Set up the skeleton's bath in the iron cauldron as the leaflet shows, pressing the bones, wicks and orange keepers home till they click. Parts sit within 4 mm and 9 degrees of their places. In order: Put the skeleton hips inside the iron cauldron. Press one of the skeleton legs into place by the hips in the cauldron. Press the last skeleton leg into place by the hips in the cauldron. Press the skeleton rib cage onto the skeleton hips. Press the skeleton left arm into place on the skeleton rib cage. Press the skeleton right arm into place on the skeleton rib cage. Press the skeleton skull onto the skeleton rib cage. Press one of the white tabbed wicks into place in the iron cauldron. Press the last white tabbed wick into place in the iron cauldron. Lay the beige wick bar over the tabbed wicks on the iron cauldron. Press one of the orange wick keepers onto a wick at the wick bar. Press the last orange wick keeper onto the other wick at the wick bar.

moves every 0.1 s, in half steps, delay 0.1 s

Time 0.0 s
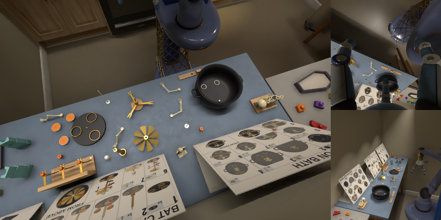C571 R478598405500600500594500533142t500418647i571541647m429541647e506544480

hold
R511502492500506500500t500506500i495497500m505497500
R528506480501516502500t500512500i490494500m510494500
R546508468501532502500t500511500i490494500m510494500
R562510459503548501500t500509499i491495499m509495499
R577514449504562503500t500506500i491495500m509495500
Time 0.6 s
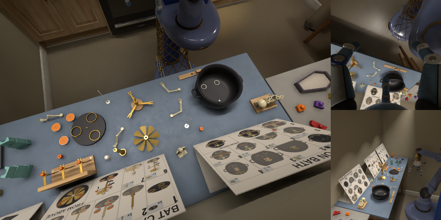C571 R486599400499600501599501516124t500430647i561535647m439535647e510542477

R588518441502570504500t500505500i490495500m510495500
R594518438502574504500t500506500i490494500m510494500
R595516437502574504500t500507500i490494500m510494500
R595518437500574504500t500508500i490494500m510494500
R597518436500574504500t500508500i490494500m510494500
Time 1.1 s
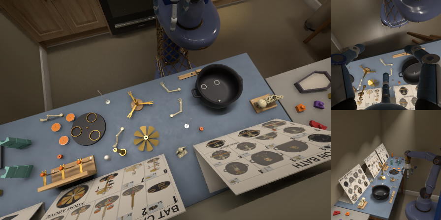C571 R510604383496600506586507450096t500440647i546527647m454527647e525534461

R597516436500574504500t500508500i490494500m510494500
R597516436499574507500t500508500i490494500m510494500
R595518437498574508500t500509500i489494500m511494500
R595518437498574508500t500510500i489494500m511494500
R594516438498574508500t500512500i489494500m511494500
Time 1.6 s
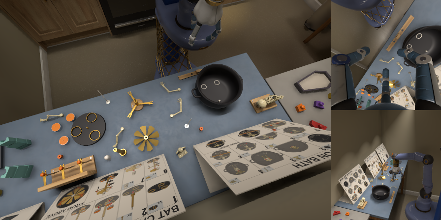C571 R536608365493599509532511406065t500453647i532518647m468518647e537533441

R592516439498574508500t500512500i489494500m511494500
R584514445498570508500t500512500i489494500m511493500
R572512452496564509500t500513500i490494500m510494500
R559510461497550506500t500513500i495497500m505497500
R547508470497534504500t500513500i496498500m504498500
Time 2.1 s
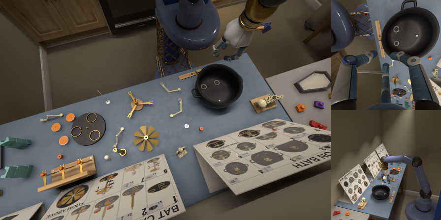C571 R558612350491599513467510406029t500472647i517510647m484509647e552538422

R530502479496518502500t500503499i494497498m506497498
R512500493498508501500t500510495i484490491m516491491
Rt500504500i500500499m500500499
Rt500508498i495497497m505497497
Rt500495503i507505504m493505504
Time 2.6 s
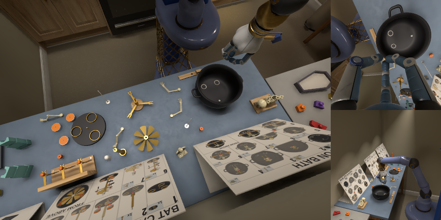C571 R564613347491599513455508411007t500484645i508504644m492504644e556541417

Rt500498501i504503502m496503502 B501497500
Rt500498502i506503503m494503503 B503490500
B506481500
B509472500
Rt500501500 B512464500
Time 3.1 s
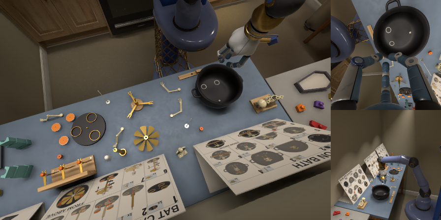C571 R559613343491599513455508411016t500483647i514508647m486508647e552541415

B514456500
B516449500
B518444500
R499500498 B520440500
B520438501
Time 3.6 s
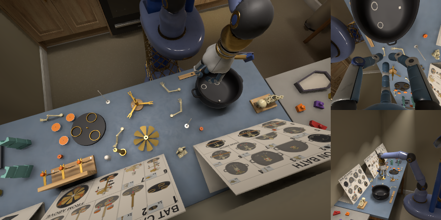C571 R536613326491599513455508411016t500484647i514508647m486508647e531541399

B521436501
B521436500
B520439500
B518442500
B517446500
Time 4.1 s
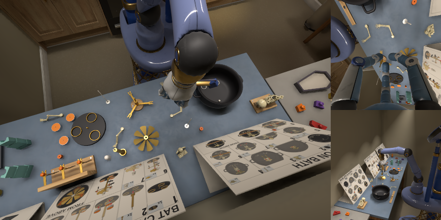C571 R507613304491599513455508411016t500484647i514508647m486508647e502541376

B515453500
B513460500
B511468500
B508476500
B504486500
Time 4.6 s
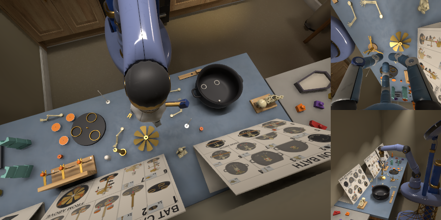C571 R488613289491599513455508411016t500484647i514508647m486508647e482541361

hold
hold
hold
hold
hold
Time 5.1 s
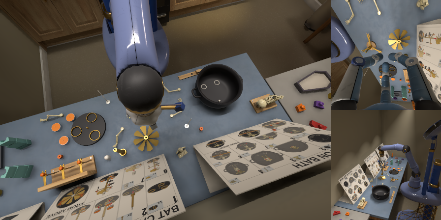C571 R487613288491599513455508411016t500484647i514508647m486508647e479541359

hold
R515506490
R532512476
R549520464
R558526457
R568532449
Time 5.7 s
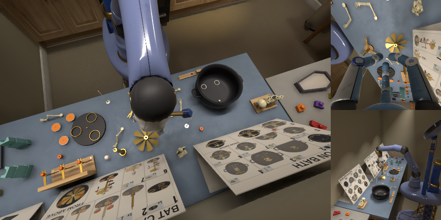C571 R493616283491599513455508411016t500484647i514508647m486508647e483545354

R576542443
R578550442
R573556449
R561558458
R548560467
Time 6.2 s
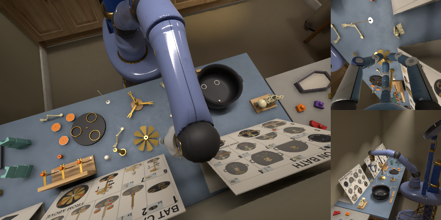C571 R513627269490599514455508411016t500484647i514508647m486508647e494562337

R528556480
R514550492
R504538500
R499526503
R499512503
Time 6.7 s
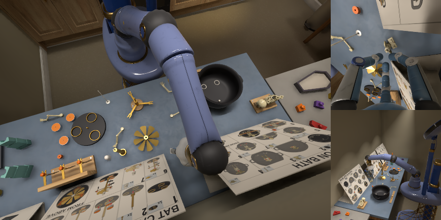C571 R520642264491599513455508411016t500484647i514508647m486508647e498572331

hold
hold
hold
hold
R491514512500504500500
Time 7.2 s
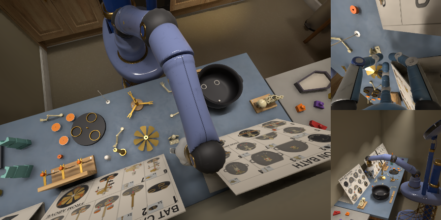C571 R520643264491599513455508411016t500484647i514508647m486508647e499571332

R484530520500508500500
R488530516
R495524507500502500500
R497518504
R498512501
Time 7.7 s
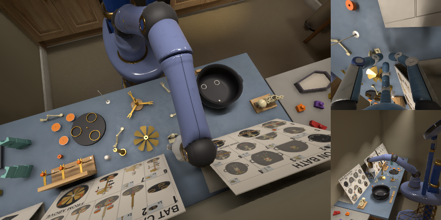C571 R518650267492599513452508413016t500484647i514508647m486508647e499569334

R500508500
R498506501
R498504501
hold
hold
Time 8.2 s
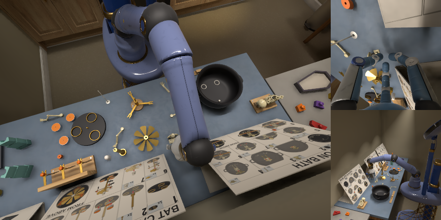C571 R517652267492599513452508413016t500484647i514508647m486508647e499569333

hold
Rt500503500i497499500m503499500
Rt500505500i495498500m505498500
Rt500505500
Rt500505500i495497500m505497500
Rt500505500i495497500m505497500
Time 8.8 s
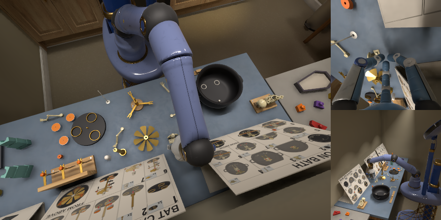C571 R517652267492599513452508413007t500489647i510506647m490506647e499569333

Rt500505500i495497500m505497500
Rt500502499i498499499m502499499
Rt500505497i493496496m506496496
Ri494496496m506496496
Rt500505498
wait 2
Rt500501499i498498498m502498498
Rt500495499i503502499m497502499
Rt500492500i507504500m493504500
Rt500492500
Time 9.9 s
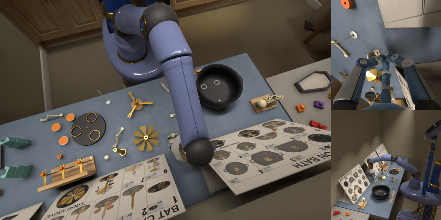C571 R517652267492599513452508413003t500490646i508504646m492504646e499569333

hold
Rt500498500
hold
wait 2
R501478497
R504456495
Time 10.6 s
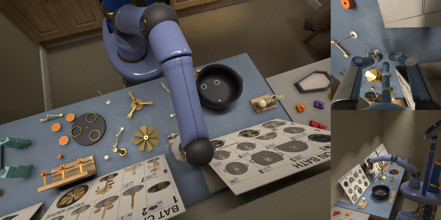C571 R517652267492599513452508413016t500484646i513508647m486508647e499569333

R505444493
R505446493
hold
R500502500
hold
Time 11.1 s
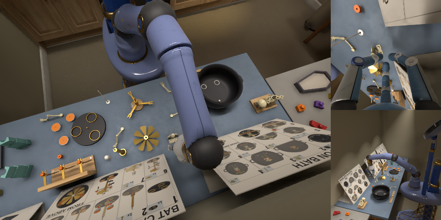C571 R518640266492599513452508413016t500484646i514508647m486508647e498568334

hold
hold
hold
hold
R487492518499512498500
R475486538499526498500
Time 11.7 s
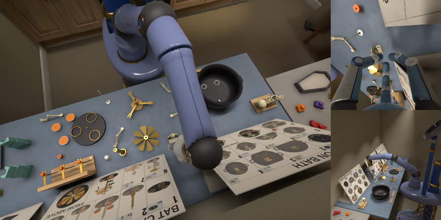C571 R518641266492599513451508413016t500484646i514508647m486508647e498568333

R469484551500532500500
R468490549501532502500
R478506535501524502500
R490518515501512502500
R497516504
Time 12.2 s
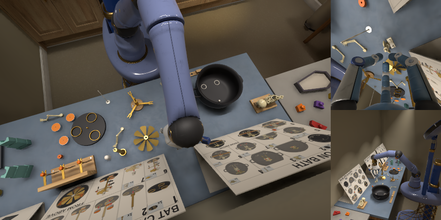C571 R511640278496599514431508428016t500484646i514508647m486508647e494556344

hold
hold
hold
hold
R500520504
R499540507
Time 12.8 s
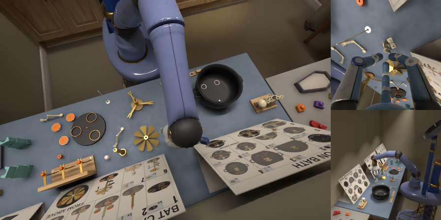C571 R511642278496599515430508429016t500484646i514508647m486508647e494556343

R499538507500498500500
R500526504
R499518503
R498512501
R499508503
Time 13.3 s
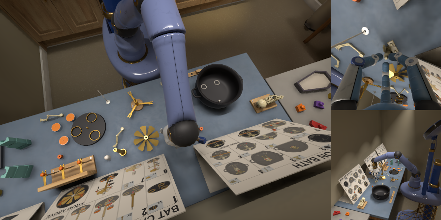C571 R511650279495599515431508428016t500484646i514508647m486508647e496558342

R499506503
R500504500
hold
R500500500
hold
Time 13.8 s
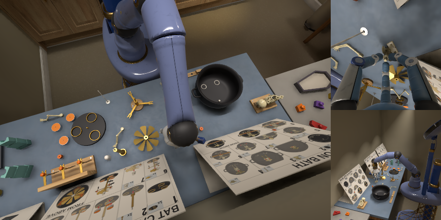C571 R511652280496599515431508428016t500484646i514508647m486508647e496558342

Rt500503500i497498500m503499500
Rt500505500i495497500m505497500
hold
Rt500505500i495497500m505497500
Rt500501500i498499499m502499499
Rt500504498i494497497m506496497
Rt500507496i491495494m510494494
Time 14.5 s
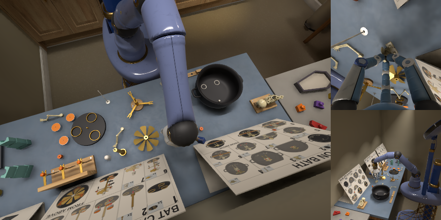C571 R511652280496599515431508428007t500488647i509505647m490506647e496558342

Rt500509495i489494493m512493492
Ri492495495
Rt500509495i492495495m511493493
hold
hold
R500476504i492495496
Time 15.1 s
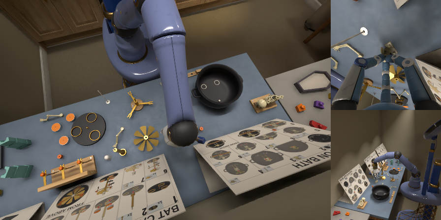C571 R511652280496599515431507428004t500489646i507504645m491505646e496558342

R500452512
R498440530501494497500m510491493
R499440548501486497500
R500446564498472496500
R503452573499458494500
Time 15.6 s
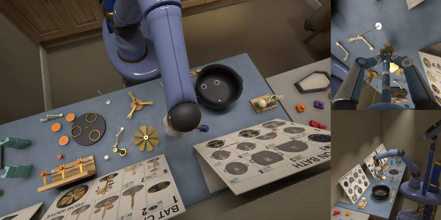C571 R511639288496599514437508423003t500489646i507503646m492506646e492551350

R506460579498444492500
R509466579497432490500
R513468582495426491500
R514472584496424493500t500508496m510490493
R518476583496422493500
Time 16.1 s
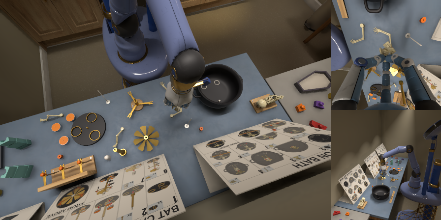C571 R514629309498600507492507401003t500489646i507503646m492506646e480538369

R523478583497420495500
R529480582495420496500
R533484578495422496500
R542488573496424497500i493497496m510490493
R552492567495424498500
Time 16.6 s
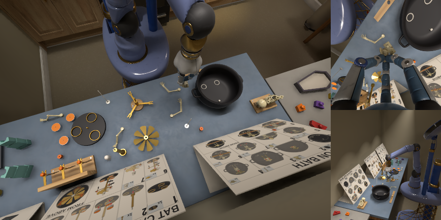C571 R521624331499600500563501423003t500489646i506503646m491505646e469533383

R565498556495424498500
R571502543494424501500
R577508524494424501500
R582514508494422501500
R581520490492422502500
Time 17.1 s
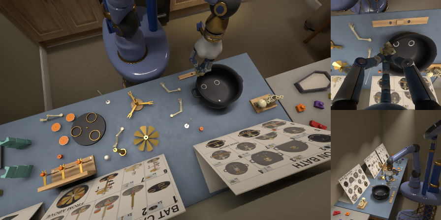C571 R539624342500600494598499478003t500489646i506504646m491505646e473534384

R578526476493424504500i494497497m510489493e566520475
R573530467493426504500
R569534460491432505500
R562538455492444502500
R555544454494458501500
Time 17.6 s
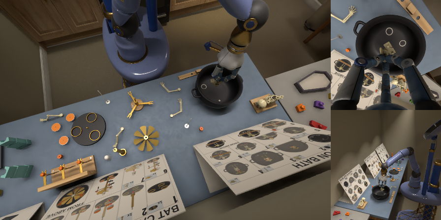C571 R562632334501599487585506552003t500489646i506504646m491505647e491540376

R541548462496474500500
R526548472497488499500t499509496i495497497
R512538484
R502526495499500498500
R499514498
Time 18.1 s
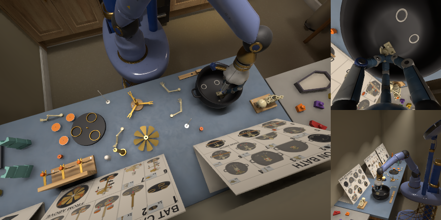C571 R570644327502599485574508567003t500489646i506504646m491505647e503548368

Rt499509495i496497497m510489492
hold
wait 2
Rt499509496i497498498
R500498500500498500500
R509494500504488500500
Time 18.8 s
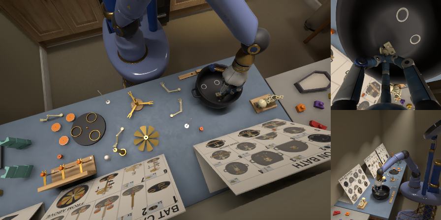C571 R570645327503599485574508566003t500489646i506504646m491505647e503548368

R520490498512476500500
R525490496515466499500
R523492497516464496500
R515502499512474498500
R506512499508486498500
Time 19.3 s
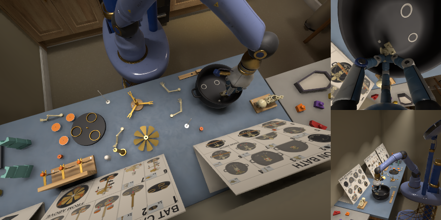C571 R575643327506600496557501582003t500489646i506504646m491505647e504551362

R503510501504494498500
hold
R500500500
hold
hold
hold
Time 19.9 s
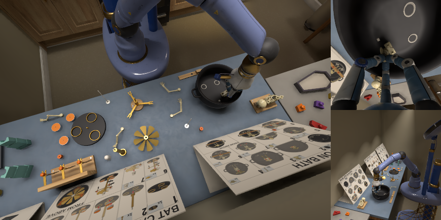C571 R576645327506600499551497586003t500489646i506504646m491505647e504552360

R493504490
R488510482
R488510482497498499500
R491508487
hold
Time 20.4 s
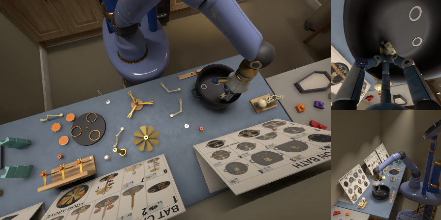C571 R574647324507600498550498586003t500489646i506504646m491505647e504552358

hold
hold
R499502498
R499504498501498502500
R499506498
R500510500
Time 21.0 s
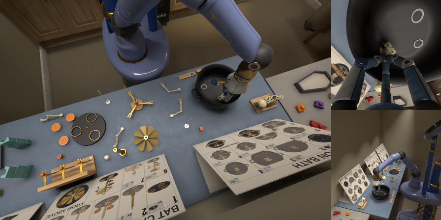C571 R573647323506600499549498587003t500489646i507504646m492505647e503552358

R500514500
R500500500
R499498498
hold
hold
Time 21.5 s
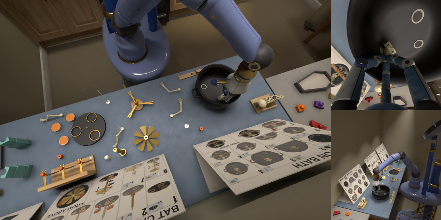C571 R573647323506600499549498587003t500490646i507504646m492505647e503553358

hold
hold
R506490506
R511480512
R514482517t499509495i497498499m510489492
R515492519
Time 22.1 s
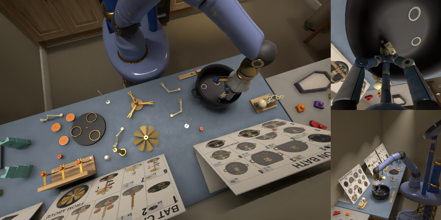C571 R574645324506600499550498587003t500490646i507504646m491505647e504552359

R511498512
hold
hold
hold
hold
R493506490502500499500
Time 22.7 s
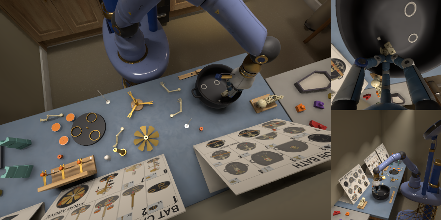C571 R576644327506600499550498587003t500490646i507504646m491505647e505552360

R485512481
R485512481504502498500
R489508488
R493506492
hold
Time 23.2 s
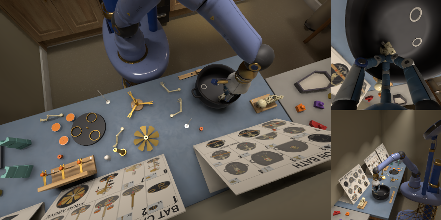C571 R573647323507600501550496586003t500490646i507504646m491505647e503553357

hold
hold
R499502498
R499506498
R499510498
R500512500
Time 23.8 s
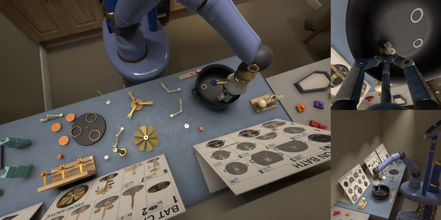C571 R573647323507600500550496586003t500490646i507504646m492506647e503553357

R500500500
hold
R502500499
hold
hold
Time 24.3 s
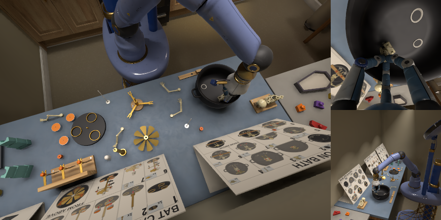C571 R573647323507600501550496586003t500490646i506504646m492506647e503553357

hold
R505488504
R510478510
R514482517
R517492518
R510498510
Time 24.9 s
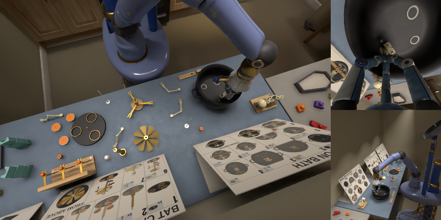C571 R575644325507600500550496586003t500490646i506504646m491506647e503552358

R502500504502500499500
hold
hold
hold
R492506493
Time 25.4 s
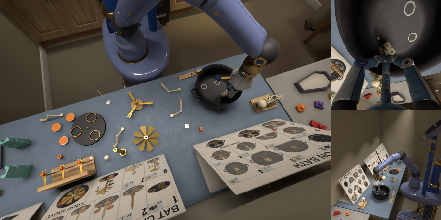C571 R576644327508600501550495586003t500490646i506504646m491506647e504552358

R484512484502500499500
R484512484504500500500t499508496
R489510488504498500500
R494506494
hold
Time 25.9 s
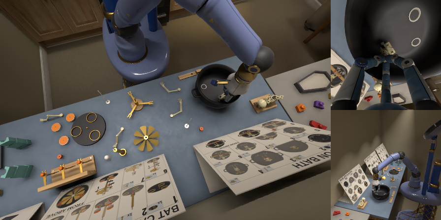C571 R573647323508600504549493587003t500490646i506504646m491505647e503553356

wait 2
R499500498
R499504498502500499500
R500508500
R498510501
R500500500
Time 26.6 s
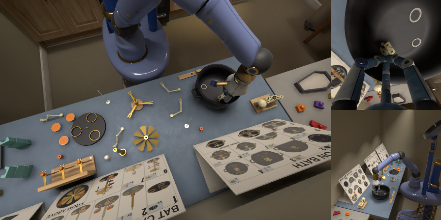C571 R573647323508600504549492587003t500490646i506504646m491506647e503553355

hold
hold
hold
hold
hold
R497484499
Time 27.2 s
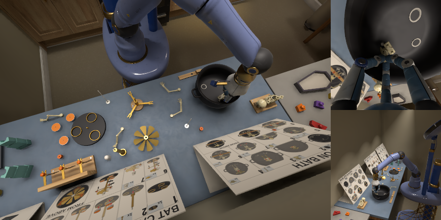C571 R573647323508600504549492587003t500490645i506504646m491506647e502553355

R497470499
R492474507
R488488511
R491496509
hold
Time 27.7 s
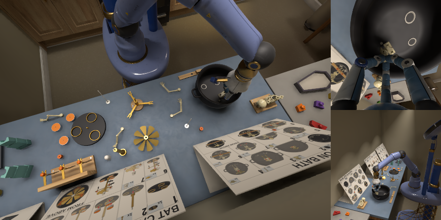C571 R571643325508600504549492587003t500490646i506504646m491506647e500551357

hold
hold
hold
R493504495497510499500
R487510489497520499500
R484512488497524499500
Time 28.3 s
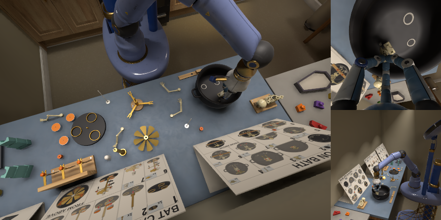C571 R571643325508600503552493585003t500490646i506504646m491506647e500550358

R486510487497522499500
R492506493498514501500
hold
R500500500500500500500
hold
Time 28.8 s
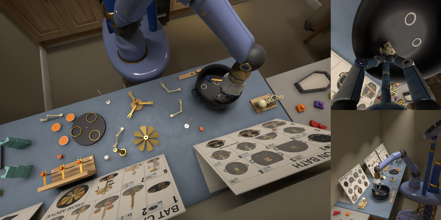C571 R568645322509600500565494576003t500490646i506504646m491506647e499549359

hold
R499502503
R498504501
R498506501502498499500
R500510500t499507497i497499499m511488492
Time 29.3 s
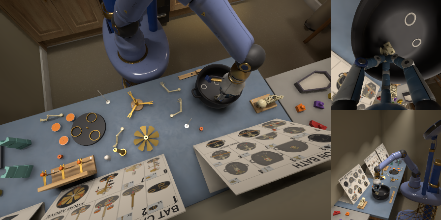C571 R568646322509600501564494576003t500490646i506504646m491506647e499549359

R500512500500500500500
R500510500
R500510500t499508496m511489491
R500512500
R500512500
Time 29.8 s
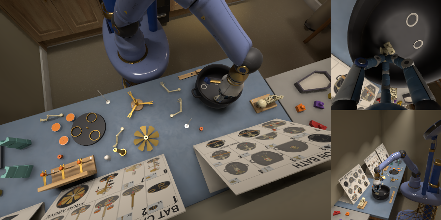C571 R568649322509600501564493577003t500489646i506504646m491505647e499550358

R500510500
R500500500
hold
hold
hold
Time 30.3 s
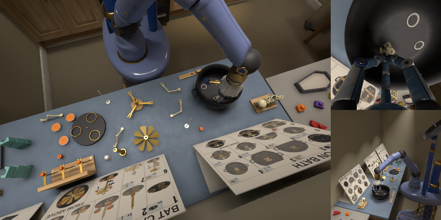C571 R568650322509600501564493577003t500490646i506504646m491505646e500550358

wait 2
Rt499507497m511490493
R501500502t500503498i499499499m505495497
R502500504t500499500i501500500m499500500
R503500505i501501500m499501500
Rt500499500i502502500m498501500
Rt500499500i502502500m498501500
Rt500498499i503502500m497502500
hold
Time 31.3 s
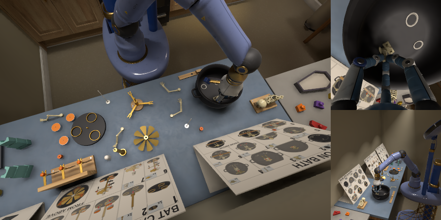C571 R568650323510600501564493577007t500487646i507505646m490506647e500550358

R500496500t500498499i502501500
R497476499t500495500i506503500m497502500
R491456496t500495501
R469442489502506499500t500498501m497501500
R446438480504514498500i503501501
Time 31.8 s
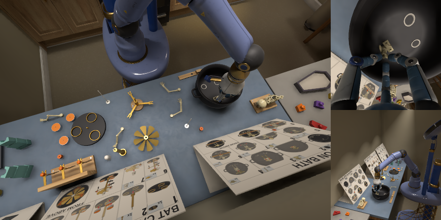C571 R567645323510600501564493577018t500481646i513508646m486508647e498549359

R422446470507526496500
R407458464509540495500t500501500
R401468460513556495500
R396476459519568494500
R395484457522572495500
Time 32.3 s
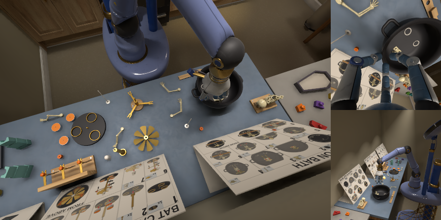C571 R546632315515599504584485552021t500482646i516509647m484509647e482540364

R395490457523572497500
R396494456526572497500
R395496457526572497500
R395498457527570499500
R395500457530570500500
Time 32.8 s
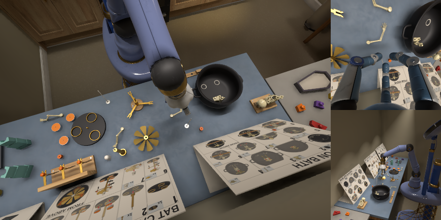C571 R517629304526596511595476482021t500482646i516509647m484509647e471537365

R395504457532570501500
R395504457533568502500
R393508458534568504500
R395510457536568503500
R395512457537566505500e483534436
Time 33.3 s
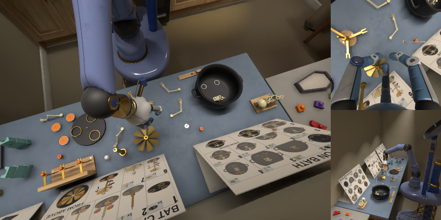C571 R488629293536591519561492421021t500482646i516509647m484509647e465541355

R395514457538564507500
R398516460541564508500
R397520461541562508500
R406522465536554508500
R419522469531544506500
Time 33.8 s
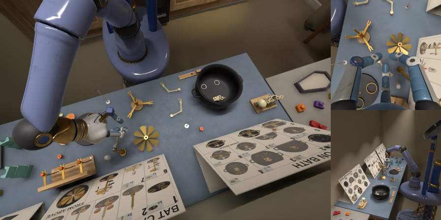C571 R459633282546585526502529404021t500482646i516509647m484509647e458553336

R437526477523532505500
R455530484514522504500
R480528493505510502500
R498522501
hold
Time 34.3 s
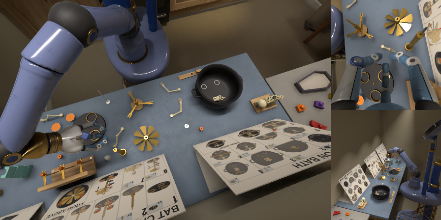C571 R443640277551581529476546414021t500482646i516509647m484509647e449565326

R503502501
hold
hold
hold
R514514504
R526530506501500502500
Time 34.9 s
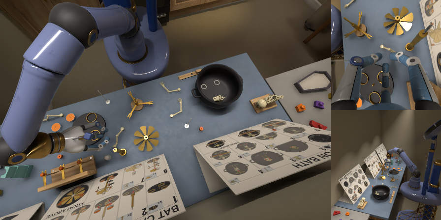C571 R444641277551581529476546414021t500482646i516509647m484509647e450565326

R529532507
R527530508
R520528507
R512528505
R506526503
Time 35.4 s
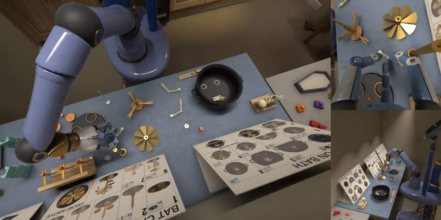C571 R451650279550581529476546414021t500482646i516509647m484509647e453565325

R505520504
R504512503
R503506501
hold
hold
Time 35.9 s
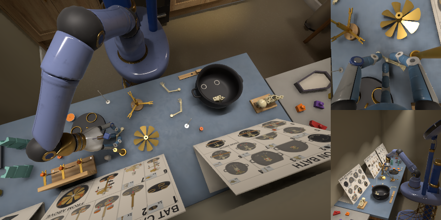C571 R452655280550581529476546414021t500482646i516509647m484509647e454566324

R500500500
hold
Rt500503500i497498500m503499500
Rt500505500i495497500m505498500
hold
Rt500505500i495497500m505497500
Rt500505500i495497500m505497500
Rt500505500i495497500m505497500
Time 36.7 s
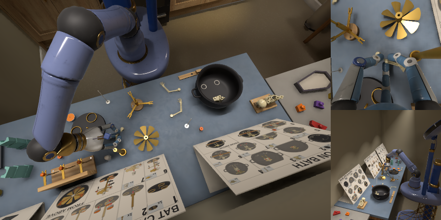C571 R452655279550581529476546414010t500487647i511506647m488507647e454566324

Rt500502499i495498498m504498498
Rt500508495i488494492m511493492
Rt500514491i481490486m518489486
Rt500515491i481490486m521488485
Ri483491488
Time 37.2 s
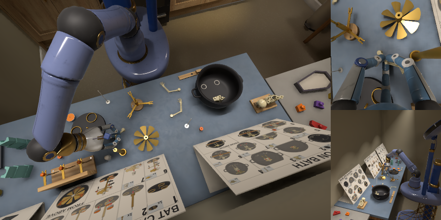C571 R452655279550581529476546414003t500490646i507504646m491505646e454566324

Rm520488486
hold
hold
R507480505498498501500
R516460509497496499500
R533454519492492498500e525462530
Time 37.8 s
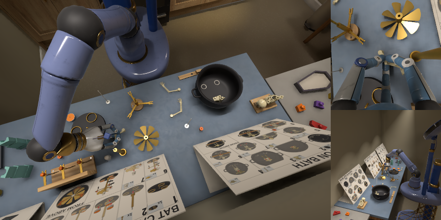C571 R452654280550581529476546414003t500491645i507503645m491505646e454565325

R547458524487486498500
R557462530479476495500
R558466532472466495500
R558470532465456494500
R561472533459448492500
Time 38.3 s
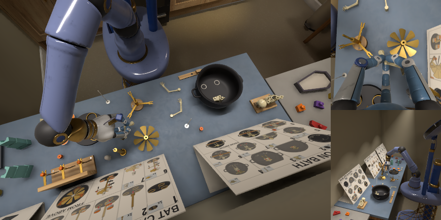C571 R466642287548585524494531405002t500491645i507503645m491506646e461552338

R560472535456444494500i484492490m519487486
R562474535453440498500
R562476535454438500500
R562476535457436501500
R562476535458434502500
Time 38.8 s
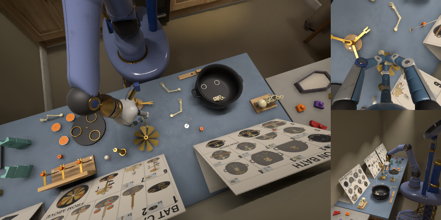C571 R483636295540591511548489413002t500491645i507503645m491505646e464539358

R562480535457434505500
R563482536460436506500
R563482536461434508500t499513492i484493489m519486485
R563482536461432512500
R563484536462434514500
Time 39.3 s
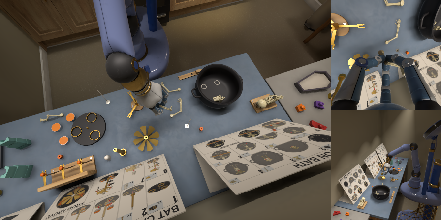C571 R500631305532595497589468468002t500491645i507503645m491505646e464534376

R564486538465434515500
R565488535466432516500
R565490535467434518500
R566490537468434520500t499514493i484493491m519486486
R564492538469432523500
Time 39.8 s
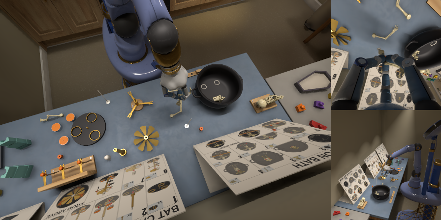C571 R518627314524595482591485538002t500490645i506503645m491505646e464533386

R564496538470432525500
R565498535471434527500
R565500535471434530500
R564504538473434533500t499514492
R564508538475436534500
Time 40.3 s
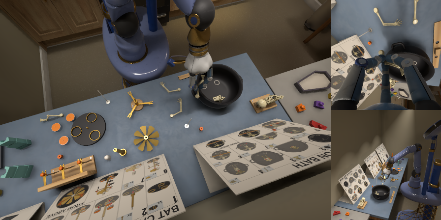C571 R536626323515593467548522585002t500490646i506503646m491505646e467533386

R563512536478440535500
R562518535481444533500
R559526534484452529500t499514491
R556532531486460524500t499514491i485494490
R547544527489470517500t499514491
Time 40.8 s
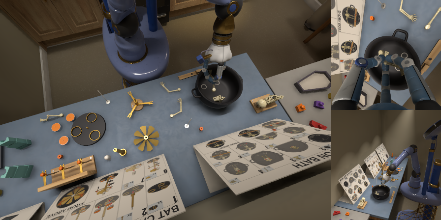C571 R553630332506589455487546588002t500491646i506503646m491505646e481536379

R539552522493480513500t499514492
R526556515497490506500
R514554508t499514492
R505542504500500500500t499514492i485494491
R501526502t499514492
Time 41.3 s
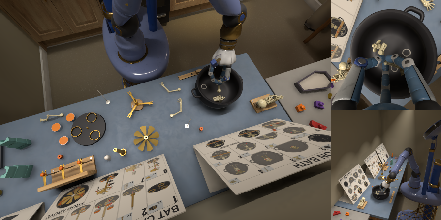C571 R563643337505587450468548581002t500491645i506504645m491505646e495542373

R498512501t499514492i486494491m519486485
Rt499514492
Rt499514492
Rt499514492
Rt499514492
Rt498514492
R500500500t498514492
Rt498514492i486494492
R499500498500498500500t498514492
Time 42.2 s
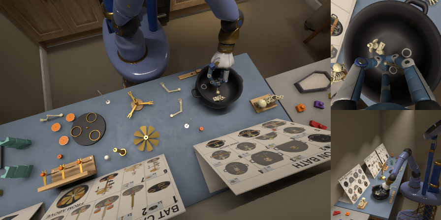C571 R563647338504587451468548581002t500491645i506504645m491505646e497543372

R494502489497496499500t498514492
R489504479494496497500t498514492
R488504477493496495500t498514492
R489504483493496495500t498514492
Rt498514492i487494492
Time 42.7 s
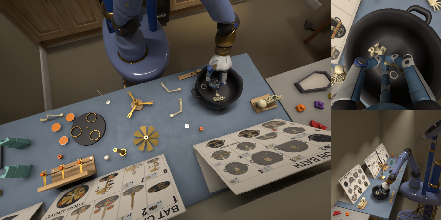C571 R561648334508585448466552579003t500491645i507504646m491505646e495542373

R499498498497498499500t498514492
Rt498514492
Rt498514492
Rt498514492
R497502499501502502500t498514492m520486485
R497506499t498514492
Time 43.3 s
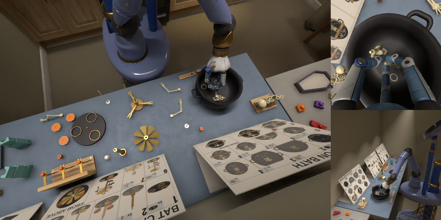C571 R561648333510583446466554577003t500491645i507504646m491505646e495542373

R500508500t498514492
R500508500t498514492
R498510501t498514492
R498512501t498514492
R500510500t498514492
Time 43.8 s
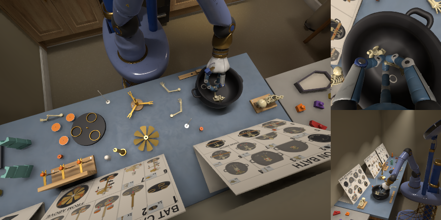C571 R560650333509584446466553577003t500491645i507504646m491505646e496543373

R500510500t498514492
R500510500t498514492
R500510500t498514492
Rt498514492i488494493
R500500500500500500500t498514492
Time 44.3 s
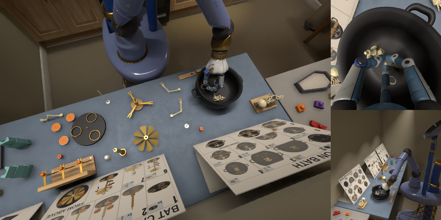C571 R560652333509584446466554577002t500490645i507503645m491505646e497543372

Rt498514492
Rt498515492
Rt498514492
Rt498514492
Rt498514492
Rt498513493i489495494m518487487
Rt499506497i495498498m509494495
Rt500499500i501500500m500500501
Rt500499500m499500500
R501502497t500498500i501501500m499501500
Ri501501500m499501499
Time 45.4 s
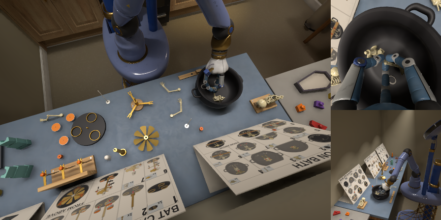C571 R560652333509583446466554577006t500488646i508504646m489505647e497543372

hold
Rm499500499
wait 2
R500478513t500497500i503502500m497502500
R503456526t500495500i506504500
R492438527502502499500t500496501i506504500m497503501
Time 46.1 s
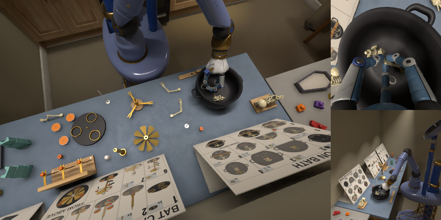C571 R560651334509584446466554577010t500487646i510505646m488506646e496543373

R477430520502504499500t500497501
R454436503503510494500
R436448487506516490500
R424460473506524485500m499500500
R418470467507532480500
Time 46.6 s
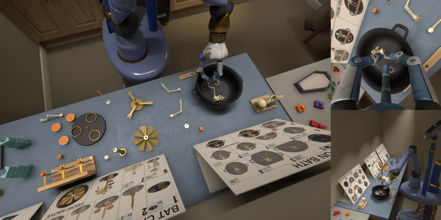C571 R551634337510584447474553580020t500482647i516509646m485509646e480535382

R417478465511540474500
R417482465512548468500
R417484465515556465500
R416488466517562461500
R414492467519564460500
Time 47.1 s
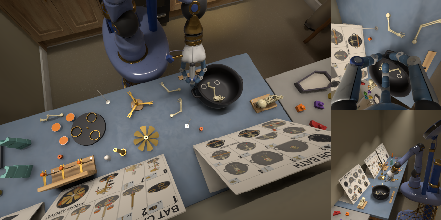C571 R528628328513587452523545586021t500482647i516509646m484509646e461532394

R414492467520566462500
R414494467521566463500
R414496467524568464500
R413496470524568464500
R411498471525568466500
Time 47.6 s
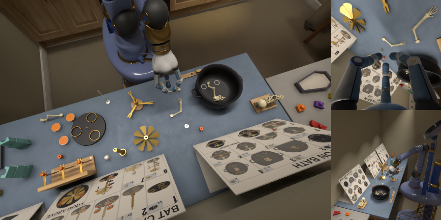C571 R504627320519589459581508557021t500482647i516509646m484509646e450534403

R412500473526568468500
R412500473527568470500
R412502473526568472500
R410502474528570471500
R411504475529568473500
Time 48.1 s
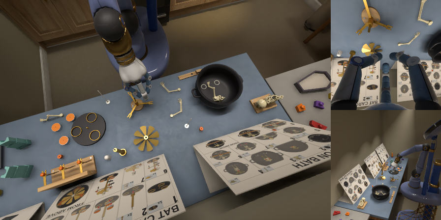C571 R480627313525591467596471494021t500482647i516509646m484509646e448534404

R411504475530568475500
R410504476530568475500
R411506478531568477500
R412508480531568478500
R410508481533570477500
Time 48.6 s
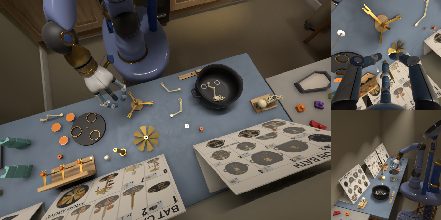C571 R455628308531592475559461430021t500482647i516509646m484509646e454533392

R411508483534568479500
R409508483535568481500
R409510483536568483500
R408512486536568483500e497536390
R409512488537568484500e486544394
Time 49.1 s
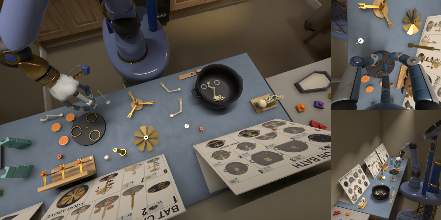C571 R430630303537592484494485401021t500482647i516509646m484509646e458537365

R412512489537566484500e472552403
R410514490538566486500e459558413
R409514492539566488500e450562420
R409514495540566490500e440566432
R410516494538562491500e434570445
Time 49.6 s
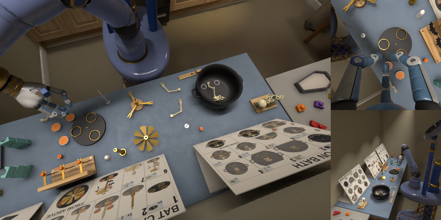C571 R405633301543590492436524427021t500482647i516509646m484509646e448552339

R411518496532554492500e427570458
R411518500528546494500
R414518501523536497500
R419522501517528498500
R436524503512522498500e431542510
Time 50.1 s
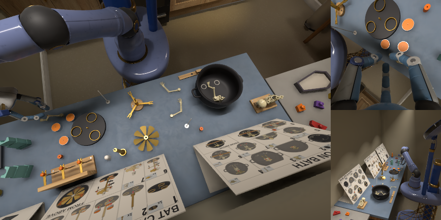C571 R381637301547588499414545476021t500482647i516509646m484509646e427571329

R454524503507514501500e448528513
R478522501503506501500
R497520499
hold
hold
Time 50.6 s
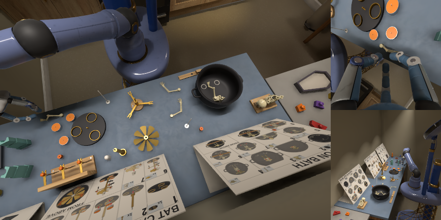C571 R371644302548588500413548490021t500482647i516509646m484509646e416579330

R500500500
hold
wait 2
R515516499498500501500
R530532497
R526534497
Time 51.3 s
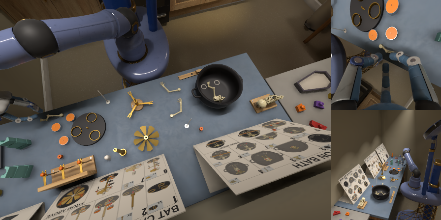C571 R372646301548588499413547489021t500482647i516509646m484509646e417578330

R513532500
R507526501
R506520499
R504514500
R502508499
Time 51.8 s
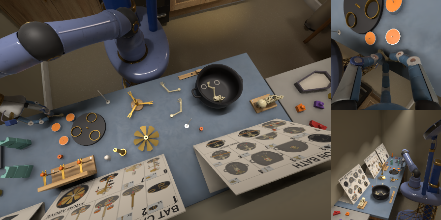C571 R376654301548588499413547489021t500482647i516509646m484509646e421579327

R500502500
hold
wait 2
Rt500505500i496498500m504498500
hold
Rt500505500i496498500m504498500
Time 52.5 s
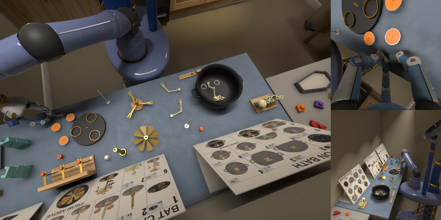C571 R376655301548588499413547489020t500483647i516509647m485509647e421579327

Rt500505500i495498500m504498500
Rt500505500i496498500m504498500
Rt500505500i495498500m504498500
Rt500500499i495497500m501500500
Rt500506497i492496496m508495496
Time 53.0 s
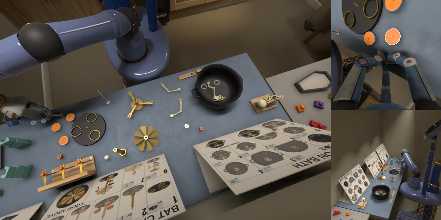C571 R376655301548588499413547489007t500490647i511506647m489506647e421579327

Rt500512493i486492490m515491490
Rt500517491i482490486m521487485
hold
hold
R504476500t500514492i484491489
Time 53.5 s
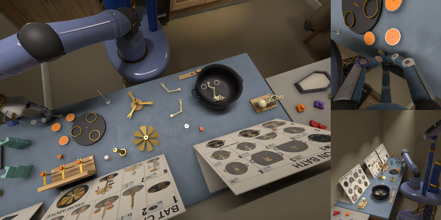C571 R376655301548588499413547489002t500492646i507504645m490506646e421579327

R513450502498500501500
R536440508496496500500
R560442510494490501500e560442510
R576448513488480502500e575434516
R584456516483472502500
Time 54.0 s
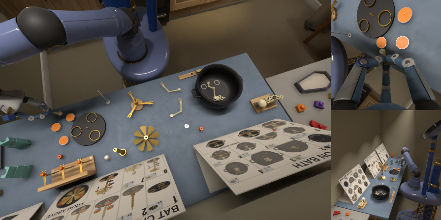C571 R384643302547588497413546484002t500492646i507504645m491506646e429569329

R586462517480464504500i484492489m520486485
R589466517474454507500
R589470517468444508500
R592474518465436510500
R594476517463432511500
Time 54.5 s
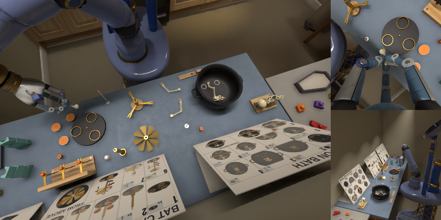C571 R408633306543590493424532443002t500492646i507504645m491506646e449548343

R595478519463430511500
R592480518466430512500
R592482518466430514500t499514492i484493490m519486486
R593484520465430515500
R595484519466430516500
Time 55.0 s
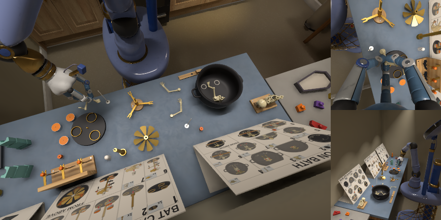C571 R433628311537592488476497403002t500492646i507504645m491506646e457534373

R595486519467430518500
R594488517468430517500
R593488520468430517500
R593490520469430519500
R593492520472430520500t499514492i484493490m519485485
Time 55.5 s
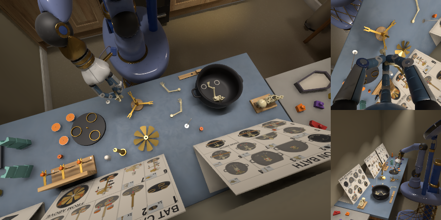C571 R459625316531593481544468416002t500492646i507504645m490506646e451533400

R594494517473430522500
R594496517473430522500
R593496520473430522500
R593496520474430523500
R595498519475428525500
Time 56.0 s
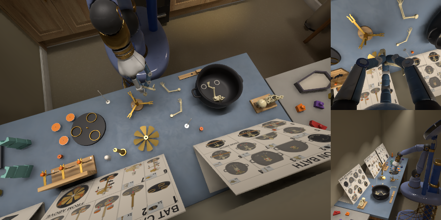C571 R485624320525594475591469473002t500492646i507504645m490505646e446535407

R595500519478428526500t499514492
R594502517478430526500t499514492
R592504518479430528500t499514492i485493490
R593504520480430529500t499514492
R595508519481428531500t499514492
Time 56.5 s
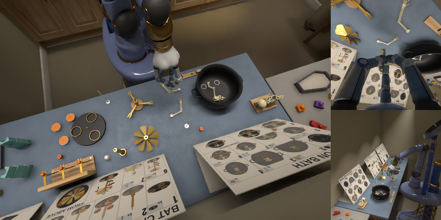C571 R508623324519593469593493536002t500492646i507504645m490505646e451533401

R592510518482430530500t498514492i485494491
R592510518482430530500t498514492
R592512518483430532500t498514492m520486485
R590516519485436531500t498514492
R591520517488444527500t498514492i486493491m520486484
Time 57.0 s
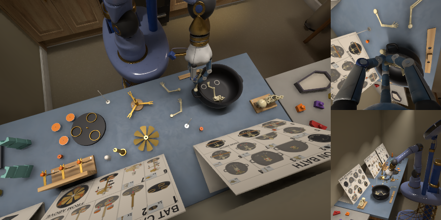C571 R536626329512592462539530587002t500492646i507504645m490505646e466533389

R588524516489452522500t498514492
R586530517492460518500t498514492
R579538516494470515500t498514492
R571548514494478510500t498514492
R550552509496488505500t498514492
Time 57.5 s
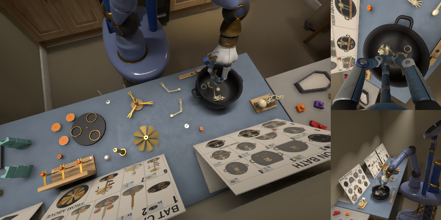C571 R561633334508591459492542590002t500492646i507504645m490505646e487538378

R528548505498496501500t498514492
R510538501t498514492
R502526499t498514492
Rt498514492i487494492
R499502498t498514492
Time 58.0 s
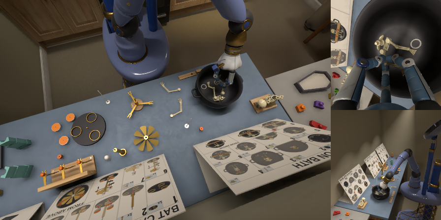C571 R569645335508590458485543589002t500492646i507504645m490505646e498543375

Rt498514492
Rt498514492
Rt498514492
Rt498514492m521486484
Rt498514492
Rt498514492
R498500501498498501500t498514492
R496504502493494499500t498514492
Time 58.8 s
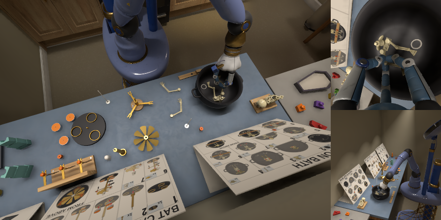C571 R569645335508590457485543589002t500492646i507504645m490505646e498543375

R494510501487490498500t498514492
R492512502485488497500t498514491i488494492
R491512500486490499500t498514491
Rt498514491
R498502501497498499500t498514492
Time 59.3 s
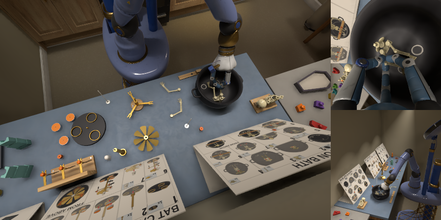C571 R567648335513585449479553582002t500492645i507504645m490505646e498543378

Rt498514492
Rt498514492i488494493
Rt498514492
R500502500501500502500t498514492
R499504498t498514492
R501508497t498514492
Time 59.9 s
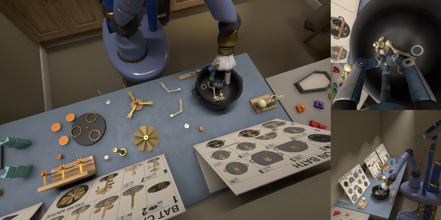C571 R567648335514585448478553582002t500492645i507504645m491505646e498543378

R500510500t498514492
R500510500t498514492
R500508500t498514492
R500508500t498514492
R497510499t498514492
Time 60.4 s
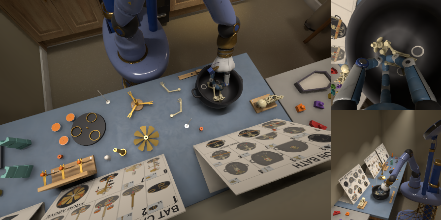C571 R567650335513585449478553582002t500492645i507504645m491505646e500544378

R497510499t498514492e507502505
R499512498t498514492e509504504
Rt498514492e507504501
R500500500t498514492
R501500497t498514492
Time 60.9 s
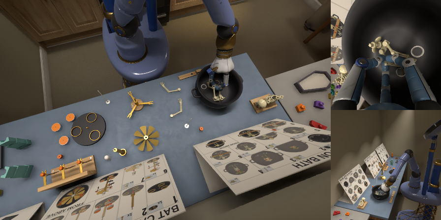C571 R567652335514585448478553582002t500492646i507504645m491505646e501544378

Rt498514492i488495493
Rt498514492
Rt498514492
Rt498514492
Rt498511494i490495495m517488488
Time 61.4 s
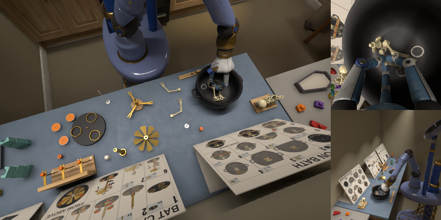C571 R567652335513585449478553582003t500492645i508504645m491505646e501544378

R499500498t499504498i496498498m507495496
R500500500t500499500i501500500m499500500
R500502500t500499500m499500500
R499502503t500498500i501501500m499500500
Rt500498500i502501500m498501500
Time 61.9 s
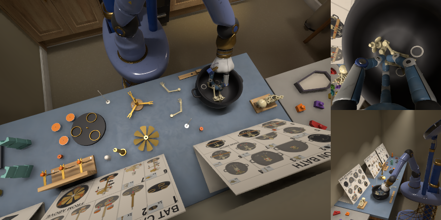C571 R567652335513585449478553582006t500490646i509505646m489506646e501544378

R500500500
Ri502502500
Ri502502500m501500500
R498498501t500499500i503502500m500500499
R492482507i503502500
R487466514
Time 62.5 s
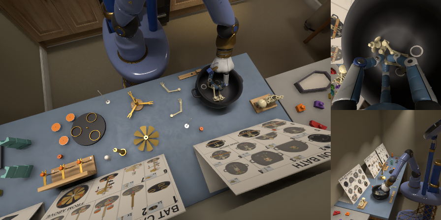C571 R567651336513585449478553582010t500488646i511506645m488507646e501544378

R487462514
R489468508502502499500t500499500i500500501
R495476503504508498500t500498500i500500501m500501501
R499478498503514494500m499501501
R502480495507522487500t500498500i501500500
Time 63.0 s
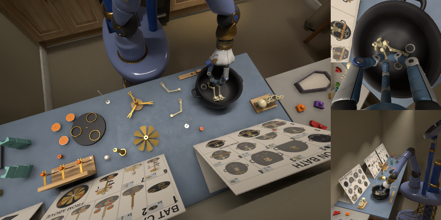C571 R564643338513585449482552583013t500486646i513508646m487507646e494540381

R501482490509530484500t500498501
R504482486512540480500
R507484487512548475500
R507484487514558472500
R506486485516564471500
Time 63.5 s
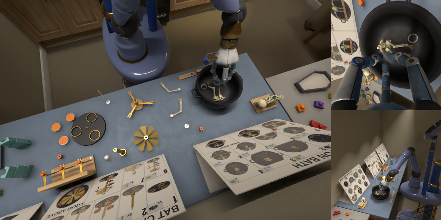C571 R565638335512587453524543587015t500484647i514508646m487508646e492539380

R507488483518568470500
R508488485517572468500
R508486485515572469500
R508488485516572471500
R509488484517574473500
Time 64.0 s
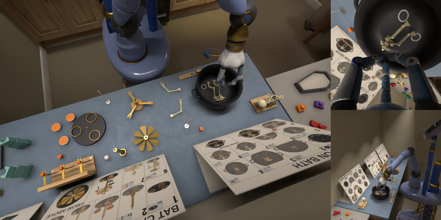C571 R567634331510591460583514554016t500484647i514508646m487508646e493540379

R508488482515574474500
R507490483516572475500
R507490483516574475500
R508490482514576476500
R509492484514576479500
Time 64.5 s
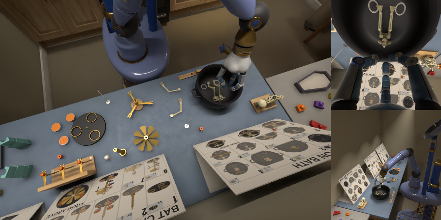C571 R569632327508594467599489493016t500484647i514508646m487508646e495541377

R509492484514574479500
R508490482514576479500
R508490482513576482500
R508492482514576483500
R508492482512578484500
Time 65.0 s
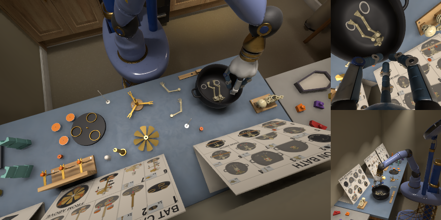C571 R571629322506597476558477422016t500484647i514508646m487508646e500544375

R510492481513578486500
R511492483513578486500
R508492482511578487500
R508492482510578490500
R508494482511578492500
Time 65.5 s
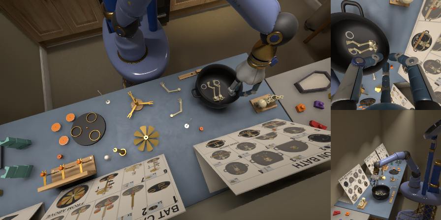C571 R573627318504598483493483402016t500484647i514508646m487508646e506548373

R508494482511578492500
R508494482510578493500e528522494
R511494483509578495500
R511494483509578495500
R508494482510578497500
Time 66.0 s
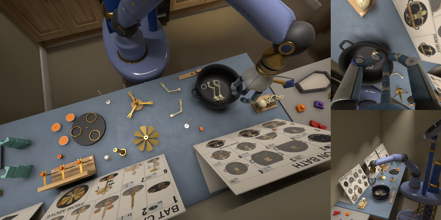C571 R576625313502600492421496439016t500484647i514508646m487508646e513554370

R508492482510574497500
R510494481506566499500
R508494482507558501500
R509496484505548502500
R508496482503538501500
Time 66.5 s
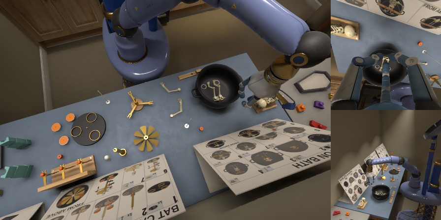C571 R578624308500600499400500498016t500484647i514508646m487508646e519562364

R508494482503528501500
R509494484503518501500
R505498488502508499500
hold
R500498500
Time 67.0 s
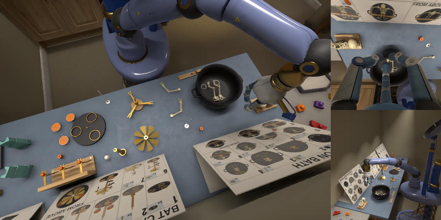C571 R580623304500600501402500517016t500484647i514508646m487508646e522569358

R500500500500500500500
R500500500
B500504500
B500512500
B500520500
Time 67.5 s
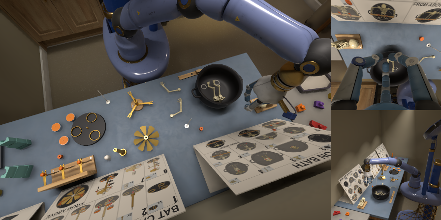C571 R581622304500600501402500517016t500484647i514508646m487508646e522569359

B500528500
B500535500
B500540499
B500544499
B500545500
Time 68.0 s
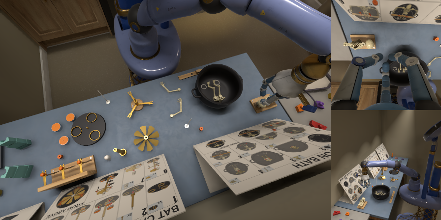C571 R599623310500600501402500518016t500484647i514508646m487508646e538569364

B500545500
B500542500
B500538500
B500533500
B500526499
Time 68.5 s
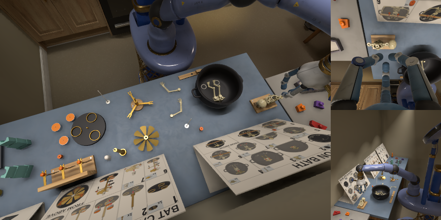C571 R620623318500600501402500518016t500484647i514508646m487508646e560569372

B500517499
B500509500
hold
hold
hold
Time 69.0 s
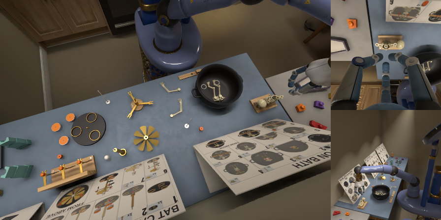C571 R626623320500600501402500518016t500484647i514508646m487508646e568569374

hold
R499522503
R499544503
R501544502497500499500
R500534500
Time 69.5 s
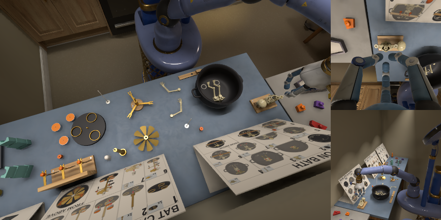C571 R626629320500600501402500518016t500484647i514508646m487508646e568569375

R497518499
hold
hold
hold
hold
R501522502
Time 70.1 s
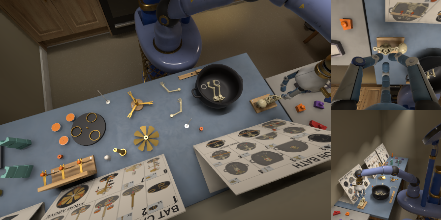C571 R626632320500600500402500518016t500484647i514508646m487508646e568568377

R499542503501500502500
R500540500
R500526500
R498518501
R500514500
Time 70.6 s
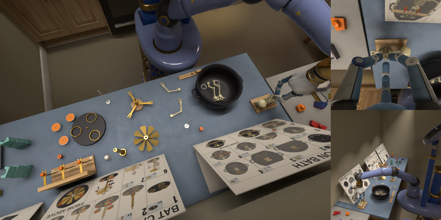C571 R626641320499600500402499517016t500484647i514508646m487508646e570570377

R500510500
R500506500
hold
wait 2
Rt500506500i497498501m503498501
hold
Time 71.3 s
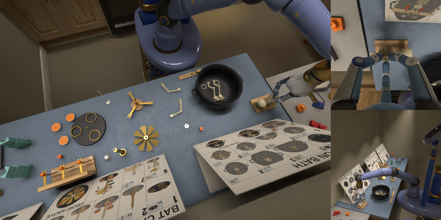C571 R626643320499600500402499517016t500484647i514508646m487508646e570570377

Rt500506500i496498500m504498500
Rt500501500i495497500m505497500
Ri499500499m505497499
Rt500504498i496498498m503498498
Rt500508496i492496495m506496495
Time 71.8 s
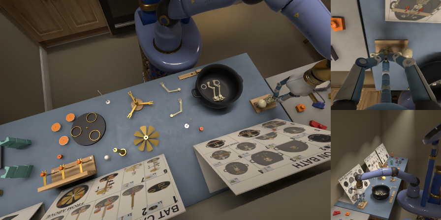C571 R626643320499600500402499517008t500488648i511506648m491505648e570570377

hold
Rm506497497
Rt500507497i494496497m506497497
Ri493495496m507496496
Rt500508496i492494495m508496495
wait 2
R498488501
R498466501
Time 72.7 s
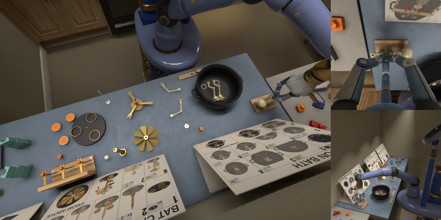C571 R626642320499600500402499517002t500491646i508505646m493504645e570570377

R491442500
R478426501
R451424502
R421432505502500499500
R397448508
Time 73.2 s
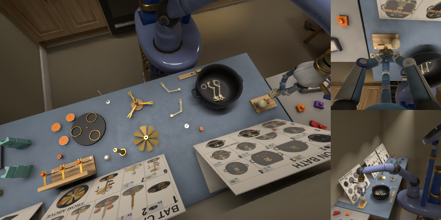C571 R618626321500600500402500518002t500491646i508505646m493504645e564562379

R388464508
R386480508
R384492509502500504500t500508496i492493495m508495496
R390500507
R402510508
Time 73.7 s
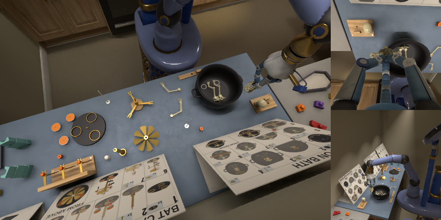C571 R587619323500600501402500518002t500492646i509505646m493504645e544544388

R419518506503500501500
R438526504
R462528502
R483526502
R496518500
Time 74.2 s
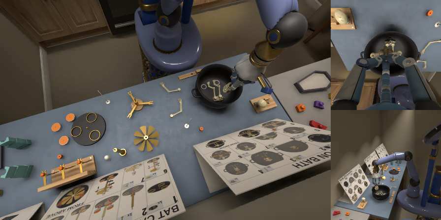C571 R571625325500600502402500517002t500492646i509504646m493504646e533538391

R500508500501502502500
hold
hold
hold
R493508492498504501500
R488516486497508504500
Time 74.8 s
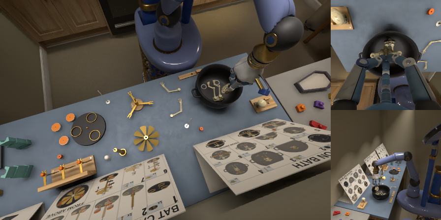C571 R570627325500600503402499518002t500492646i509504646m493504646e534539390

R488516486497510504500
R490510490497510504500
R494504497497506504500
hold
R500500500
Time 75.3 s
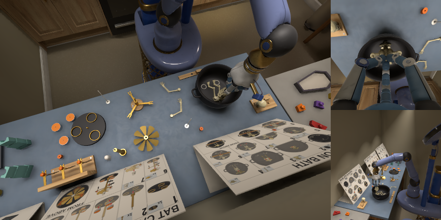C571 R568630322497600501403496526002t500492646i509504646m493504646e536540389

hold
hold
R501504502
R501506502501502497500
R500508500
R500508500
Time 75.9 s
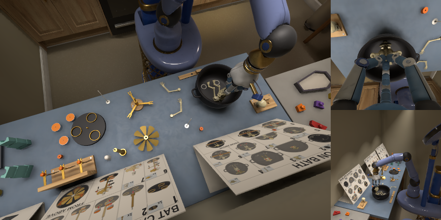C571 R568631322497600501404497526002t500492646i509504646m493504646e536540389

R500508500
R500508500t501509496i491493495m506495496
R500508500
R500510500
R500510500
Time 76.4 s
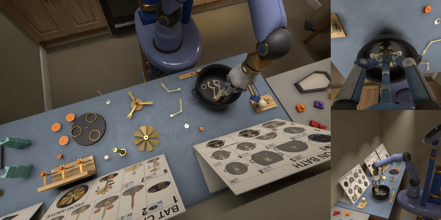C571 R568634322497600501404497527002t500492646i509504646m493504646e537540389

R500508500
R500510500
R500500500
hold
hold
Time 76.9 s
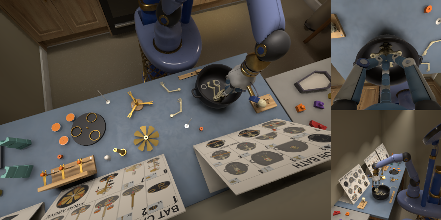C571 R568635322497600501404497526002t500492646i509504646m493504646e537540388

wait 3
Rt501506497i494494496m505497497
Rt500502499i498498499m502499499
Rt500499500i501500500m499500500
Rt500499500i501501500m499500500
Rt500498500i502501500m498501500
Rt500498500i502501500m498501500
Rt500494500i505503500m496503500
Rt500493500m496502500
Rt500496500i502502500m497502500
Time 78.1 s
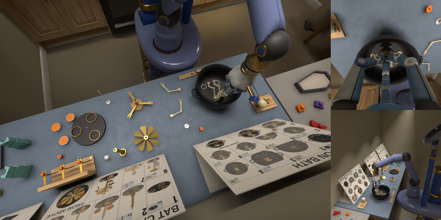C571 R568635322498600501404497527009t500488647i512506646m490506646e537540388

hold
hold
hold
R496478502t500498500i502501500m497502500
R487458505
R454464516500494500500t500498500
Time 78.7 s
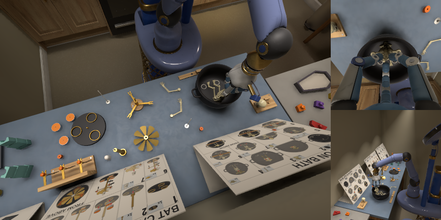C571 R567632323498600501404498527018t500483647i514508646m486508646e536540389

R421484527500488500500
R398502535500486500500
R385516540502484499500
R383528541502482499500
R387536539500480500500
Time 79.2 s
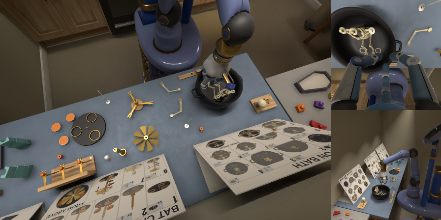C571 R543631331499600501401499515021t500482647i516509646m484509646e516533397

R399544537500480500500
R414548531501482502500
R438550520501486502500
R459550513500490500500
R479542507498494501500
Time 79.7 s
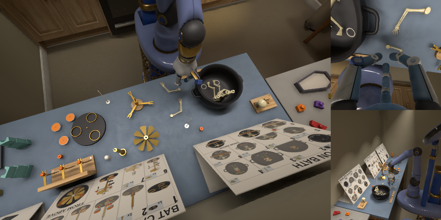C571 R520644340500600501400500498021t500482647i516509646m484509646e503532402

R494530501
R500516500
R500504500
hold
hold
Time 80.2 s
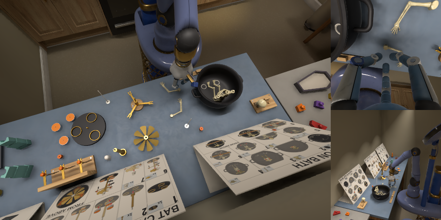C571 R519650340500600500400500496021t500482647i516509646m484509646e507533399

hold
R503514494
R506528490500498500500
R508530486
R506526490500498500500
R503524494
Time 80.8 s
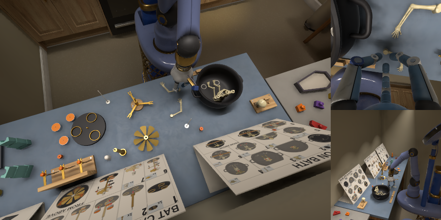C571 R520654338500600500400500496021t500482647i516509646m484509646e514534394

R501522497
R500516500
R501510502
R500508500e515504494
R500506500
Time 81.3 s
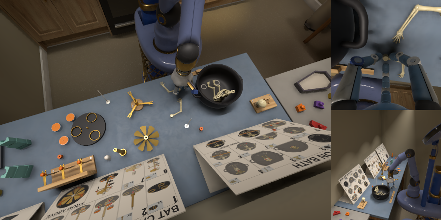C571 R520659338500600500400500495021t500482647i516509646m484509646e520535390

R500504500
hold
hold
hold
Rt500505500i496498500m503498500
hold
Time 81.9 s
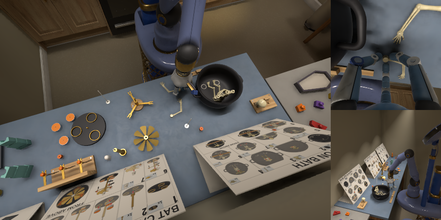C571 R520661338500600500400500495021t500482647i516509646m484509646e522536389

Rt500505500m503498500
Rt500505500i496498500m504498500
Rt500505500i496498500m504498500
Rt500502499i498499499m502499499
Rt500504497i494496496m506496496
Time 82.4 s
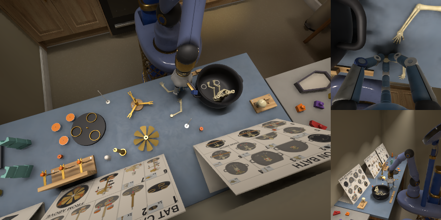C571 R520660338500600500400500495012t500488647i512507647m487508647e522535389

Rt500508495i490494493m510494493
hold
hold
hold
R502476499
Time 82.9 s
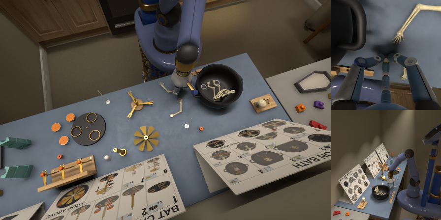C571 R520661338500600500400500495010t500488646i511506646m488507645e522536389

R504448498m509494496
R511426496
R525412491502502499500
R544406481503504501500
R564406472501504502500
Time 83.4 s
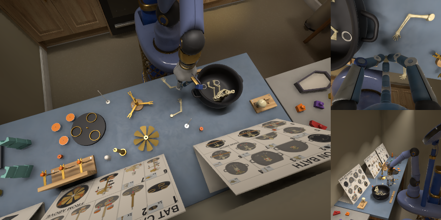C571 R523646336500600500400500496010t500488646i511506646m488507646e509533398

R586424462501504502500
R599442455502504499500
R599468455502504499500
R592488459502504499500
R578508467500504500500
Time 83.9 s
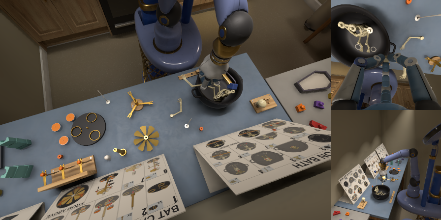C571 R545627326499600501400499500010t500488646i511506646m488507646e519534396

R559522475499504498500
R531528485
R511526494
R502516499
hold
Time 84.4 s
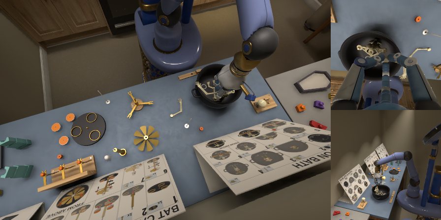C571 R558631320499600501400499502010t500488646i511506646m488507646e532538389

hold
hold
hold
R506510499500504500500
R511520496500508500500
R508514498
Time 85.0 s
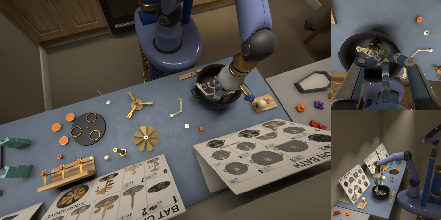C571 R558633320500600501400499504010t500488646i511506646m488507646e533539389

R502504499498502501500
hold
hold
R500500500i491496496m510494494
R500502500502500499500
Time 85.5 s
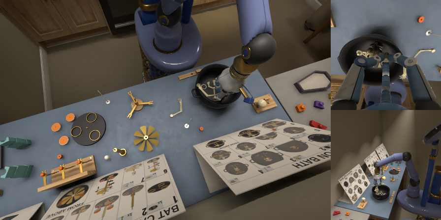C571 R559635319499600500400499506010t500488646i511506646m488507646e534539389

R500504500
R499506498
R500508500
R500510500
R498510501
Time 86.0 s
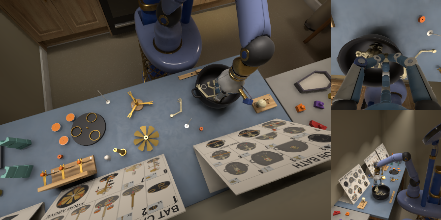C571 R559636319499600501400499506010t500488646i511507646m488507646e535540388

R498510501
R500510500
R500512500
R500498500
hold
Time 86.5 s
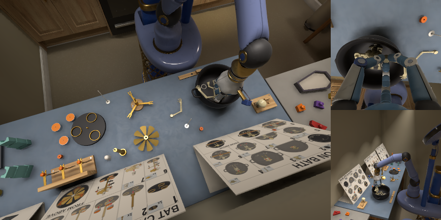C571 R559638319500600501400499506010t500489646i511507646m488507645e536540387

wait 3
Ri490494495m509494495
Rt500505498i494497497m505496497
Rt500501500i499499500m501499500
Rt500499500i501501500m499500500
Rt500498500i501501500m499501500
Rt500498499i502501499m498501499
Rt500498500i502501500
Rt500498500i502501500m498501500
R498500501t500497500
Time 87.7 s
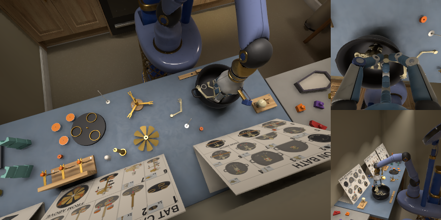C571 R559638319499600501400499506016t500485646i514508646m486509645e536540387

Rm500500501
R500500500t500498500m500500501
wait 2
R500476500t500499500i501500500m499500500
R495454498500498500500
R473456492500488500500
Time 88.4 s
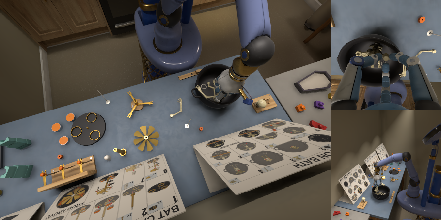C571 R559635319499600501400499506020t500482646i515509646m485509646e535540388

R447472483501472502500
R433488477500450500500
R429500477502432499500
R429508477502424499500
R430514476500420500500
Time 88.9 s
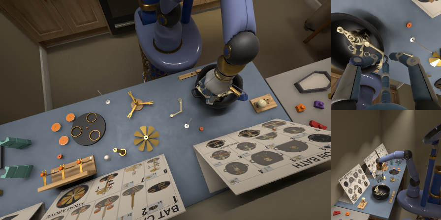C571 R543630314499600501407500463021t500482646i516509646m484509646e527537387

R430516476499420498500
R429518477499420498500
R431522478500418500500
R434526479498418501500
R435532481498420501500
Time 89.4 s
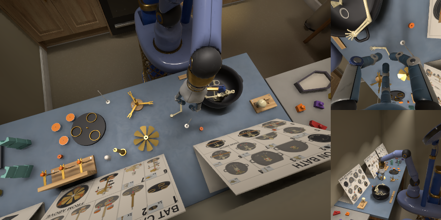C571 R524635308500600501459501409021t500482646i516509646m484509646e522538382

R439536481500424500500
R450544484500440500500
R464548488500460500500
R479540495498480501500
R493530499e508508486
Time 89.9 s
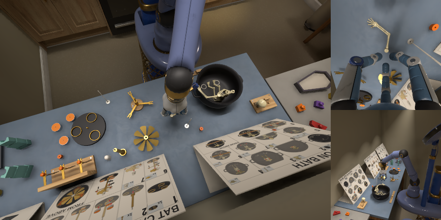C571 R511647304500600501513501401021t500482646i516509646m484509646e519541372

R500516500e511504494
hold
hold
hold
hold
R500524500499498498500
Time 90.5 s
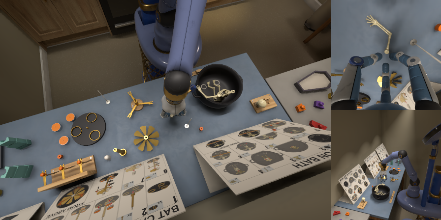C571 R510650304499600500514500401021t500482646i516509646m484509646e520542370

R501544497
R501540497
R502526499
R500516500
R498512501
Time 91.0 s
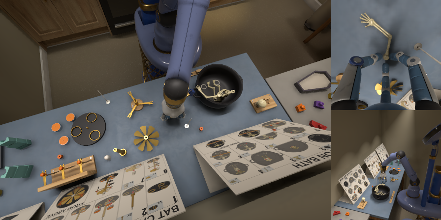C571 R511658304500600500515500401021t500482646i516509646m484509646e521545366

R500508500
R500506500
hold
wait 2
Rt500504500i496498500m504498500
hold
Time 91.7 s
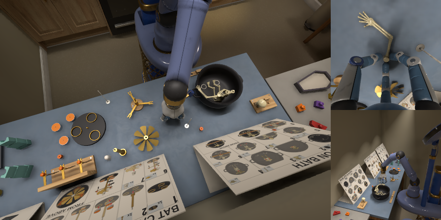C571 R511660304500600500515500401021t500482646i516509646m484509646e521545365

Rt500504500m504498500
Rt500504500i496498500m504498500
Rt500504500i496498500m504498500
Rt500501500i498499499m503498499
Rt500504498i494496496m507496496
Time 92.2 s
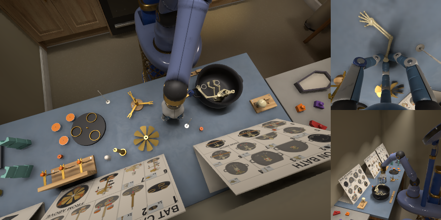C571 R511660304500600500515500401012t500486647i512507647m488507647e521545365

Rt500507495i490494493m511494493
Rt500508495i489494493
Ri490495494
hold
Rt500507497i491495495
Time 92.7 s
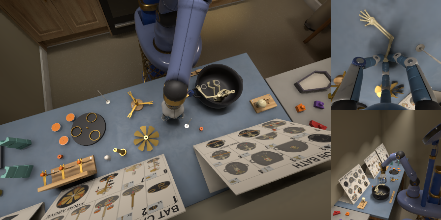C571 R511660304500600500515500401010t500487646i511506646m489506646e521545365

hold
R500486500
R500464500
R505438502
R514416504502498499500
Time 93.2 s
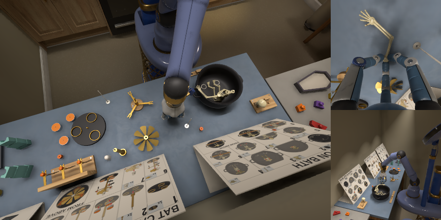C571 R511655304500600499515499401010t500487646i511506646m489506646e521544367

R532404508
R551398513502496499500
R572404520500494500500
R592422527501494502500
R606446531503494501500
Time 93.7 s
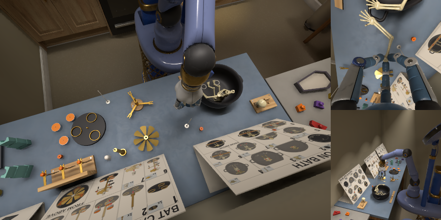C571 R524629308500600499518499402010t500487646i511506646m489506646e518537382

R617466534502494499500
R622482536502494499500
R622498536502494499500
R614514534502494499500
R601524531502494499500
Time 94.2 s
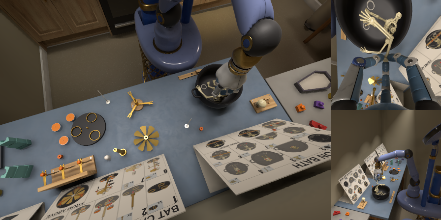C571 R556623317500600500524500403010t500487646i511506646m489506646e523536387

R584528525
R563534520499496498500
R539534513
R517530507
R504520500
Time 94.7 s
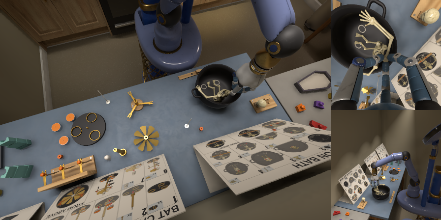C571 R574632322500600500527500404010t500487646i511506646m489506646e532539384

hold
R498502501
R498500501
hold
hold
R504500507
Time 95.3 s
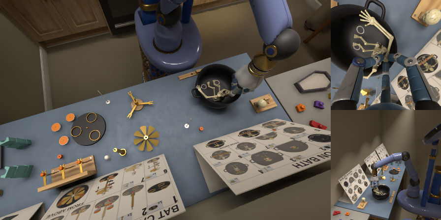C571 R574634322500600500527500404010t500487646i511506646m489506646e533540384

R507502517500498500500
R507502517498496501500
R507502512
hold
hold
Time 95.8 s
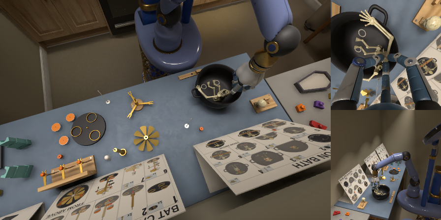C571 R576634325500600499529499404010t500487646i511506646m489506646e532539385

hold
R499500503
R499502503
R501506502
R500508500501500502500
R500510500
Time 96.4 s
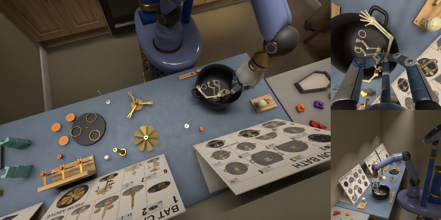C571 R576635326500600499529499404010t500487646i511506646m489506646e533539385

R500510500
R498510501
R498510501i492494495m509494494
R498510501e509502504
R498510501
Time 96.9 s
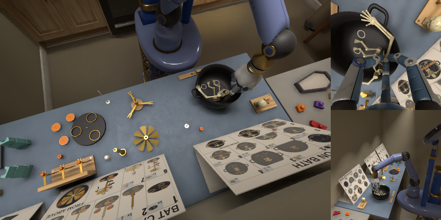C571 R576638325499600499529499404010t500487646i511506646m489506646e534540384

R500500500
R498498501
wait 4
Ri492494496m509494496
Rt500503498i496497498m504497498
Rt500499500i500500499m500500499
Ri501500500m499500500
Rt500498500i501501500m499501500
Ri501500500m499500500
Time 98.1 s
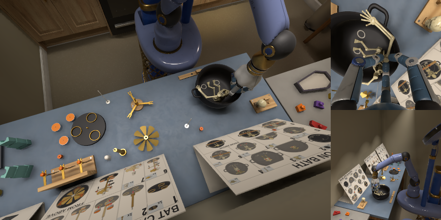C571 R576638325499600499529500404014t500485646i513508646m487508646e535540385

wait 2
R500496500
R501478502t500493500i506503500m494503500
R506458499500502500500t500487501i514507501m489507501
R533456493500518500500t500487501i512507501m488507501
R565466485500536500500
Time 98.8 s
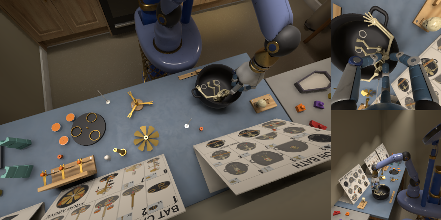C571 R576633325499600499528499404026t500479646i518510646m483510646e533539386

R592482477500556500500t500496500
R606498474500570500500
R605514475499576498500
R589524479499576498500
R567530484499570498500
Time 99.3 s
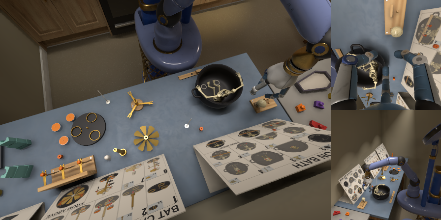C571 R600629319499600500474499403044t500470646i526515647m474515647e550550380

R548536488499560498500
R526534493499536498500
R508528498
R500516500499502498500
hold
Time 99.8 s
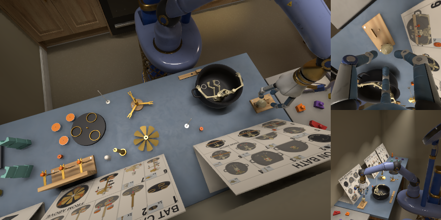C571 R611638317499600500436500423045t500470646i526515647m474515647e560559377

hold
hold
hold
R503520496
R503540494
R503544494
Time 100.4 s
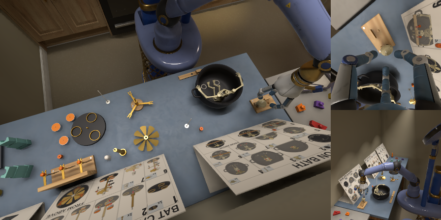C571 R612640316500600500436500423045t500470646i526515647m474515647e561560376

R501534497499500498500
R500526500
R498520501
R500514500
R500508500
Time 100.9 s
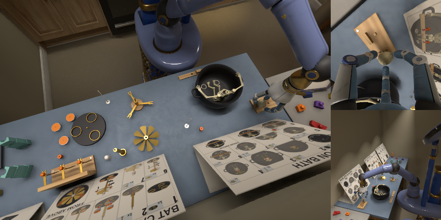C571 R612649316500600500436500423045t500470646i526515647m474515647e562562375

hold
hold
hold
Rt500505500i496497500m505497500
hold
Ri496497500
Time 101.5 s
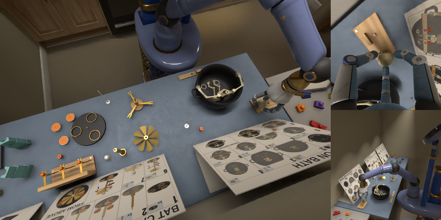C571 R612650316500600499436500423040t500472646i525514647m476514647e563563375

Rt500505500i495498500m505497500
Ri495498500m505497500
Rt500501500i499500500m501499500
Rt500503498i495497497m505497497
Rt500506497i491494495m509495495
Rt500509496i488493494m512493494
hold
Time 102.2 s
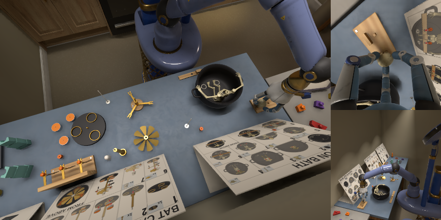C571 R612650316500600499436500423032t500476646i521512646m480511647e563563375

Ri490494496
hold
hold
R498476501
R494452501
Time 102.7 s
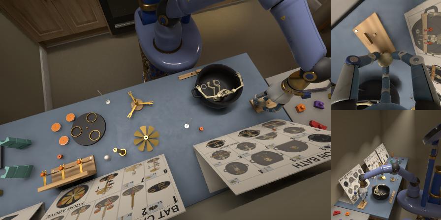C571 R612650316500600499436500423031t500476646i521511646m481511646e563563375

R475434504
R452424508
R425424513500502500500
R407430517
R393440517500502500500
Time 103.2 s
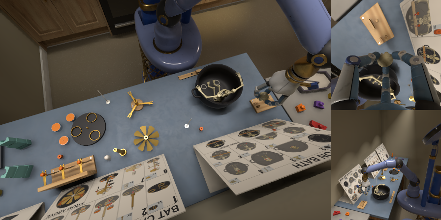C571 R602633318501600499435500424031t500476646i521511646m481511646e553551380

R390448519500504500500
R396460518
R404474516501502502500m510493495
R421492514500502500500
R438504511498504501500
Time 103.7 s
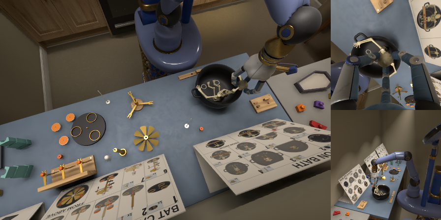C571 R574621323503600498434500425031t500476646i521511646m481511646e531538390

R464516506
R488522502
R497516499
hold
hold
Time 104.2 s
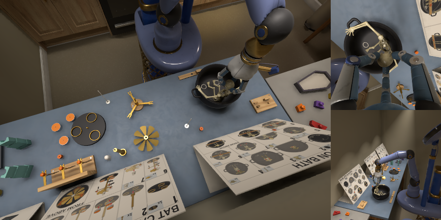C571 R565624324502600497432500426031t500476646i521511646m481511646e526536392

hold
Rm509492495
hold
hold
R509504495502498504500
R518508490505496504500t500506498i494497498m506495497
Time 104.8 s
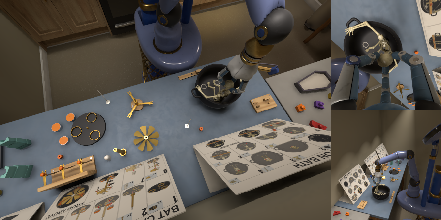C571 R565624324502600498432499426031t500476646i521511646m481511646e526536392

R516508491
hold
Ri494496498
hold
hold
R497502499498500501500
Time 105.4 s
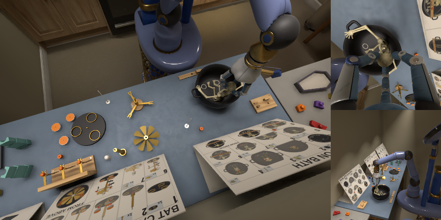C571 R568626323500600499434500425032t500476646i521512646m480511646e530537390

R497504499
R499506498
R499508498
R500510500
R500512500
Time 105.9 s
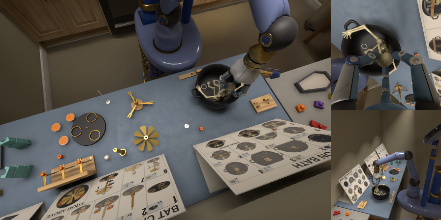C571 R567627322500600499434499425032t500476646i521512646m480511646e530537390

R500512500
R500510500
R500510500
R500510500i493495497m507495497
R500500500t500508497i492494496m509494496
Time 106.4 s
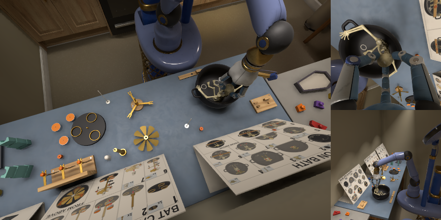C571 R567630323500600499434499425031t500476646i521512646m480511646e531538389

hold
Ri492494496
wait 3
Ri493494497
Rt500503499i497497499m504497499
Rt500499500i500501500m499500500
Ri501501500m499501500
Rt500498500i501501500m498501500
Rt500498500i502501500m498501500
Rt500497500i503501500m498501500
Rt500499500
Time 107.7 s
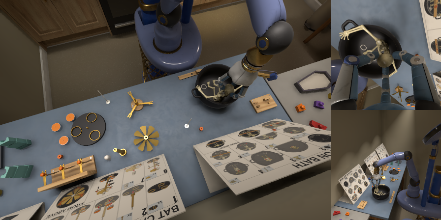C571 R567630323500600499434499425037t500473646i523513646m478512646e531538389

Rt500499500i502501500m498502500
Rt500499500i501501500m498502500
hold
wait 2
R500476500t500503500i497499500m503498500
R496454497t500509500i492496500m508495500
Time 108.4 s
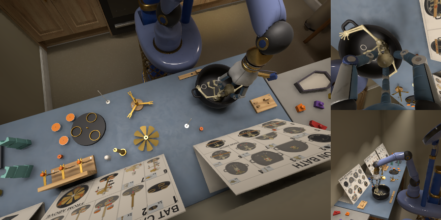C571 R567629323500600499434499425042t500471646i525514646m475515646e531538389

R474448482500504500500t500511500i490494500m510494500
R449452461500508500500i493496500m507496500
R427464442500514500500t500503499i495497498m505497498
R413476431500518500500t500501500i499499500m502499500
R408488427502520499500t500501500i498499500m502499500
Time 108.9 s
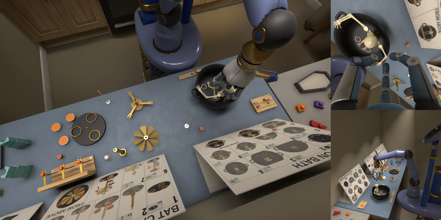C571 R555617313500600498428499431020t500482646i515509646m485509646e526537388

R408496427500522500500t500504499i495497498m505497498
R415506432501520502500t500501500i499500500m501500500
R427514442501520502500i499499500m501499500
R444522455498518501500t500503499i496498499m504498499
R459528470498514501500t500499500i501500500m499500500
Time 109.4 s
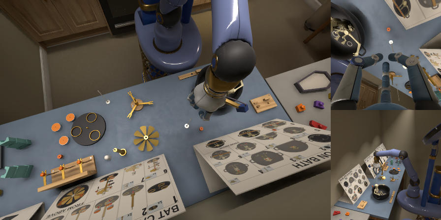C571 R532618295500600500416500446015t500484646i513508646m487507646e527541376

R478528485t500503499i497498498m503498498
R492526493t500499501i502501501m497501501
R498516501t500501500i499499500m501499500
Rt500503499i495497498m505497498
Rt500507497i491495495m510495495
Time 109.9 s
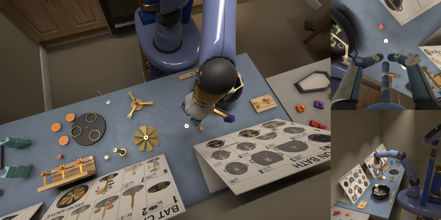C571 R527624292500600500413500450012t500485646i512507645m488506645e528543371

Ri492496496m508496496
Rt500497502i506504503m494504503
hold
hold
R502520499t500498501
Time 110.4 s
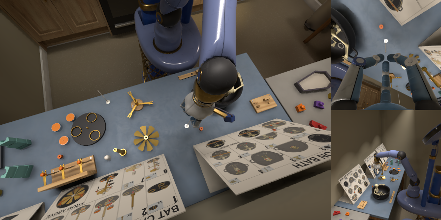C571 R527624293500600500413500450011t500486646i512507645m489507645e528543371

R504540498500502500500
R501544497
R498540501
R498534501
R500528500
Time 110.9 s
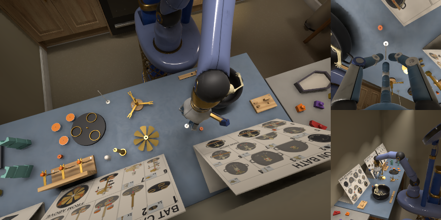C571 R528634292500600500413500451015t500485647i513508646m487508646e529545369

R500520500
R500510500
hold
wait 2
Rt500505500i497498500m503498500
hold
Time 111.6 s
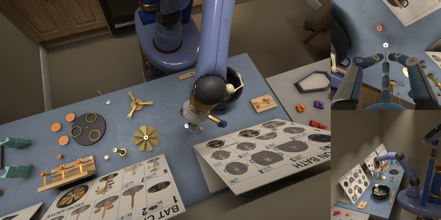C571 R528638292500600500413500451015t500485647i513508646m487508646e530546368

Rt500505500i496498500m504498500
Rt500505500i496498500m504498500
Rt500505500i496498500m504498500
Rt500505500i496498500m504498500
Ri496498500m504497500
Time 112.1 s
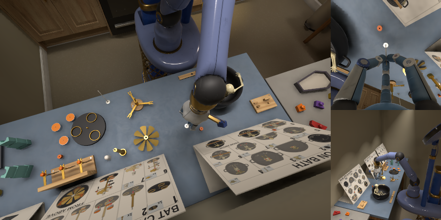C571 R528638292500600500413500451003t500493647i509505646m492505646e530546368

Rt500501499i498499499m502499499
Rt500504497i494497496m506497496
hold
Ri495497497
hold
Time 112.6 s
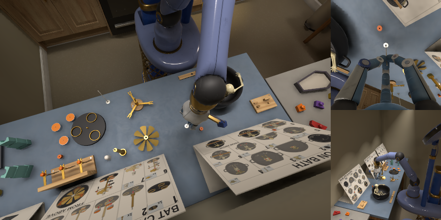C571 R528638292500600500413500451000t500495646i507504646m493504646e530546368

Rm505498497
hold
hold
R501478502
R502454504
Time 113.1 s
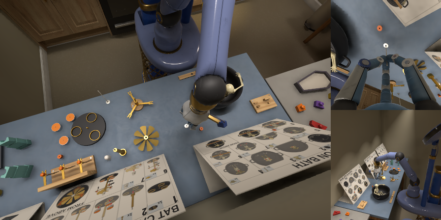C571 R528638292500600500413500451000t500495646i507504646m493504646e530546368

R509432513500498500500
R516420525500496500500
R528416546500492500500
R538418566500488500500
R549434582501484502500
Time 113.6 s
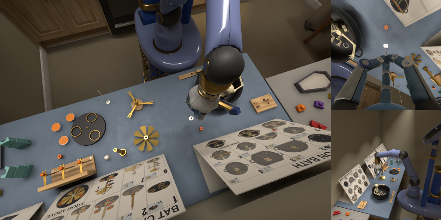C571 R532620298500600499415499448000t500495646i507504646m493504646e526540378

R556450595503484501500
R559468600503484501500
R561482603501484502500
R561500603501484502500
R561516603503484501500
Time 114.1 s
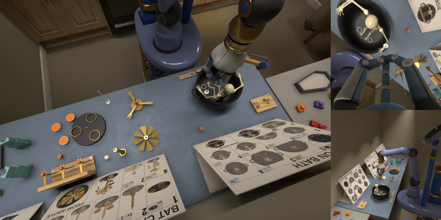C571 R547608323499600498423498436000t500495646i507504646m493504646e514533397

R557536596503484501500
R552552588500484500500
R541564571500486500500
R527568549502488499500
R515566528
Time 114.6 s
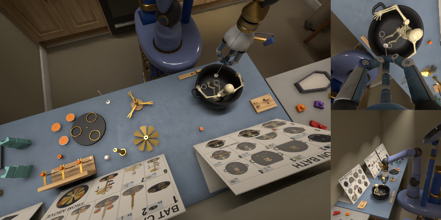C571 R561619347498600496434496425000t500495646i507504646m493504646e508532403

R508558514
R501542506500498500500
R499526503
R498514501
R500504500t500503499i494498497
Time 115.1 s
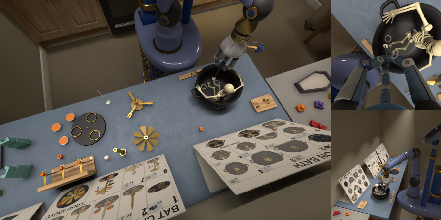C571 R564632351498600497437497423000t500495646i507504646m493504646e512532402

hold
hold
hold
R511502492499500498500
R524502485499502498500
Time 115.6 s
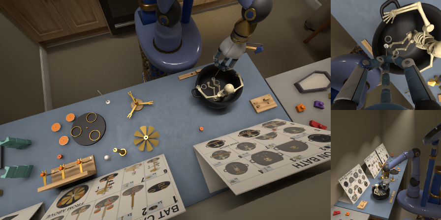C571 R564633351499600497437497423000t500495646i507505646m493504646e513532402

R524502485499502498500
R517502489498500496500
R508502493
hold
hold
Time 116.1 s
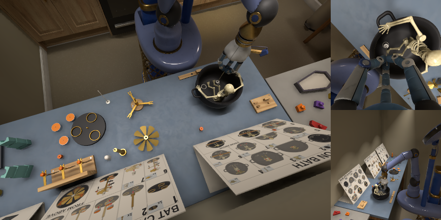C571 R569634348501600496436497423000t500495646i507505646m493504646e517533400

hold
hold
R500500500500502500500
R500502500
R500506500
R500510500
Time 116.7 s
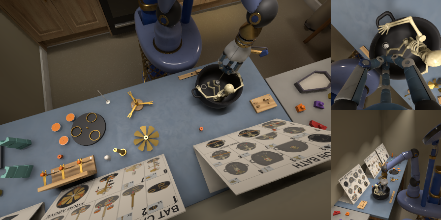C571 R569634348501600496435497424000t500495646i507505646m493504646e517533400

R500510500
R500510500
R498510501
R498510501
R500500500
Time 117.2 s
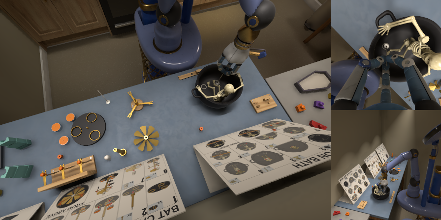C571 R569636348501600496435497424000t500495646i507504646m493504646e518533399

hold
hold
Ri495497497m505499498
hold
hold
hold
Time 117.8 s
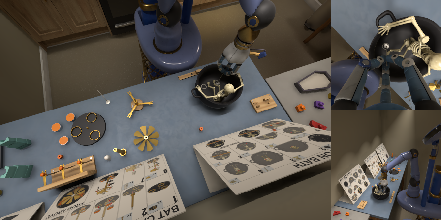C571 R569636348501600496435497424000t500495646i507504646m493504646e518533399

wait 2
R499502498500498500500
R499506498
R498508501
R498510501
hold
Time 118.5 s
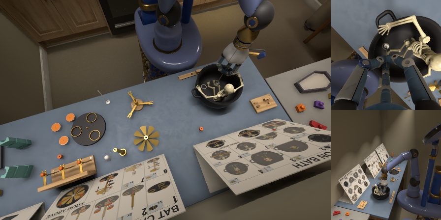C571 R569637348501600496436497423000t500495646i507504645m493504646e518533399

hold
Ri494500498
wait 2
R502494499
R502478499
R493472504
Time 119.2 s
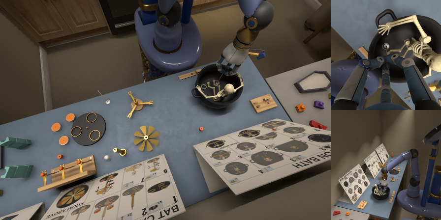C571 R569637348501600496436497423000t500496646i507504646m493504646e518533399

R483478511m505498497
R480488513
R482494512
R487498509
Rt500502499
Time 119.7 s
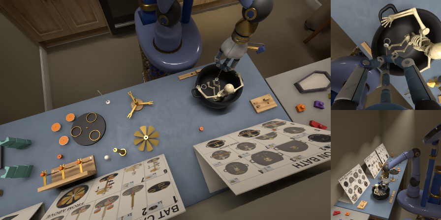C571 R565632351501600496436497423000t500496646i507504646m493504646e512532402

hold
hold
hold
R512502493502500499500
R522504486i494500498
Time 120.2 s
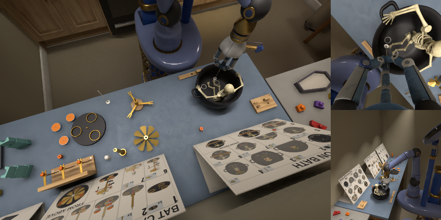C571 R565632351501600496436498423000t500496646i507504646m493504646e511532402

R522506486502500499500
R517504489i494500497
R508502493501502497500
Ri494499497
R500500500
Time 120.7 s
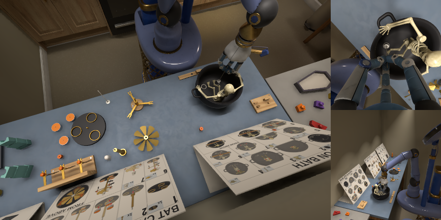C571 R569633348502600498435500424000t500496646i506504646m492504646e517533399

hold
hold
R500502500500498500500
R500504500i495499498
R500506500
R500508500m506498498
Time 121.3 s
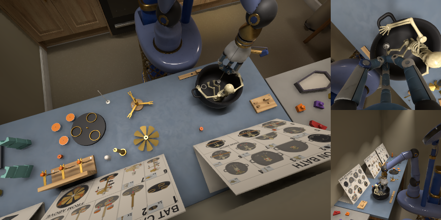C571 R569634348502600498436500423000t500496646i506504646m492504646e517533399

R500510500m507498497
R500510500
R498510501m506498497
R498510501
hold
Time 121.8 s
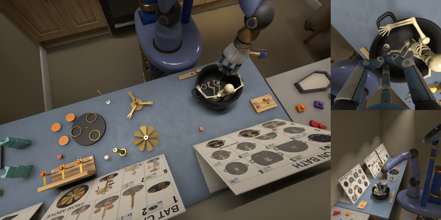C571 R569637348502600498436500423000t500496646i507504646m493505646e518533399

hold
Rt500501499
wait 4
R500502500
R500504500
R500504500
hold
hold
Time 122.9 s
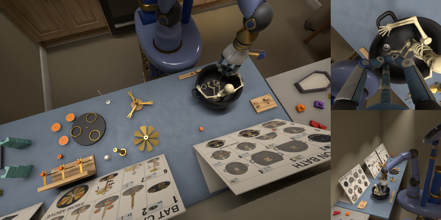C571 R569638348502600498436500423000t500496646i507504646m493504646e519533398

R500486500
R499472503
R490474507
R482484512
R480490513
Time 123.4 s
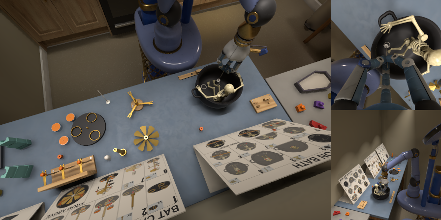C571 R568633349502600498436500423000t500495646i507504646m493504646e516533400

R483494511
R490498507
hold
hold
hold
hold
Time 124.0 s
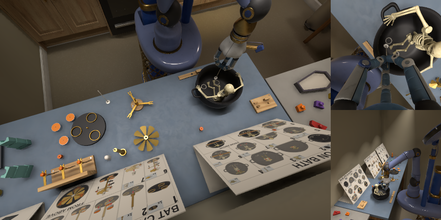C571 R565632352502600498436500423000t500495646i507504646m493504646e511532402

R511504492499500503500
R522506486i494499497
R524506485499500503500
R517504489
R508502493498500501500
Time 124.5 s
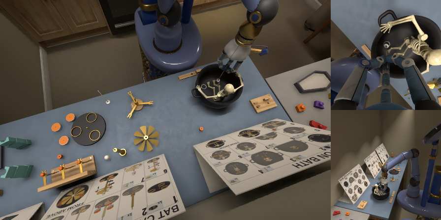C571 R569633349500600497436498423000t500495646i507504646m493504646e516533400

hold
hold
hold
R500502500m506498497
R498504501
R498508501500502500500
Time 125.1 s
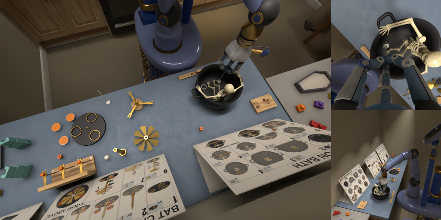C571 R569634348500600497436497423000t500495646i507504646m493504646e518533399

R500508500
R500510500
R500510500
R500510500
R500508500
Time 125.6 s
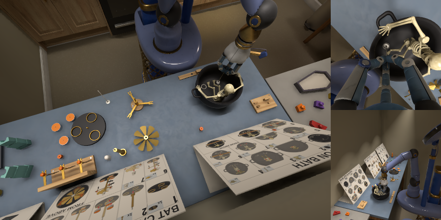C571 R569636348500600497435497424000t500495646i507504646m493504646e519533399

hold
R498502501
hold
R500500500
hold
hold
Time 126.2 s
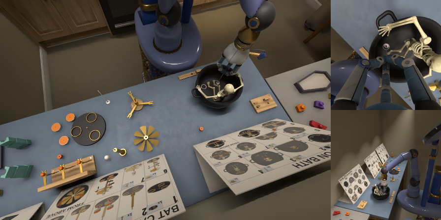C571 R569637348500600497435497424000t500495646i507504646m493504646e519533398

hold
R500502500
R500504500
hold
Ri495500498
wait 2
R500498500
R500494500
R502496499503500505500
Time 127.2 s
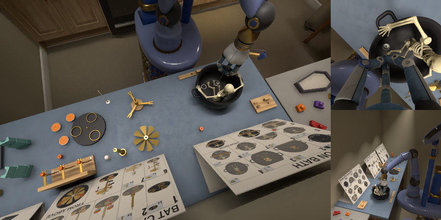C571 R569637348500600497435497424000t500496646i507504646m493504646e519533398

R502498499503500510500m507498497
hold
R500500500501500502500
hold
Rt500501500
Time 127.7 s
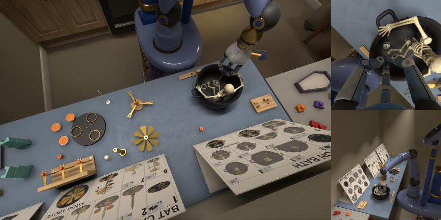C571 R569637348495600498436496424000t500496646i507504646m493504646e522534397

hold
hold
hold
R501500497
hold
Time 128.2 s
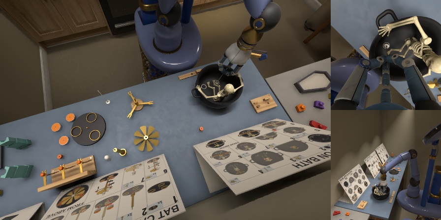C571 R569637348495600498436496424000t500495646i507504646m493504646e522534397

hold
R500502500
R500504500
R500506500
R500506500
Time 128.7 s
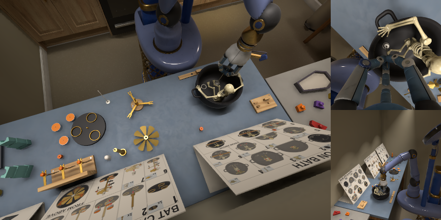C571 R569637348495600498436496424000t500495646i507504646m493504646e522534397

R500506500
R500506500
R500500500
Rt500503498i496497498m504498498
hold
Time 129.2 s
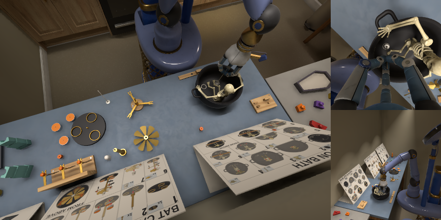C571 R570638348495600498436496424000t500495646i507504646m493504646e522534397

hold
Ri494498497
hold
Ri494499498
hold
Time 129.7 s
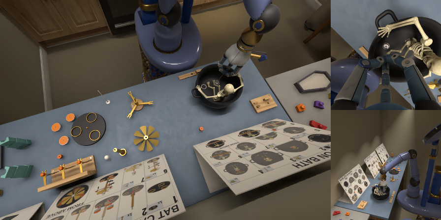C571 R570638348495600498436496424000t500495646i507503646m493503646e522534397

R500500500501498502500
R500502500i494499497m505498497
hold
R500502500
Rm506499497
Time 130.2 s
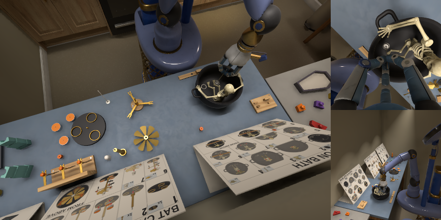C571 R570638348494600499436496423000t500496646i507504646m493503646e523534397

R500502500
Rt500502499
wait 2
Rt500501500i497499499m503499499
Rt500501500i499500500m501500500
Rt500499500i501500500m499500500
Rt500498500i501501500m499501500
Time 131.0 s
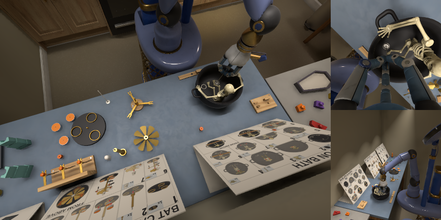C571 R570638348494600499436496423000t500495646i508504646m492504646e523534397

Rt500497500i502501500m498501500
Rt500497500i503502500m498502500
Rt500493500i505503500m495504500
Rt500493500i503502500m494504500
Ri502502500m496503500
Rm499501500
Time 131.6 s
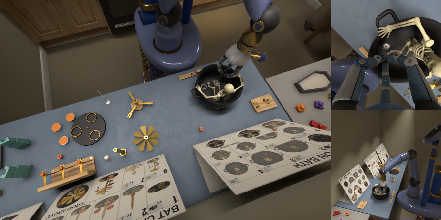C571 R570639348494600499436496423011t500488646i512507646m487507646e523534397

Rm501499500
Rt500499500m502499500
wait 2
R498478505i501500500
R494454510
R478442510
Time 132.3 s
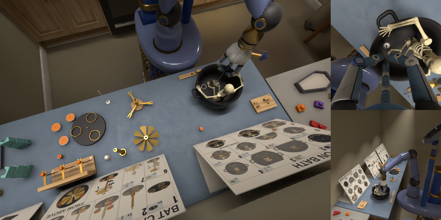C571 R569635349495600499436496423014t500485646i513508646m487507646e522534397

R456440503500504500500
R425452491500510500500
R398468480500516500500
R386478475500524500500
R385482474500532500500
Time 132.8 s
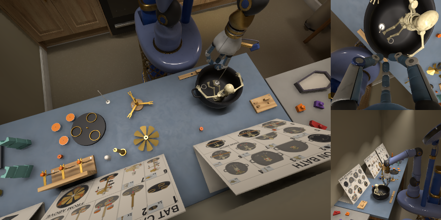C571 R550623347496600498429496429014t500485646i513508646m487507646e506532405

R383484473500536500500
R383486473498538501500
R384490472498540501500
R384492472498540501500e480504513
R382492471499540503500e488502507
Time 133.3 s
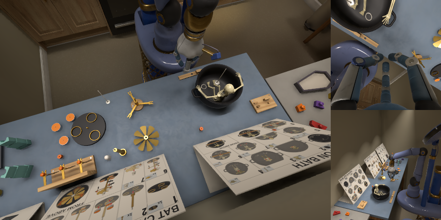C571 R518619340498600499409498458014t500485646i513508646m487507646e494533413

R384492470499538503500
R383494468498540501500
R381496469500540500500
R379496470500538500500
R381498469499538503500
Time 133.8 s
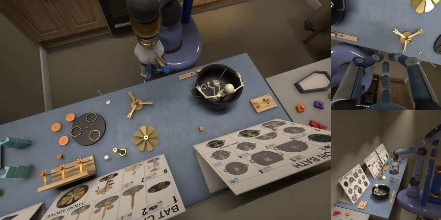C571 R486617333499600500400499494014t500485646i513508646m487507646e495533411

R384500470499540503500
R383502468499540503500
R383504468499538503500
R385506469498538501500e524534377
R394510473498534501500e501540388
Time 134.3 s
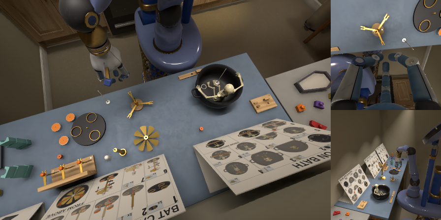C571 R455617326500600501405500531014t500485646i513508646m487507646e507534387

R408512477499528503500
R427518483499522503500
R448524488498514501500
R473524492498506501500
R489520497
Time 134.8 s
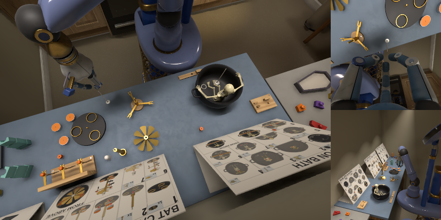C571 R435622321501600501413500550014t500485646i513508646m487507646e502544364

R497512499
hold
hold
hold
hold
R502522504
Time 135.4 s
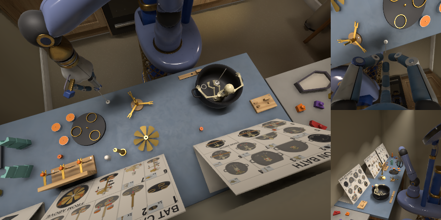C571 R435624321500600500413500550014t500485646i513508646m487507646e502545363

R502542508499502503500
R500546504
R501540502
R500536500
R500530500
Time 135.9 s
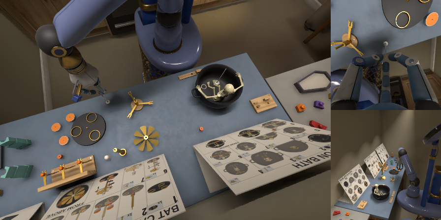C571 R435634322499600500414499551014t500485646i513508646m487507646e502546361

R500518500
R500508500
R500504500
hold
hold
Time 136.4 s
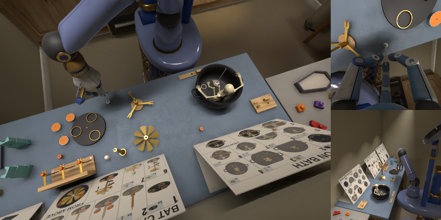C571 R435638321499600500414499551014t500485646i513508646m487507646e501547359

hold
Rt500504500i497498500m504498500
hold
Rt500504500i496498500
Rt500504500i496498500m504498500
Rt500504500i496498500m504498500
Rt500504500i496498500m504498500
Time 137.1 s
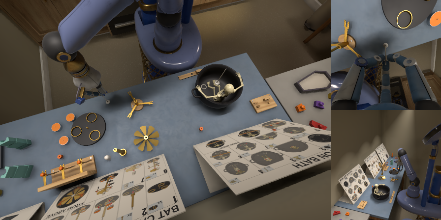C571 R435638321499600500414499551005t500490646i510505646m491505646e501547359

Rt500504500i496498500m504497500
Rt500501500i499499499m502499499
Rt500503498i495497496m506496496
Rm506497496
Rm505497497
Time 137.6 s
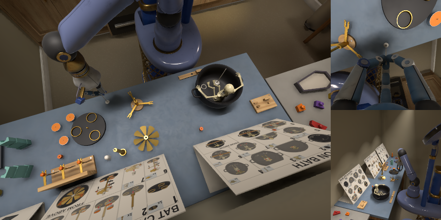C571 R435638321499600500414499551000t500492647i507504646m494503646e501547359

hold
hold
R513488502i496498498
R530474504
R557468508
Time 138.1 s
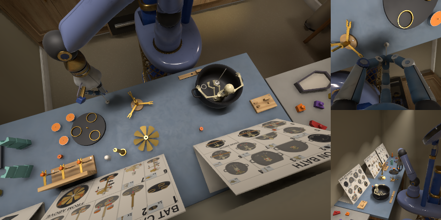C571 R437637322499600500414499551000t500492646i507504646m494503646e502547360

R579468512
R597464515
R609456516502498499500
R613452516502490499500
R614452513502480499500
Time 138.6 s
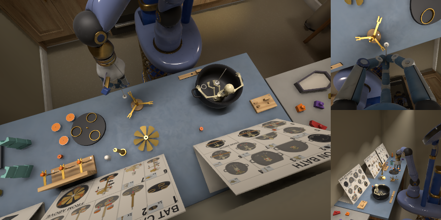C571 R461626325498600499413499549000t500492646i507504646m494503646e511537380

R614454513504466498500
R614458513504454498500
R615460510502448499500
R617462509502446499500
R619466510502446499500
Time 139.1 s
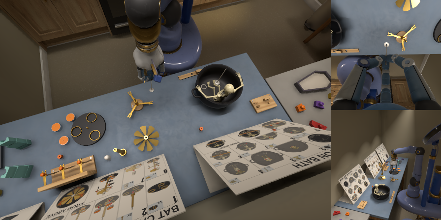C571 R492615327498600499401498512000t500492646i507504646m494503646e495533406

R618470511502446499500
R619476510502446499500
R620482507502446499500
R620494512502446499500
R618506516502446499500
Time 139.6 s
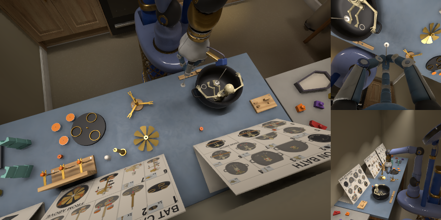C571 R525608329497600498408497462000t500492646i507504646m494503646e497533405

R608530523502448499500
R593552529502450499500
R558566535502458499500t500504498i496497498m504498497
R524572535501470497500
R501566531501484497500
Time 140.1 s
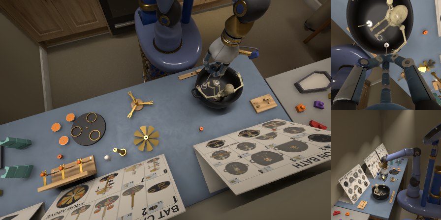C571 R548620336497600499433497426000t500493646i507504646m494503646e507532401

R490552524
R492538514
R496526505
R498512501
hold
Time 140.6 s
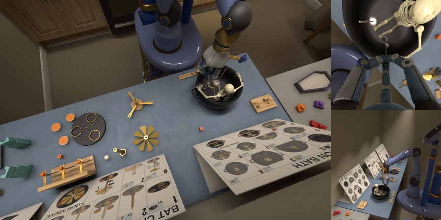C571 R547632341498600499436498423000t500493646i507504646m494503646e508532401

hold
hold
hold
R511508503
R521516505501500497500
R523516504
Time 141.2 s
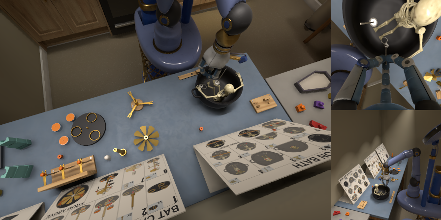C571 R548633341498600499436498423000t500493646i507504646m494503646e509532401

R516512505502502499500
R510506501
hold
R500500500
hold
Rm504499499
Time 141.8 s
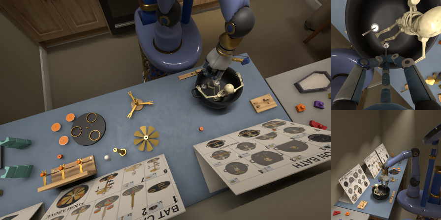C571 R551636342499600500436499424000t500493646i507504646m494503646e513533400

hold
hold
R500500500
R503500501m504497498
R503502501
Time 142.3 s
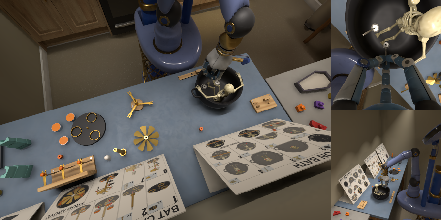C571 R551636342499600500436499424000t500493646i507504646m494504647e513533400

hold
R500504500
hold
R500506500
hold
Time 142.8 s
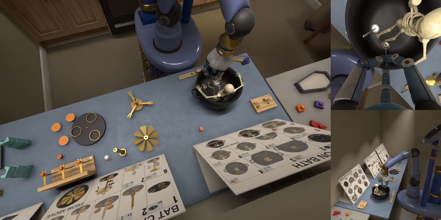C571 R552636342499600500436499424000t500493646i507504646m494504647e513533400

R500506500
hold
hold
hold
R499500498
R497494499
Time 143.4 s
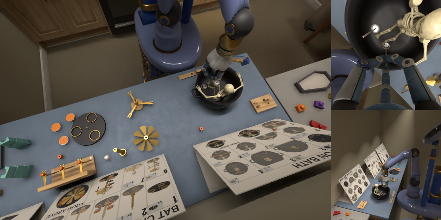C571 R552637342499600500436499424000t500493646i507504646m494503647e514533399

R496494500i495499498m505498497
R496498502
R496500502
hold
hold
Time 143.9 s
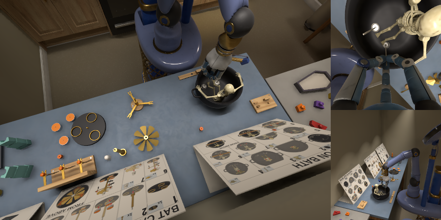C571 R551636342499600500436499424000t500493646i507504646m494504646e512533400

hold
R502500499499500503500
R502500499498500505500
R502500499498500505500
hold
hold
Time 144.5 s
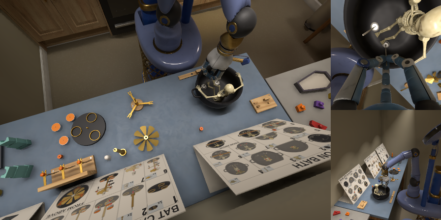C571 R551636342496600499436497424000t500493646i507505646m494504646e513533400

R500502500
hold
R500504500
hold
R500502500i495497497
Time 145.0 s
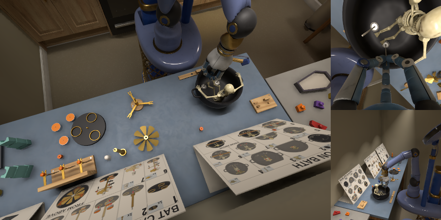C571 R551637342496600499436496424000t500493646i507505646m494504646e514533399

R500504500
hold
hold
R500502500
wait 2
Rt500502499i497498499m504498498
Rt500501500i499499500m501499500
Rt500499500i501500500m499500500
Rt500498500i501501500m499501500
Rt500498500i502501500m498501500
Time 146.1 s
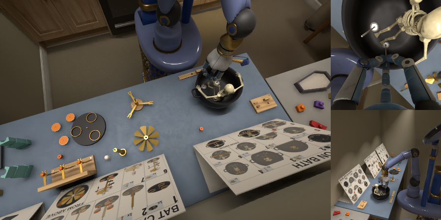C571 R551637342496600499436496424000t500493646i508504646m493504647e514533399

Rt500497500i502502500m498502500
Rt500495500i504502500m495503500
Rt500495500
hold
Rt500498501
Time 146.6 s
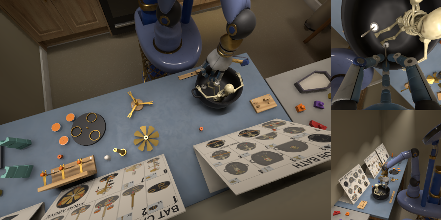C571 R551637342496600499436496424011t500487646i512507646m488507647e515533399

hold
hold
R500480500t500496500i504502500m497502500
R502458504
R511446512500496500500m497501500
R526444527499490498500
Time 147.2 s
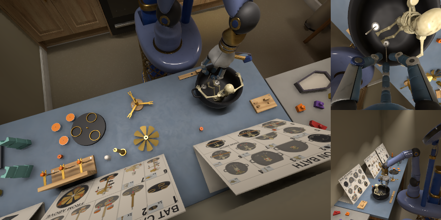C571 R552631343496600499436496423019t500482647i515508646m485509647e512533400

R547460552496474497500e460498510
R559478575492456498500
R569492585489446497500
R569500585489442497500
R566504584488438500500
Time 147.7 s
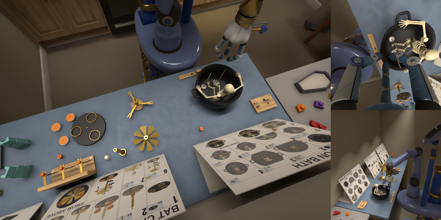C571 R567624359500600490466491406021t500482647i516509646m484509647e502532403

R564506579487438500500
R556508570487438500500
R549510560485440501500
R538508550488452502500
R529506537492466502500
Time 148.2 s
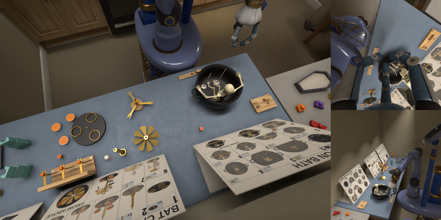C571 R583625378507597477523476406021t500482647i516509646m484509647e505532405

R515504519496482500500
hold
R500498500
R500498500500500500500
R500500500
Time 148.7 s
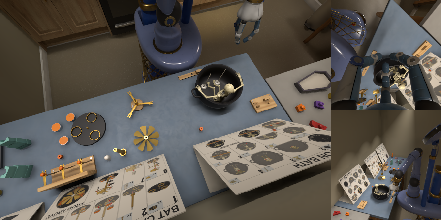C571 R586626382509596475534474410021t500482647i516509646m484509647e507532406

hold
B500493500
B500482500
B500470500
B501461500
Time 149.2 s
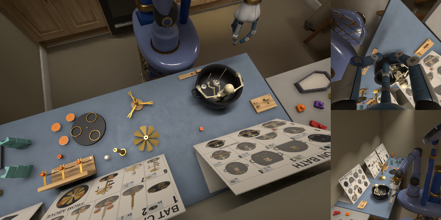C571 R581626380509596475534474410021t500482647i516509646m484509647e504532404

B501454500
B500450500
B500449500
B501451500
B501458500
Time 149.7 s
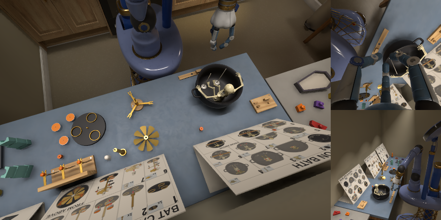C571 R559626372509596475534473410021t500482647i516509646m484509647e480532396

B500467500
B500479500
B500491500
hold
hold
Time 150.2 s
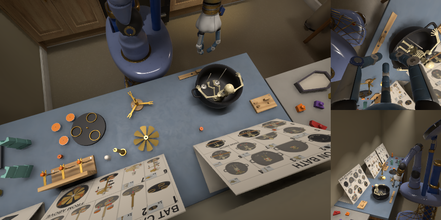C571 R545626367509596475534474410021t500482647i516509646m484509647e466532391

hold
hold
hold
R499520503
R499542503
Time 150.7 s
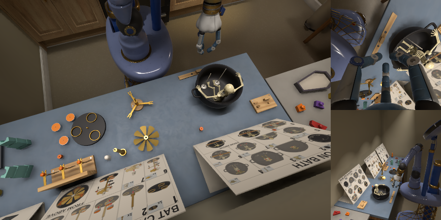C571 R545626367509596475534473410021t500482647i516509646m484509647e466532391

R501558502
R499566503
R500564500
R501554497
R502540495
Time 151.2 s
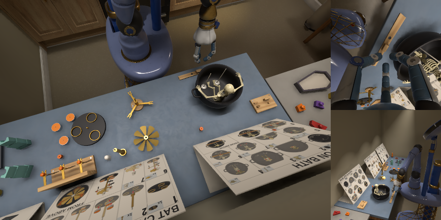C571 R545643368509596475534474410021t500482647i516509646m484509647e476533392

R501526493
R500514496
hold
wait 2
Rt500498499i498499500m502499500
hold
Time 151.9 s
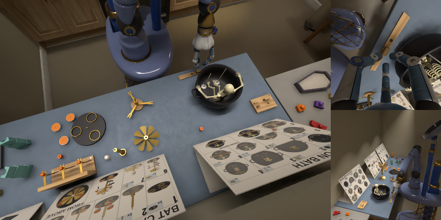C571 R545648367509596475534474410021t500481647i516509646m484509647e481533392

hold
Rt500498499i498499500m502499500
Rt500498500
Rt500497500
Rt500496501i498499500m502499500
hold
Rt500496500
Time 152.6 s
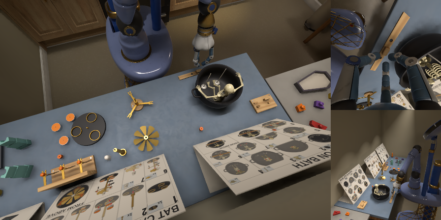C571 R545648367509596475534474410020t500476646i513507646m487507647e481533392

Rt500497500i498499500m502499500
Rt500497500
Rt500496501
R501504497t500495501
R505522484
R508538473499498498500t500498500
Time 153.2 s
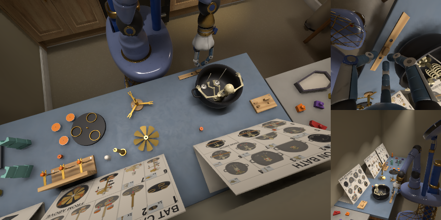C571 R546648367509596475534474410020t500471646i511506646m489506647e481534392

R508536477
R502526487
R502518495500500500500
R501514497
R501510497503500501500
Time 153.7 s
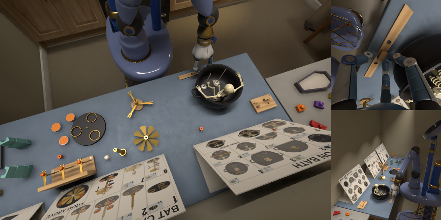C571 R547657362510596475535473410022t500468647i511506646m490506647e490536391

R499506498505500502500
R499504503509500504500
R498502505515500506500
R497500506520500507500
R498500508522500506500
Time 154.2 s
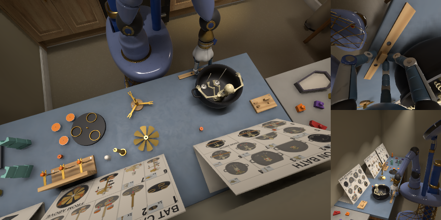C571 R547659362507598482535481408022t500468647i511506646m490506647e492536389

R498500505514500504500
hold
R500500500
hold
Rt500503501
hold
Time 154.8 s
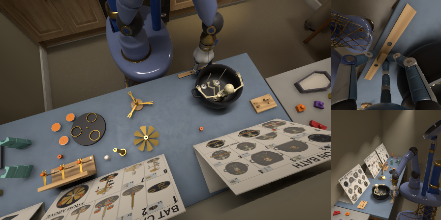C571 R546659364503600492536491407022t500468647i511506646m490506647e493537387

Rt500503501
Rt500503501
Rt500503501
Rt500503501
Rt500504500
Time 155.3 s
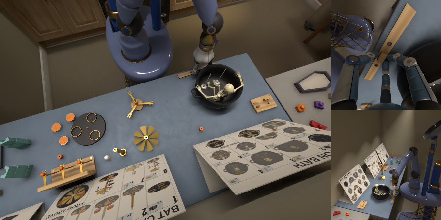C571 R546659364503600492536491407019t500472648i511506646m490506647e493537387

Rt500505500
Rt500506499
Rt500506499
Rt500507499i499499500m500499499
Rt500507498
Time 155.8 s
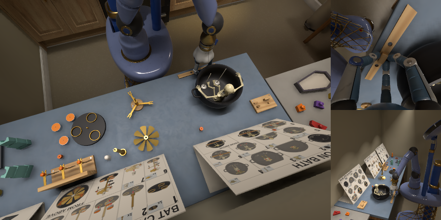C571 R546659364503600492536491407016t500477649i510507647m490507647e493537387

Rt500508498i499497500m501497499
R500496500t500510496i499495499m501495498
R498476501t500510496i499494499m501494498
R496454500t500511495m502493498
R492430498503500501500
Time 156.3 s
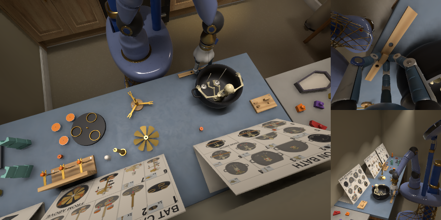C571 R546657364503600492536491407015t500480649i510507647m490507646e491536387

R493412490505500502500
R499398478508500502500
R509392463512500505500
R524400444513500507500
R538416427515500506500
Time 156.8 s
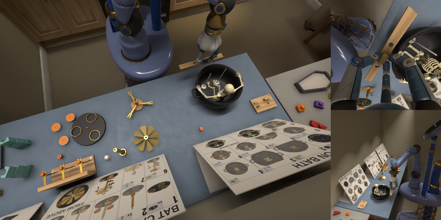C571 R545632359502600497536497407014t500480648i510507648m490507647e478533388

R546444421515500506500
R548470421513500507500e583526464
R545494432512500505500e580530463
R536512449511500503500e563530466
R519522469
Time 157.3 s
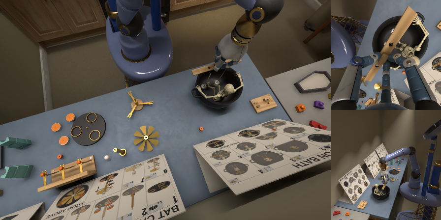C571 R556618340497599510535511407014t500480648i510507648m490507647e495538380

R507524487
R500514500
R500506500
hold
hold
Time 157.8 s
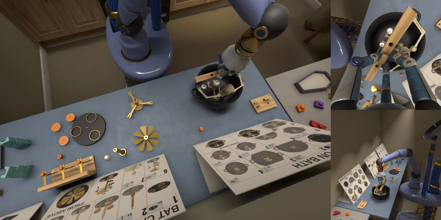C571 R559623336496599513535514407014t500480648i510507648m490507647e500541376

hold
R500502509496500497500
R502508520490500494500
R503510523485500494500
R503508521485502492500
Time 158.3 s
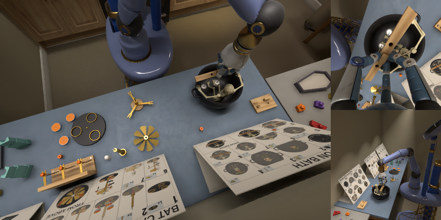C571 R559624339499600508535508407014t500480648i510507648m490507647e498540378

R503508521485502492500
R502506520487500493500
R501504511
hold
hold
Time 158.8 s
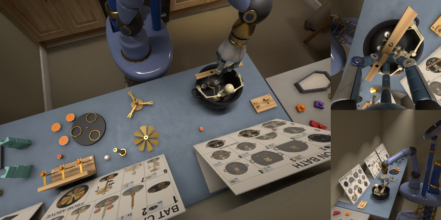C571 R560626342504600498535497406014t500480648i510507648m490507647e493537383

hold
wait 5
R499500498498500501500
hold
R500504500497500499500
R501508502
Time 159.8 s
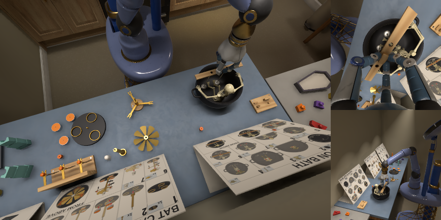C571 R560626342503600497535496406014t500480648i510507648m490507647e493537383

R499510503
R498510501
R499510498
R500510500
R500510500
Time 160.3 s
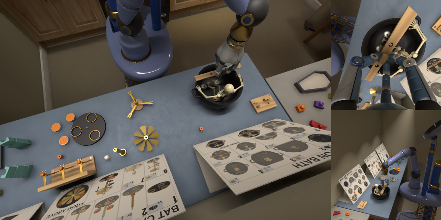C571 R560629342504600496535495406014t500480648i510507648m490507647e493537383

R500510500
R500510500
R500510500
R498510501
R497510499
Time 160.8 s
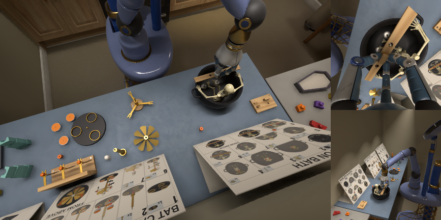C571 R560632342504600496535495406014t500480648i510507648m490507647e494538383

R499510498
R500510500
R500510500
R500510500
R500510500
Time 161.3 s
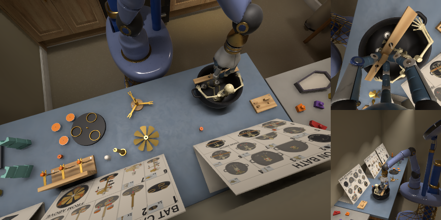C571 R560635342504600496535495406014t500480648i510507648m490507647e495538383

R500510500
R500508500
hold
R500500500t500509496i500496499m501494498
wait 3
Rm501494499
hold
R498498501
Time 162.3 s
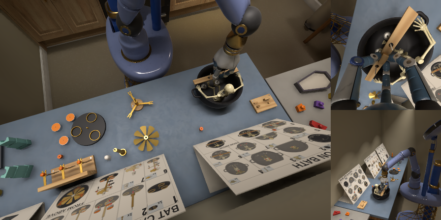C571 R560637342504600496535495406014t500480648i510508647m490507647e496539382

R498496501
R499496503
R501500502
R500502500
hold
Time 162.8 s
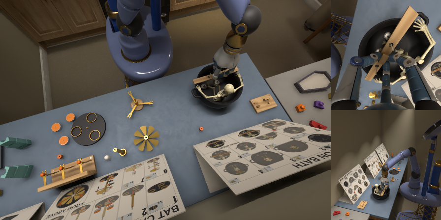C571 R560636343504600496535495406014t500480648i510508647m490507647e496538383

hold
R500500500
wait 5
R501500502
hold
hold
hold
R500498500
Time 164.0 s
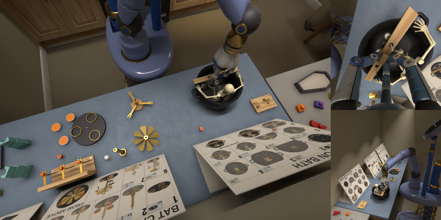C571 R560636343504600496535495406014t500480648i510508647m490507647e496538383

R501496502
R501498502500498500500
R500502500
hold
hold
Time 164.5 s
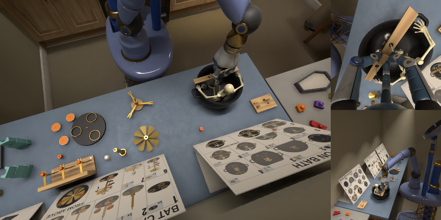C571 R561636343504600496536495407014t500480648i510508647m490507647e496538383

hold
Rt500505498i500498499m501497499
Rt500499500i499500500m501500500
Ri501500500m499500500
Rt500499500i502501500m498501500
Rt500498500i503501500m497501500
Rt500498500i504501500m496501500
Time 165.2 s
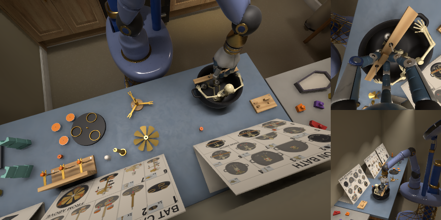C571 R561636343504600496536495407017t500478648i510508647m490508647e496539383

Rt500493499i510505500m490504500
Rt500492499i512506500m488506500
Rt500495499
Rt500500499i506502499
hold
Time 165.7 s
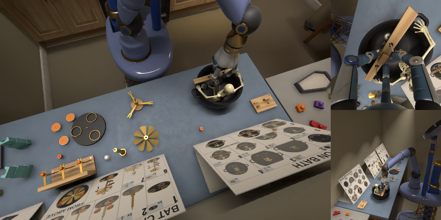C571 R561636343504600496536495407039t500470647i522514647m478513647e496539383

Rm499500500
Rt500501500
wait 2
R500476500t500505500i496497501m505497500
R495452498i492495501
R466452484500504500500t500505500i496498500m505497499
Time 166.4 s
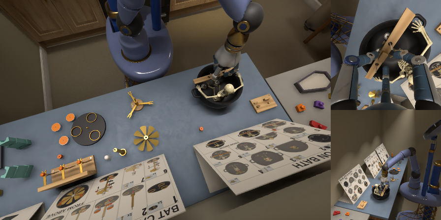C571 R560633343504600496536495407036t500474647i523513647m478513647e495538383

R436464466501508502500t500505500i494497500m505497500
R412478455503512501500t500501500i498499499m502499499
R398490446502520499500t500504499i493496498m505497498
R392496443500528500500t500502500i498499500m502499500
R391500441501536502500t500503499i497498499m503498499
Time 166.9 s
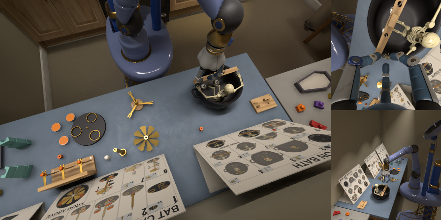C571 R539626332505600497523496403022t500480646i515509646m484510646e481534384

R390502439503542501500t500505498i494497497m506496497
R392502440503544501500t500501500i501501500m500500501
R391504441502546504500
R391506441502546504500i504502502
R391506438501546502500
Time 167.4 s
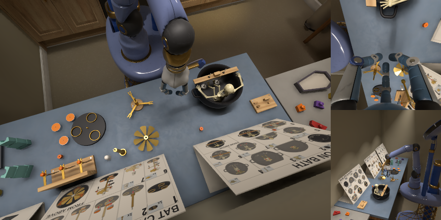C571 R508627317503600498483499401019t500482646i514509646m485509647e472533384

R391506438501546502500
R392508440501546502500
R391510441501546502500
R390510439499546503500e525512454
R390510439499546503500
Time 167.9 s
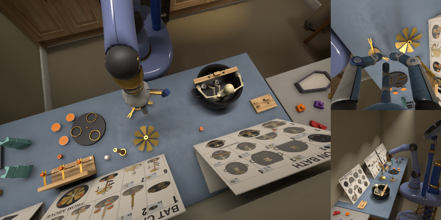C571 R478629301503600499443501418020t500482646i515509646m485509647e473534377

R391512438499546503500
R390514439501546502500
R391514441501546502500
R391514438499546503500
R391516438499546503500
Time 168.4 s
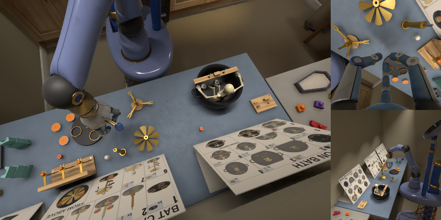C571 R448632285502600500413502450020t500482646i515509646m485509647e478541357

R391518441499546503500
R391520441499546503500
R393522442499544503500
R395524441498542501500
R398526442498540501500
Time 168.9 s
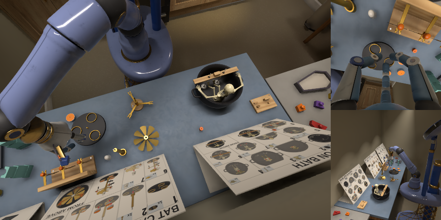C571 R418637270500600501400501492020t500482646i515509646m485509647e469556333

R408530448498532501500
R422532458498524501500
R442534468498516501500
R462534475498510501500
R482530487
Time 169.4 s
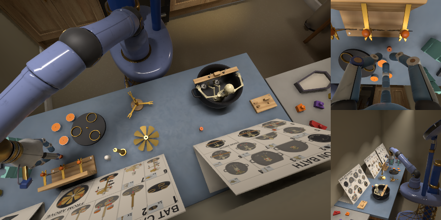C571 R396645259500600501401500516020t500482646i515509646m485509647e449576320

R495524496
R502512499
hold
hold
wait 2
R498522501e509510495
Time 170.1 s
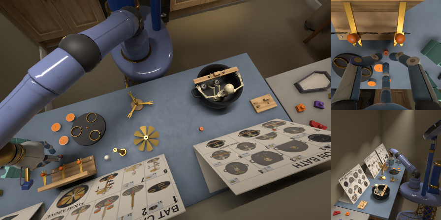C571 R395649257500600500402500517020t500482646i515509646m485509647e447579319

R497542504498500501500
R497540504
R499528503
R501520502
R500514500
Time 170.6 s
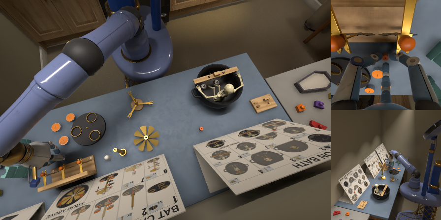C571 R394657258500600500401500517020t500482646i515509646m485509647e448582317

R500510500
R500506500
hold
hold
Rt500502500i498499500m503498499
Rt500504500i496498500m505497499
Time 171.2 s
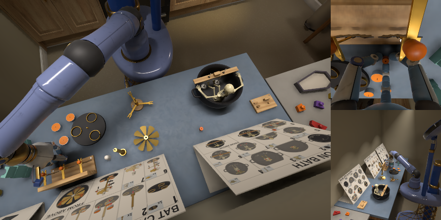C571 R395660258500600500401500517020t500482646i515509646m485509647e449583317

Rt500504500m505497500
Rt500504500i496497500m504498500
Rt500500499i499499499m501499499
Rt500503498i496497497m504498497
hold
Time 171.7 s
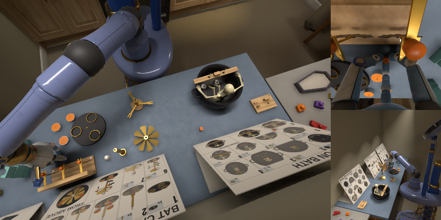C571 R395660258500600500401500517013t500485646i513507647m488507647e449582317

Rt500503499i496498498
hold
hold
R506478503
R517456511
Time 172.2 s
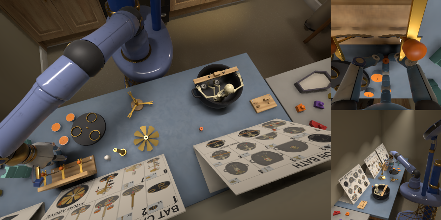C571 R395659258500600500401500517012t500485646i513507646m489506646e449583317

R543446524
R570450537500498500500
R591454546500496500500
R602458554502494499500
R608462557502492499500
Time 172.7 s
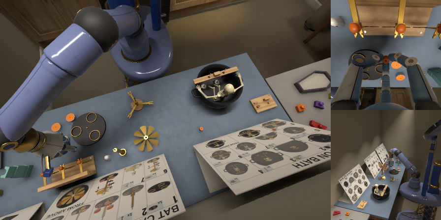C571 R412646267500600498401500515012t500486646i513507646m489506646e462566325

R609466559502490499500e575436571
R609468559503490501500
R609472559503488501500
R609474559502488499500
R612474560502490499500
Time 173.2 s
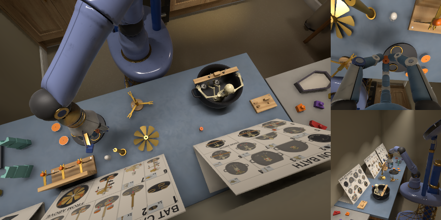C571 R442638283500600498400500505012t500486646i513507646m489506646e481548346

R612476560502490499500
R612478560504488498500
R610478561504488498500
R612480560502488499500
R613480561502488499500
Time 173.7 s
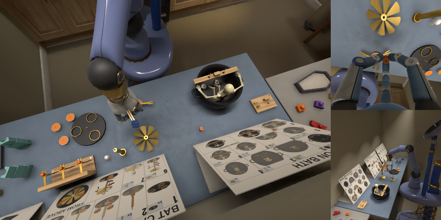C571 R472632299500600498400500494012t500486646i513507646m489506646e483537371

R613480561502490499500
R612482560502490499500
R613484561502488499500
R613484561502488499500
R613486561502488499500
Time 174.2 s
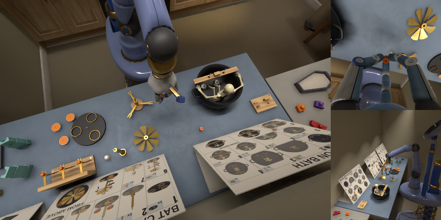C571 R500628313500600498401500485012t500486646i513507646m489506646e473533383

R611488562501490497500
R613488561501490497500
R613488561499488498500
R613490561500488500500
R610492561502488499500e562512518
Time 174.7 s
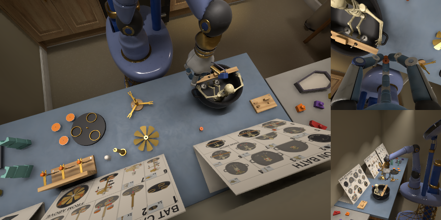C571 R534624331500600497404499473012t500486646i513507646m489506646e479533386

R608496557501490497500
R599498553501492497500
R587502546501492497500
R570508537
R554512528
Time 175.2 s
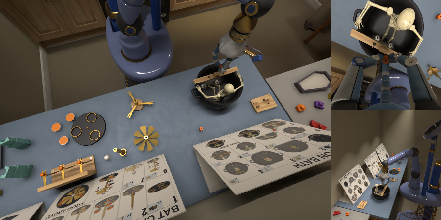C571 R560624345501600497406500465012t500486646i513507646m489506646e495537391

R529516516502498499500
R510518506
R502510499499500498500
hold
R500500500
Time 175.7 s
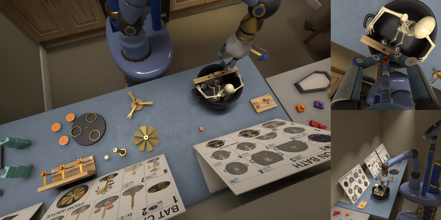C571 R566627348501600497407500465012t500486646i513507646m489506646e501540392

hold
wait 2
R507500501501500502500
R515502499502500504500
R512502498
hold
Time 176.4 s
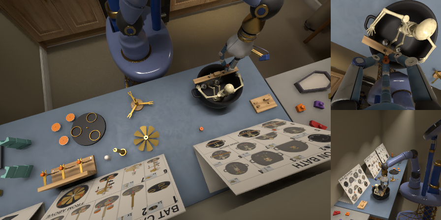C571 R568627348500600498406499465012t500486646i513507646m489506646e504541392

hold
hold
R500504500
R498506501
R500506500
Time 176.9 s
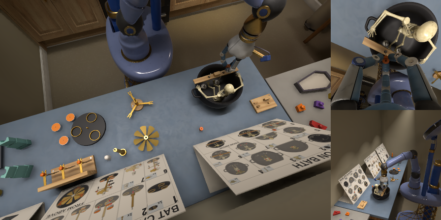C571 R568628347500600498406499465012t500486646i513507646m489506646e504541392

R500504500
R500502500
hold
hold
Rt500501499i498499499m501499499
Rt500501500i499500500m501500500
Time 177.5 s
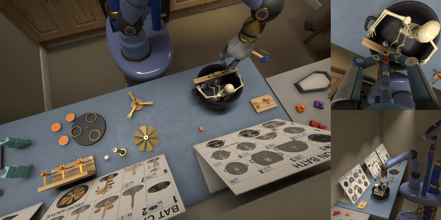C571 R568629348500600498406499465012t500486646i513507646m489506646e504542392

Rt500499500i501501500m499501500
Rt500498500i502501500m499501500
hold
Rt500499500
Rm498501500
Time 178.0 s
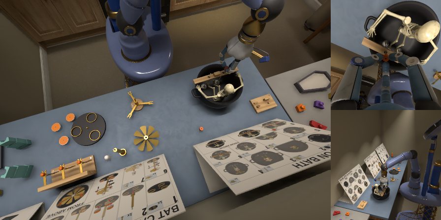C571 R568629348500600498406499465016t500483646i514508646m487507646e504542392

hold
hold
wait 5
R500512500503500501500t500502500i499499500m501499500
R497522499504500500500t500503499i496498498m503498498
R499516498t500501500i499499500m501499500
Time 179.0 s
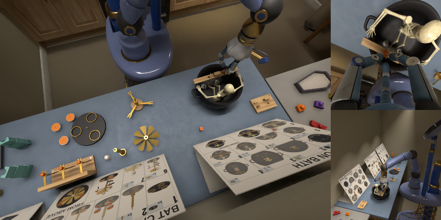C571 R568631348499600499407499465016t500484646i514508646m486508646e505542391

Ri499500500m501500500
R498500501t500502499i498499499m502499499
Rt500502501i499499501m502499501
Rt500502499i498498499m502499499
Rt500498501i502501501m498501501
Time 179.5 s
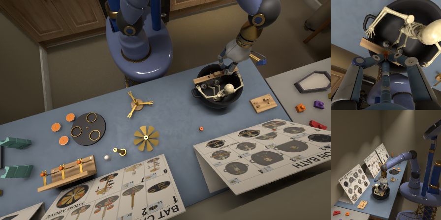C571 R568632348500600500407500465011t500487646i512507646m488507646e506542391

R500500500t500501500i499500500m501500500
R500504500t500503499i497499499m503498499
R500508500t500500501i501501501m499501501
R500508500t500501500i499500500m500499500
R500506500t500501499i498499499m502499499
R500504500t500500501i500500501m500500501
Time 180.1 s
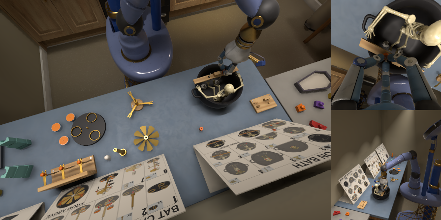C571 R568634348500600500407500465010t500487646i511507646m489506646e506542391

R500504500t500499501i501500501
R500504500
R500504500
hold
R500504500
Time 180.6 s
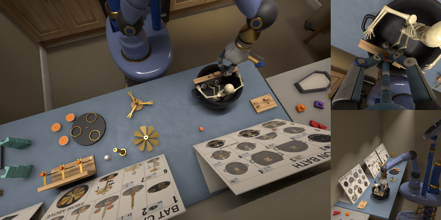C571 R568635348500600500407500465010t500487647i511506647m489506647e507543391

hold
hold
R499490498
R499480498t500499500
R498484501
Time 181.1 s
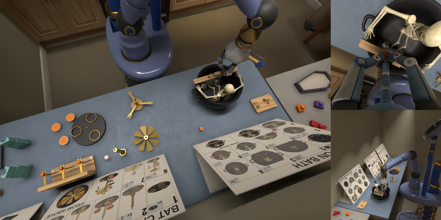C571 R568633347500600500407500465010t500487647i511506647m489507647e506543391

hold
R500498500
Rt500501500
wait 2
R499478498t500495500i505503500m495503500
R498456492
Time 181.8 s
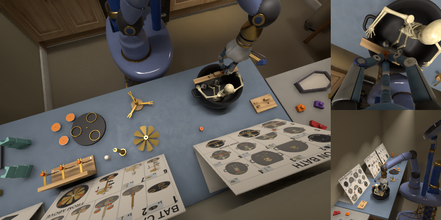C571 R568632348500600500407500465010t500487647i511506647m489507647e505542391

R487450468502502499500m496502500
R475456438502504499500
R467468411500506500500
R461482398500508500500
R459498390500510500500
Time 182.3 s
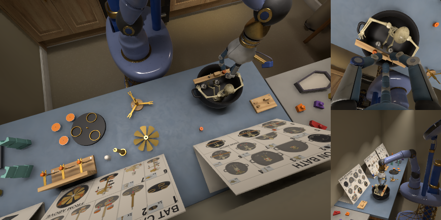C571 R563621335500600500405500467021t500482647i516509647m484509647e503541386

R458510389498510501500e527522458
R457522391498510501500e530528454
R459534395500508500500
R460548401499508498500
R465560410497510499500
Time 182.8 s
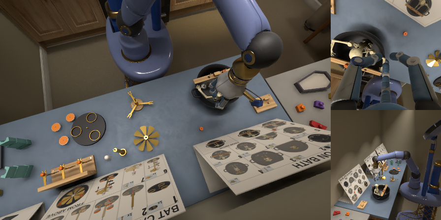C571 R551624306500600501403500476021t500482647i516509647m484509647e510548373

R472568431497510499500
R480574451497508499500
R487568473
R496558489
R501542497
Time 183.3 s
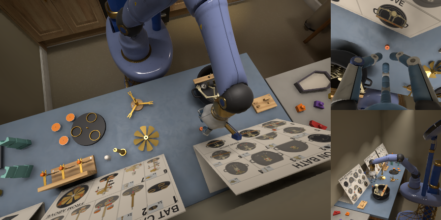C571 R544643288500600501401500483021t500482647i516509647m484509647e515557360

R500528500
R498514501
hold
hold
hold
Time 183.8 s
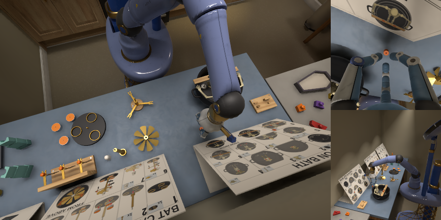C571 R544650288500600500401500483021t500482647i516509647m484509647e516559359

hold
R498518501
R498538501501502502500
R498538501
R500528500500500500500
R498518501
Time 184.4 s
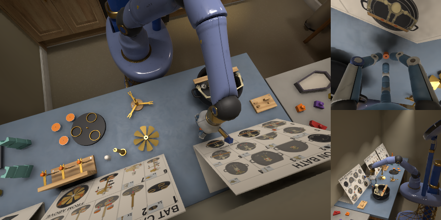C571 R544656288499600500401499484021t500482647i516509647m484509647e518561357

R499514498
R500510500
R500506500
hold
R500502500
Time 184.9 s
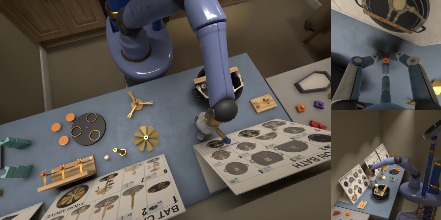C571 R544659288500600500401500483021t500482647i516509647m484509647e519562356

hold
hold
Rt500503500i497499500m503498500
Rt500506500i495497500m505497500
hold
Rt500506500i495497500m505497500
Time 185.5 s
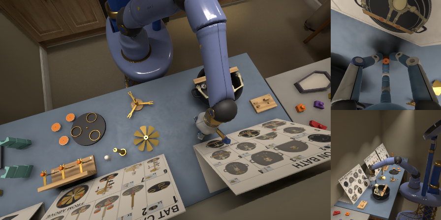C571 R544660288500600500401500483016t500485647i514509647m486508647e519562356

Rt500502498i497498498m503498498
Rt500504498i495497497m505497497
hold
hold
R499476503
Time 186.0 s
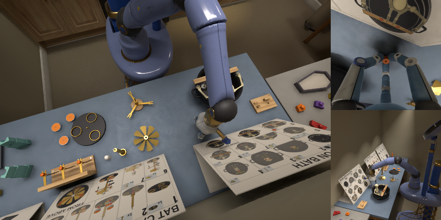C571 R544660288500600500401500483012t500487647i512507647m488507647e519562356

R499454507500498500500
R503436521500486500500
R505426538500472500500
R508422561500456500500
R510422581500444500500
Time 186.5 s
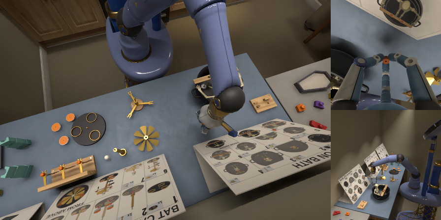C571 R544647293500600500404500473012t500487647i512507647m488507647e514555362

R510424595500438500500
R511432599501436502500
R512442601503438501500
R512448601503438501500
R511458596501436502500
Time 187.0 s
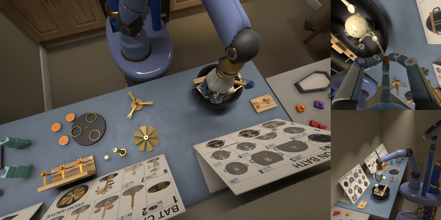C571 R547628318501600499434500425012t500487647i512507647m488507647e498540378

R509470588501438502500
R508486573503448501500
R506500556503462501500
R504514532501478502500
R501520511
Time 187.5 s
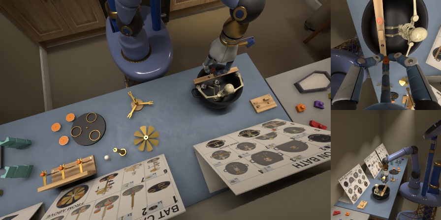C571 R550621339501600499479499402012t500487647i512507647m488507647e487535385

R501514502
R500504500502500499500
hold
hold
hold
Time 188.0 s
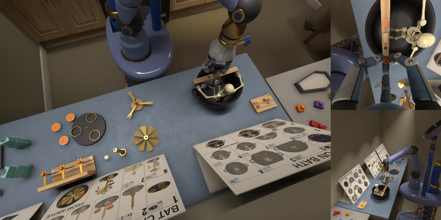C571 R550624341500600500483500402012t500487647i512507647m488507647e488536385

R505512504
R508522507498502501500
R507518505
hold
hold
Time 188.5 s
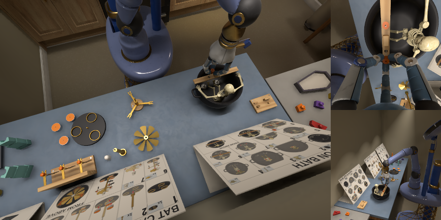C571 R551628342500600499482499402012t500487647i512507647m488507647e490536385

hold
R500502500
R499506498
R499508498
hold
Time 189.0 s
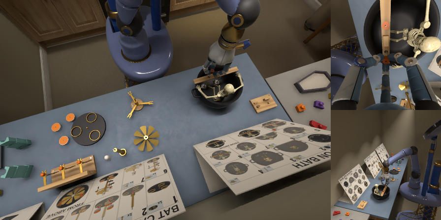C571 R551629342500600499482499402012t500487647i512507647m488507647e490536385

R500502500
hold
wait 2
Rt500502499i498499499m502499499
Rt500500501i499500500m501500500
Rt500499500i501500500m499500500
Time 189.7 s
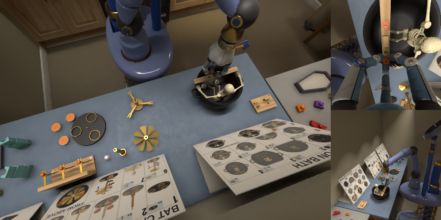C571 R551629342500600499482499402013t500487647i513508647m488507647e490536385

Rt500498500i502501500m499501500
Rt500498499m498501499
Rt500497500i502501500m498501500
Rm498501500
Rt500499500
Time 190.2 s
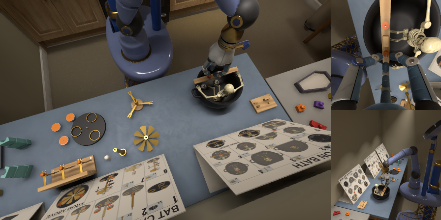C571 R551629342500600499482499402018t500483647i515509647m486508647e490536385

hold
Rt500500499i500500499
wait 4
R500510500t500504500i497498500m504498499
R497520499503500501500
R497516499i497498500
Rt500502499i497498499m504498498
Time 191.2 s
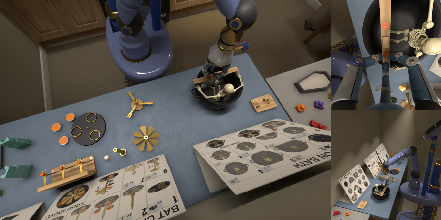C571 R551631342500600500482500402014t500485646i514508646m487507646e491537385

R500500500t500501500i499500500m501500500
Rt500502499i498499499m502499499
Rt500502499i497499499m502499499
R500500500t500499501i500500501m499500501
R502500499t500501499i498499499m502499499
hold
Rt500499501i501500501m499501501
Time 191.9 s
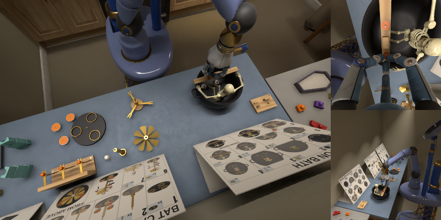C571 R551632341500600500482500402009t500488646i510506646m490506646e492537385

hold
hold
R498502501
hold
hold
hold
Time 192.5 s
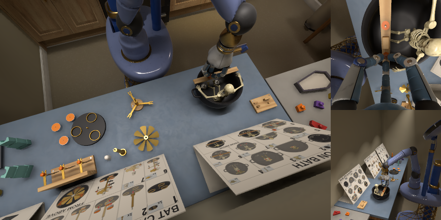C571 R551632342500600500482500402011t500486647i512506647m489507647e492537385

R499502498
R499504498
R500506500
R500506500e506500506
R498506501
hold
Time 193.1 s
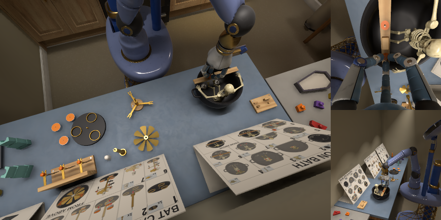C571 R551634341500600500482500402011t500487647i512506647m489507647e493537385

R499502498
R500504500
R500504500
hold
R500502500t500500499
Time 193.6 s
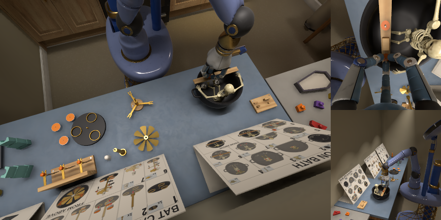C571 R551635342500600500482500402011t500486647i511506647m489507647e493537385

hold
Rt500501499
Ri500501499
R500498500t500497500i503502499m497502500
R500478500t500491500i509506499m492504500
R502452499t500486501i514509500m488507500
R509426500t500483500i515509500m485509500
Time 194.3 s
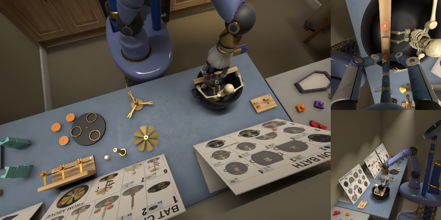C571 R551631342500600500482500402021t500481646i516509646m485509646e492537385

R521408500t500484500i515508501m485509500
R541400500t500489500i510505501m489506500
R559400500
R570410498500498500500i502501500
R572424498
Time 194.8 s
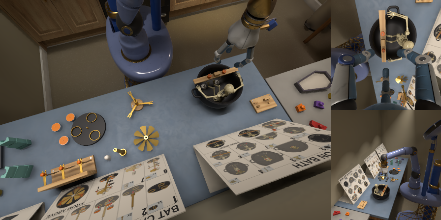C571 R561606341500600500482500402058t500463647i532519647m468518647e493537385

R565442499
R556458499
R540472499
R527482499
R514490501
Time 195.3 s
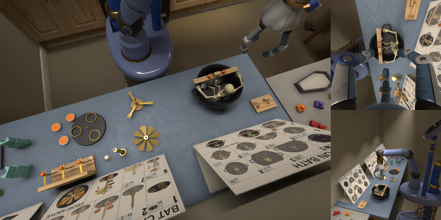C571 R576592340500600500482500402059t500463647i532519646m468519647e507544382

hold
hold
hold
hold
hold
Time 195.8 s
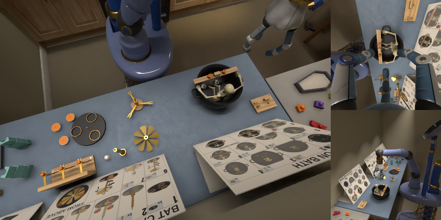C571 R577592341500600500482500402059t500463647i532519646m468519647e509545381

hold
hold
hold
hold
hold
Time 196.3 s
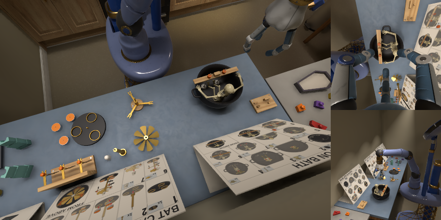C571 R577592341500600500482500402059t500463647i532519646m468519647e509545381

done
